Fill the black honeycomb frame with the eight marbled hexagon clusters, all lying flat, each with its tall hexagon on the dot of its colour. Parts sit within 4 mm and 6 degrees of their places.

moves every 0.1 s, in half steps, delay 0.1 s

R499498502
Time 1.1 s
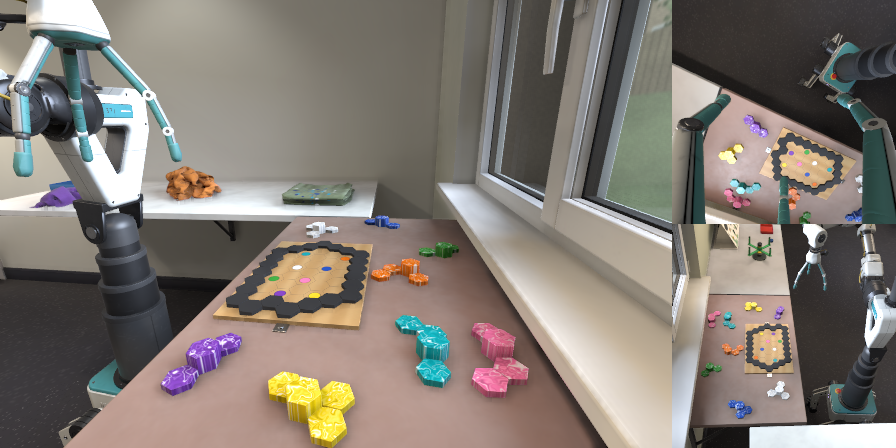C517 R416511366500600500523500597175t500404700i583548700m417548700e336437330

B505500500
B516500500
B532500500
B547501500
B556501500
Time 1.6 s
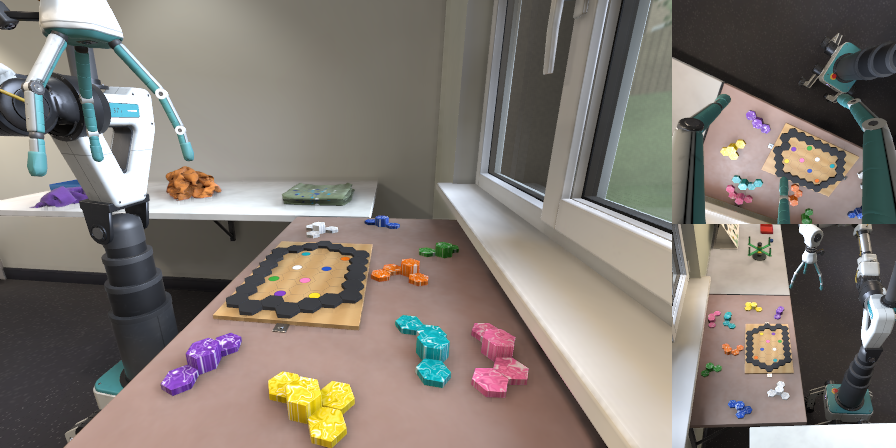C517 R424510365500600500523500597175t500404700i583548700m417548700e342437328

B559501500
B556501500
B548501500
B535500500
B518500500
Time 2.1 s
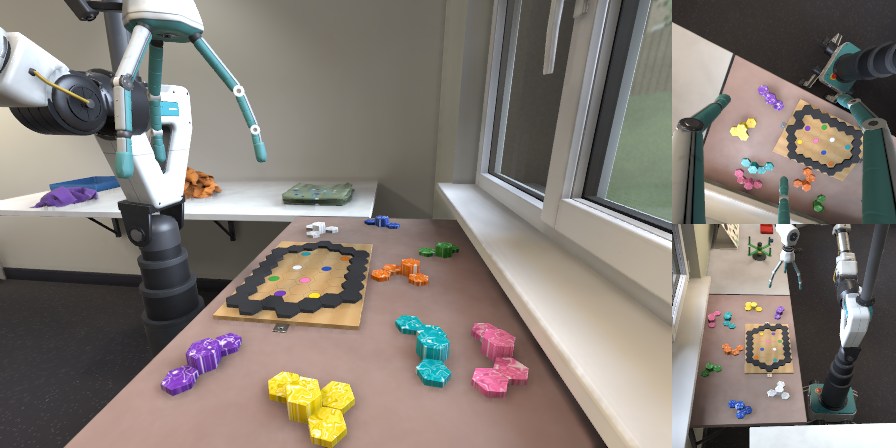C517 R452511359499600500523500597175t500404700i583548700m417548700e369437322

hold
hold
hold
hold
hold
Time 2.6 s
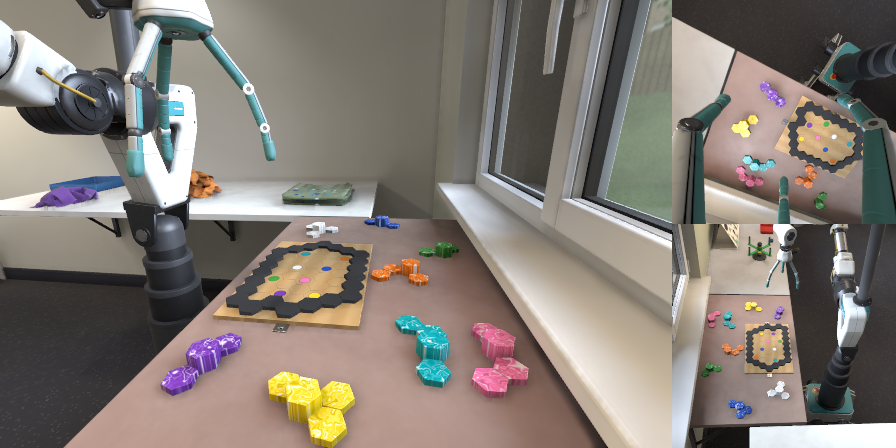C517 R454511358500600500523500597175t500404700i583548700m417548700e373437321

hold
Rt500504500i496498500m504498500
Rt500507500i493496501m507496501
Rt500524505i477487506m523487506
Rt500526505i477487505m523487505
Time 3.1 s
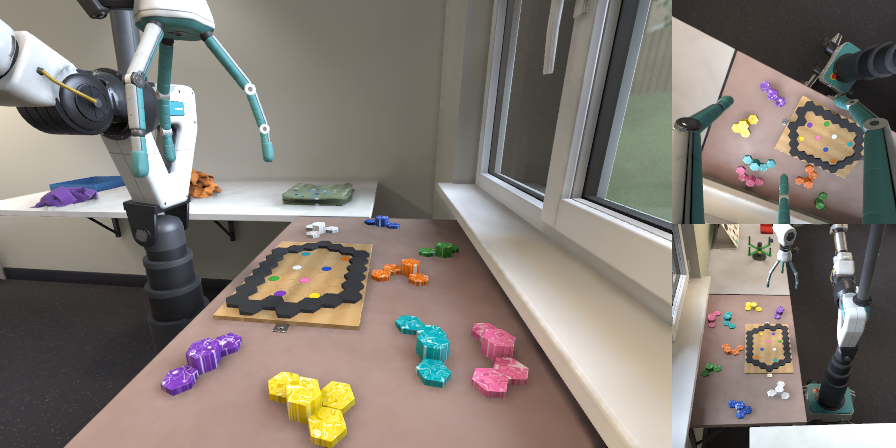C517 R454511358500600500523500597166t500410700i577545700m423545700e373437321

Rt500524504i480489504m520489504
Rt500515500i488493500m512493500
Rt500511499i491494499m509494499
Rt500509498i492495498m508495498
Rt500510498i492496498m508496498
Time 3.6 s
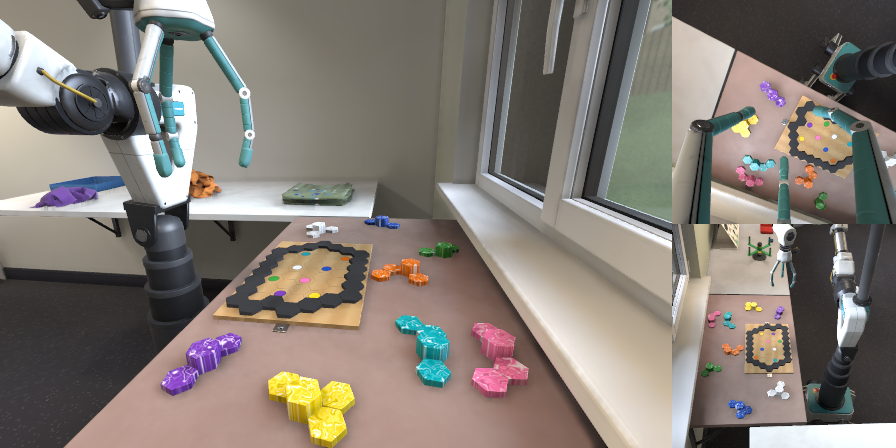C517 R454511358500600500523500597097t500446704i548527704m452527704e373437321

Rt500510498i492496498m508496498
Rt500510497i493496497m507496497
Rt500507497i493496497m507496497
Ri495497498m505497498
hold
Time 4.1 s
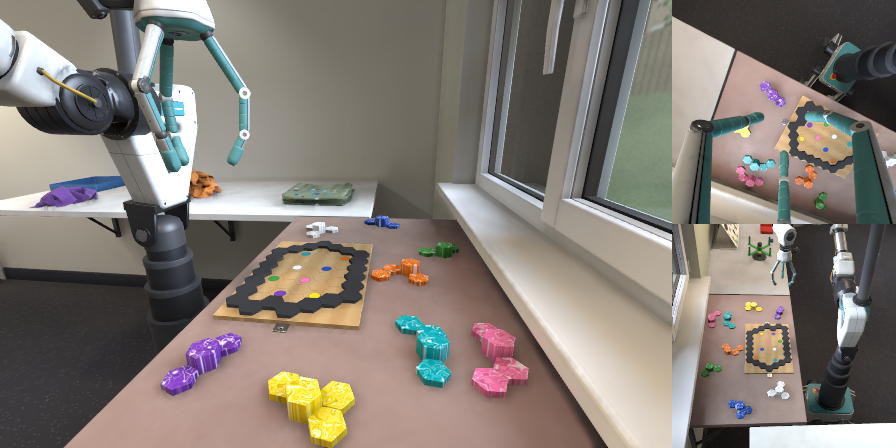C517 R454511358500600500523500597070t500459699i536521700m464521700e373437321

hold
hold
R497496505
hold
hold
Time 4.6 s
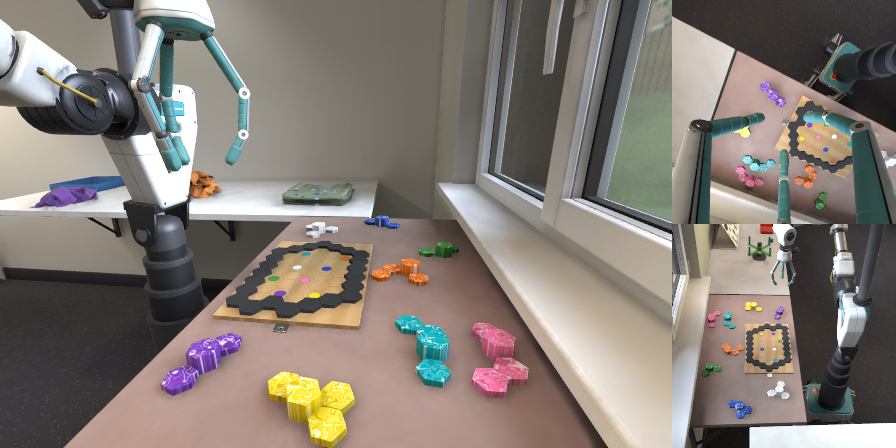C517 R454510358500600500523500597069t500460699i535521700m465521700e373437321

hold
R498496501
R498498492499502498500
R499498482501506498500
R498500471503510495500e475528487
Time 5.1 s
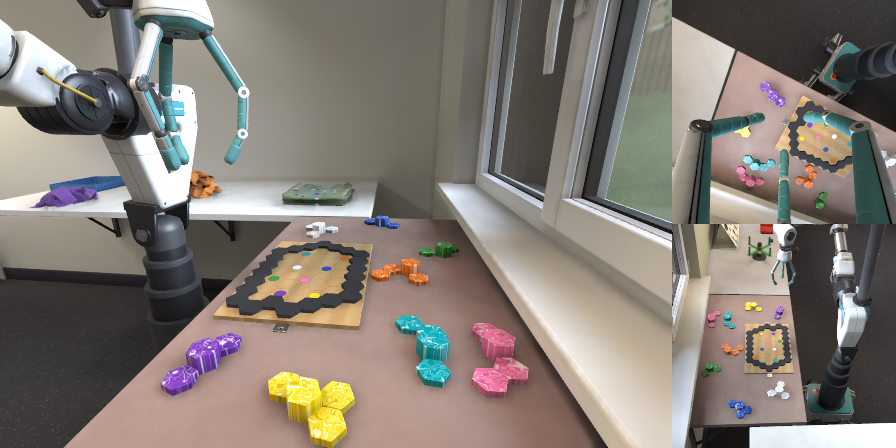C517 R454510358500600500524500597069t500460699i535521700m465521700e373437321

R498502459505512494500e468534485
R498506451504514493500e461540483
R497510442506516492500e459550481
R495516435506516492500e456560478
R495522428508518491500e458568477
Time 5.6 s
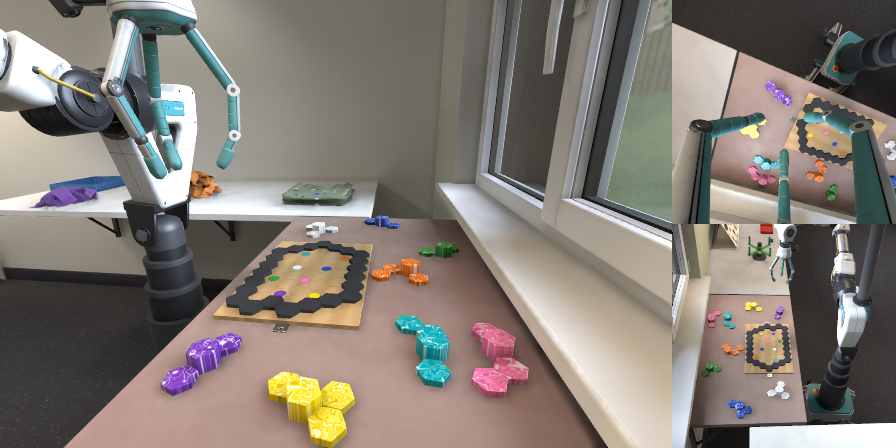C517 R454512349505600503532495595069t500460699i535521700m465521700e367443319

R495530428508518491500e459576475
R497538428510518491500
R500546431510516493500
R505556434511516495500e479596473
R511564440511514495500e488598474
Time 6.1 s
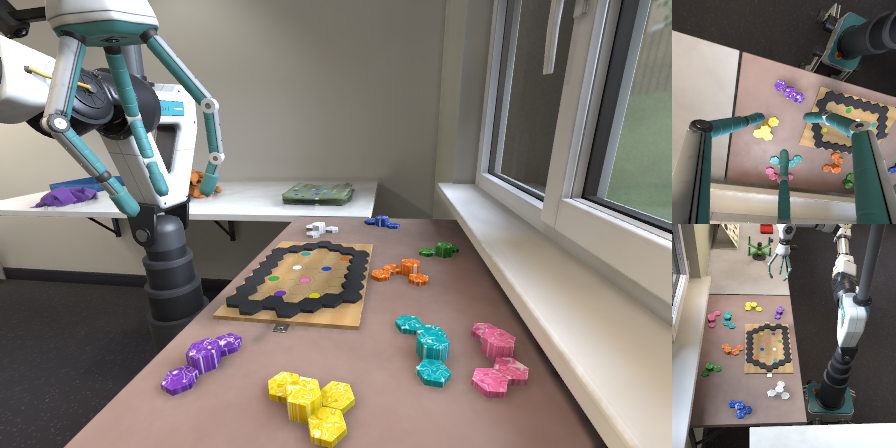C517 R454518335511599509542487590069t500460699i535521700m465521700e359457314

R516572451511510497500e503602474
R524578461510506499500e513602475
R531582472508502500500e531596478
R540584481507500502500e540590480
R547582490505496503500e551580482
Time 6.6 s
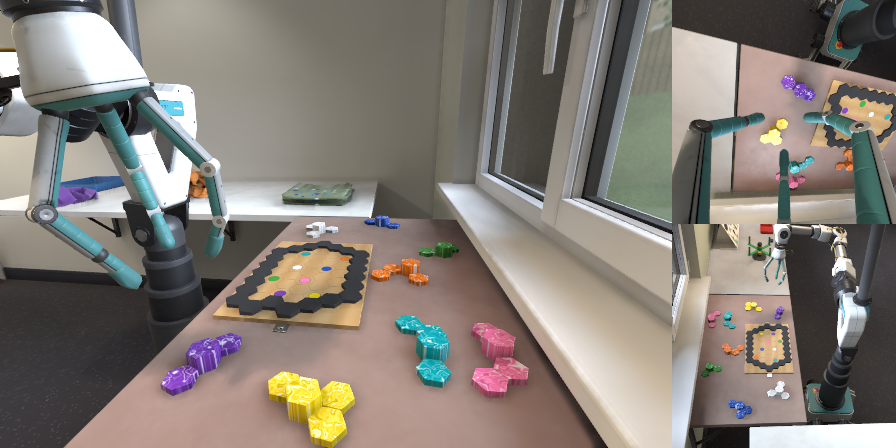C517 R458535326513598517546479586069t500460699i535521700m465521700e361479309

R554578498503494503500e560574484
R558574505501490504500
R562568511497488505500e574558490
R563560514495486506500e577536493
R563552516491486505500e580518496
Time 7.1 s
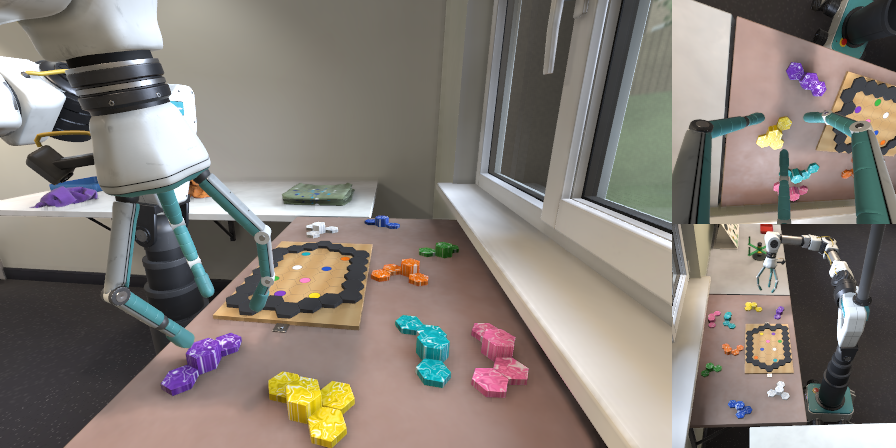C517 R468548326510598519543478588069t500460699i535521700m465521700e372491306

R565544516487484506500e583506498
R563538514485484507500e582504500
R556528512483486507500e574500503
R550520508483486505500e568494504
R544512506483488505500e562488506
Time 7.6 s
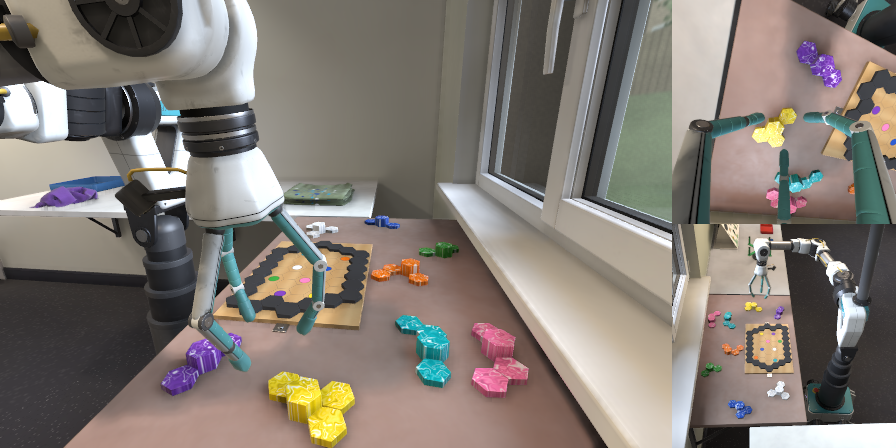C517 R479556328504599513535487593069t500460699i535521700m465521700e387494306

R539508503485488505500e552486505
R534502500485490505500e548484506
R527500500486492502500e537486505
R521498500488494502500e531488505
R515498500e518492503
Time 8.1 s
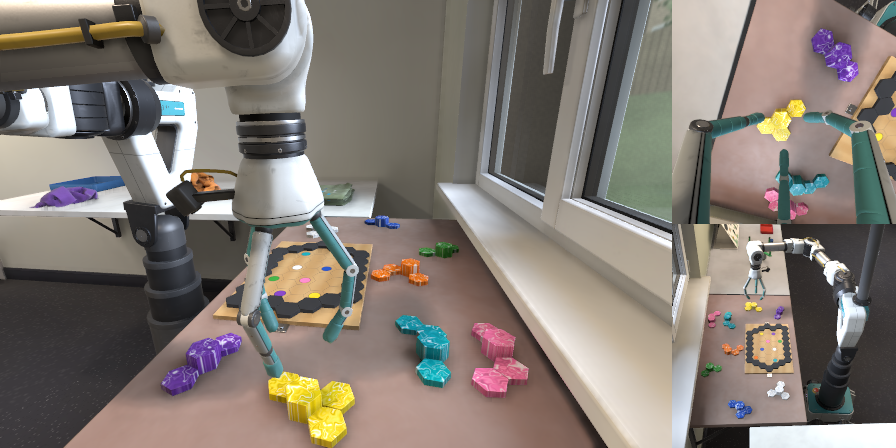C517 R487558327500600502528498596069t500460699i535521700m465521700e399490307

hold
hold
R501496502
hold
hold
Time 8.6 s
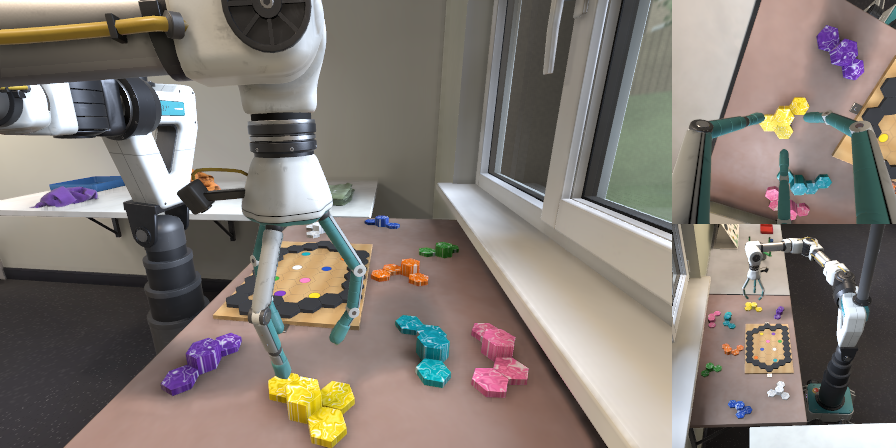C517 R488558326500600501527499596069t500460699i535521700m465521700e401490308

hold
R499506502498500501500t500499501i501500500m499500500
R497518503
R497534503t500499500
R497548503
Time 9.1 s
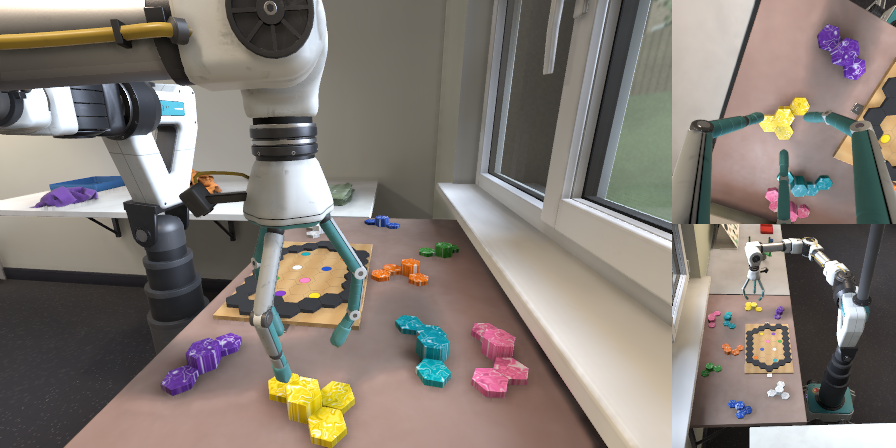C517 R488560326500600500527500596070t500458700i536520700m464520700e401490308

R499554502
R499554502
R499540502
R499522502
hold
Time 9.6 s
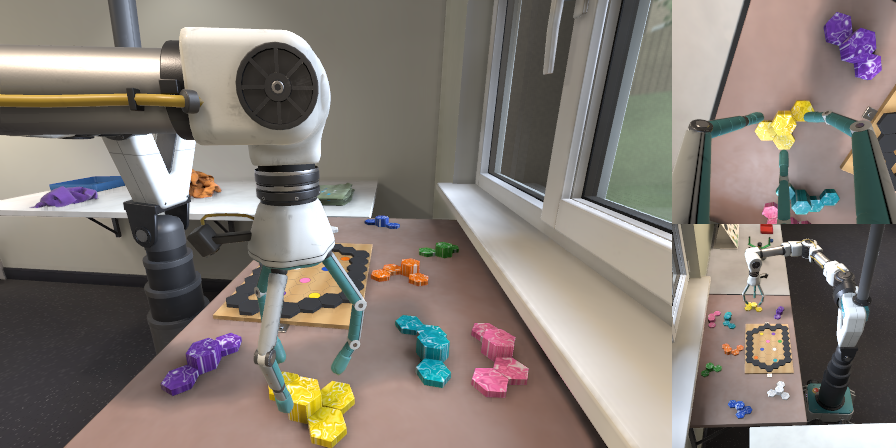C517 R488569326500600500527500596070t500458699i536520700m464520700e401493308

hold
hold
hold
R499512502t500506500i495497500m505497500
R498526501t500511500i490494500m510494500
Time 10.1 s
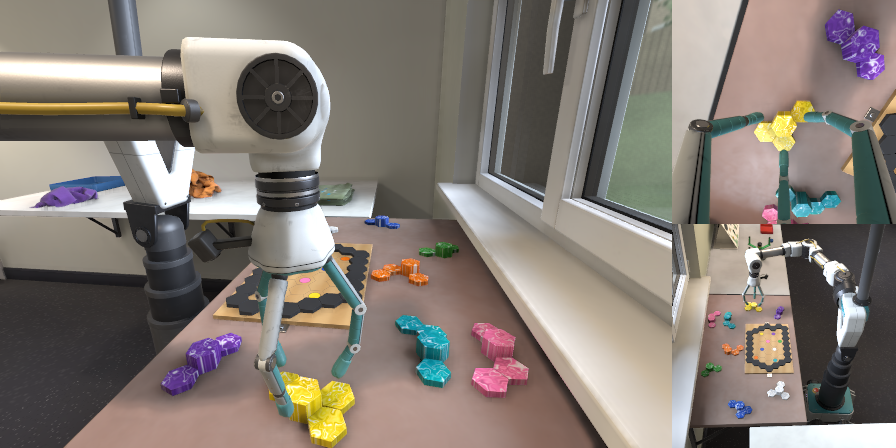C517 R488570326500600500527500596070t500458699i536520700m464520700e401493308

R498536501t500512500i489494500m511494500
R498534501t500512500i489494500m511494500
R499524502t500512500i490494500m510494500
Rt500509497i488493496m512493496
R499504502t500521492i472484488m528484488
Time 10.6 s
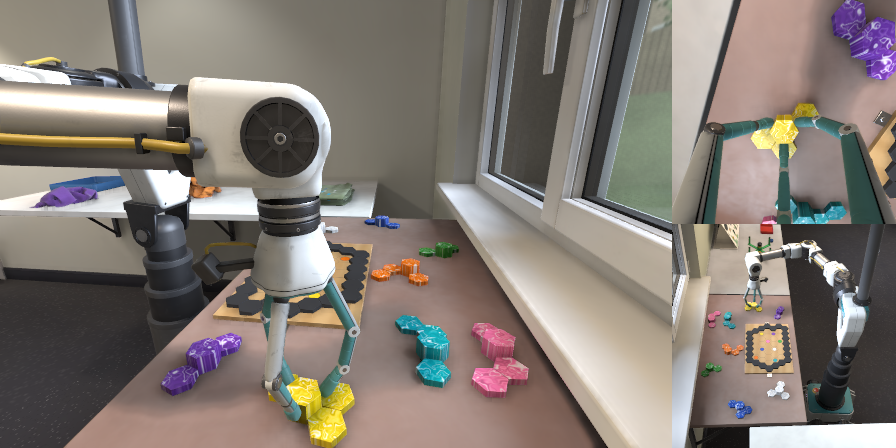C517 R488576326500600500527500596036t500476699i521512700m479512700e401495308

Rt500534486i456475477m544475477
Rt500537485i453473475m547473475
hold
hold
R499486502t500535486m546473475
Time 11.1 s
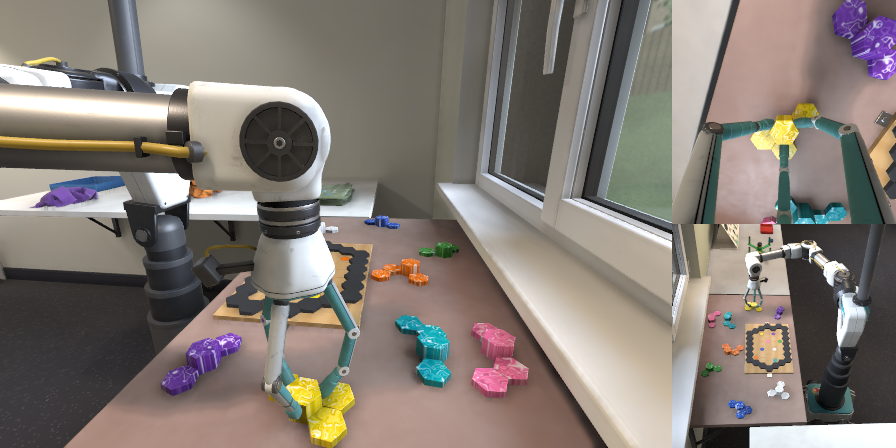C517 R488576326500600500527500596032t500478698i520511699m480512699e401495308

R497472505500498500500
R499450519500492500500
R499436538499482498500
R498434570498466501500
R497444599498448501500e522484504
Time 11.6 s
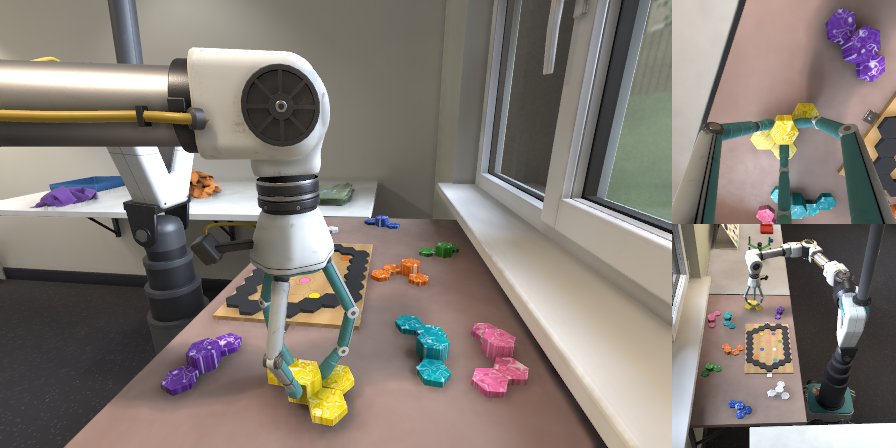C517 R488569330500600500520500598032t500478697i520512699m480512699e401493308

R496458631500432500500
R494472652500420500500
R495484669500412500500
R494492673500408500500
R496502673500410500500e590506533
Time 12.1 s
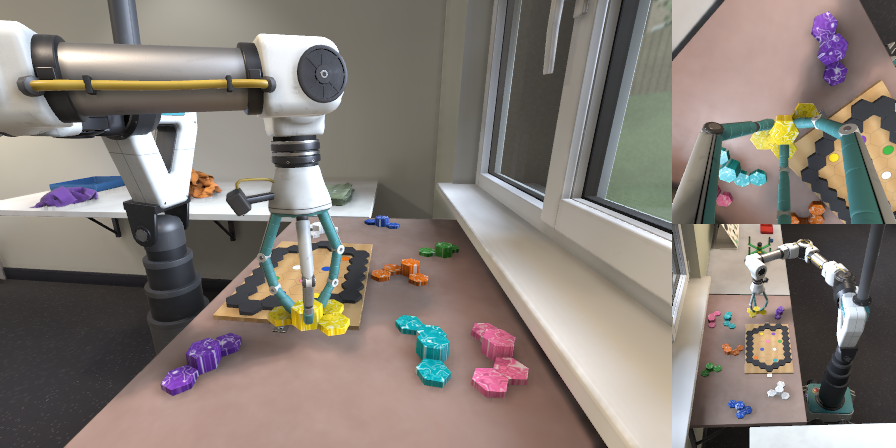C517 R488563354501600499475501597032t500478697i520512699m480512699e409492310

R496510664501414502500e590508535
R496520645501424502500
R495528621501436502500
R496532589502454499500
R495532560502468499500
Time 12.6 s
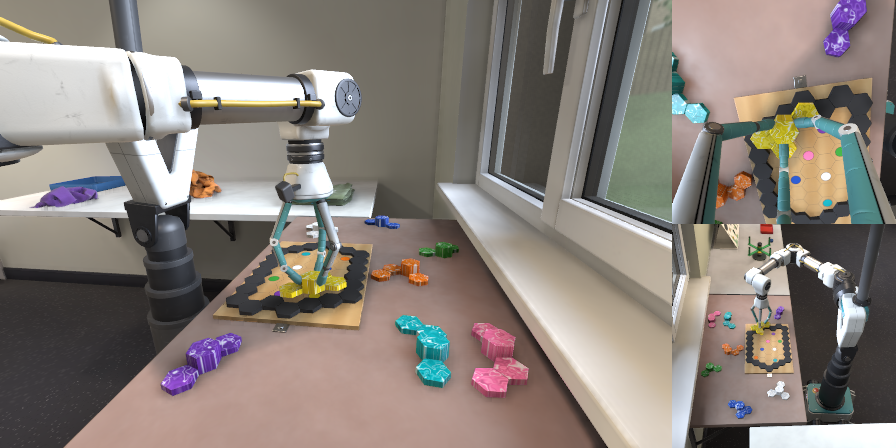C517 R487567383500600499430501572032t500479697i520511699m480512699e427493317

R496524535
hold
Rt500534487i453474474m547473474
hold
hold
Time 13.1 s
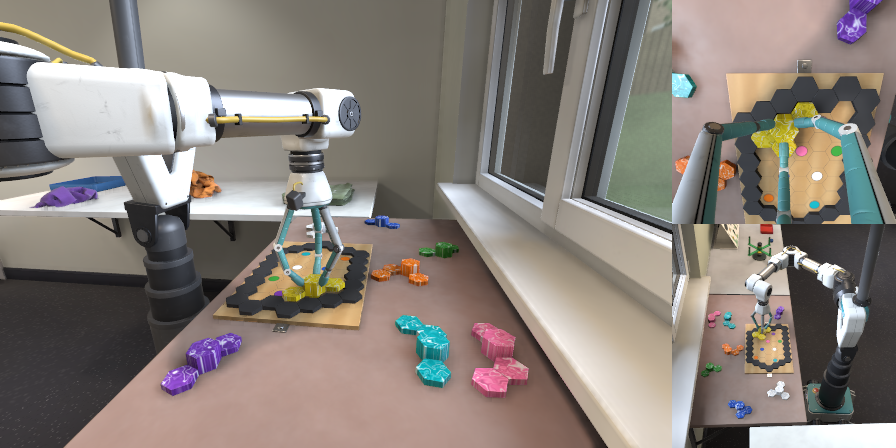C517 R487571388500600500423500564032t500478697i520512699m480512699e431496319

hold
Rt500511495i457479477m541481478
Rt500470514i500507503m496509505
Rt500469515m494512507
Ri499509503m494513506
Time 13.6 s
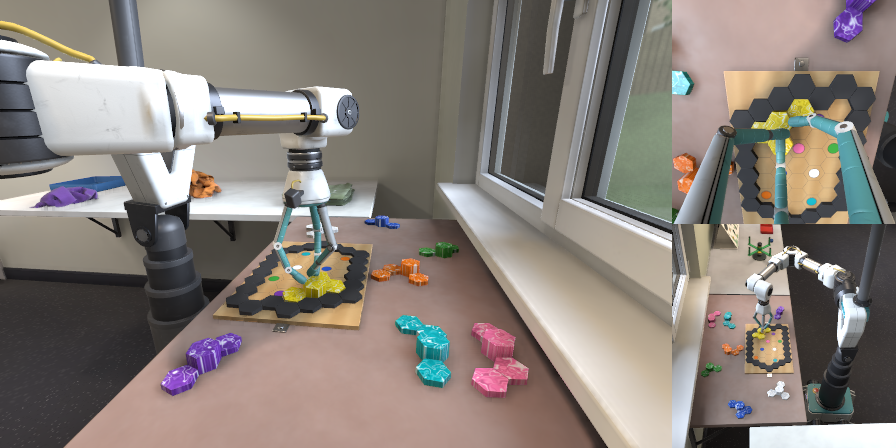C517 R487570389500600500423500564021t500486698i517509699m484508699e431496319

Ri500505502m496507503
Rt500497501i499503501
R499504502498500501500m499500500
R499506504m502496498
Rt500497501i500500499m502496498
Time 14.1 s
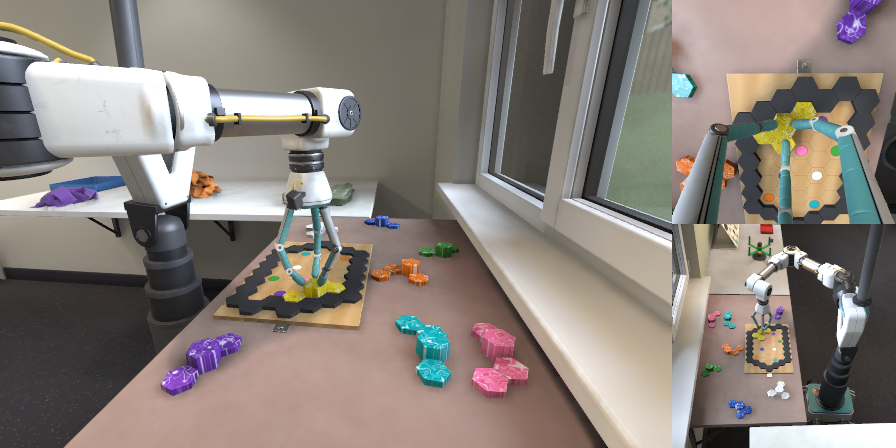C517 R487570388500600500423500564028t500482699i517512701m481513701e431496320

hold
R499498502i499499499m501498499
Rt500496501i500498500
hold
Rt500496501
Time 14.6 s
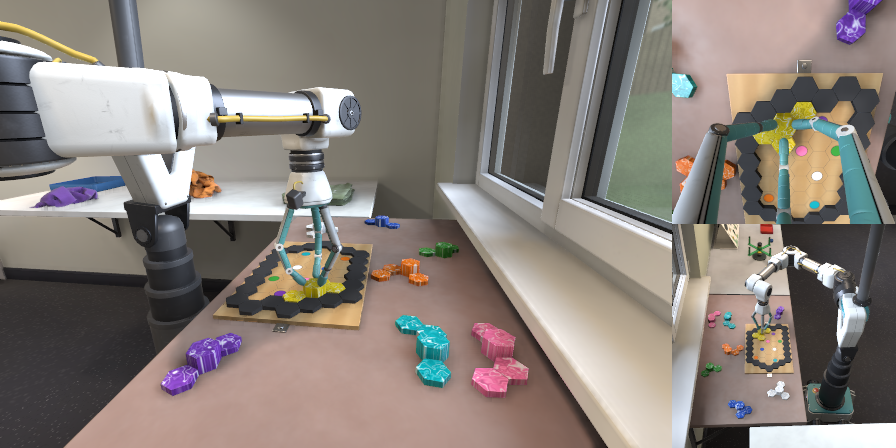C517 R487570388500600499423500564026t500481699i517511700m483510699e432496320

hold
R499498502t500499500i501500500m499501500
Rt500493500i507504500m494504500
R499500502t500488499i511506499m489506500
Rt500486499i514508499m486508500
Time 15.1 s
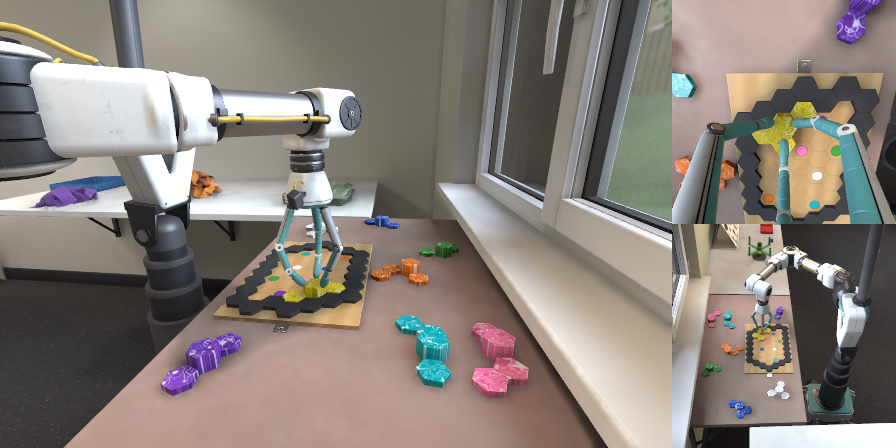C517 R487571388500600500423500564042t500471700i523514700m477513699e432496320

R499498502t500487500i513507500m487507500
R499490502m492505500
R499482502
R499468502
R499456502
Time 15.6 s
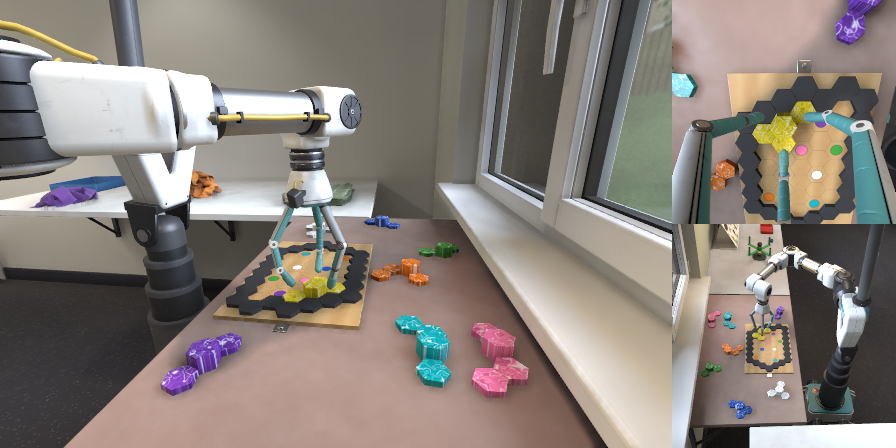C517 R487569388500600500423500564070t500458700i536520699m465520699e432495320

R506458494
R518472484
R540488465500502500500
R563498445500504500500
R586500424
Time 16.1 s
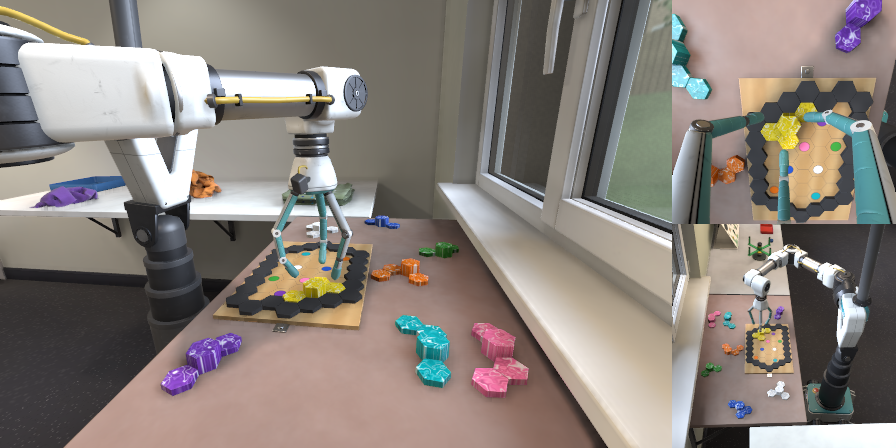C517 R490564385500600500423500564070t500458700i536520699m465521699e432493320

R604500408500506500500
R617500396499506498500
R623500389499508498500
R623502389e537494524
R618504393499506498500
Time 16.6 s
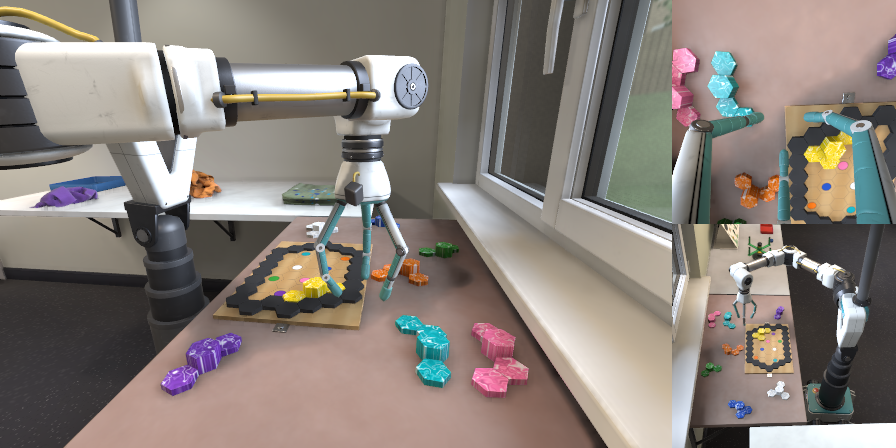C517 R511565367499600500426499567070t500458700i536520699m465521699e434494321

R605510405499506498500
R590518418
R569522437
R548524458497502497500
R527518477
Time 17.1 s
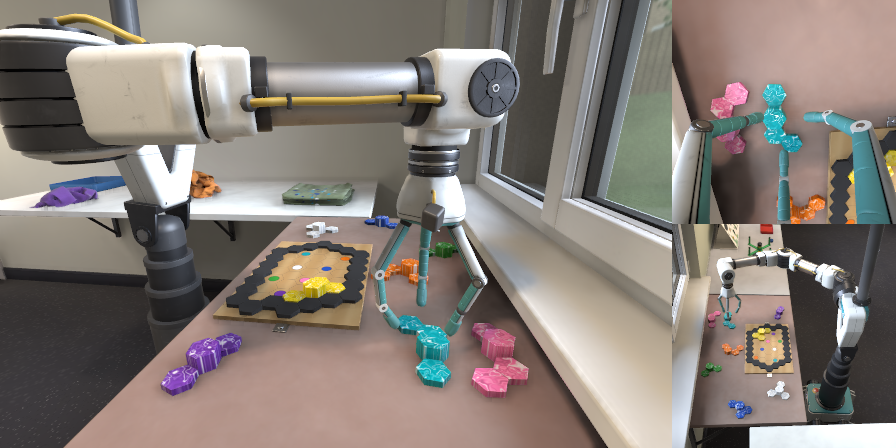C517 R531568349499600501428499570070t500458700i536520699m465521699e444494328

R512510490498502499500
hold
hold
hold
hold
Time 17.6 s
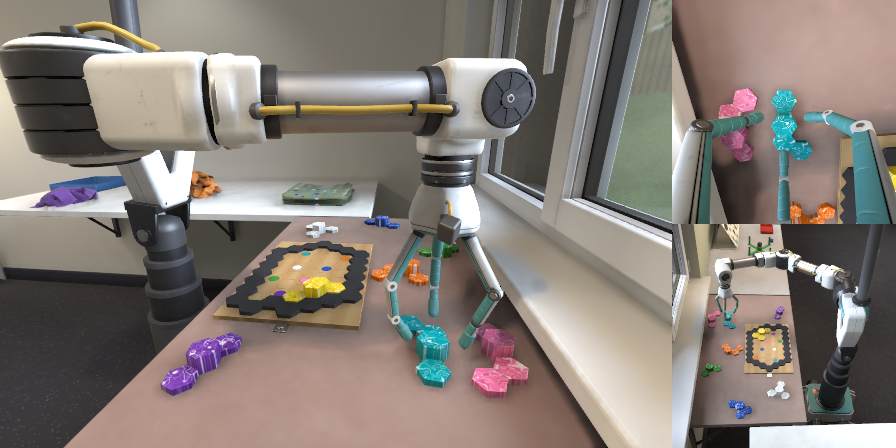C517 R532570348500600500429500570070t500458700i536520699m465521699e445495329

R499512502t500504500i497498500m503498500
R499526502t500510500i492495500m508495500
R498536501t500512500i489494500m510494500
R499534502t500513500i489494500m510494500
R499524502t500513500i489494500m510494500
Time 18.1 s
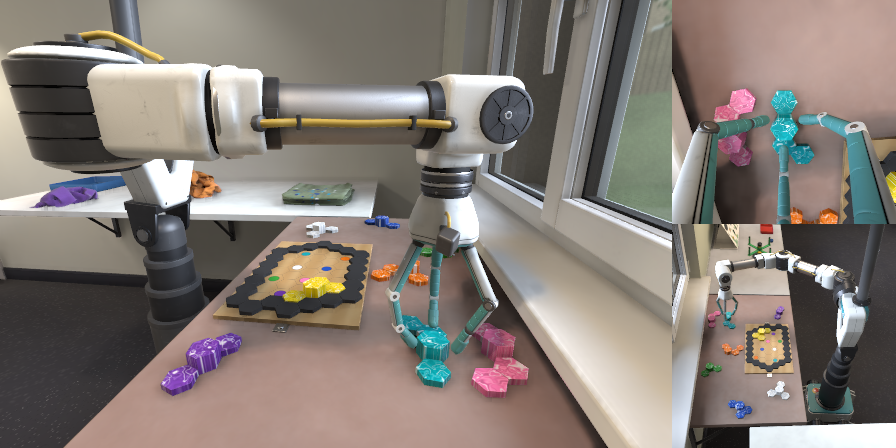C517 R532574348500600500429500570049t500470700i527515700m473515700e445496329

R497514503t500505499i494497499m506497499
Rt500516495i480488493m521488493
Rt500530488i463479483m537479483
Rt500539483i453473474m547473474
Rt500537484
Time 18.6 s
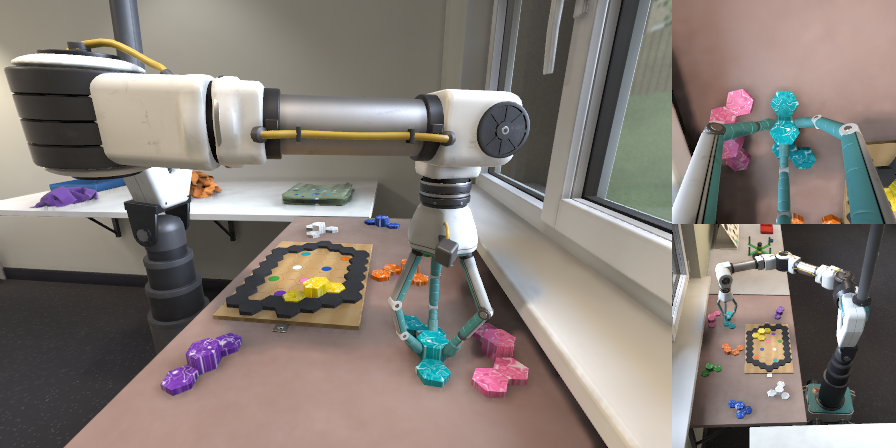C517 R532576348500600500429500570033t500479698i520512699m480512699e445497329

Rm546472475
hold
R499498502
R498486501
R497472503499498498500
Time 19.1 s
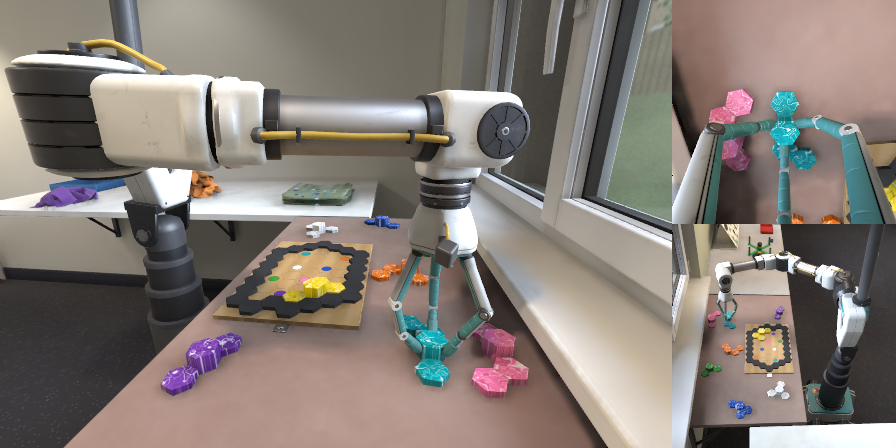C517 R532576348500600500429500570032t500480698i520512699m480512699e445497330

R491450513499492498500
R482436531499480498500
R467434556500464500500
R454444581500448500500
R438460605501432502500
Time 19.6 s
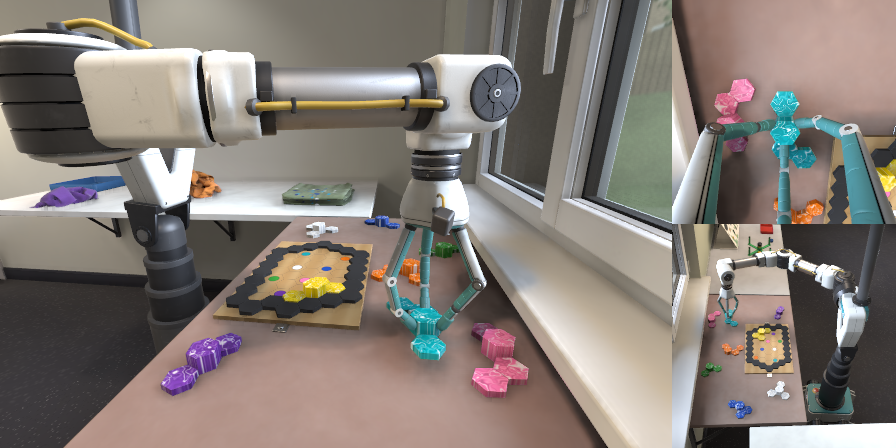C517 R529567354501600500419501559032t500480698i520512699m480512699e443493327

R427472623501418502500
R420484635501410502500t500535486
R418492642500406500500
R416496643500406500500
R414498643500404500500e517500514
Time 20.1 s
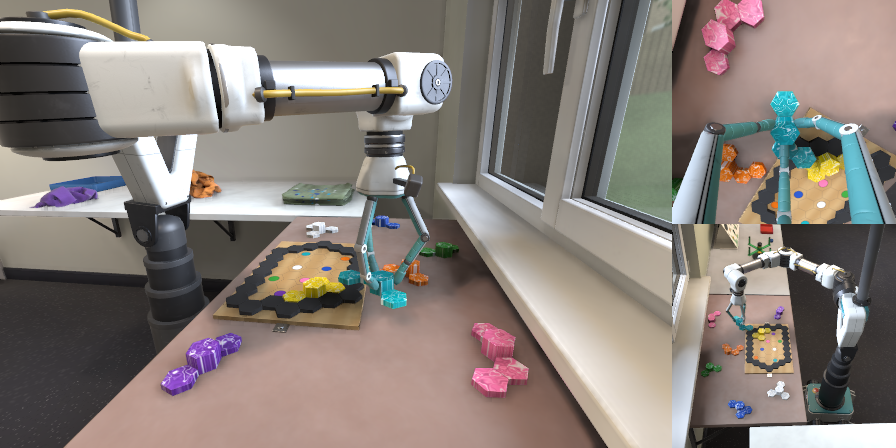C517 R516564375501600500401501512032t500480698i520512699m480512699e442493326

R414496643501404502500
R414496643501404502500
R416496643501406502500
R416498643501406502500
R416500643501406502500
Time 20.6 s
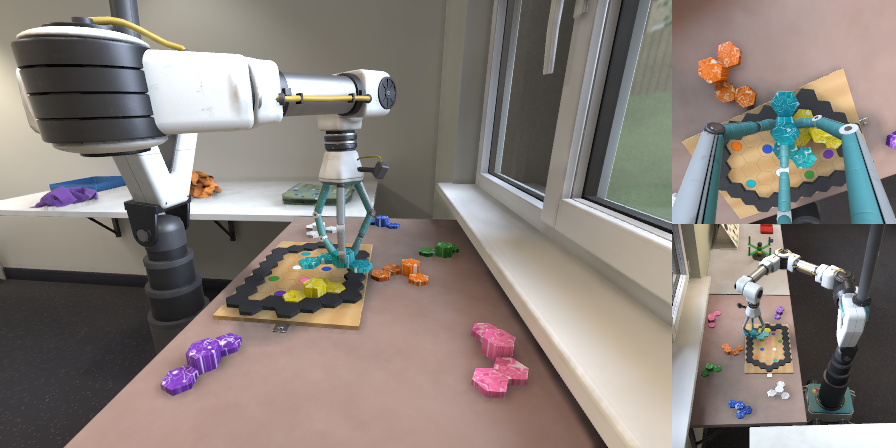C517 R500563402501600500413500451032t500480698i520512699m480512699e447493331

R416500643501406502500
R419504638501408502500t500534486i453472474m547472474
R423510632500412500500
R431520615500422500500e552510568
R442528597502436499500
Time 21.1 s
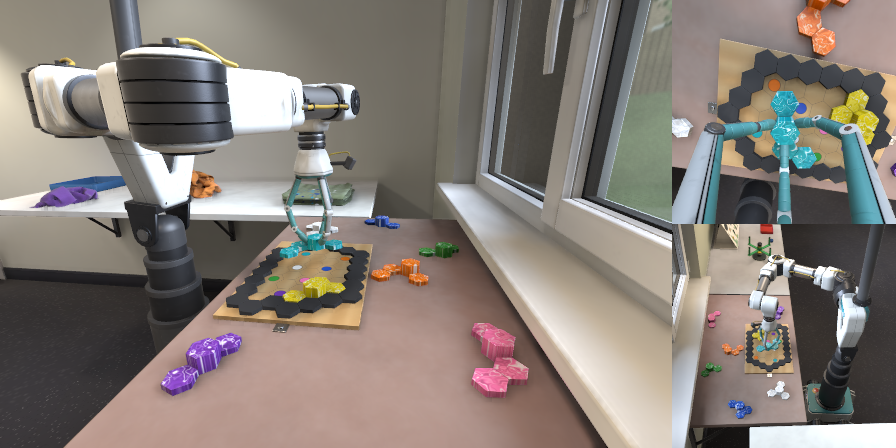C517 R484565431500600499462500408032t500480698i520512699m480512699e460494346

R457532572502452501500
R471532549501468502500
R483524528
R490514516500492500500
hold
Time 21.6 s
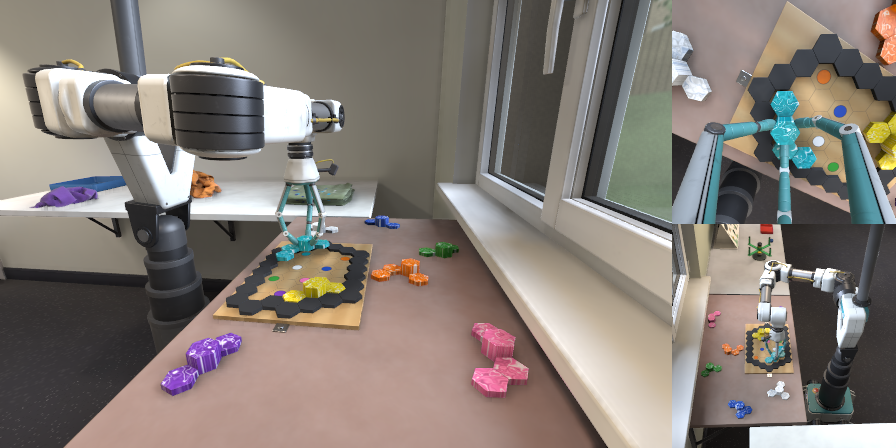C517 R478570440500600500483500401032t500480698i520512699m480512699e465497353

R497500503
hold
hold
R499500502
R499504504496498499500
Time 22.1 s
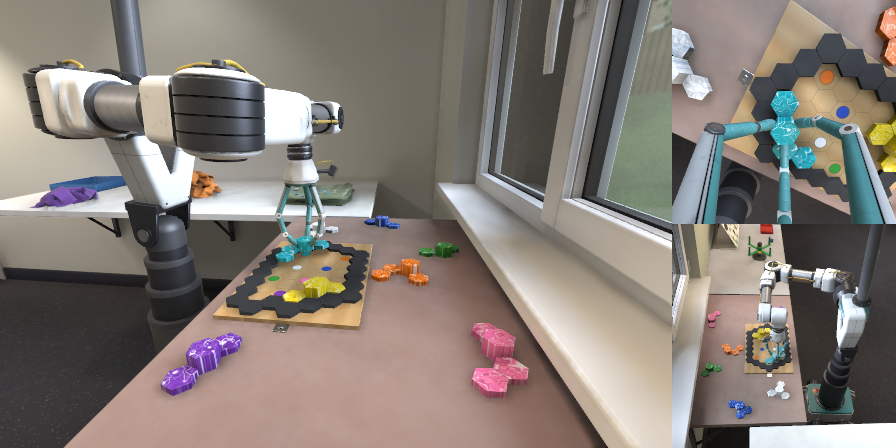C517 R478571441500600500484500401032t500480698i520512699m480512699e465497353

R501508504
R501510504
R499510504
R497510503498502501500
R497510503
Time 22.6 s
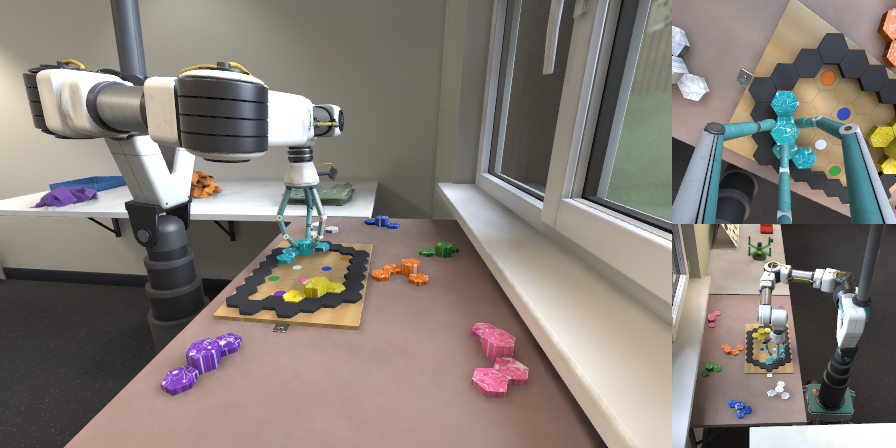C517 R478572441500600498484498401032t500480698i520512699m480512699e466498355

R499510502
R499508502
hold
hold
Rt500533487
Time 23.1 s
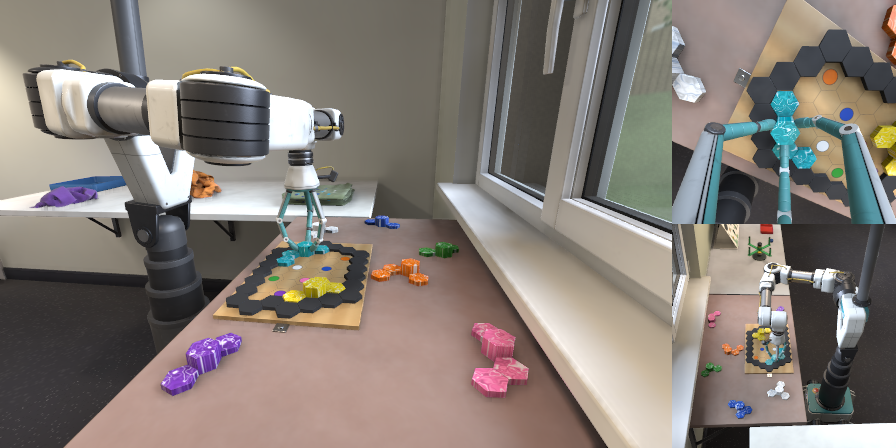C517 R478574441500600498483498401032t500480698i520512699m480512699e466499355

hold
hold
R499500502t500517495i475485490m526485490
Rt500501500i500500501m500500501
Rt500499500i501500500m499500500
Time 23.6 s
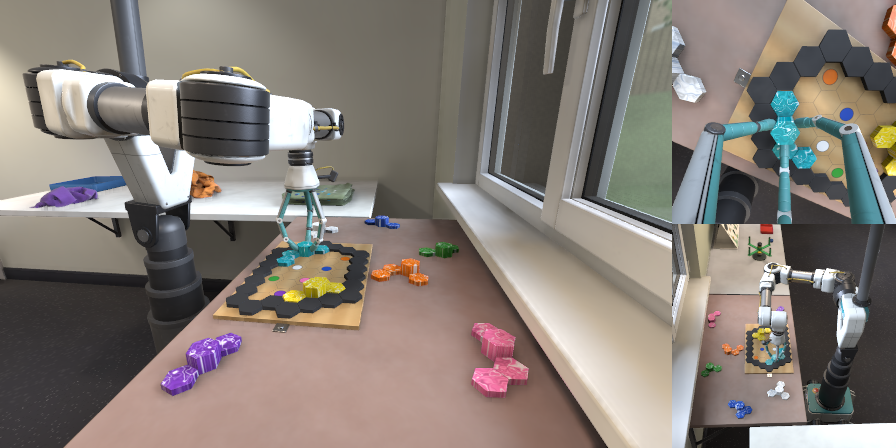C517 R478574441500600498483498401034t500479698i521513699m479513699e466499355

R499498502t500499500i501501500m499501500
R499492502t500499499i501500499m499500499
R499482502t500498500i501501500m498501500
R499472502t500490501i507504500m493504500
R499462502t500484501i512506500m488506500
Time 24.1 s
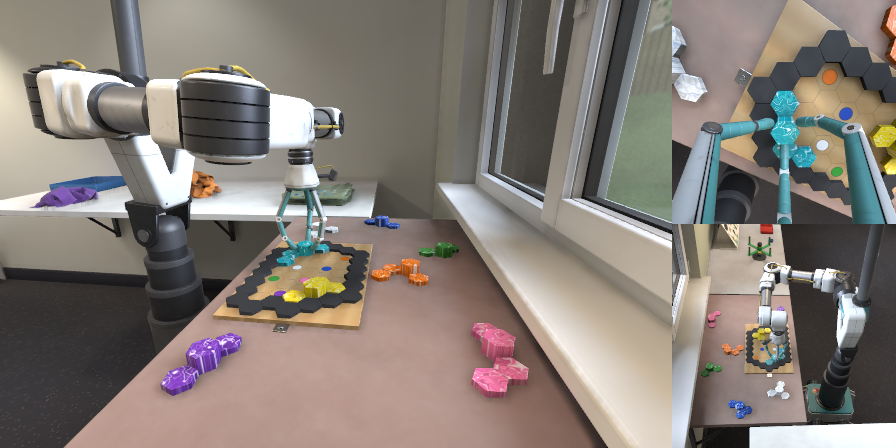C517 R478572441500600498483498401044t500473698i524515699m475515699e466498355

R499450502t500486501i511506500
R498442501m493503500
R498446501
R499458502t500499500
R499474502
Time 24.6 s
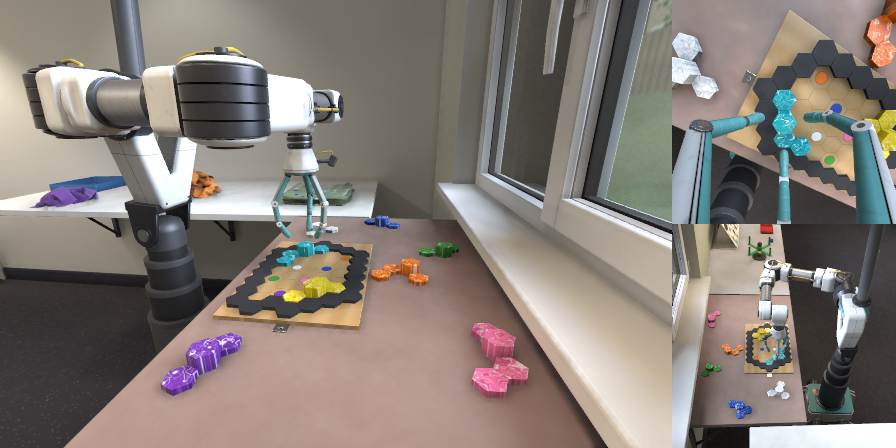C517 R478564441500600498483498401069t500460699i535520699m464520699e466494355

hold
hold
hold
hold
B500501500
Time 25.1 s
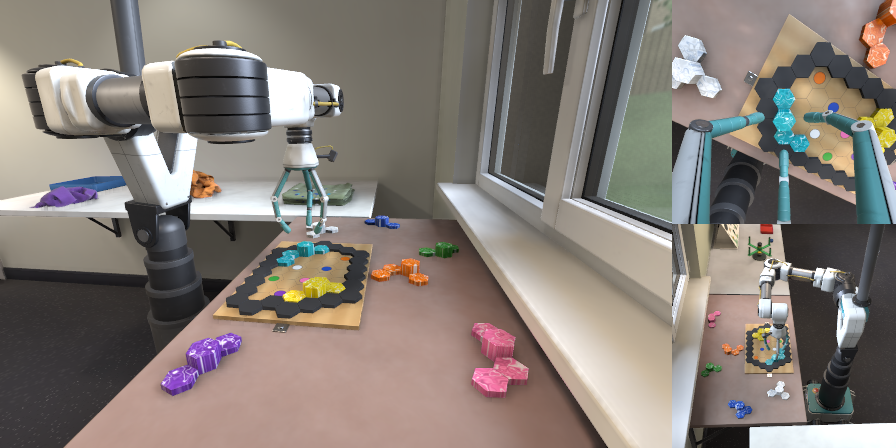C517 R478562441500600498483498401069t500459699i535521699m464520699e466492355

B499509500
B497524500
B495541499
B494552499
B494555499
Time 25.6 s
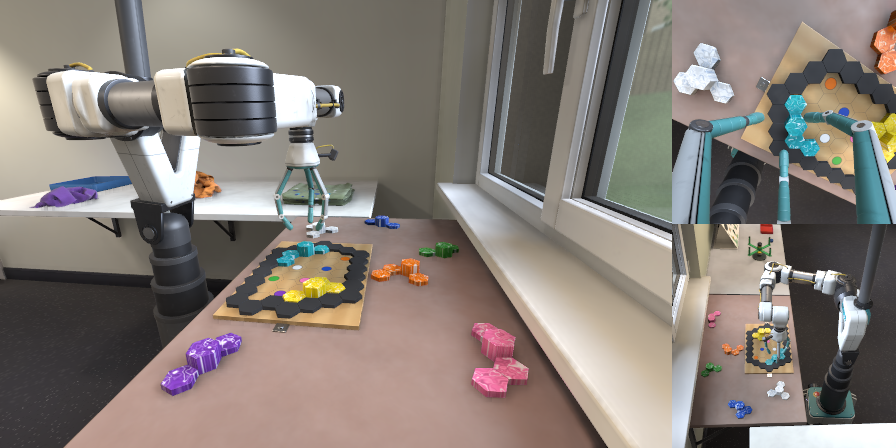C517 R479562450500600498483498401070t500459699i535521699m464520699e468492364

B494549500
B495536500
B497517500
hold
hold
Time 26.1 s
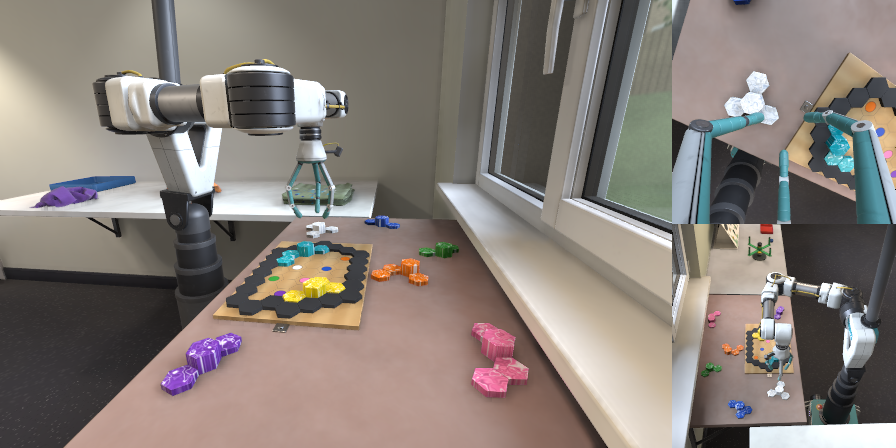C517 R482562473500600496483496401070t500459699i535521699m464520699e470492385

R497498497502504499500 B500501500
R499498525502510499500
R504504561502520499500
R508512581502530499500
R509524583504534499500
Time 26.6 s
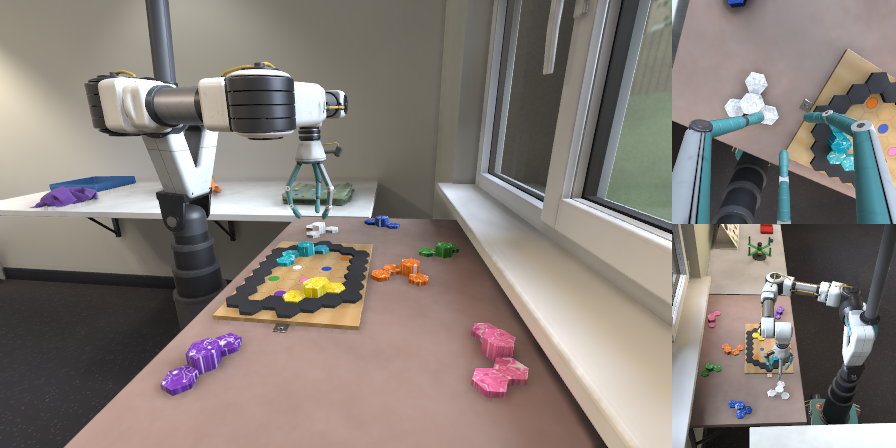C517 R482562475500600499477499403070t500459699i535521699m464520699e471492387

R506532575504532499500
R505538559504526499500
R502538541504518499500
R501528525
hold
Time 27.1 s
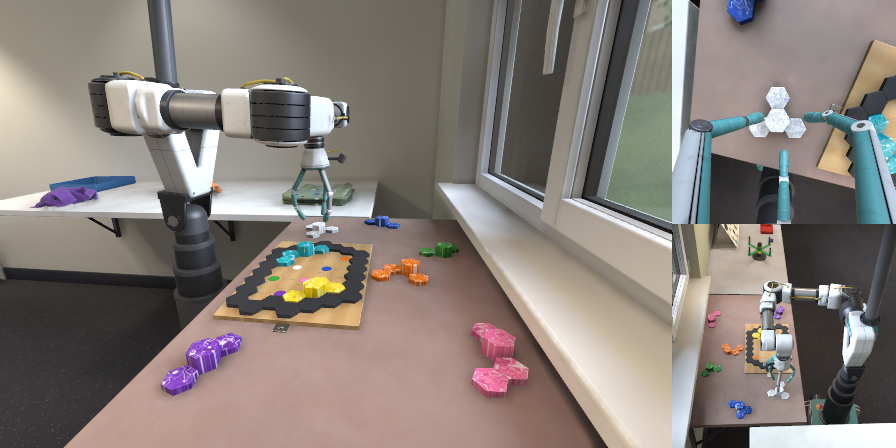C517 R484568487500600501460501408070t500459699i535521699m464520699e475497398

hold
hold
hold
R499514502t500502500i498499500m502499500
R499528502t500508500i493496500m507496500
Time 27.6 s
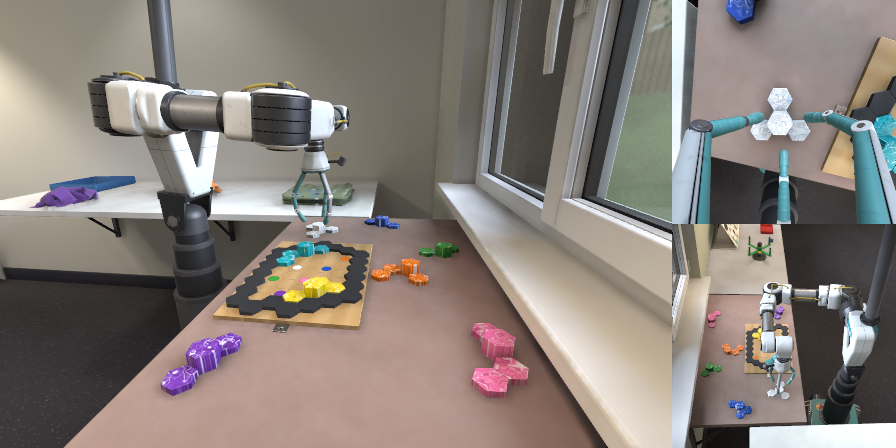C517 R484570488500600501459501409069t500459699i535520699m464520699e476498399

R498536501t500512500i490494500m510494500
R498534501t500512500i490494500m510495500
R498524501t500512500i490494500m510495500
R499516502t500498500i491495500m510495500
Rt500508497i489494497m511494497
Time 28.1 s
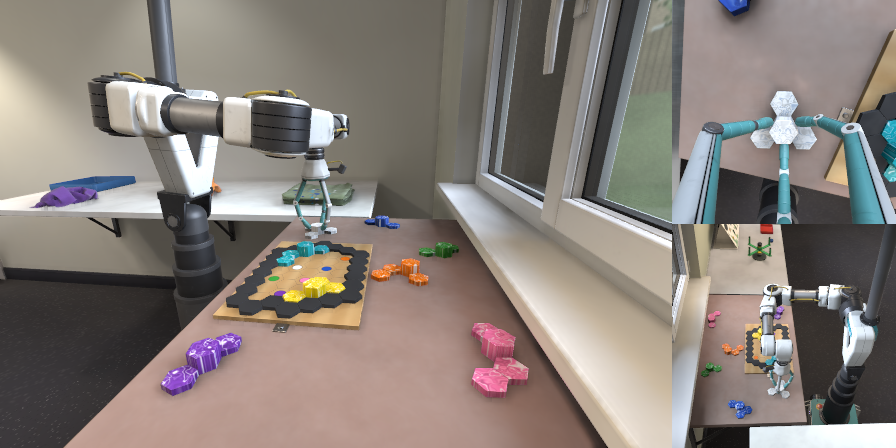C517 R484576488500600501459501409037t500475699i521512699m478513699e475501399

Rt500521493i475486490m525485490
Rt500534488i462479481m538478481
Rt500534488i460477480m541477480
hold
Ri460476480
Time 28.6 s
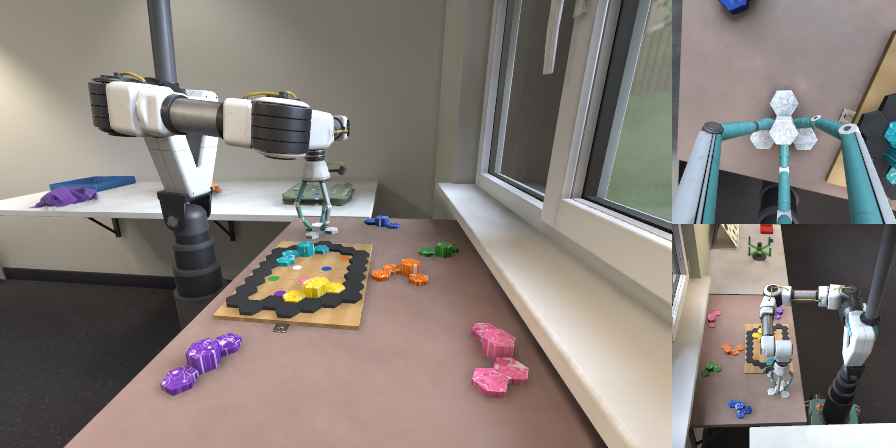C517 R484577488500600501459501409033t500477698i519511698m480512698e475502399

hold
hold
hold
R498500501
hold
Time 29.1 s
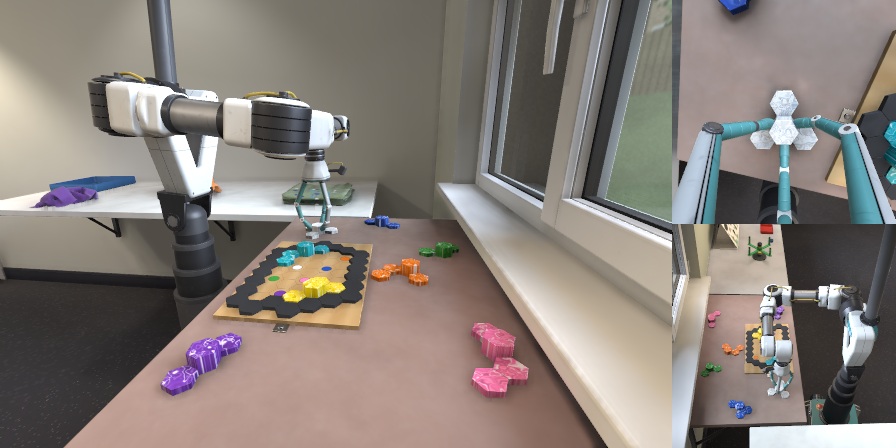C517 R484577488500600501459501409033t500477698i519511698m481512698e475502399

hold
R498486501
R500472500500502500500t500534487i457476478m543475478
R498450488499506498500t500536486i455475476m545474476
R495438470499510498500
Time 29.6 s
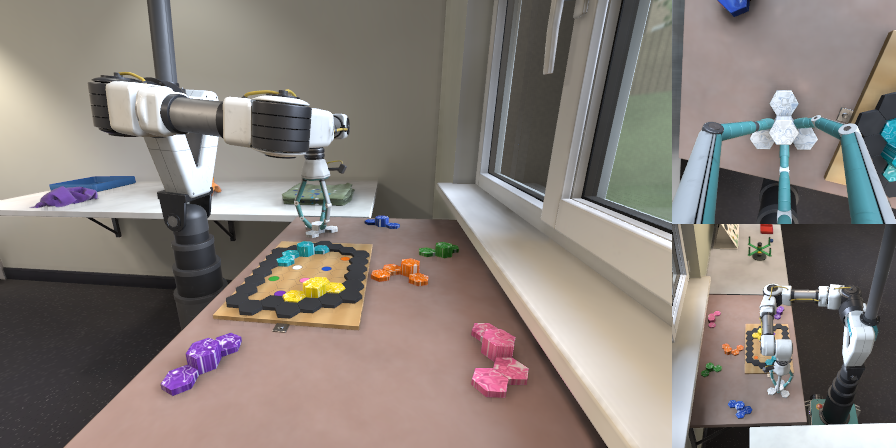C517 R484574487500600501458501409033t500478698i519512698m480512698e475500398

R490438440500520500500
R486446414500528500500
R483462384500538500500
R479474362500544500500
R479484350500548500500
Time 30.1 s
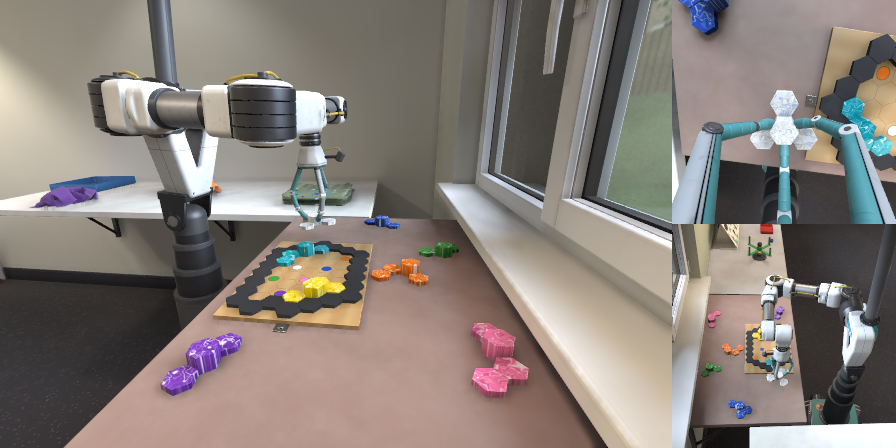C517 R482565474501600501445502417033t500478698i519512698m480512698e471496387

R478492344500552500500
R477496342498552501500e380492365
R477498342498552501500e370492374
R476500346498550501500e363492385
R479502354500548500500e360496398
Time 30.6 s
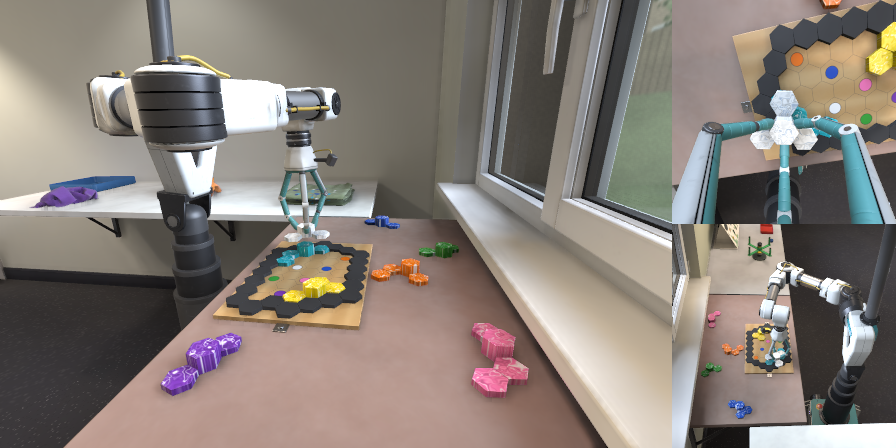C517 R478564443502600501421502439033t500478698i519512698m480512698e450494361

R480506372500542500500t500535487m546475476e373498419
R484510392500536500500
R489512422498526501500
R493512448498518501500
hold
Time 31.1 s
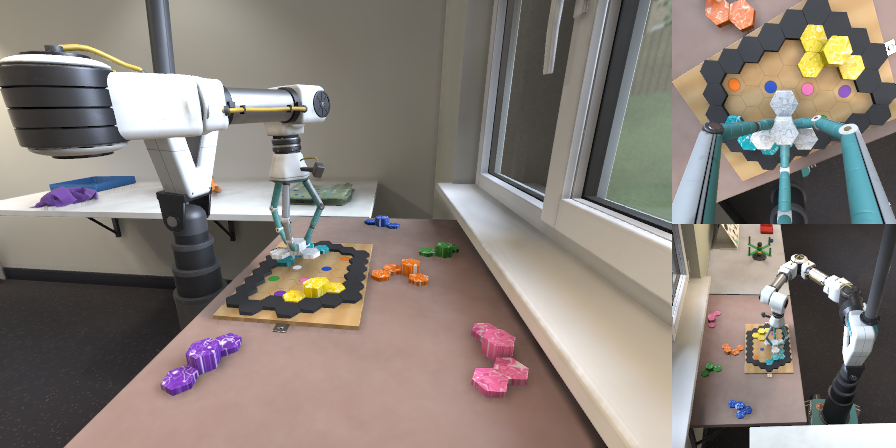C517 R475565421502600501408503461033t500478698i519512698m481513698e427494346

hold
R498500499
hold
hold
Rt500534487i454475476
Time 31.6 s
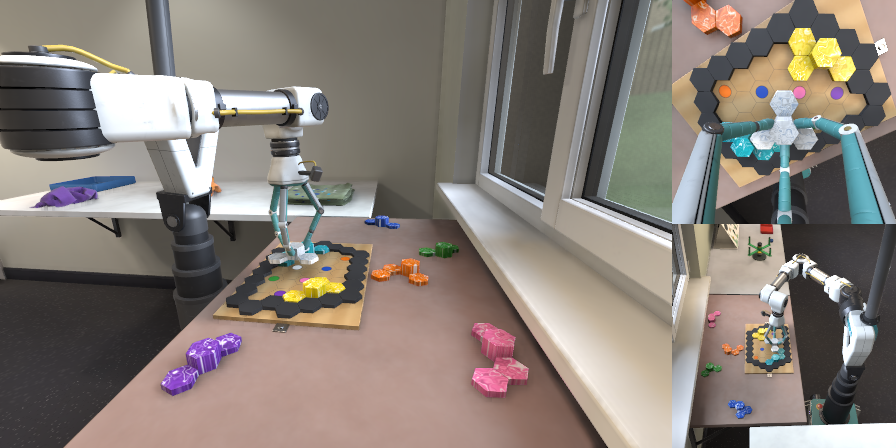C517 R475566418502600501407502464033t500478698i519512698m481513698e424494344

hold
R499498504499500502500
R502500506497502503500
R502504506
R501508504
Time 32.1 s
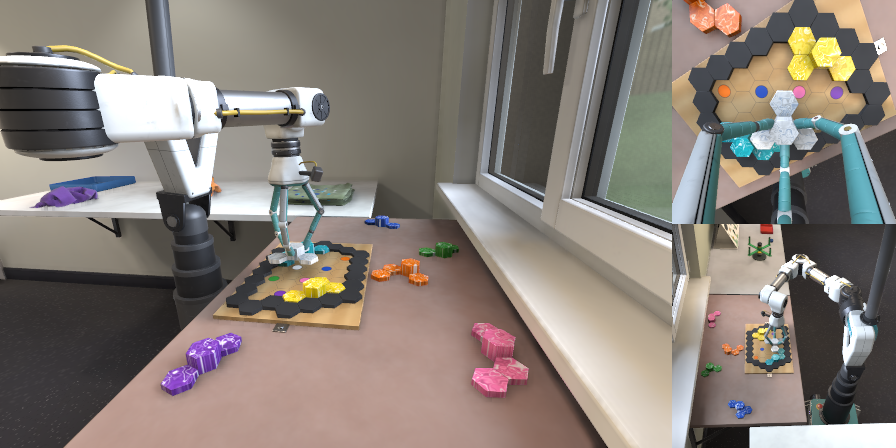C517 R475567418501600500407501464033t500478698i519512698m481513698e425494345

R499512502
R498512501
R499514502
R499512502
R499514502
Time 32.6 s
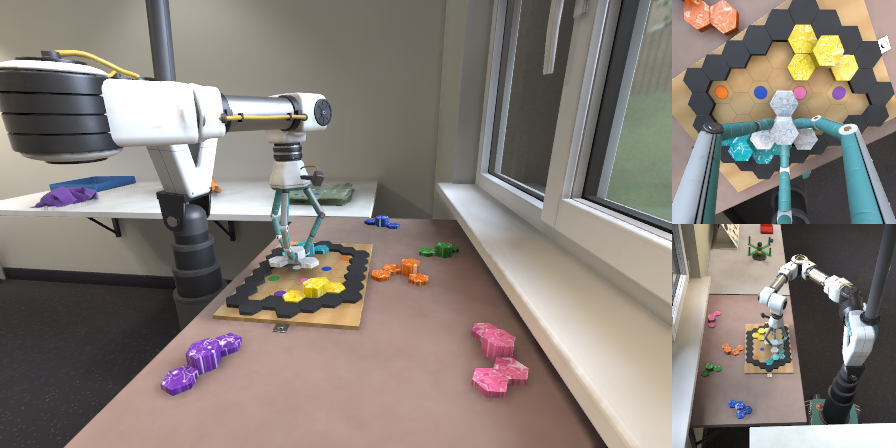C517 R475569418501600499406500465033t500478698i519512698m481513698e426495345

R499512502
R499512502
R499512502i454476475m546475475
R499512502
R499512502
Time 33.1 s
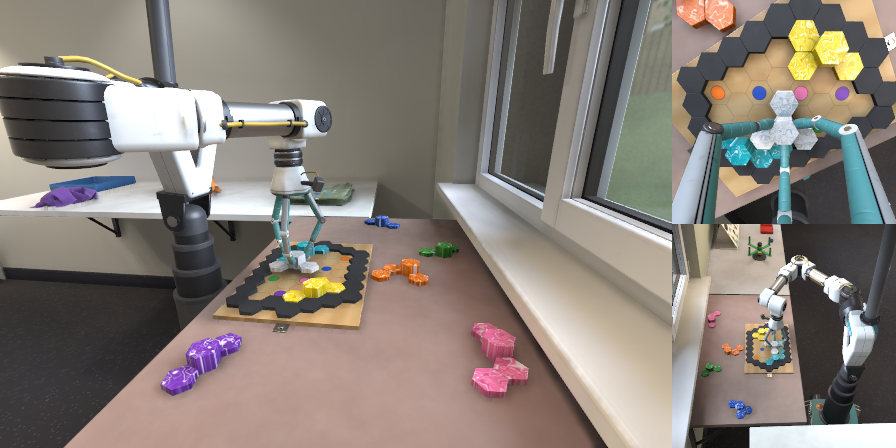C517 R475572418501600500406500465033t500478697i519512698m481513698e426497345

R497514503i453475474m547475475
R497516503m545475476
Rt500535487i453477475
R499496502
Rm543476479
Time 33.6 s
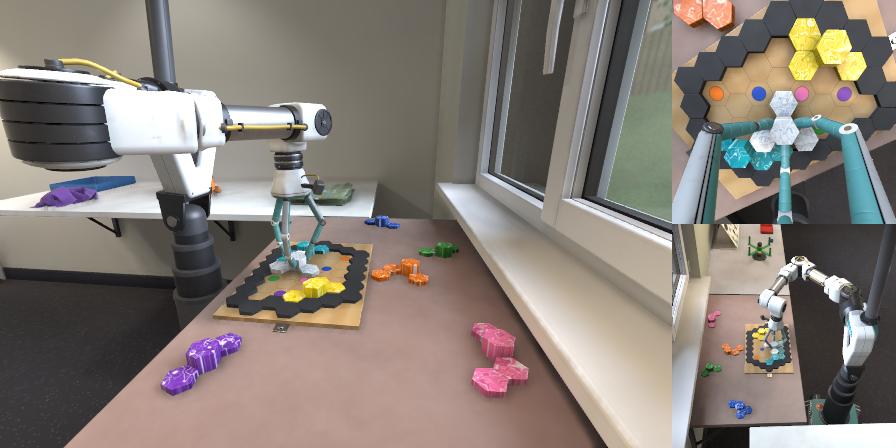C517 R475573418501600500406501465032t500478698i520512698m482513697e426497345

hold
Ri452476474m544475478
hold
hold
R497498503
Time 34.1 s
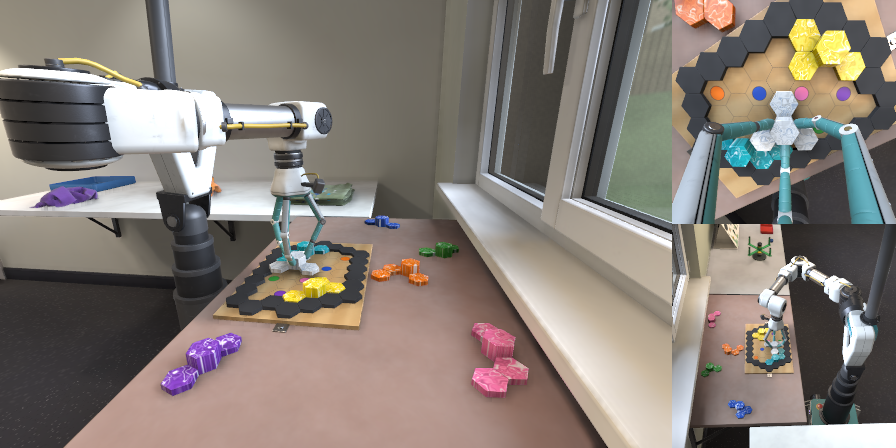C517 R475572418501600500406500465032t500478697i519512698m481513697e426497345

R497494505498500499500
R498490507
R498486509496500499500
R498482509495500497500t500534487i452476474m546474476
R497482511495500497500
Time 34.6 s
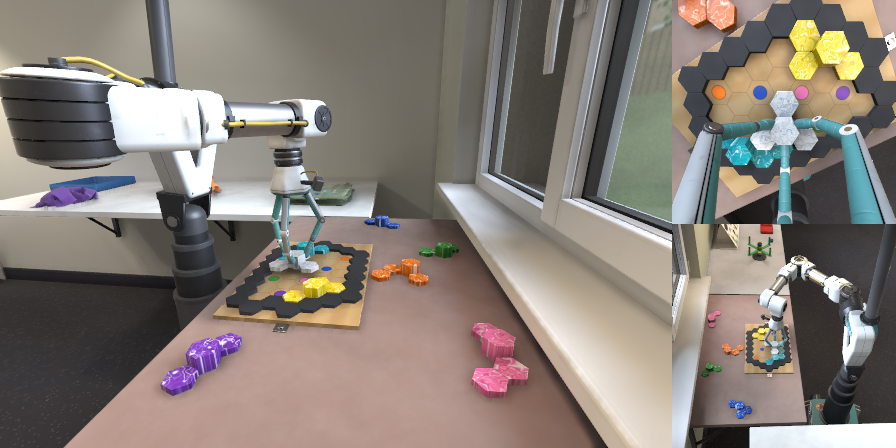C517 R475571419501600498406500465033t500479697i519513698m481513698e427497346

R499482511495500497500
R497482511m546475476
R498482509496500499500
R497482509496500499500
R498490509
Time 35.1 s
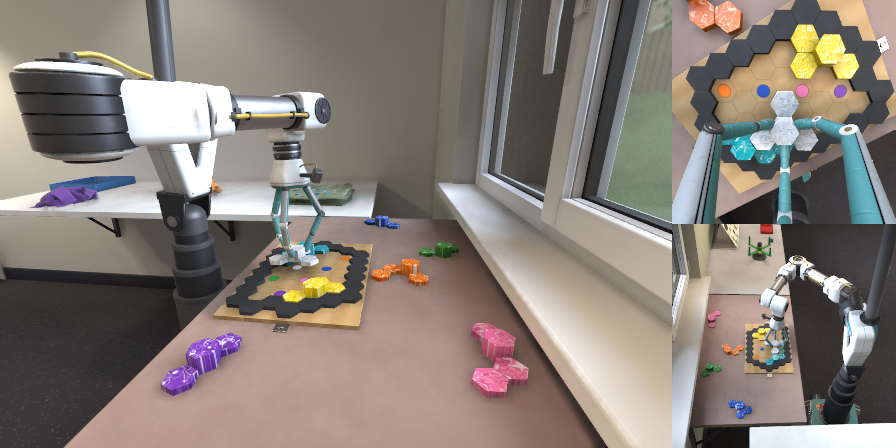C517 R475568420502600495406500465033t500479697i518513698m481513698e430495347

R498498507
R499506504
R499510502
R499512502
R499512502i452475473m547476476
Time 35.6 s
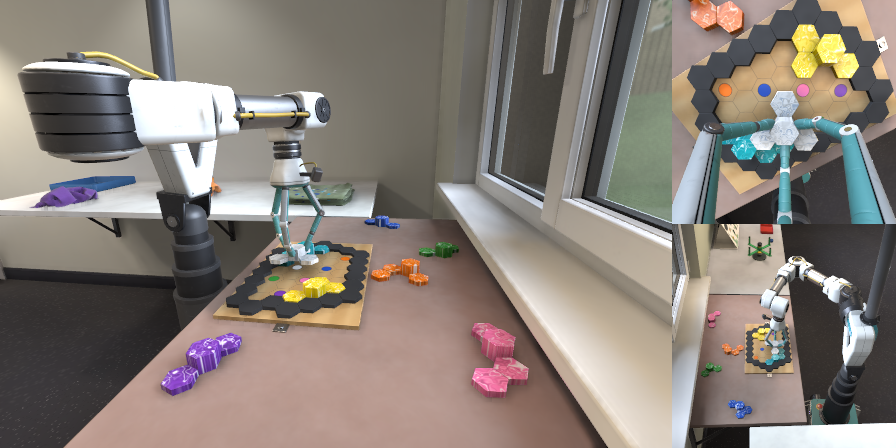C517 R475569421503600494406500465033t500479697i518513698m481513698e431496348

R499512502
R499512502
R499514502
R499514502
R499512502
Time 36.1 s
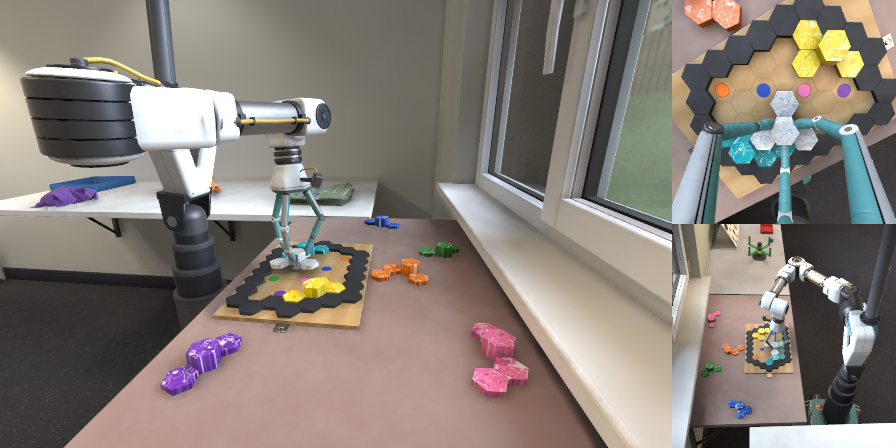C517 R475572421502600495406500465033t500479697i519513698m481514698e431497348

R499512502
R499512502
R497512503
R497510503
Ri453476474
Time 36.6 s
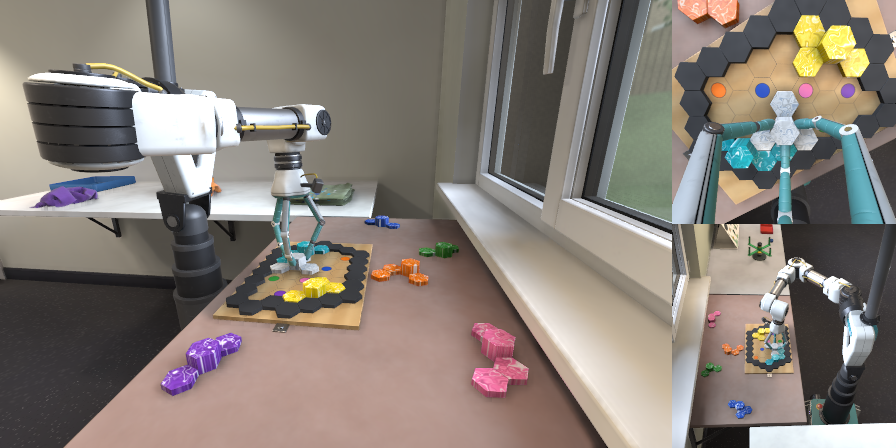C517 R475574421503600495406500465033t500479697i519513698m481514698e431498348

hold
hold
Rt500522493i467484486m532484487
R497504503t500505499i492496498m508496498
R497502503t500499500i501500500m499500500
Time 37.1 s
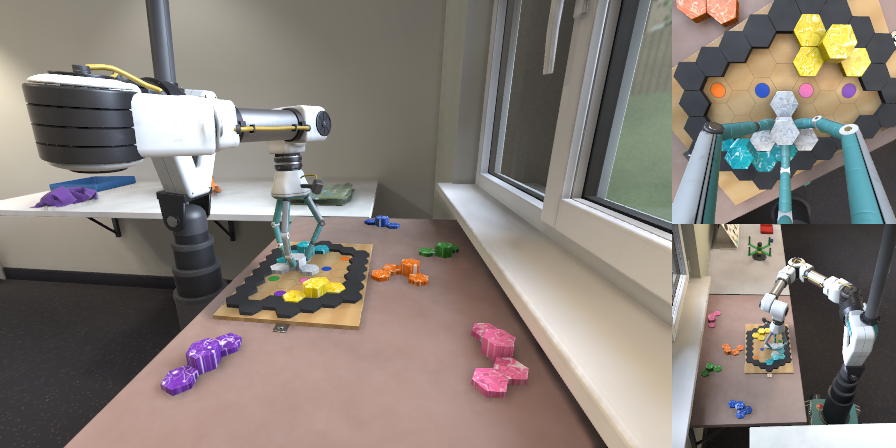C517 R475574421502600495406500465033t500478698i519513699m481514698e430498348

R499500502t500499500i501501500m499501500
R499494502t500499500i501501500m499501500
R499482502t500498500i501501500m498501500
R499466502t500492500i506504500m493503501
R500452500t500485501i512506500m488505501
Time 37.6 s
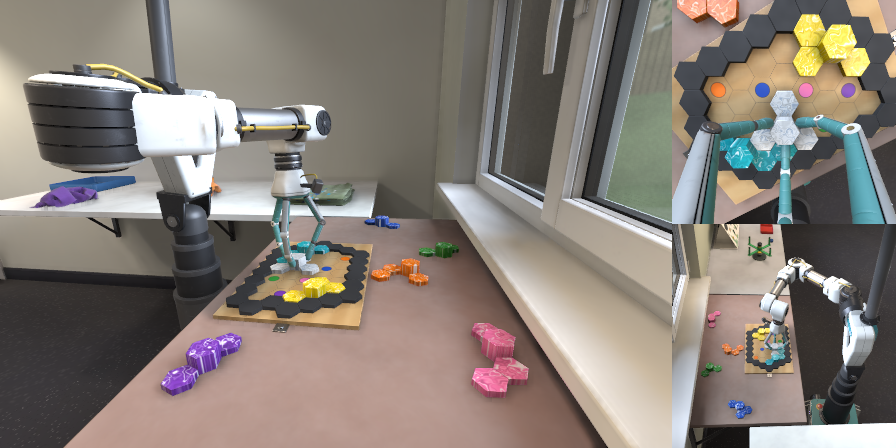C517 R475574421502600495406500465040t500474698i523515699m478515698e431498348

R508452491500496500500t500487501i512506500m488505501
R523458478499492498500t500492501
R544470459499482498500
R565478440499472496500m498500500e476482489
R586484419497462497500
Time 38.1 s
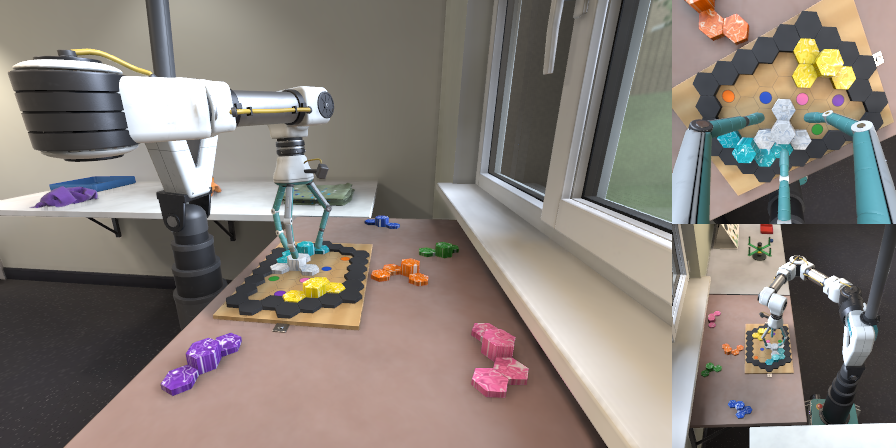C517 R479566417503600495408501460069t500459699i535521699m465521699e429495347

R604488403497456497500
R614494394496452495500
R619496391498450494500
R619498389498448494500
R619498389496448495500
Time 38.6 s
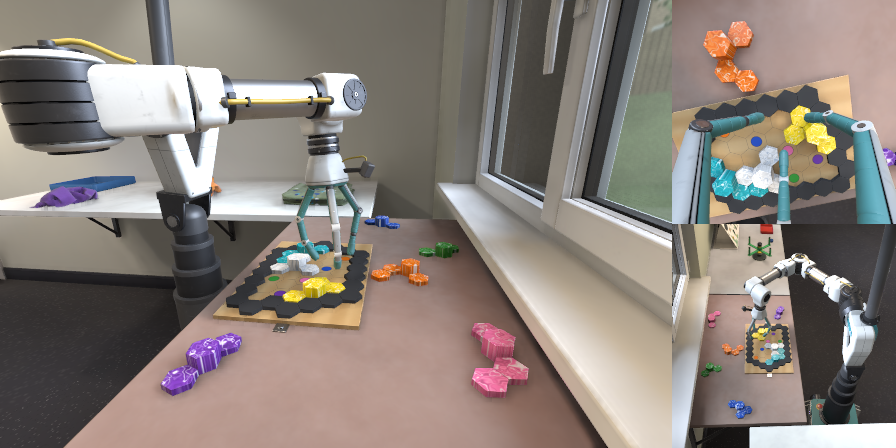C517 R500565399507600495424502435070t500459699i535521699m464520699e426493345

R618498387496446493500
R621498388494446494500e529496514
R621496388494446494500
R619496389494448494500
R616502392494450494500
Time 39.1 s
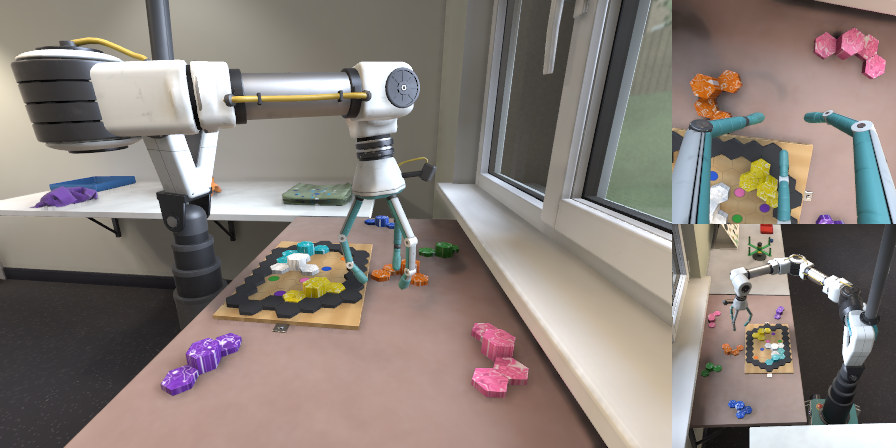C517 R523565377511599497451502413070t500459699i535521699m464520699e431493347

R610508395494452494500
R595520408494458494500
R580528426494464495500
R559534447494474495500
R540532465497482497500
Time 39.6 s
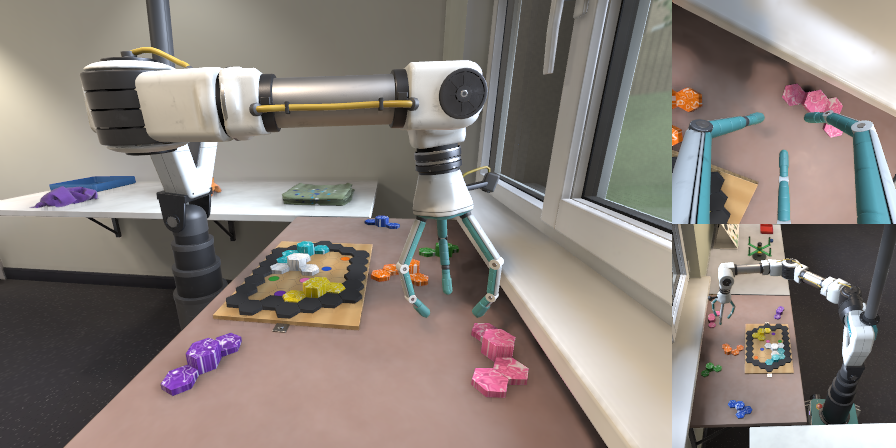C517 R544569357514599498479501402070t500459699i535521699m464520699e443495356

R521524481
hold
R502502499
hold
hold
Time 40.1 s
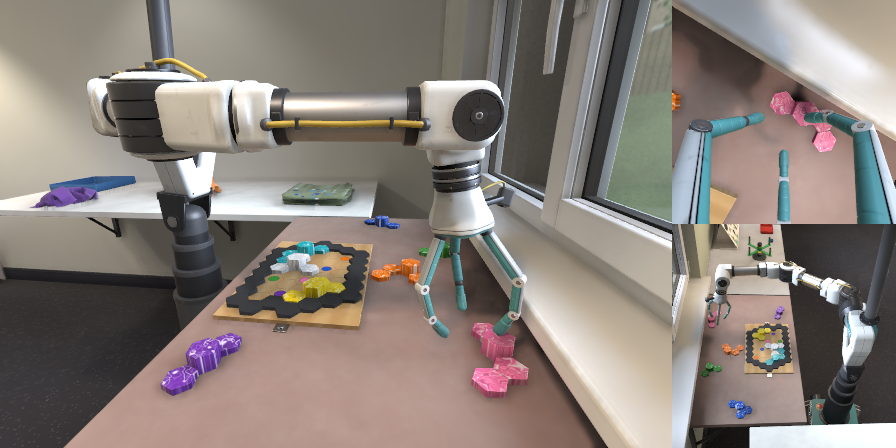C517 R547572354515599498483501401070t500459699i535521699m464520699e446496357

hold
hold
hold
R497494503
hold
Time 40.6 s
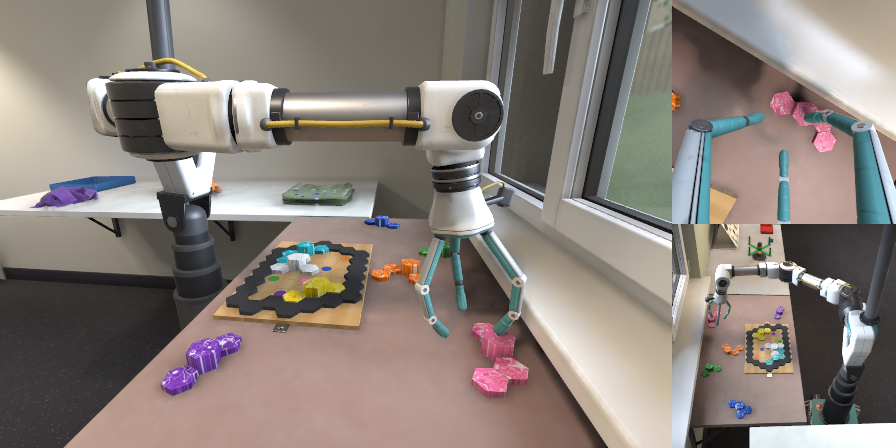C517 R547572355516599498483500401070t500459699i535521699m464520699e446496357

hold
hold
hold
R499504502
R501510504498498501500
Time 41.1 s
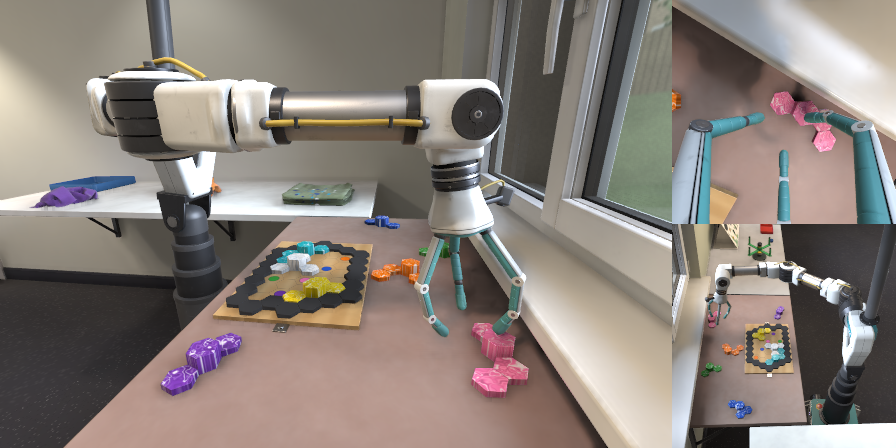C517 R547572355516599498483500401070t500459699i535521699m464520699e445496357

R501514504
R499512504
R493508504
R487504504
R475502506i500499501
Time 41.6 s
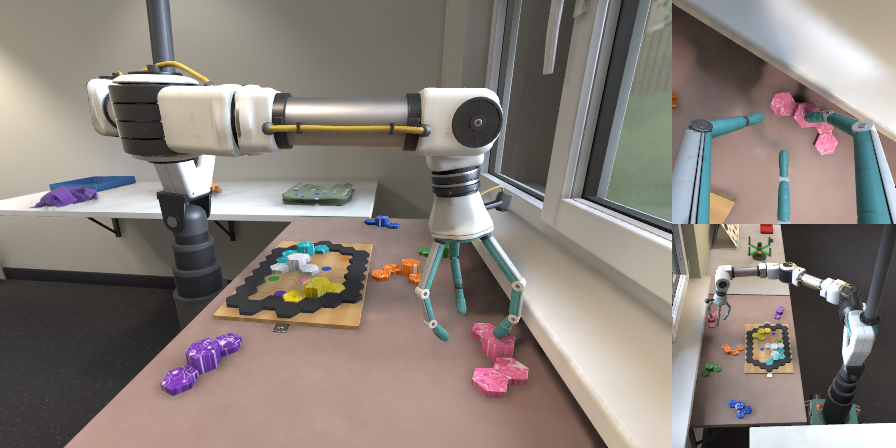C517 R547574355516599497484500401071t500459699i537522699m464520699e445497357

R466502506
R459502508
R454502508i497499500
R452502508i496499500
R454502508
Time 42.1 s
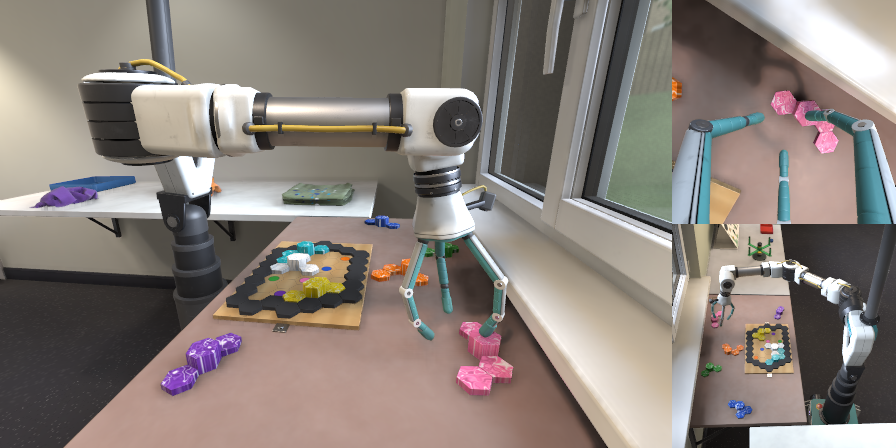C517 R541574356516599497484499401071t500459699i538521699m464520699e440497354

R461502508i496499500
R469500507i496499500
R480486504i496499501
R489474503i496500501
R495472504
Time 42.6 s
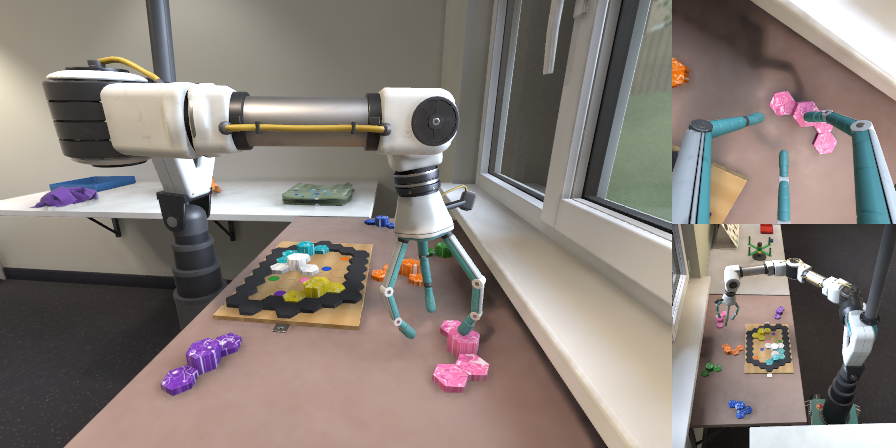C517 R535574357516599497484499401069t500459699i535520700m464520699e434497350

R497476503i501501500
hold
Ri502500499
hold
Ri501500500
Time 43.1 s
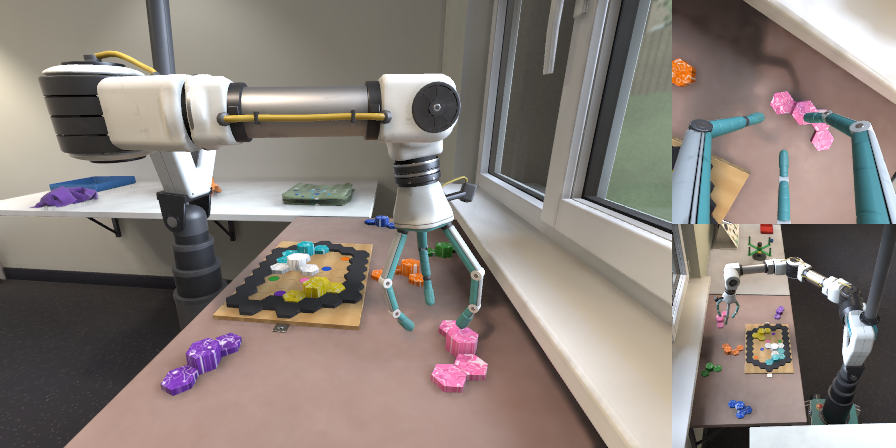C517 R534571357515599497484500401069t500459699i535521699m464520699e434496349

R499496502500502500500
R502496499502508499500
R506494498502520501500
R511492495505536503500
R518492490506552505500
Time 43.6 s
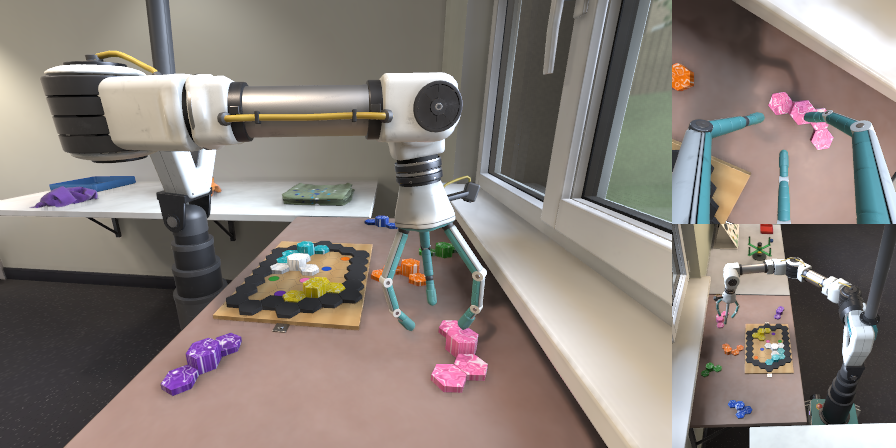C517 R535570356515599497476501403070t500459699i536521700m464520699e435496350

R525494486509570508500
R530494482509582510500
R532496482510590512500
R532496482508588512500
R526496484506578513500
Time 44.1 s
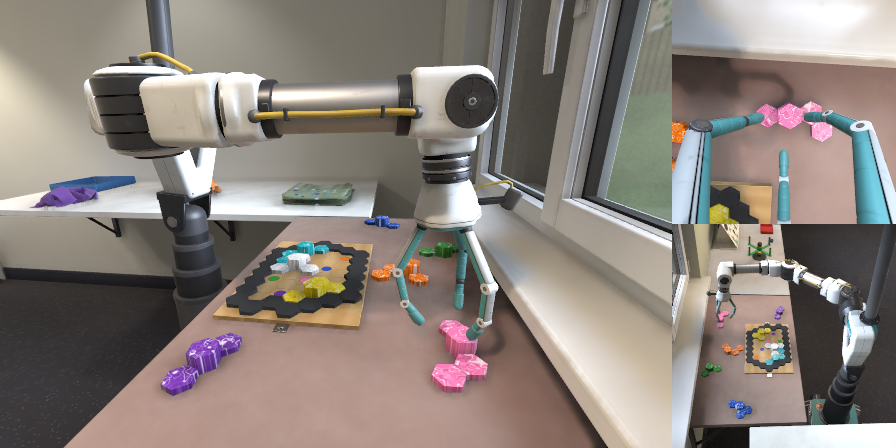C517 R540570352507600498431503427070t500459699i536521700m464520699e446495357

R521496487505566511500
R514498492503548510500
R509498495502532506500
R504496499501518504500
hold
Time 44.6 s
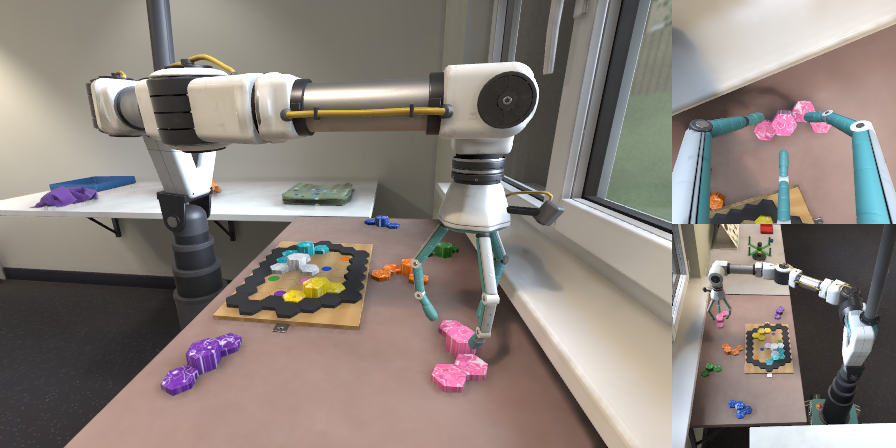C517 R543570350500600500412500452070t500459699i536521700m464520699e454495364

hold
hold
hold
R497512503498500499500t500502501i497498500m502499501
R497526503t500508501i493496500m507496501
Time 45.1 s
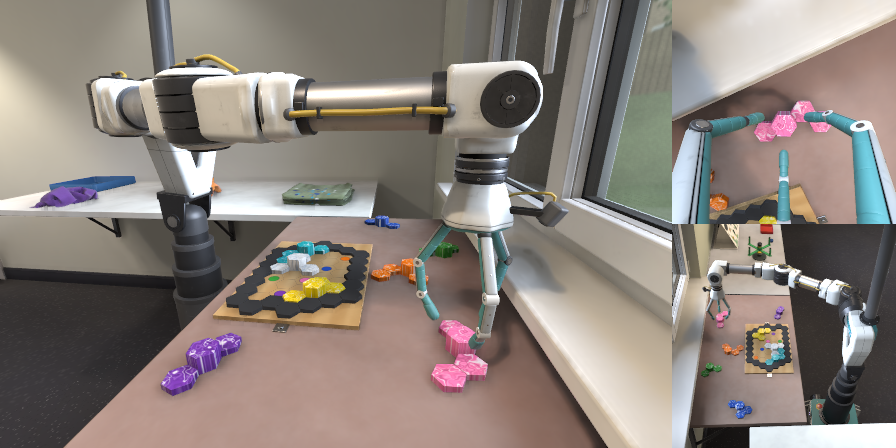C517 R544570350500600500411500455069t500460699i535520700m464520699e455494365

R497536503t500512500i489494500m510494500
R499534502t500513500i489494500m511494500
R497524503t500513500i489494500m511494500
R497514503t500504499i495497499m505497499
Rt500516495i480488493m520489493
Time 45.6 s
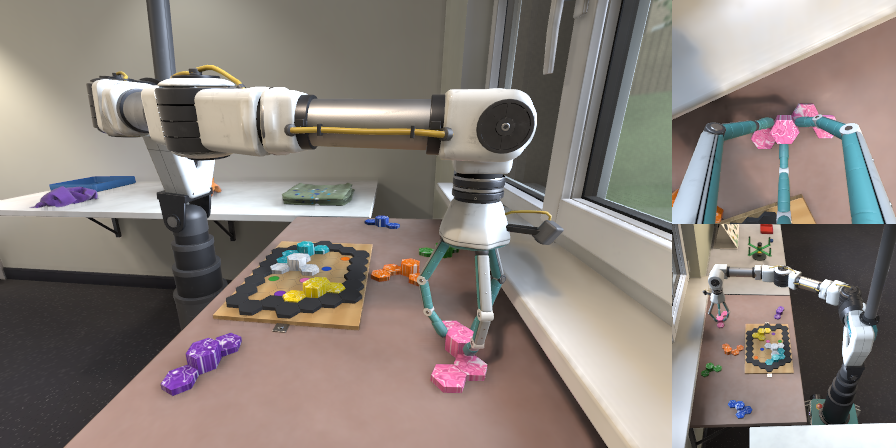C517 R544576350500600499411500455037t500477700i522513700m478513700e455497366

Rt500529488i463479483m536479483
Rt500539483i452473474m547473475
hold
Rt500536485i454472474
Rm547472475
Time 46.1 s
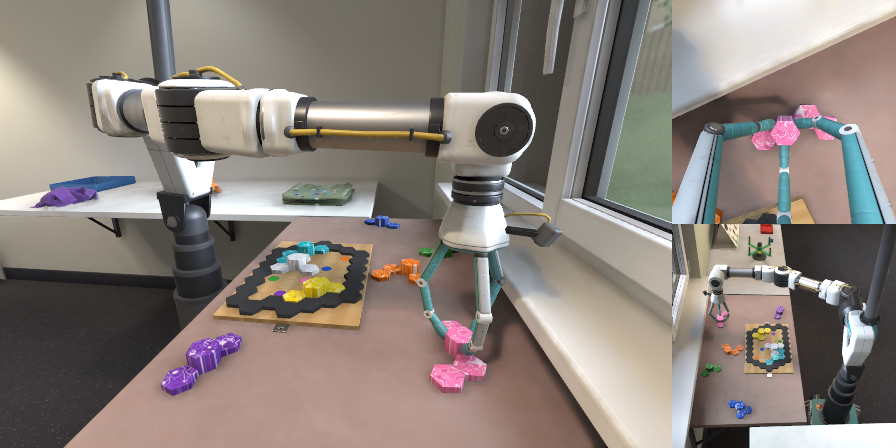C517 R544577350500600499411500455032t500480697i520513699m480512698e455497366

R499496502
R499484502
R497470503
R489450512500492500500
R475436522500482500500
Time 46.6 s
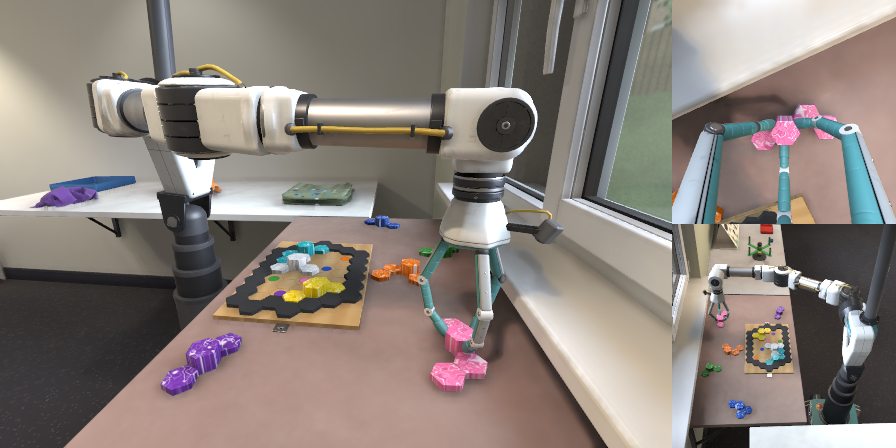C517 R543574350500600499411500454032t500480697i520512699m480512699e454496365

R457434538500464500500
R437444553500446500500
R417458569500428500500e424484437
R402472584502416499500
R394484591502408501500
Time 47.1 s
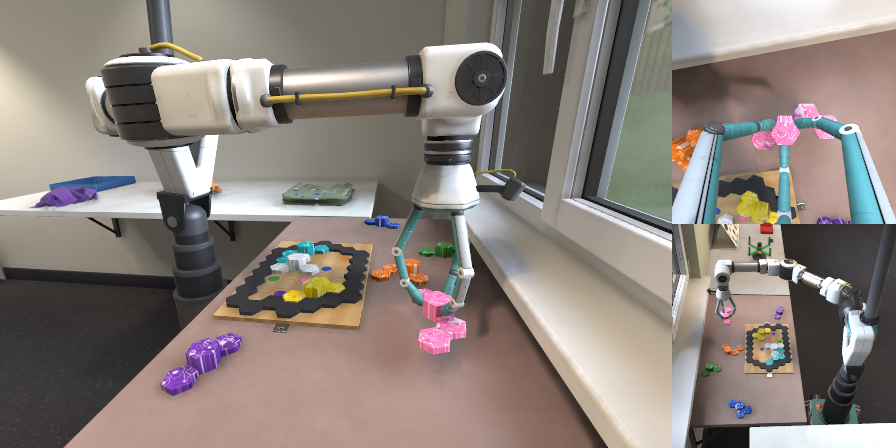C517 R534565358501600499428500430032t500480697i520512698m480512699e445493357

R389492594502404501500
R387498597501402502500
R387498597501400502500
R387498597501400502500t500535486i453471474
R389498596501402502500
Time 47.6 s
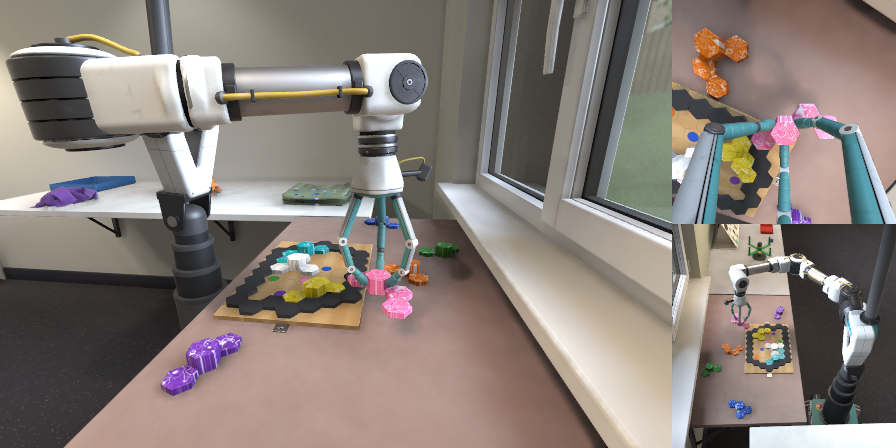C517 R512563378502600499490499400032t500480698i520512699m480512699e428492346

R389498596501402502500
R391498594501402502500
R392502593501404502500
R397510588501410502500e467500487
R409520578501420502500
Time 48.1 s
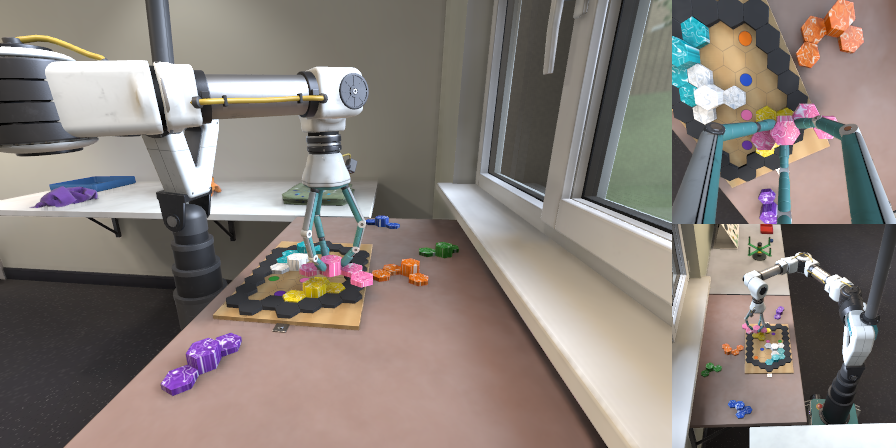C517 R491564395502600500552499414032t500479698i520512699m480512699e419493342

R424528565501434502500
R444532548501450502500
R462532534502466501500
R477522520
R489512512
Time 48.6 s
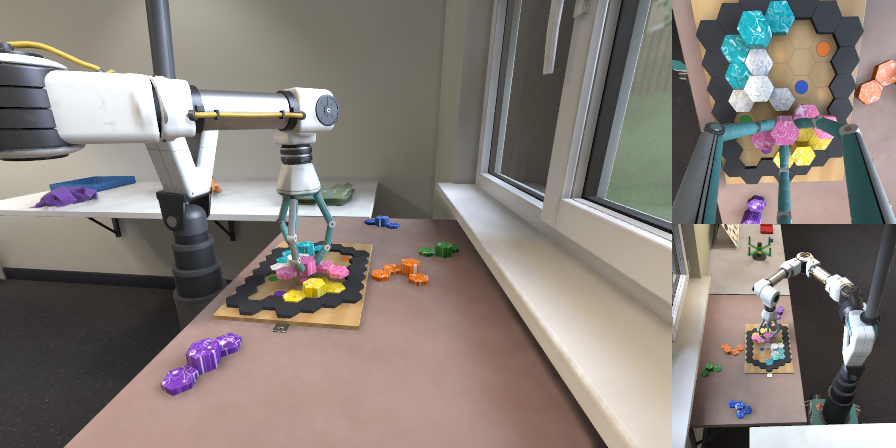C517 R481569404501600500576500435032t500479698i520512699m480512699e418494342

R495504506
hold
hold
hold
hold
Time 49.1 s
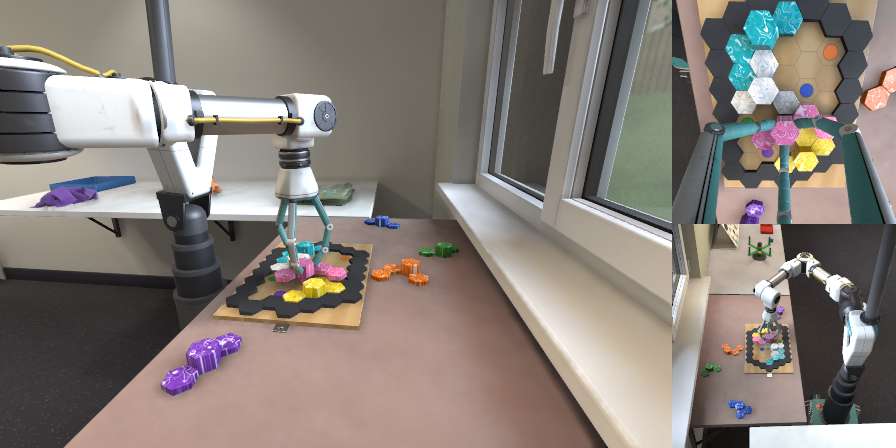C517 R480571405501600501578500437032t500479698i520512699m480512699e417495342

hold
R499500502498500499500t500534487m547472474
R499502502495500497500
R499506504493500498500
R499508504495502497500
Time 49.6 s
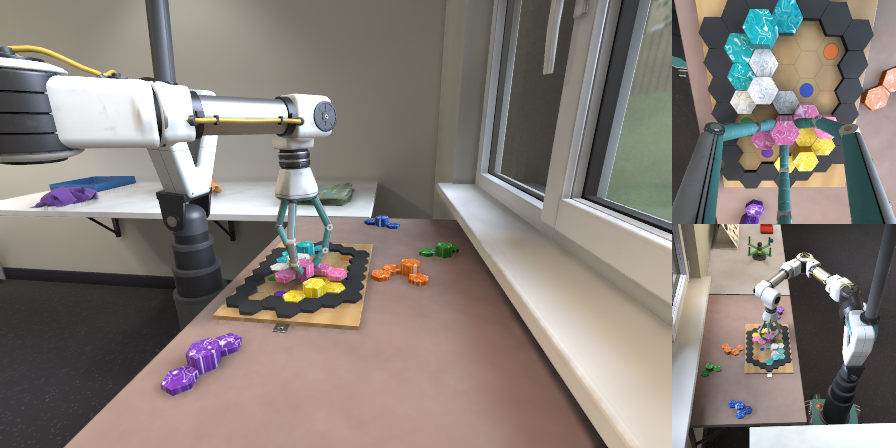C517 R480571405501600500578499437032t500479698i520512699m480512698e418495342

R499508504
R499510502
R499510502
R501510502
R501508502
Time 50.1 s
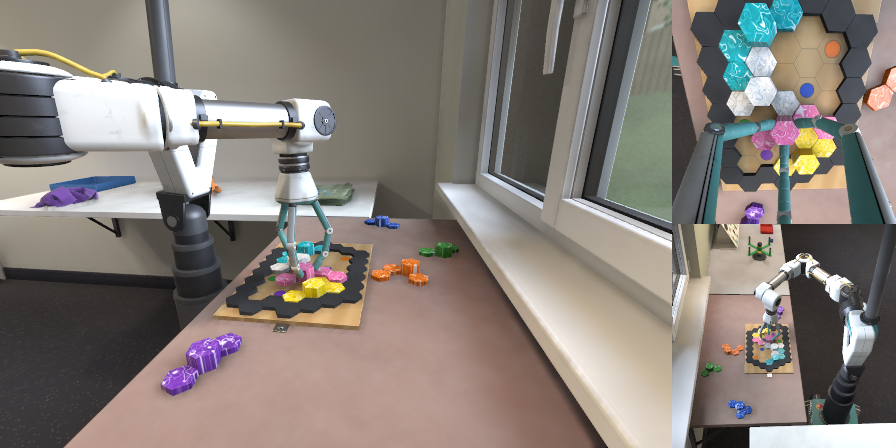C517 R480573405502600498577497436032t500479698i520512699m480512698e418495342

hold
hold
hold
hold
hold
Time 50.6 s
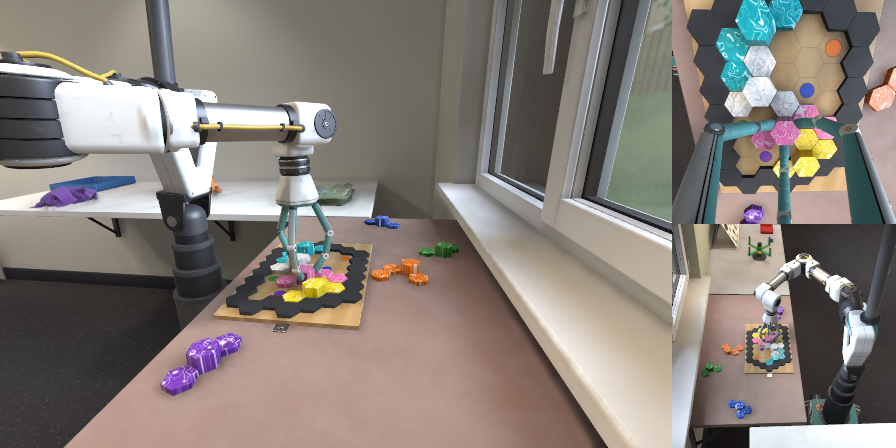C517 R481574405502600498577497436032t500479698i520512699m480512699e418496342

R499500502
hold
hold
R501502502t500517495i475485490m526485490
Rt500499500i500500501m500500501
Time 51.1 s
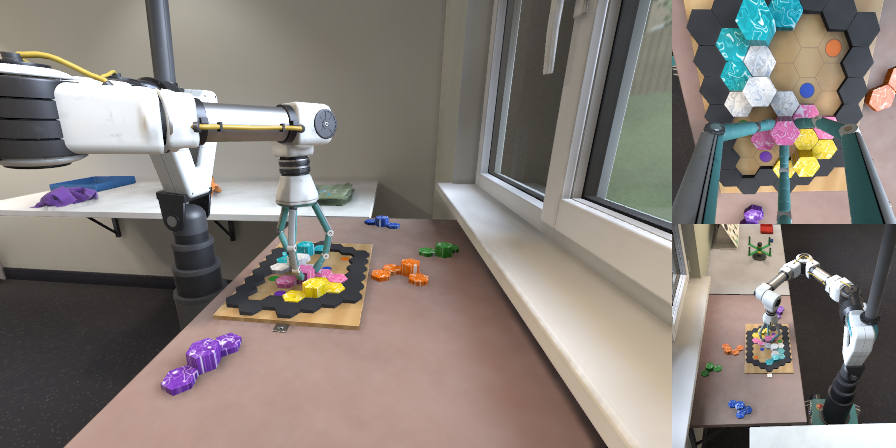C517 R481574405502600498577497436033t500479698i520512699m479512699e418496342

Ri501500500m499500500
R499498502t500499500i501501500m499501500
R499492502t500499500i501501500m499501500
R499482502t500498500i502501500m499501500
R499466502t500490501i508504500m492504500
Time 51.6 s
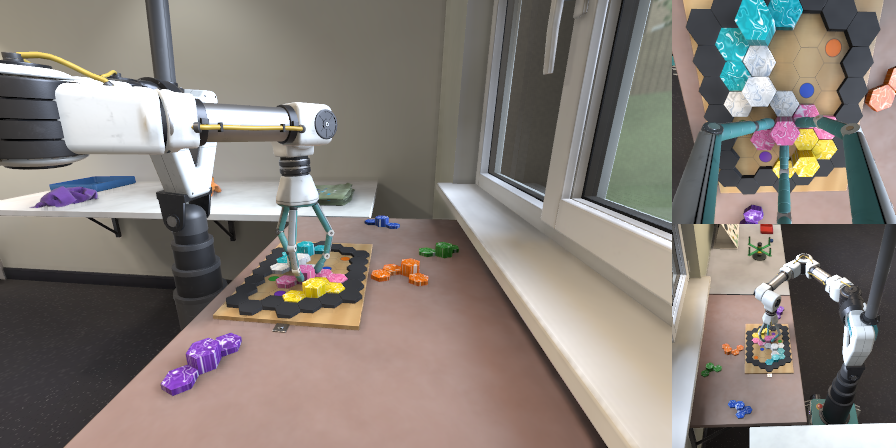C517 R481574405502600498577497436039t500476698i522514699m477514699e418496342

R501452502t500485501i512506500m488507500
R514452504500504500500t500486501i511506500
R531460507500510500500m494503500
R560470513500520500500
R589478517500530500500
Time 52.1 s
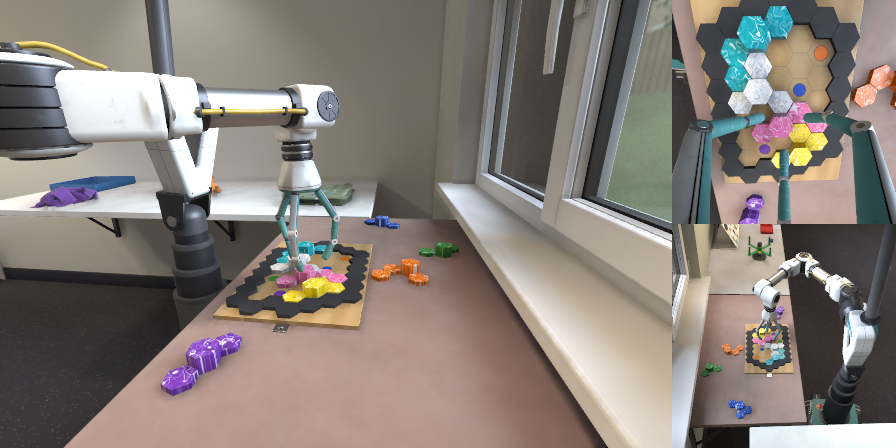C517 R484567405502600499575498433069t500459699i535521699m465520699e421494343

R619484520500540500500e591494544
R639490523501546502500
R654494524501550502500
R659496527502552499500
R657500528502552499500
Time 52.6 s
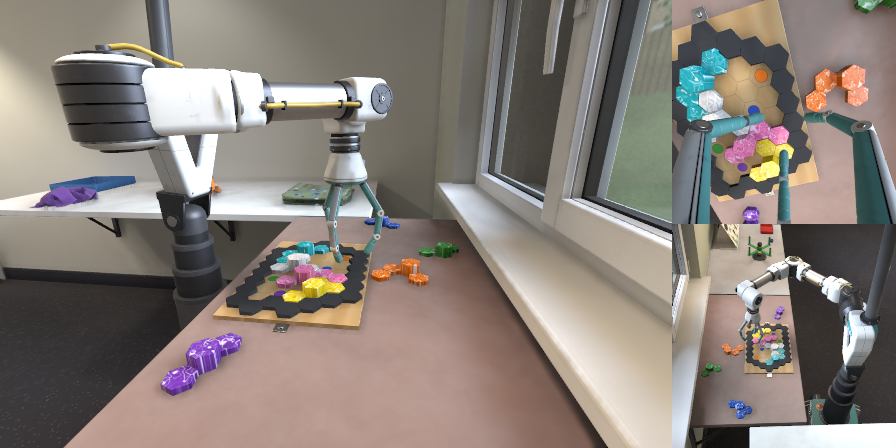C517 R510565409500600499552499415069t500459699i535521699m464520699e441493354

R648506526501550498500
R630514523499544498500
R610520519499536498500
R580524515499526498500
R553524509499518498500
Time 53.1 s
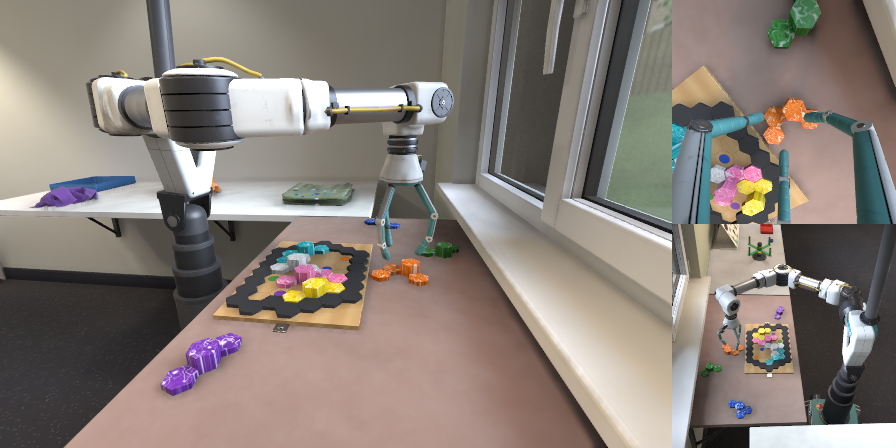C517 R533567413499600500528500404069t500459699i535521699m464520699e456494367

R529518506
hold
hold
hold
hold
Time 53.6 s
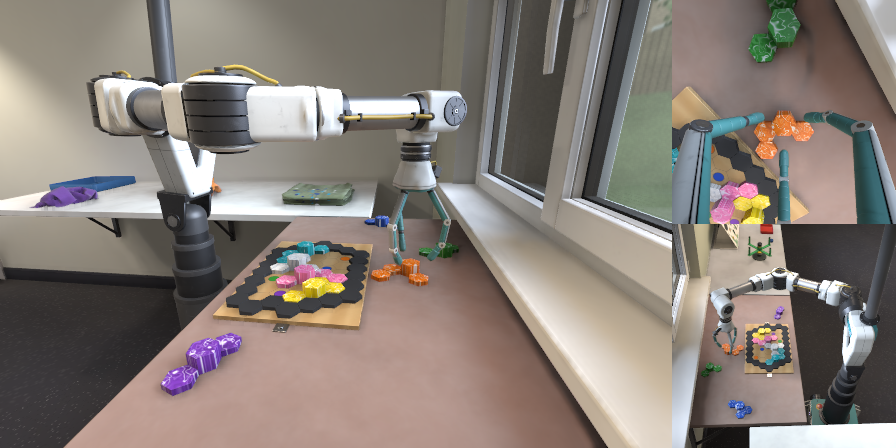C517 R539570413500600500522500402069t500459699i535521699m464520699e460496372

R497512503t500502500i498498500m502499500
R497526503t500508500i493496500m507496500
R497534503t500512500i490494500m510494500
R499534502t500512500i490494500m510494500
R499522502t500512500i490494500m510494500
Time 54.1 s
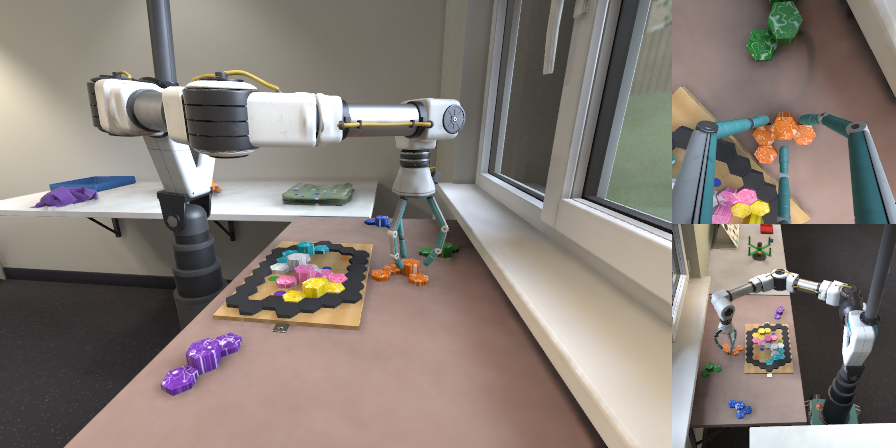C517 R539575413500600500522500403047t500471699i526515699m474515699e460498372

R499514502t500505500i495497500m505497500
Rt500509498i488493497m512493497
Rt500523492i471483488m529483488
Rt500536485i455474477m545474477
Rt500537484i454473475m546473475
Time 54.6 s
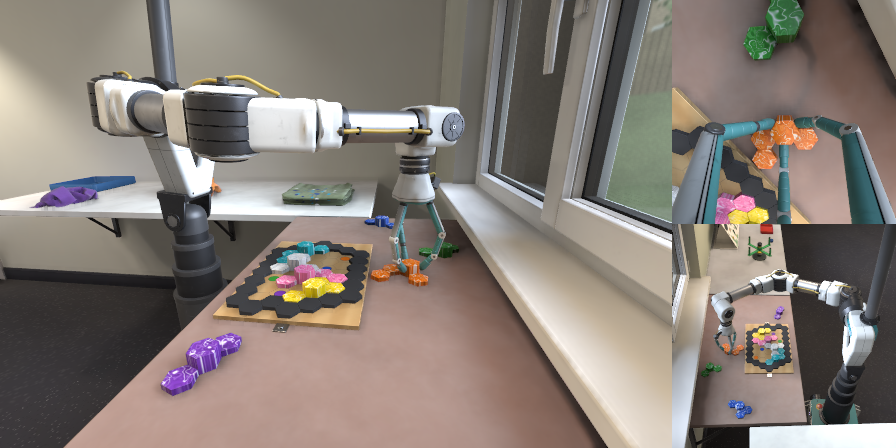C517 R539577414500600500522500403033t500478698i520512699m480512699e460499372

hold
Rm546473475
R499496502t500535486
R499486502
R497470503
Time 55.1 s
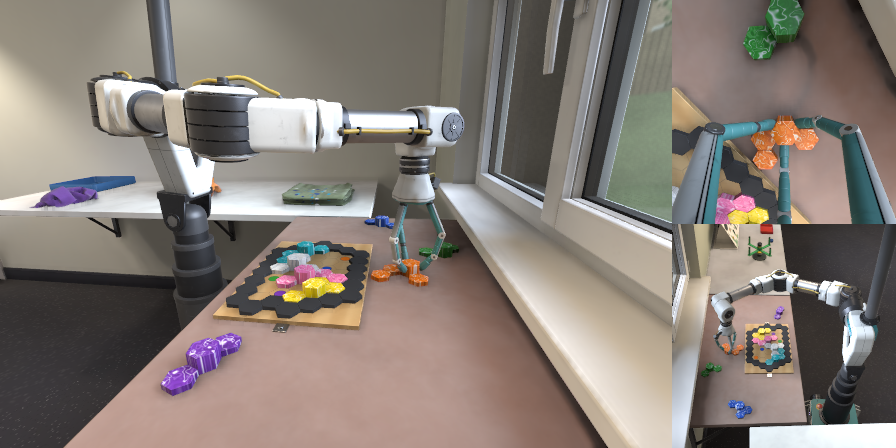C517 R539576413500600499522499403033t500479698i520512698m480512698e460499372

R482450510502504499500
R464436519502510499500
R431436536500520500500
R402444551500530500500
R376464565500540500500
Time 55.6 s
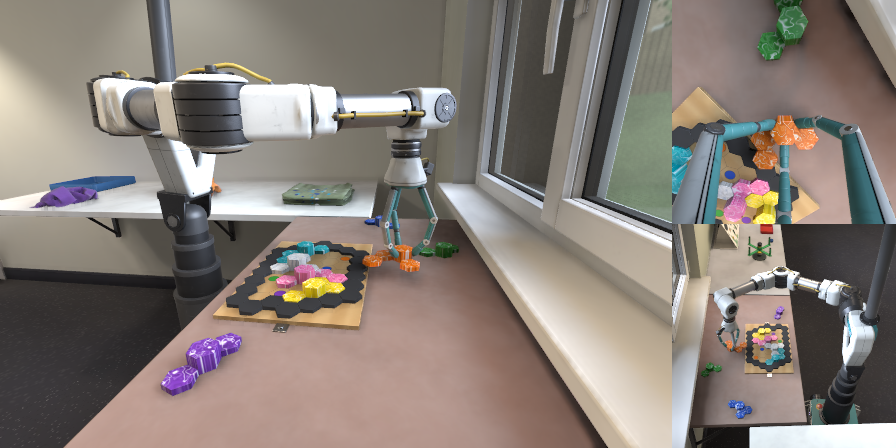C517 R533568416500600500516500401032t500480698i520512699m480512699e458496369

R359480572500544500500e460494458
R364494569501542502500
R380504559501538502500
R409508544501528502500
R437510532501520502500
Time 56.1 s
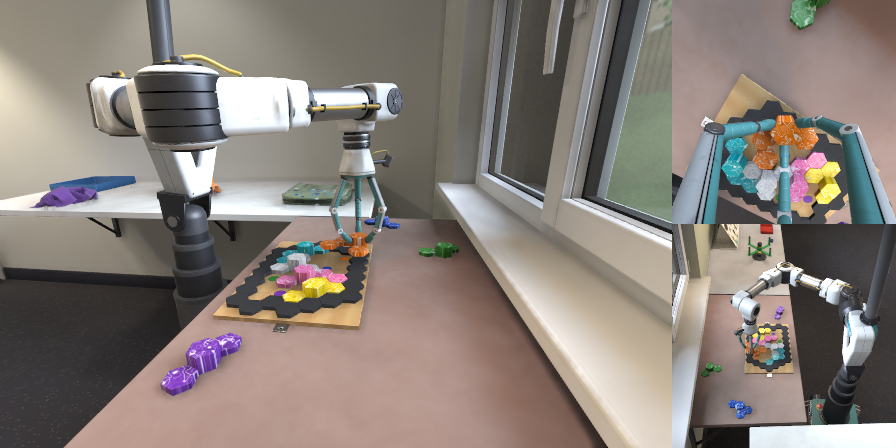C517 R509565429501600500490500400032t500480698i520512699m480512699e451494362

R464508519
hold
hold
hold
hold
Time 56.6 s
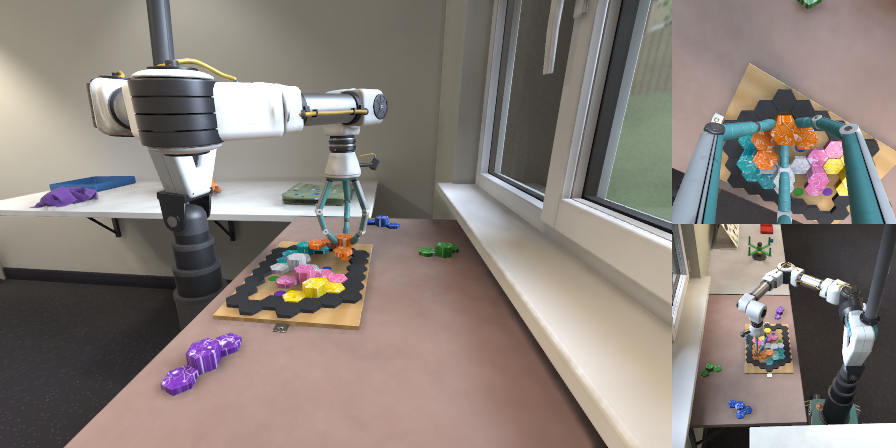C517 R503567431500600500484500401032t500480698i520512699m480512699e450496361

hold
R499498504498500501500
R499500504494502502500
R499504504t500534487i454473475
R499508504
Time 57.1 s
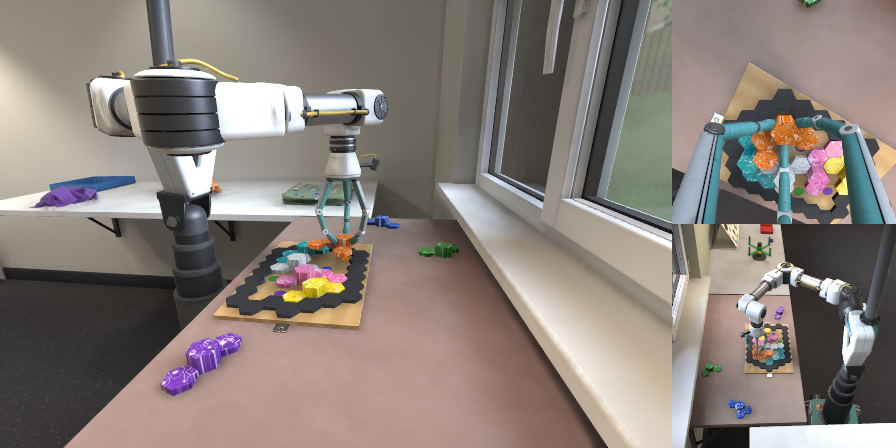C517 R503567432499600498483498401032t500479698i520512698m480512699e451495362

R499512502
R499514502
R499514502
R499514502
R499514502
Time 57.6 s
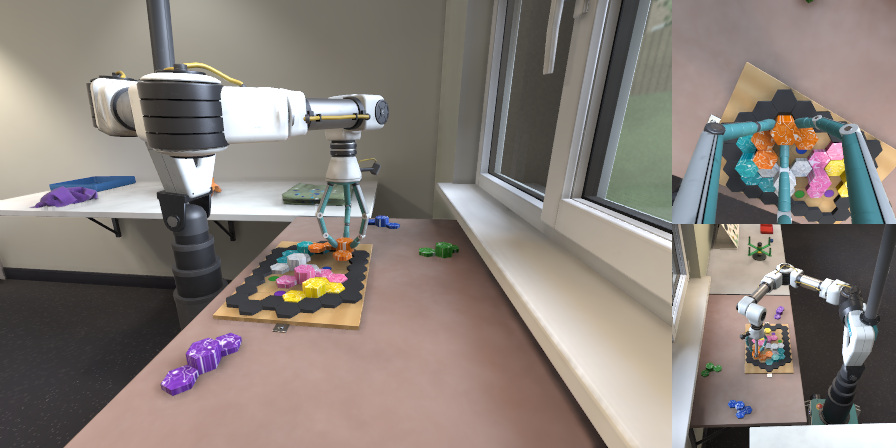C517 R503569432499600498483498401033t500479698i520513698m480512699e451496362

R499514502
R499514502
R497514503
R499514502
R499514502
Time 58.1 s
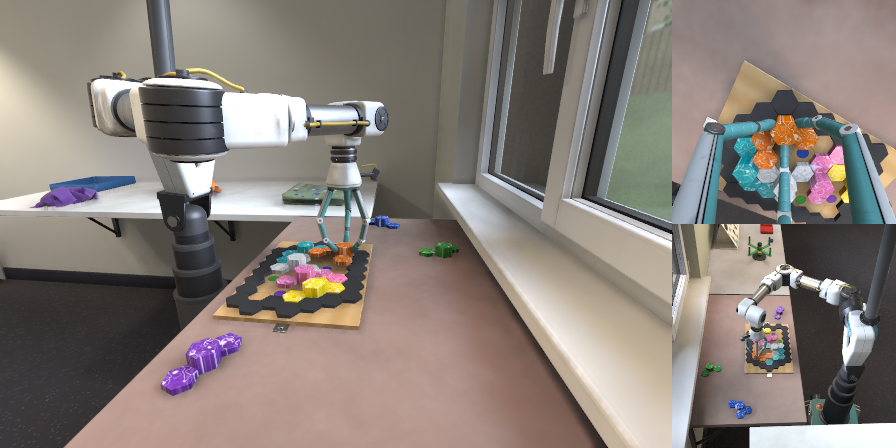C517 R503573432499600498483498401033t500479698i520513698m480512699e451498362

R501510502
hold
hold
hold
R499498502
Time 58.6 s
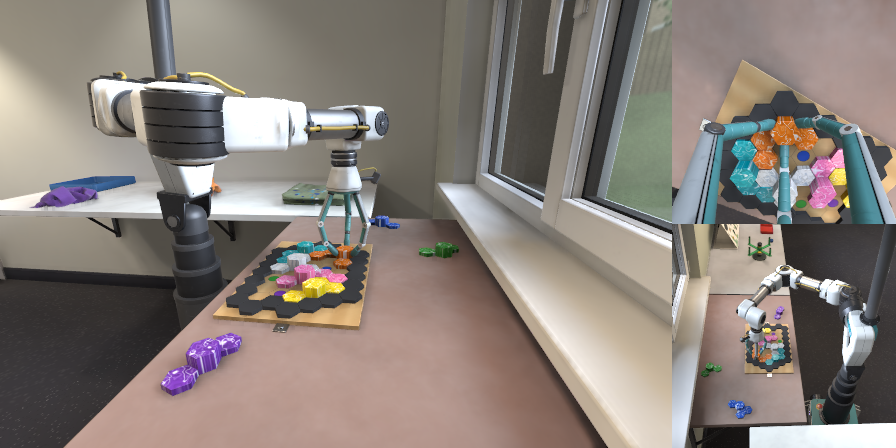C517 R503574432499600498483498401033t500479698i520513698m480512699e451499362

hold
hold
R499500502t500517494i475485490m525485490
Rt500499500i500500501m500500501
Ri501500500m499500500
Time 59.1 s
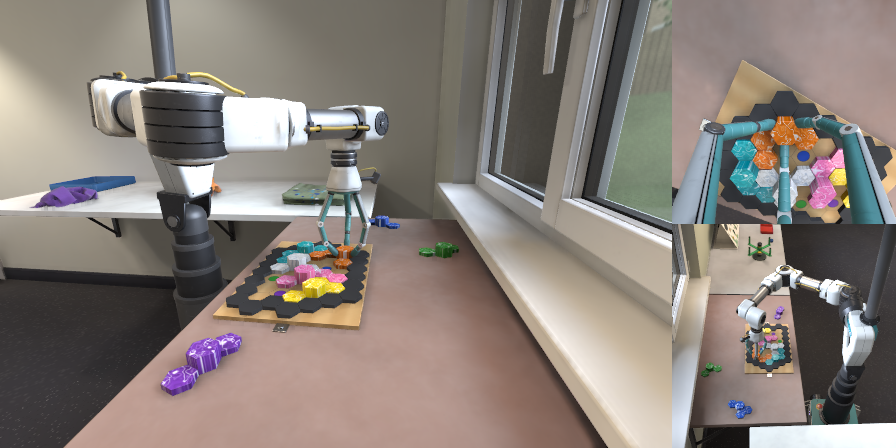C517 R503574432499600498483498401033t500479698i520513699m480512699e451499362

R499496502t500499500i501501500m499501500
R499490502t500499500i501501500m499501500
R499480502t500498500i501501500m499501500
R499466502t500490501i508504500m492504500
R499454504t500484501i512506500m488506500
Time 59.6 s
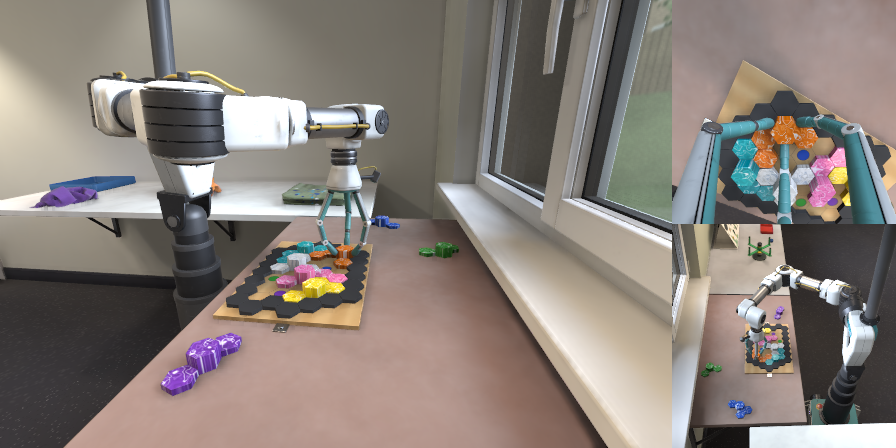C517 R503573432499600498483498401040t500475698i523515699m477514699e451499362

R505454517t500486501i511505500m489506500
R512458534500498500500m494503500
R526468565
R539476593500496500500t500499500
R552484622
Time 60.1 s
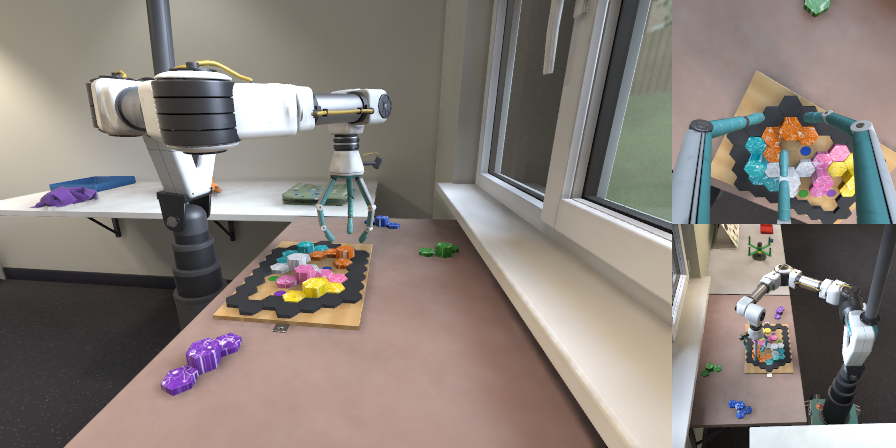C517 R506566437499600498484498401069t500459699i535520699m465520699e454495365

R561490645500496500500
R567494659502496499500
R570496667501496498500
R572498668501496498500
R571498666501496498500
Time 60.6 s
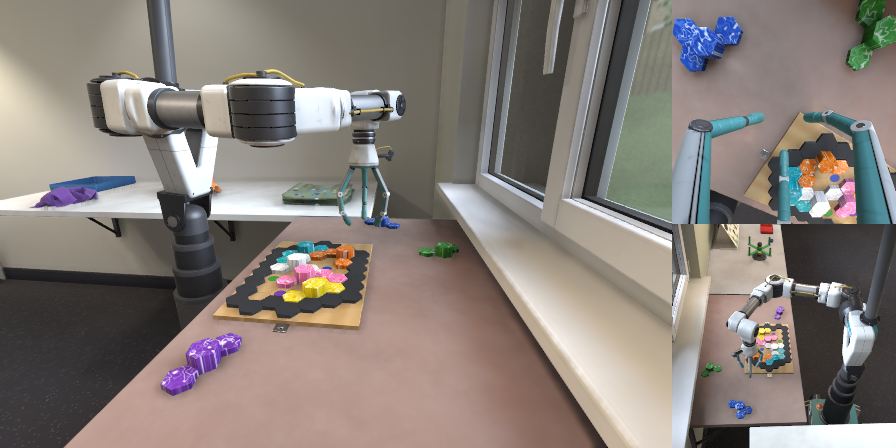C517 R520564468499600498486498401069t500459699i535520699m465520699e474495394

R568502663501494498500
R564506654
R556514636503496497500
R547520613
R534526584
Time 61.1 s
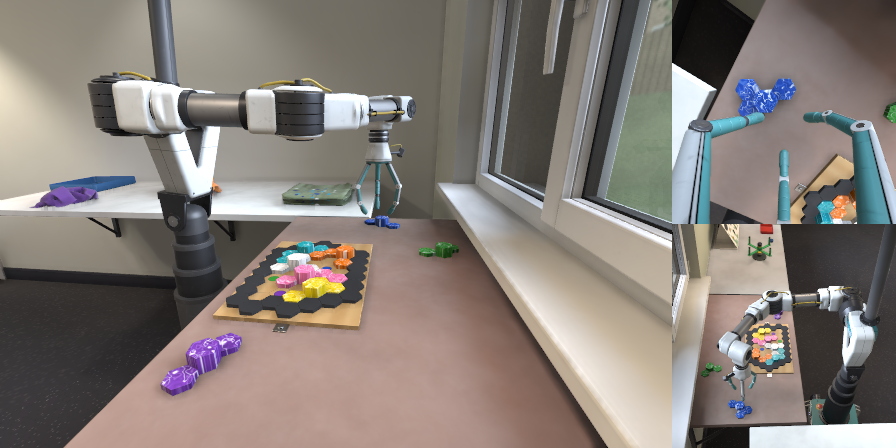C517 R532566496499600499489499401069t500459699i535520699m465520699e481495423

R523524556501498498500
R512518532
hold
hold
hold
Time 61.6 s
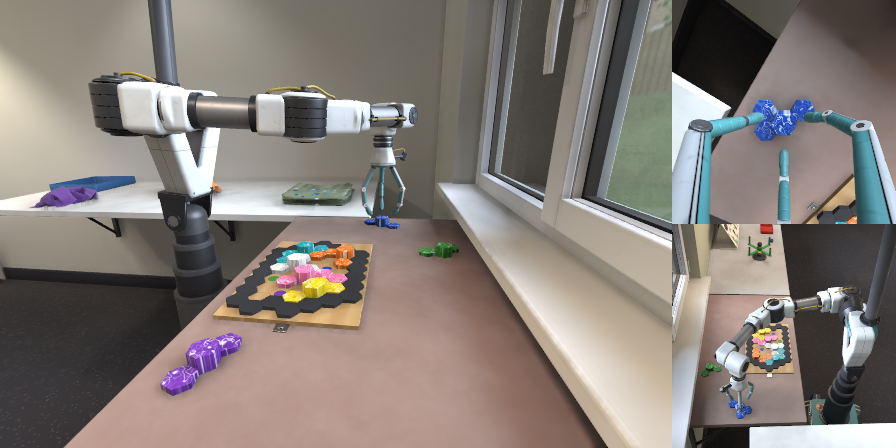C517 R535570503500600500490500401069t500459699i535520699m465520699e482496431

hold
R498514501t500502500i498499500m502499500
R498528501t500508500i493496500m507496500
R498538501t500512500i490494500m510494500
R498536501t500512500i490494500m510494500
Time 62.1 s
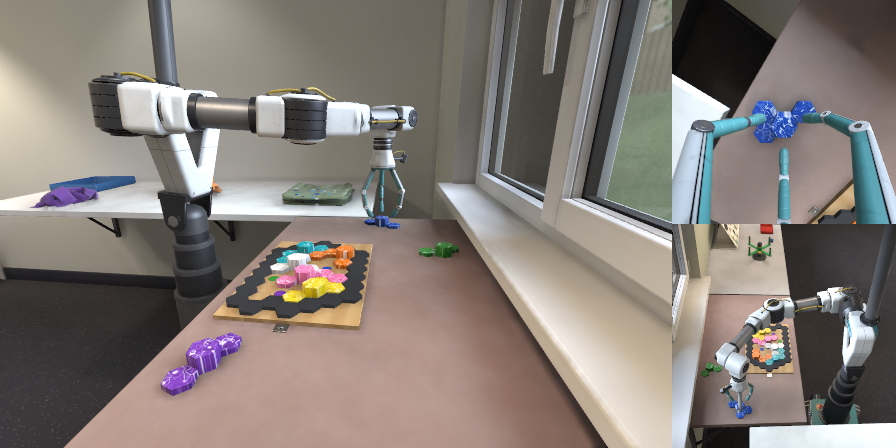C517 R535572503500600500490500401059t500464699i531518699m469518699e482497431

R499524502t500511500i490494500m510494500
R499514502t500501500i499500500m501500500
Rt500510497i487493496m513493496
Rt500524492i470483488m530483488
Rt500537485i455474477m545474477
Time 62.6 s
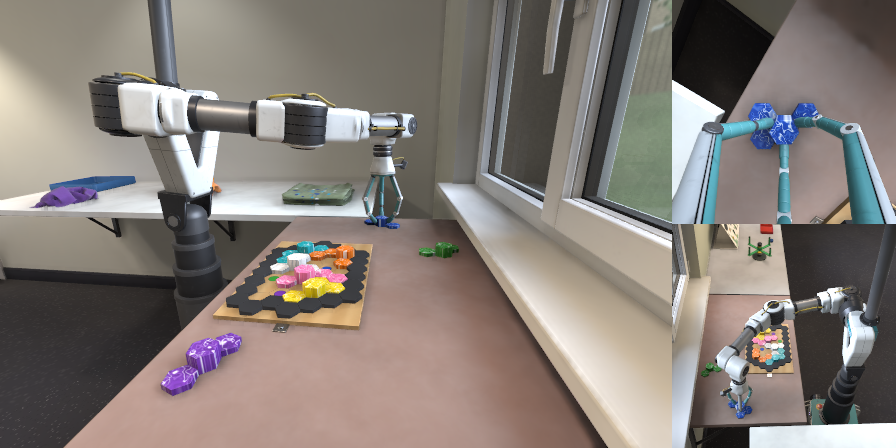C517 R535577503500600500490500400034t500477698i520512698m480512698e481500432

Rt500537485i454473476m546473476
hold
Ri454473475m546472475
R498496501
R498484501t500535486
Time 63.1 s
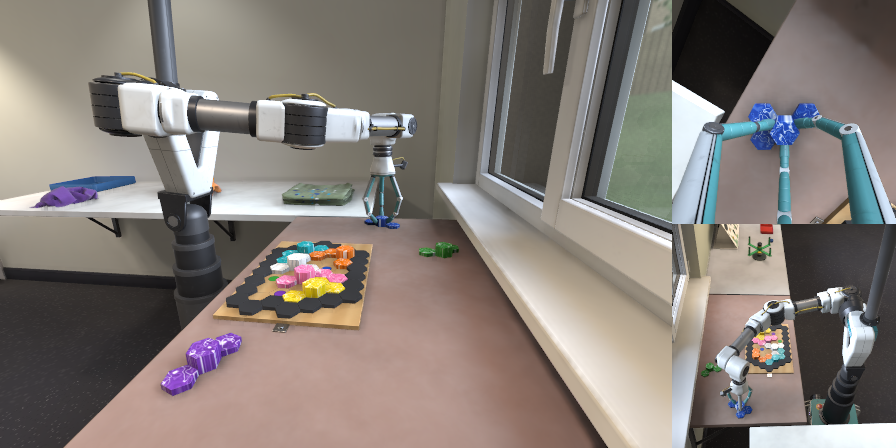C517 R535577503500600500490500401033t500479697i519512698m480512698e481500432

R498470499
R490450488
R481440470
R467438439500502500500
R452446410
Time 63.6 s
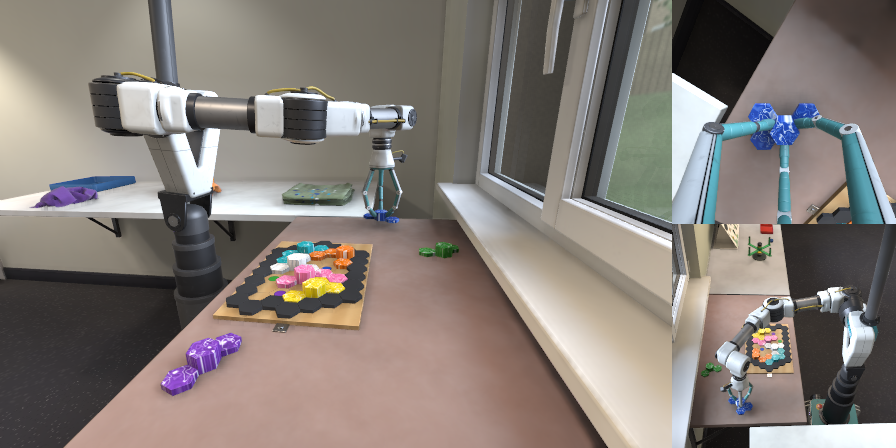C517 R534570501500600500490500400033t500479697i519512698m480512698e482497429

R437462377
R425474356501504502500
R416486341
R413492336501504502500
R412496334499504502500
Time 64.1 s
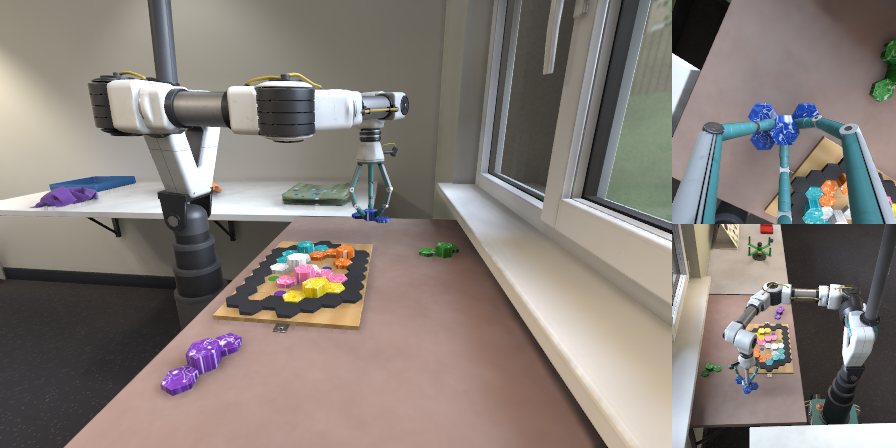C517 R520564473501600501488501401033t500479697i519512698m480512698e475495396

R412496334499504502500
R413498336499504502500
R413498336499504502500
R414500342499504502500
R419502349498504501500
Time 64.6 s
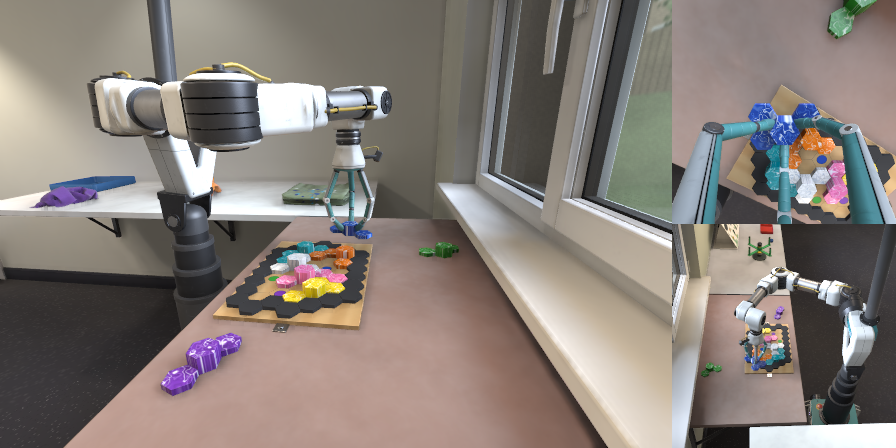C517 R506564444500600501485501401032t500479697i519512698m480512698e460495371

R428506367498504501500e384496401
R440510391e399496422
R455512422499502502500
R470512449499502502500
R483508472
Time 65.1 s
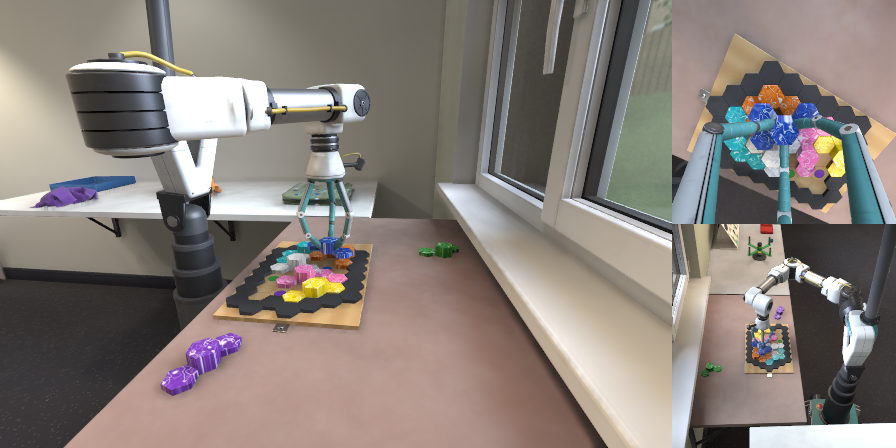C517 R493565421500600500483500401032t500479697i519512698m480512698e439495352

hold
hold
Rm547473475
hold
hold
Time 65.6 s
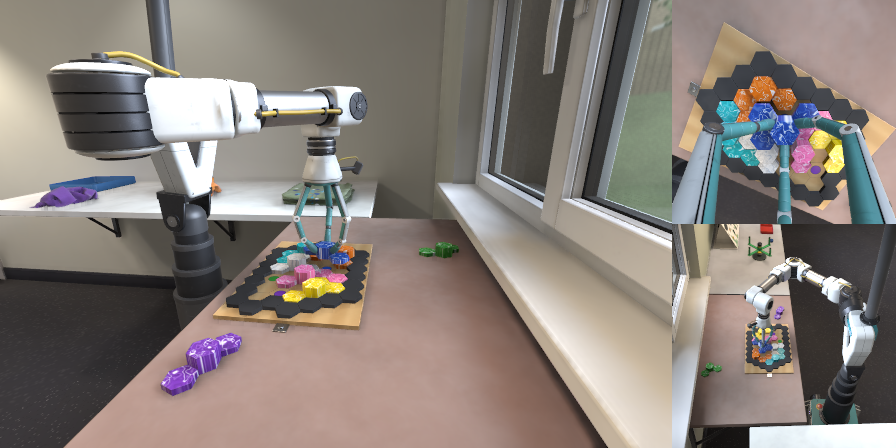C517 R492567418500600500483500402032t500479697i520512698m480512698e436495350

R499500502498500501500
R499504504496500501500
R499508504494500500500
R499512504
R499512504
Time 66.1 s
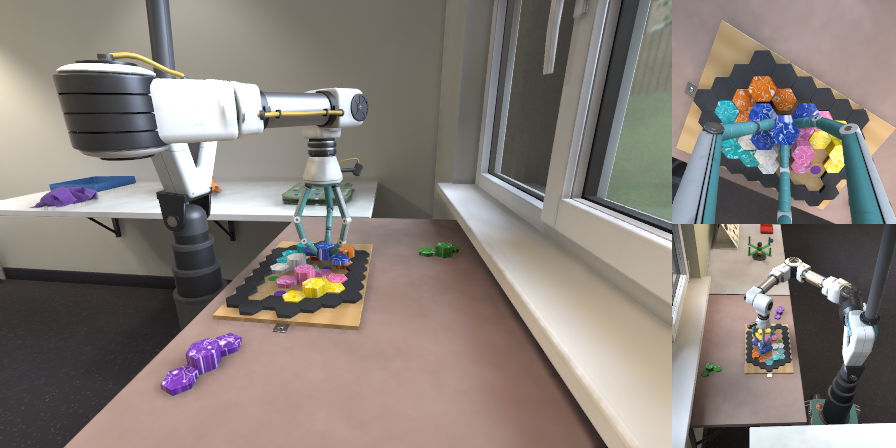C517 R492567418499600498483498402032t500479697i520512698m480512698e436495351

R499514502
R499512502
R499512502
R499512502
R499514502t500534487
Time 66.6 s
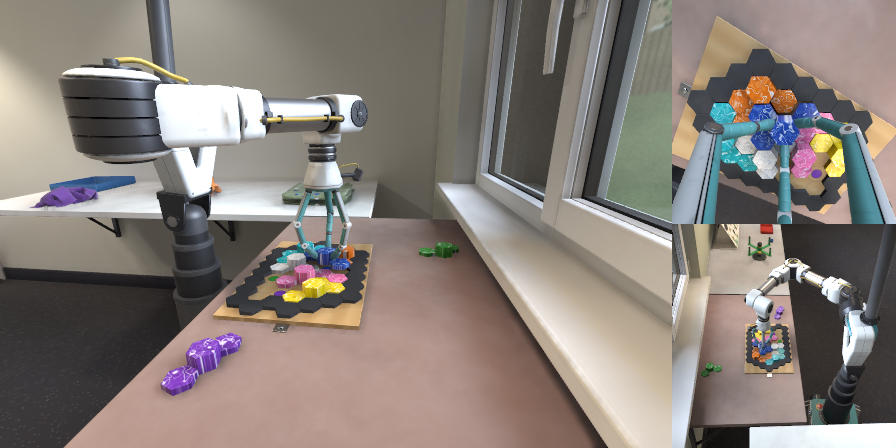C517 R492571418500600497483497402032t500479697i520512698m480512698e437497351

R499514502
R499514502
R499512502500498500500
R499512502
R501510502
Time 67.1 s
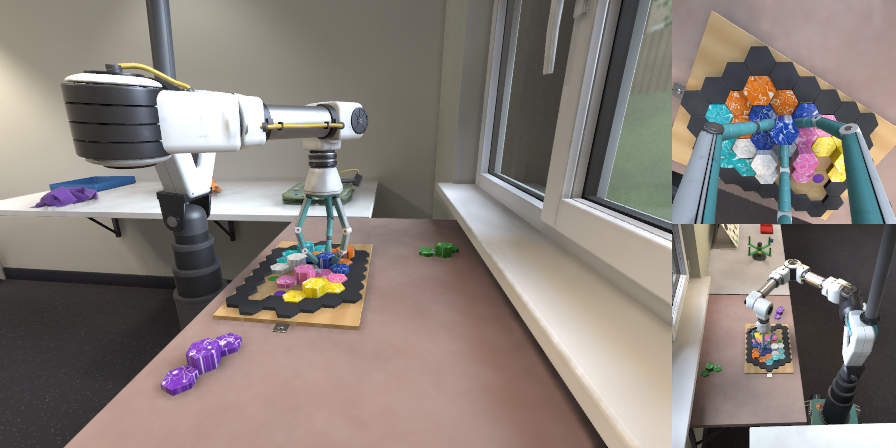C517 R492574418499600497483497401032t500479697i520512698m481512698e437498351

hold
hold
hold
R499500502t500526491i464479483m536479483
Rt500509498i487492496m513492496
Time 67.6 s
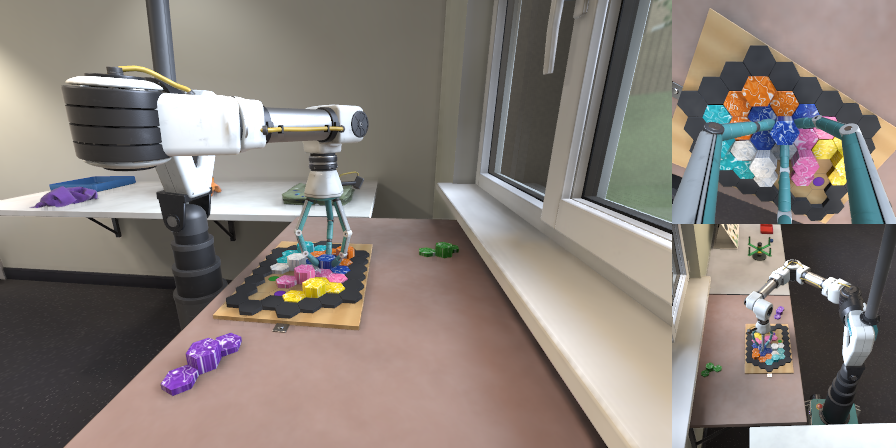C517 R492575418499600497483497401033t500479697i520512698m480512698e437498351

Rt500499500i501500500m500500501
R499498502t500499500i501500500m499501500
R498490501t500498500i501501500m499501500
R498482501t500498500i501501500m499501500
R499464502t500494500i505503500m495503500
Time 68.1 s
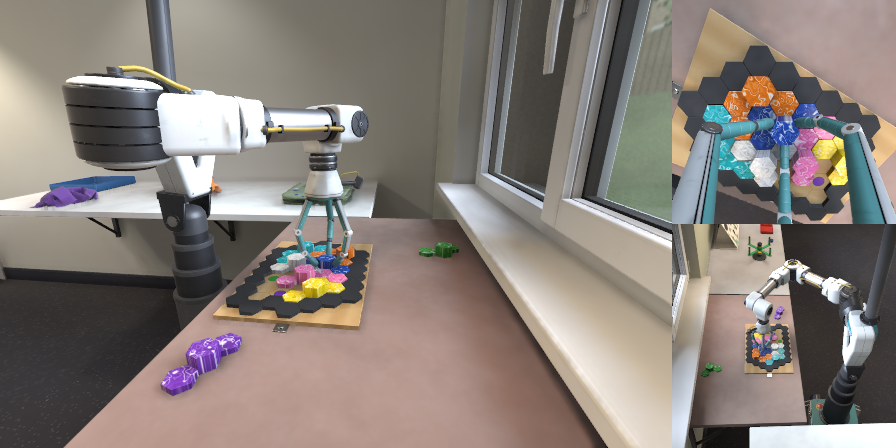C517 R492574418499600497483497401038t500476698i522514699m478514699e437498351

R501452504t500488501i511506500m489505500
R512452507500504500500t500486501i512506500m488506500
R531458512499508498500t500490501
R560470519501514496500i504502501
R590476529500522494500
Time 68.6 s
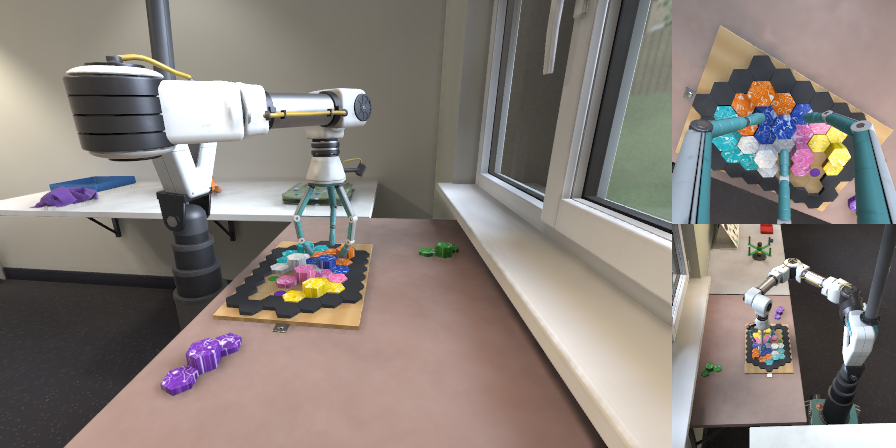C517 R496566419500600497480497402069t500459699i535520699m465521699e440495353

R620484537500528492500
R642488542500534492500e584492571
R656494547501536489500
R663496549500538487500
R666498550502538487500
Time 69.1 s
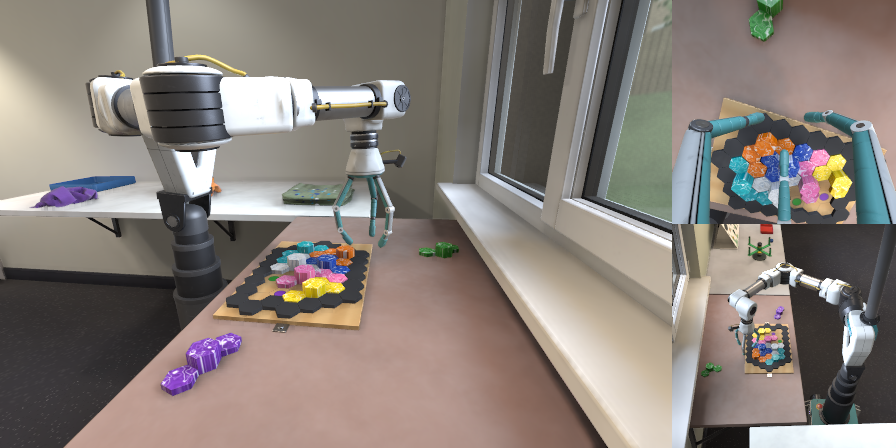C517 R522565426504600498460499408069t500459699i536521700m465521699e456494367

R665498548502540487500
R661500547502538487500
R652506546502536487500
R634512541503532489500
R610518533503526489500
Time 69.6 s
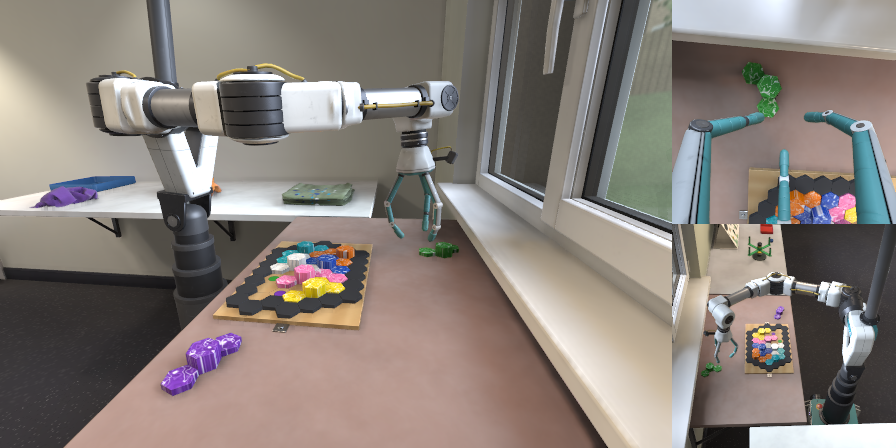C517 R553565435510599497439504421069t500459699i536521700m465521699e471494388

R580522524502520491500
R555522515502514491500
R530516510
hold
hold
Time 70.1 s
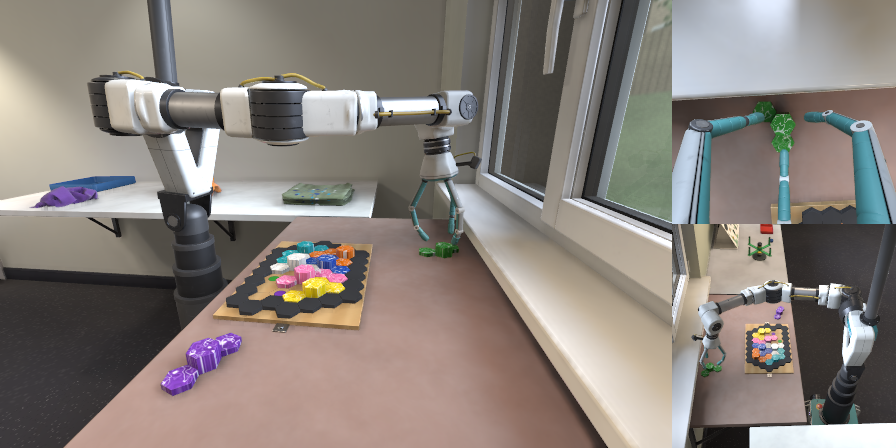C517 R565569438513599498432507427069t500459699i536521700m465521699e475495398

hold
hold
hold
R499512502t500505501i495497500m504497501
R499526502t500511501i490494500m509494501
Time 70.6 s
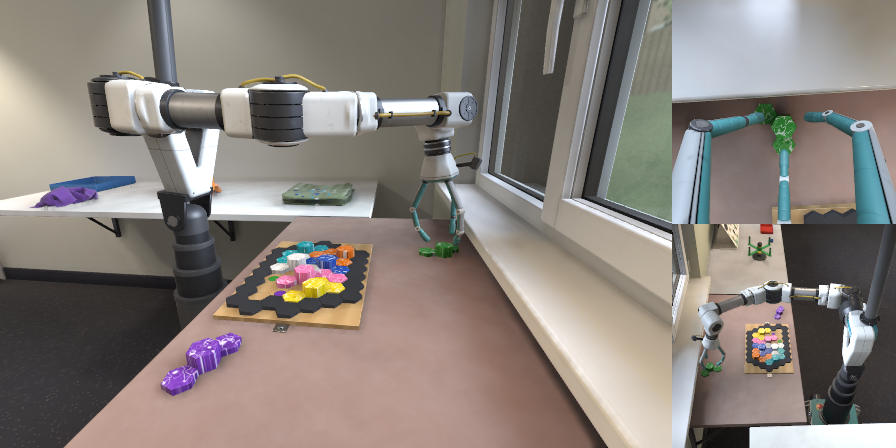C517 R565570438514599498432508427067t500460699i535520700m466520699e475496398

R499536502t500512500i489494500m510494500
R499534502t500513500i489494500m511494500
R498524501t500511500i490494500m510494500
R498514501t500510497i488493496m512493496
Rt500522491i472484488m528484488
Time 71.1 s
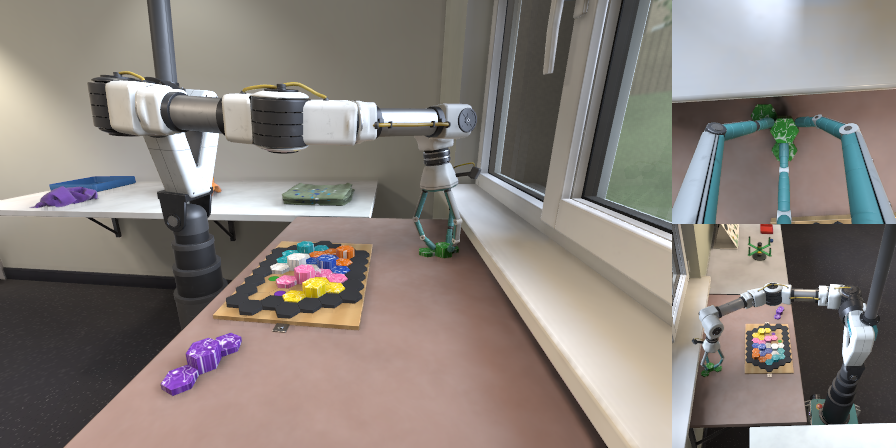C517 R565575438514599498432508427036t500477700i521512700m479512700e475499399

Rt500535485i456475477m544475477
Rt500538484i454473475m546474475
Ri454473475m546473476
Rt500536485
hold
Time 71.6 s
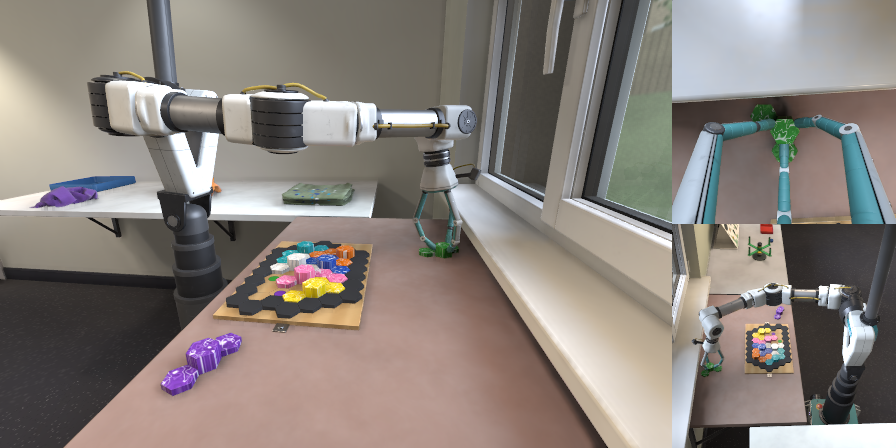C517 R565576438514599498432508427033t500479698i520512699m480512698e475499399

R498500501
R498488501
R496472501500502500500
R487452498500510500500
R471436494500520500500
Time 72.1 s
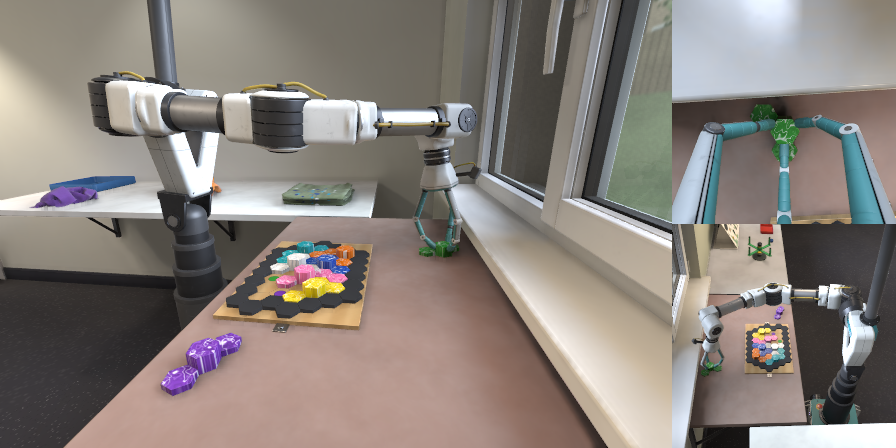C517 R565574438514599498432508427033t500479698i520512699m480512698e475498399

R446434487500536500500
R423442482500552500500
R400458472500572500500
R381472467501586502500
R369484462501594502500
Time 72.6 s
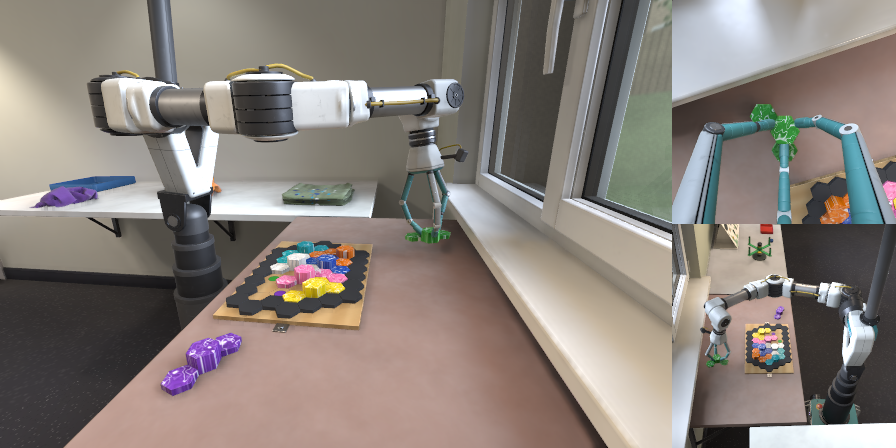C517 R553564434513599494414508450033t500479698i520512699m480512698e472493389

R363492462501598502500
R363496460501600502500
R363498460499600502500
R363498460499600502500
R363498462499600502500
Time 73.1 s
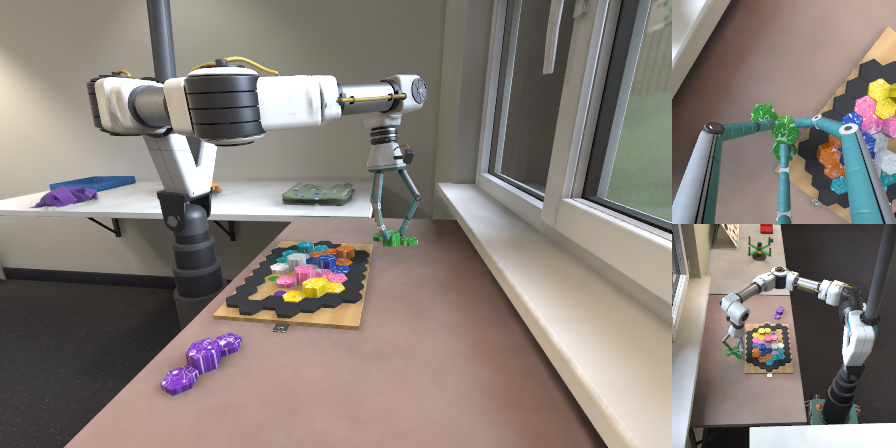C517 R528563426507599488401509512033t500479697i520512699m480512698e461493373

R363498460501602502500
R364498460501602502500
R364498458501602502500
R364498460501600502500e419508435
R364498460501600502500t500535486i453473474m546473475
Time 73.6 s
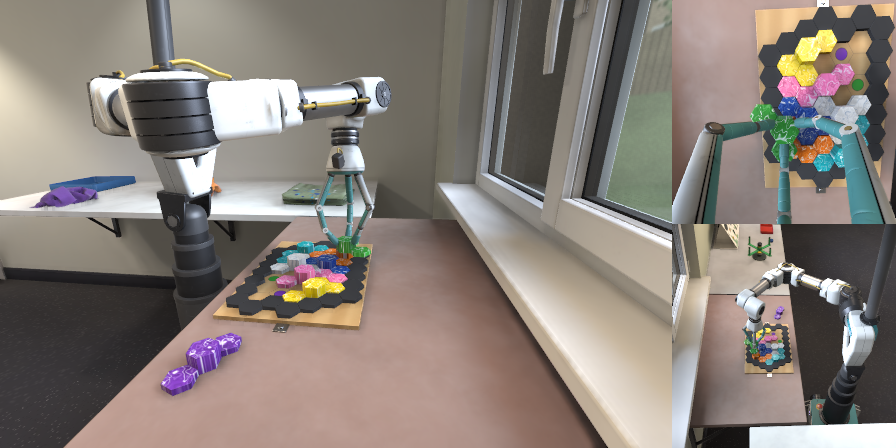C517 R501563418498599487429508570033t500479697i520512699m480512698e449496360

R364498460499600502500
R366500459499598502500
R373502461499592502500
R387506465501582502500
R406510472501568502500
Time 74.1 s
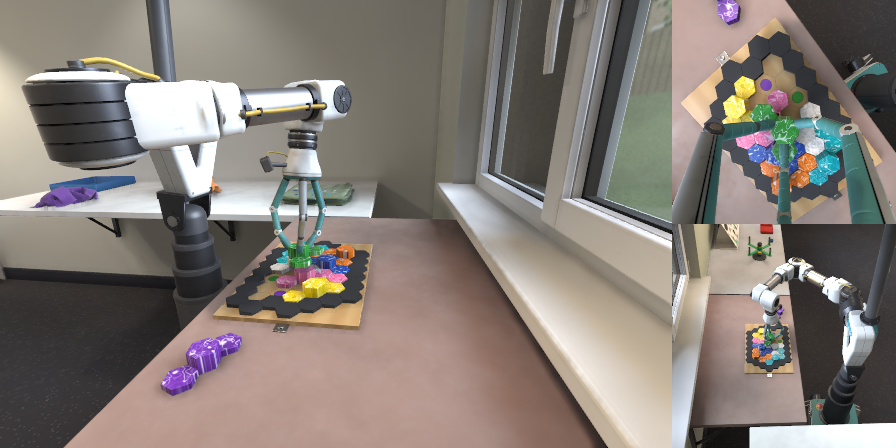C517 R473563409490599491490508599033t500479698i520512699m480512698e427498346

R432510481501550502500
R455512489501534502500
R475508495501520502500
hold
R494500502
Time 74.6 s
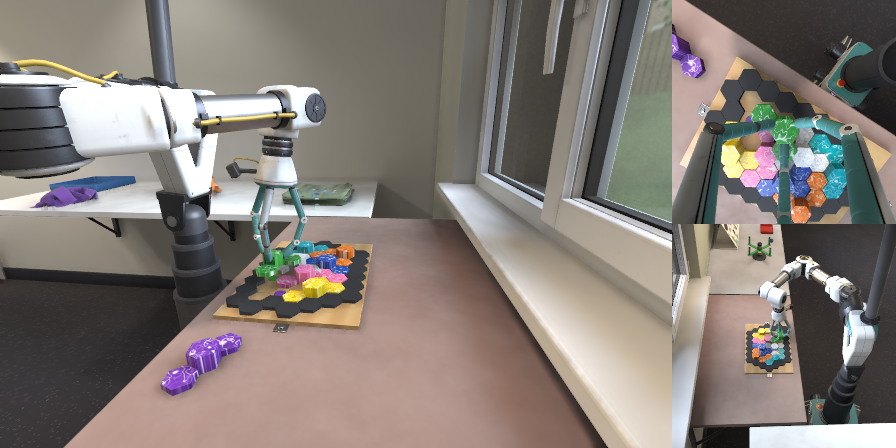C517 R464565407487599494514507599033t500479698i520512699m480512698e418498342

hold
hold
hold
R499498502499500498500
R499502502501500496500
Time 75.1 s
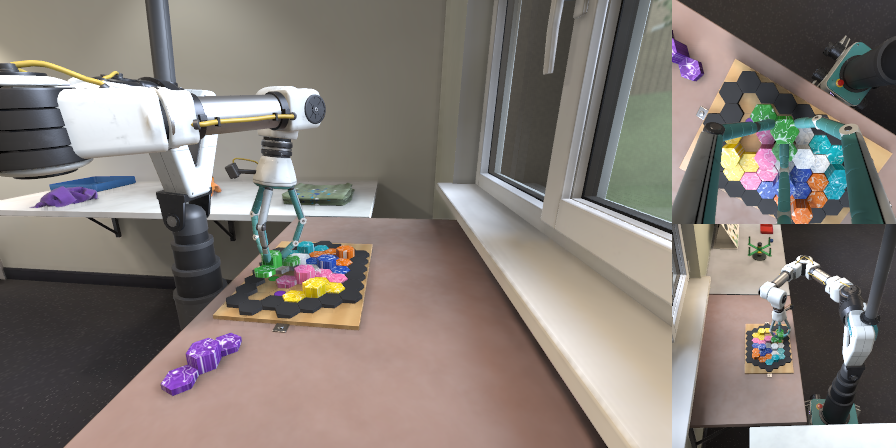C517 R464566407487599495515507599033t500479698i520512699m480512698e418498342

R497504503502500493500
R497508503
R497512503
R499514502
R499514502t500534487
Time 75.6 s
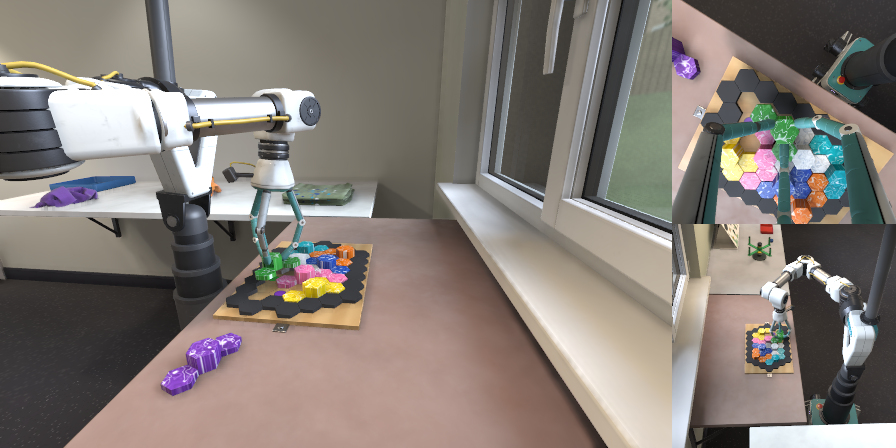C517 R464567407490599496515506599033t500479698i520512699m480512698e416499342

R499514502
R499514502
R499514502
R499514502
R499514502
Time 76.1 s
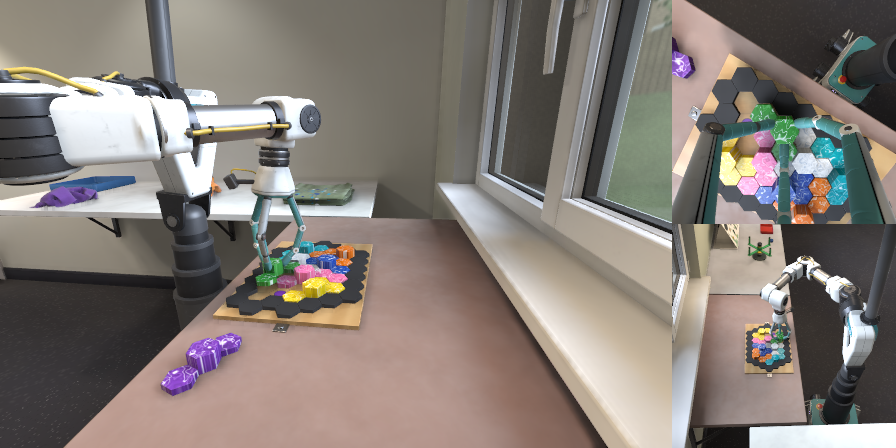C517 R464570407490599496515506599033t500479698i520512699m480512698e416500342

R499514502
R499512502500502500500
R499510502
hold
hold
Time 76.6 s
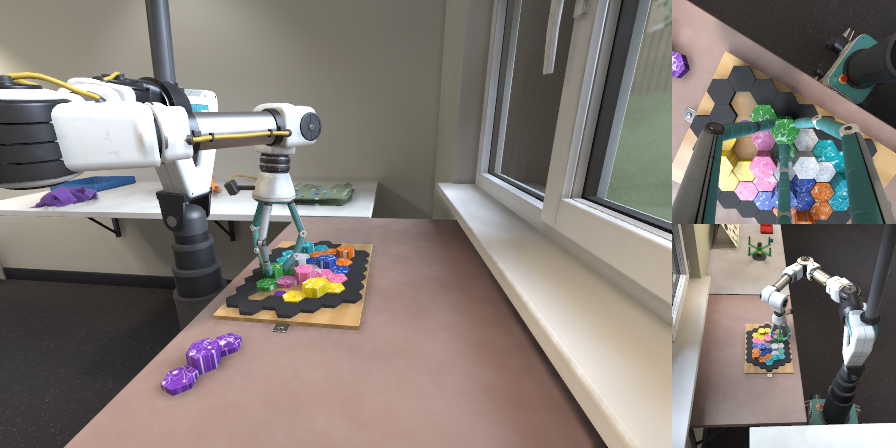C517 R464573407490599496516506599033t500479698i520512699m480512698e415501342

hold
R499500502t500526491i463479482m536479483
Rt500509498i487492496m513492496
Rt500499500i501500500m499500500
R499498502t500499500i501501500m499501500
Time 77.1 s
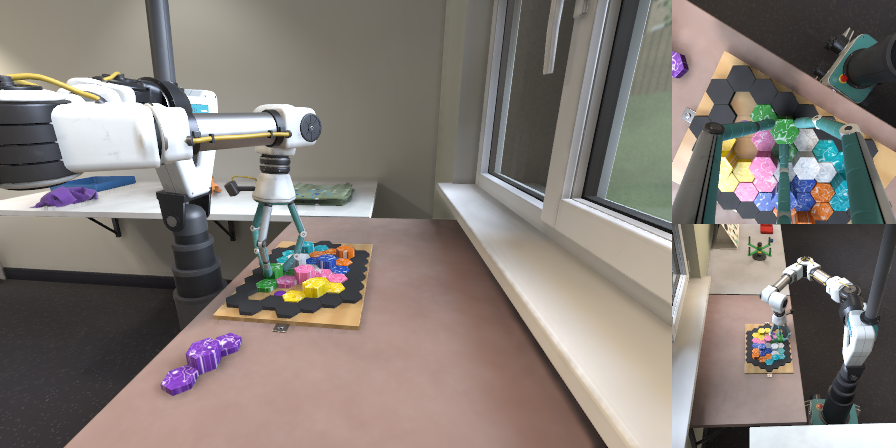C517 R464573407490599496516506599034t500478698i521512699m479512699e415501342

R499492502t500499500i501501500m499501500
R499482502t500499500i501501500m499501500
R499464502t500494500i505503500m496502500
R498452501t500487500i511506500m490505500
R494454487500496500500t500485501i512506500m488506500
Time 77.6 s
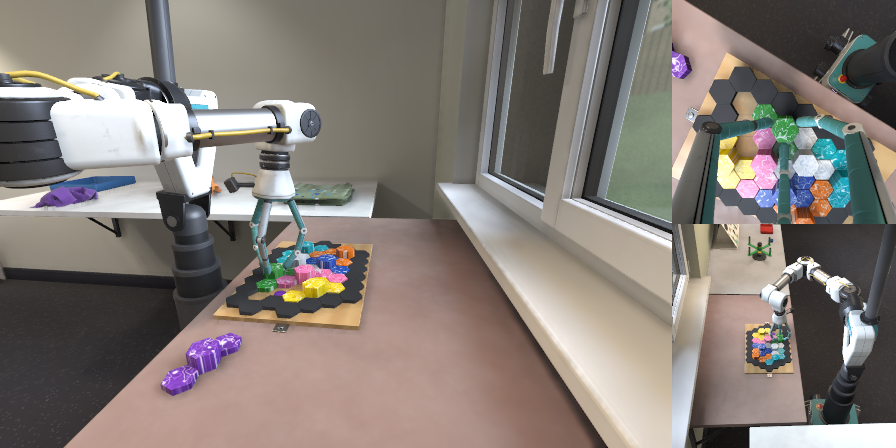C517 R464571407490599496516506599045t500472698i525515699m475515699e415501342

R491462469502488499500
R483474438504478499500m496502501
R476480409503468497500
R470488375505460494500t500499500
R463490352505452494500
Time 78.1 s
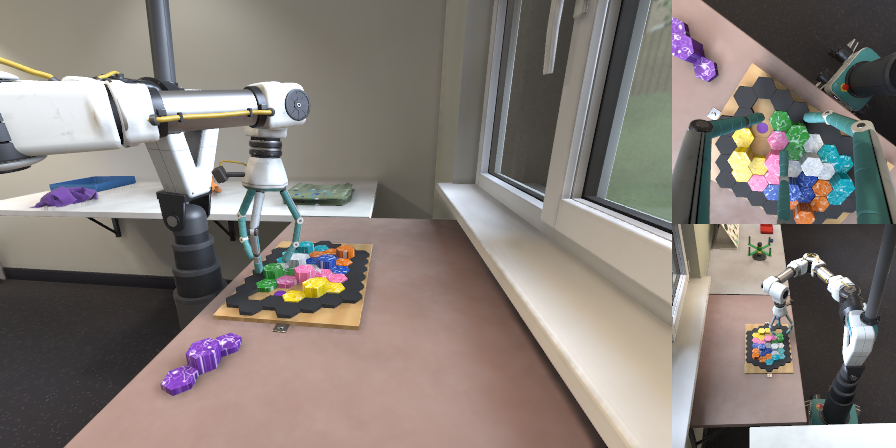C517 R461565395492600497502504600069t500459699i535520699m465520700e402496338

R461494338506448494500
R458496333505444494500
R460500334504444493500i500500501
R461506343504446493500
R466514360502452493500
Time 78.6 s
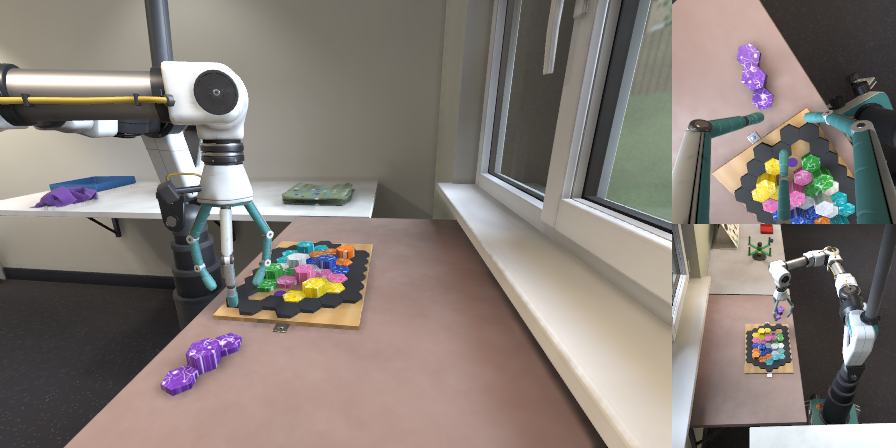C517 R454565364497600499468500595070t500459699i536521700m465520700e372489337

R471520383502460493500
R478524415501470496500
R484522442499480496500e468498505
R491516469
R496508487
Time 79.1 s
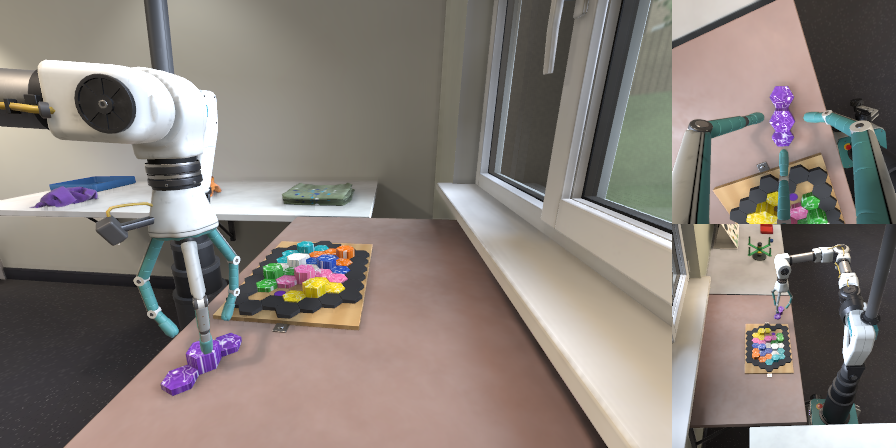C517 R450569347499600500450500587069t500459699i536521700m465520700e363487339

hold
R498498501500500500500
R499498502
hold
R499500502t500502501i497498500m503499500
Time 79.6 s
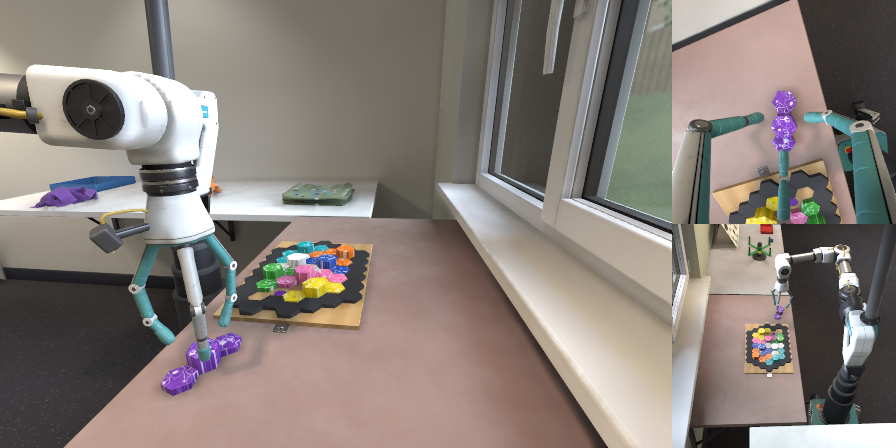C517 R450570346500600500449500586069t500459699i536521700m465520700e362487339

R499512504t500508501i492496500m508496500
R499526504t500512500i489494500m511494500
R499534504t500513500i489494500m511494500
R499534502t500513500i489493500m511493500
R499524502t500505499i494496498m506496498
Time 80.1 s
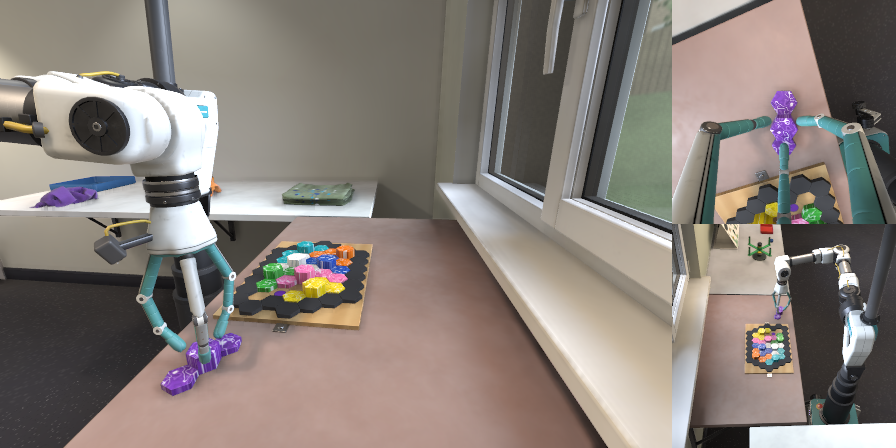C517 R450574346500600500449500586041t500473700i523514700m477514700e362488339

Rt500516494i479488492m521488492
Rt500530488i462478482m537478482
R499504502t500538484i452473475m547473475
Ri453473475
hold
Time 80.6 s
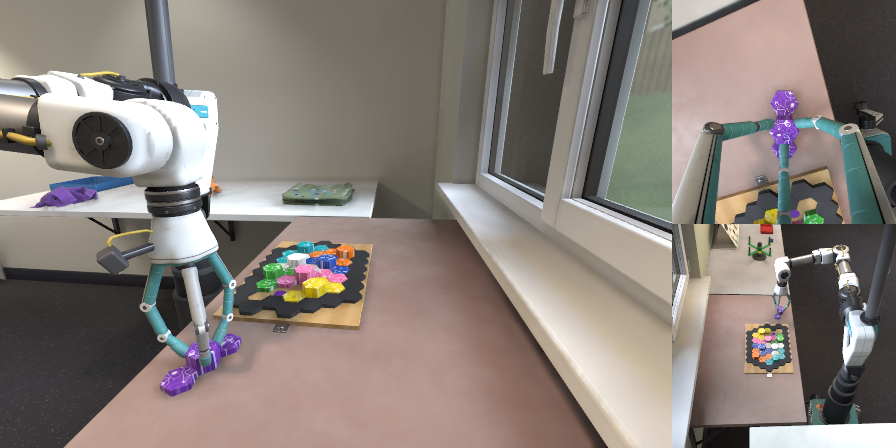C517 R450576346500600500449500586033t500478698i520512698m481512698e363488339

Ri453472475
Rt500535486
R497500505
R497488505
R500474506
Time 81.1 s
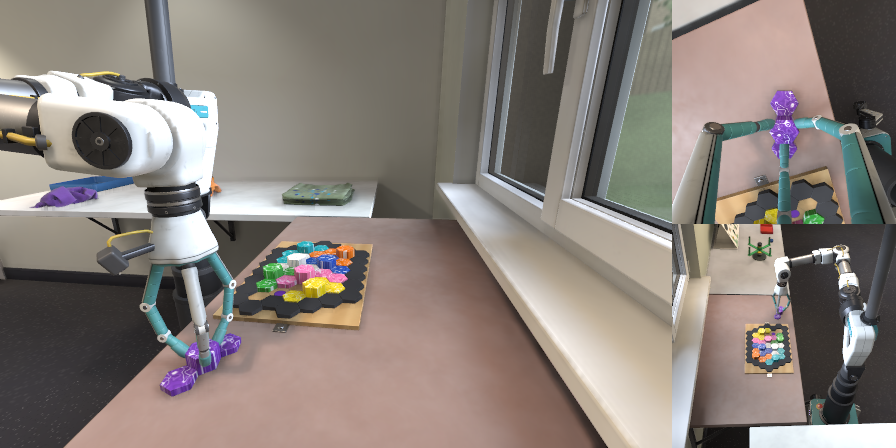C517 R450576346500600500449500586032t500478698i520512698m481512698e363488339

R505452517500506500500
R512434534500514500500
R526432563500528500500
R538440591500540500500
R551458620500552500500
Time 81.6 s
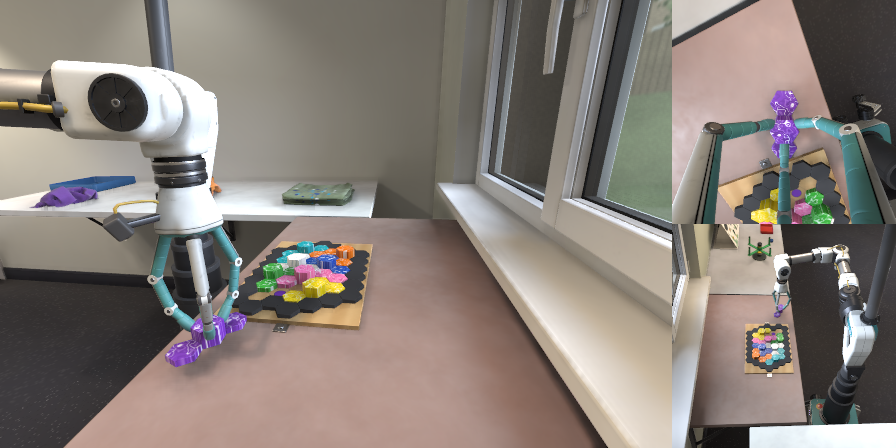C517 R453567351500600500457500590032t500479698i520512699m481512698e364488338

R560472641500562500500e600520484
R562486650500566500500
R562494648500568500500
R555504634500560500500
R545508614500552500500
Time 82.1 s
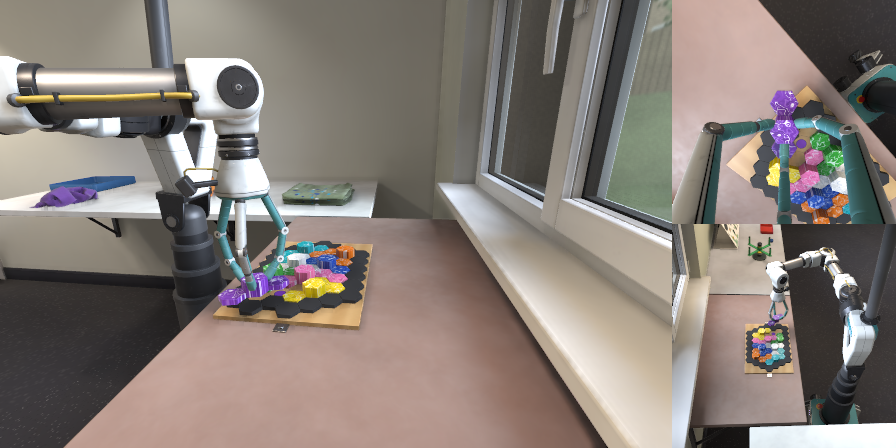C517 R465563379500600500499500600032t500479698i520512699m481512698e388493336

R534510584502538499500
R521510556502526499500
R510508533
hold
Ri452473474m547473474
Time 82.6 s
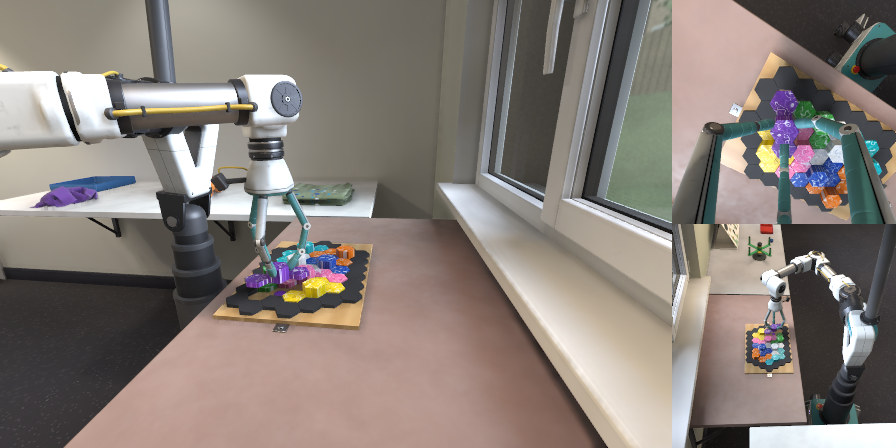C517 R470565390500600500517500599032t500479698i520512699m481512698e399495337

hold
hold
hold
R499502502
R499506502499500498500
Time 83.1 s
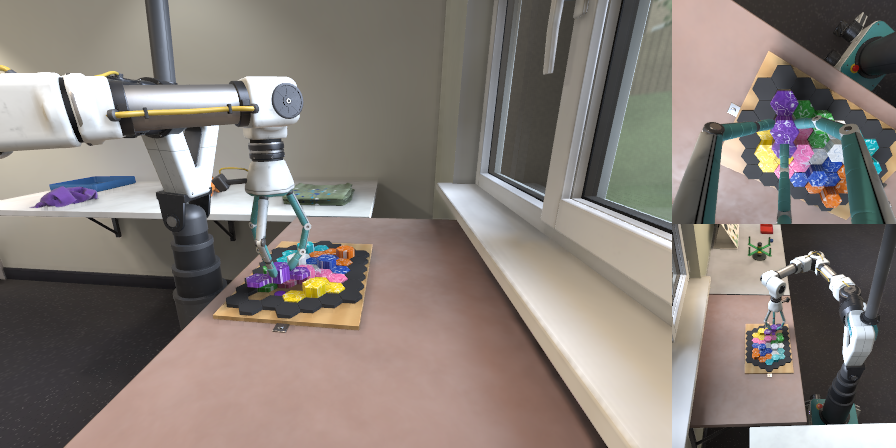C517 R470566391500600501517499599032t500479697i520512699m480512698e399496337

R499510502
R499512502
R497512503
R499512502
R499512502
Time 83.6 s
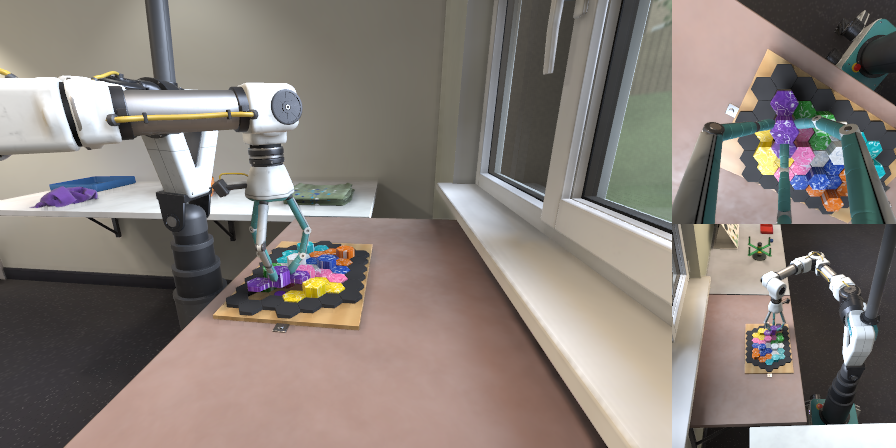C517 R470568391501600500517500599032t500479697i520512699m480512698e399496337

R499512502
R499512502
R499514502
R499514502
R499514502
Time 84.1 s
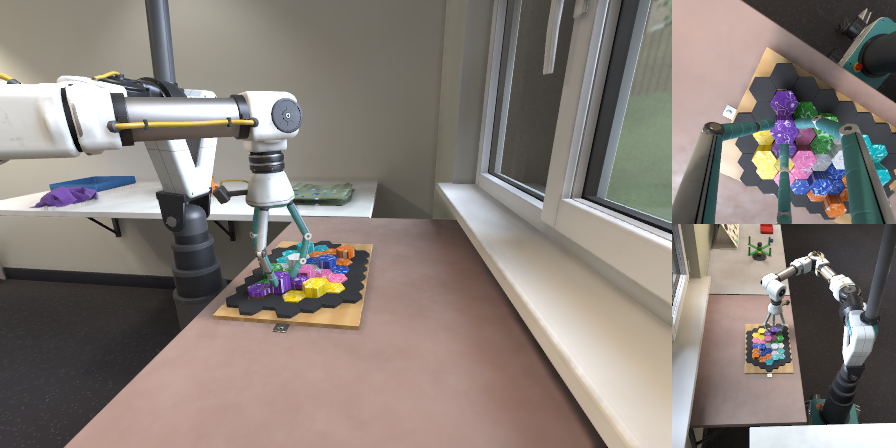C517 R470571391501600500517500599032t500479697i520512699m480512698e399497337

R499512502
R499512502
Rt500534487m548473474
hold
R499500502
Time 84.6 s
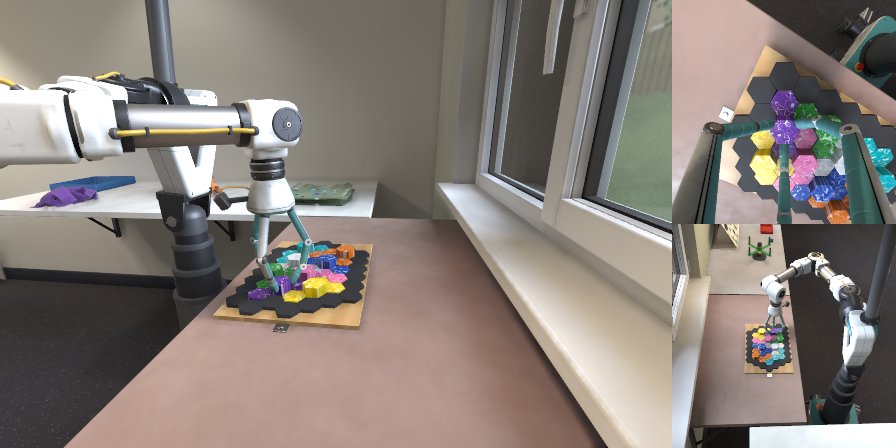C517 R470574391501600500517500599032t500479698i520512699m481512698e399498337

hold
hold
Rt500518495i474485490m526486490
R499500502t500501500i500500501m500500501
Rt500499500i501500500m499500500
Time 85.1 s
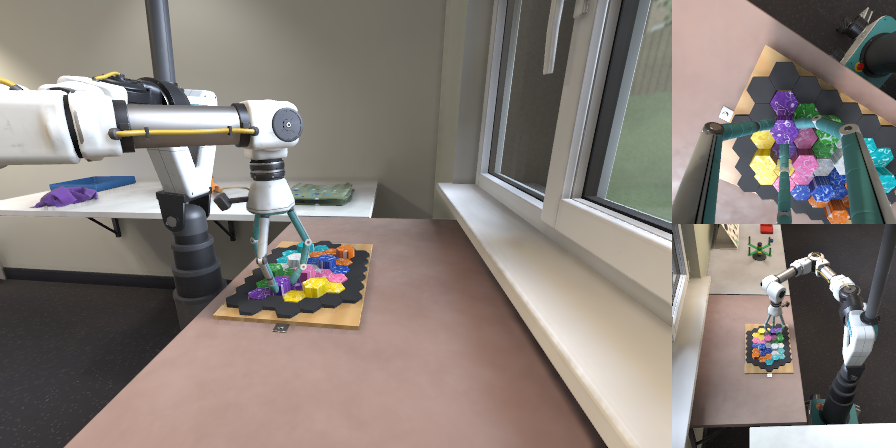C517 R470574391501600500517499599033t500478698i520512699m480512699e399498337

R499498502t500499500i501501500m499501500
R499492502t500499499i501501499m499501499
R499482502t500498500i501501500m499501500
R499470502t500490500i508504500m492504500
R499460502t500484502i513507501m487507501e495480497
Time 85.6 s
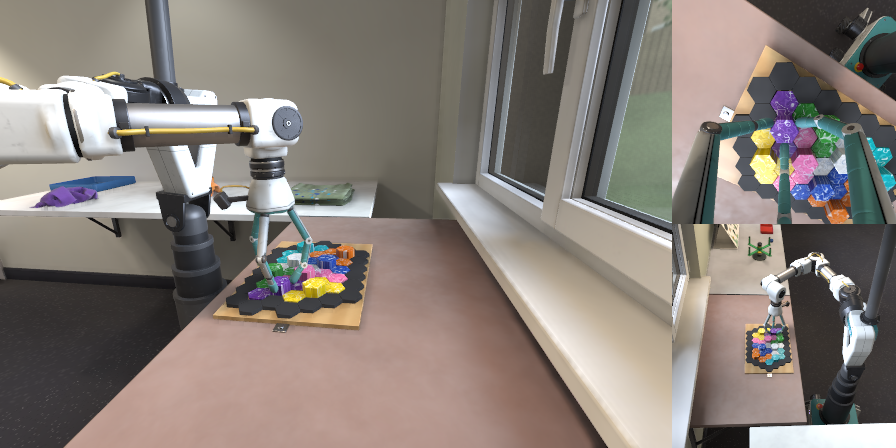C517 R470572391501600500517499599044t500472698i524515699m476515699e399497337

R499440502e495478497
R499422502
R499400502t500498500
R499388502i501500500m499500500
R499392502
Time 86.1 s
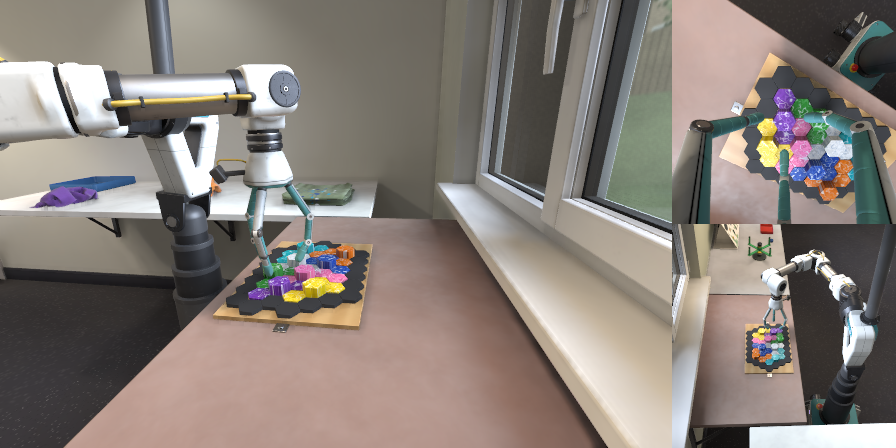C517 R470558391501600500517499599069t500459699i535521700m465521700e399493337

R499406502
R497430503
R497450503
hold
R499484502
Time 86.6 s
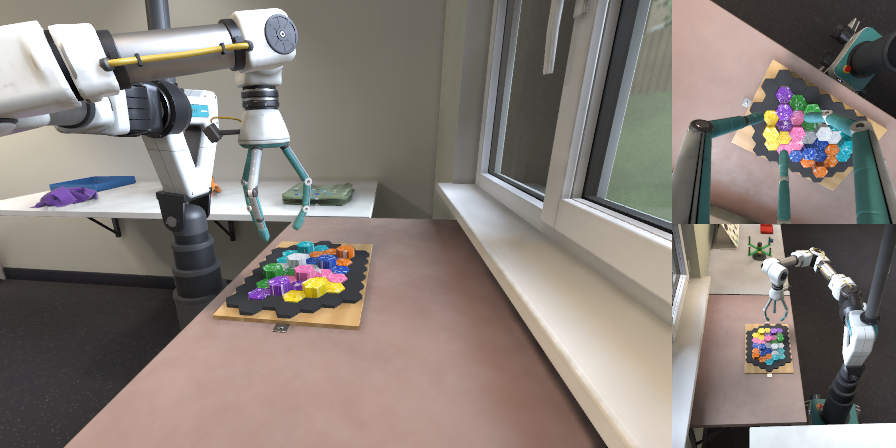C517 R470545391501600500517499599070t500459699i535521700m465521700e401490337

hold
hold
hold
hold
hold
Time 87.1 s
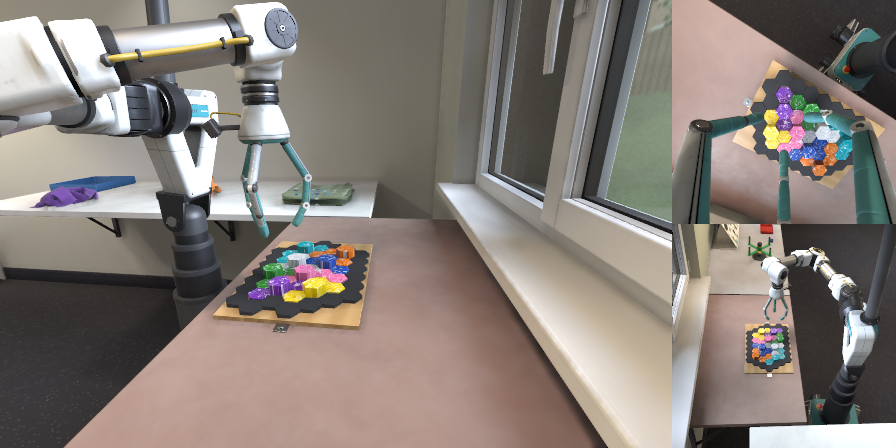C517 R470544391501600500517499599070t500459699i535521700m465521700e401490337

hold
hold
hold
hold
hold
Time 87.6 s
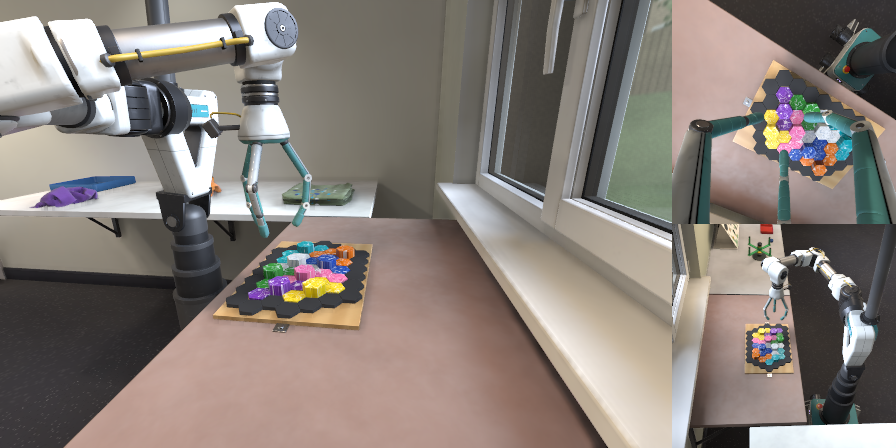C517 R470544391501600500517500599070t500459699i535521700m465521700e401490337

hold
hold
hold
hold
hold
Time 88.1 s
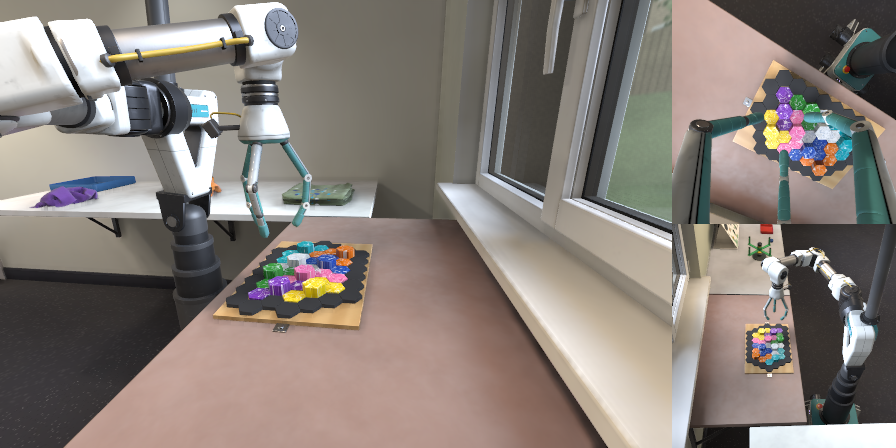C517 R470544391501600500517500599070t500459699i535521700m465521700e401490337

hold
hold
hold
hold
hold
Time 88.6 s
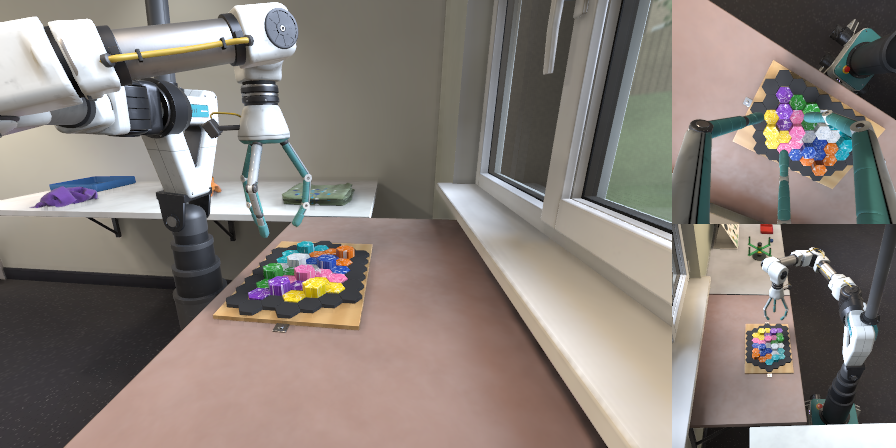C517 R470544391501600500517500599070t500459699i535521700m465521700e401490337

done
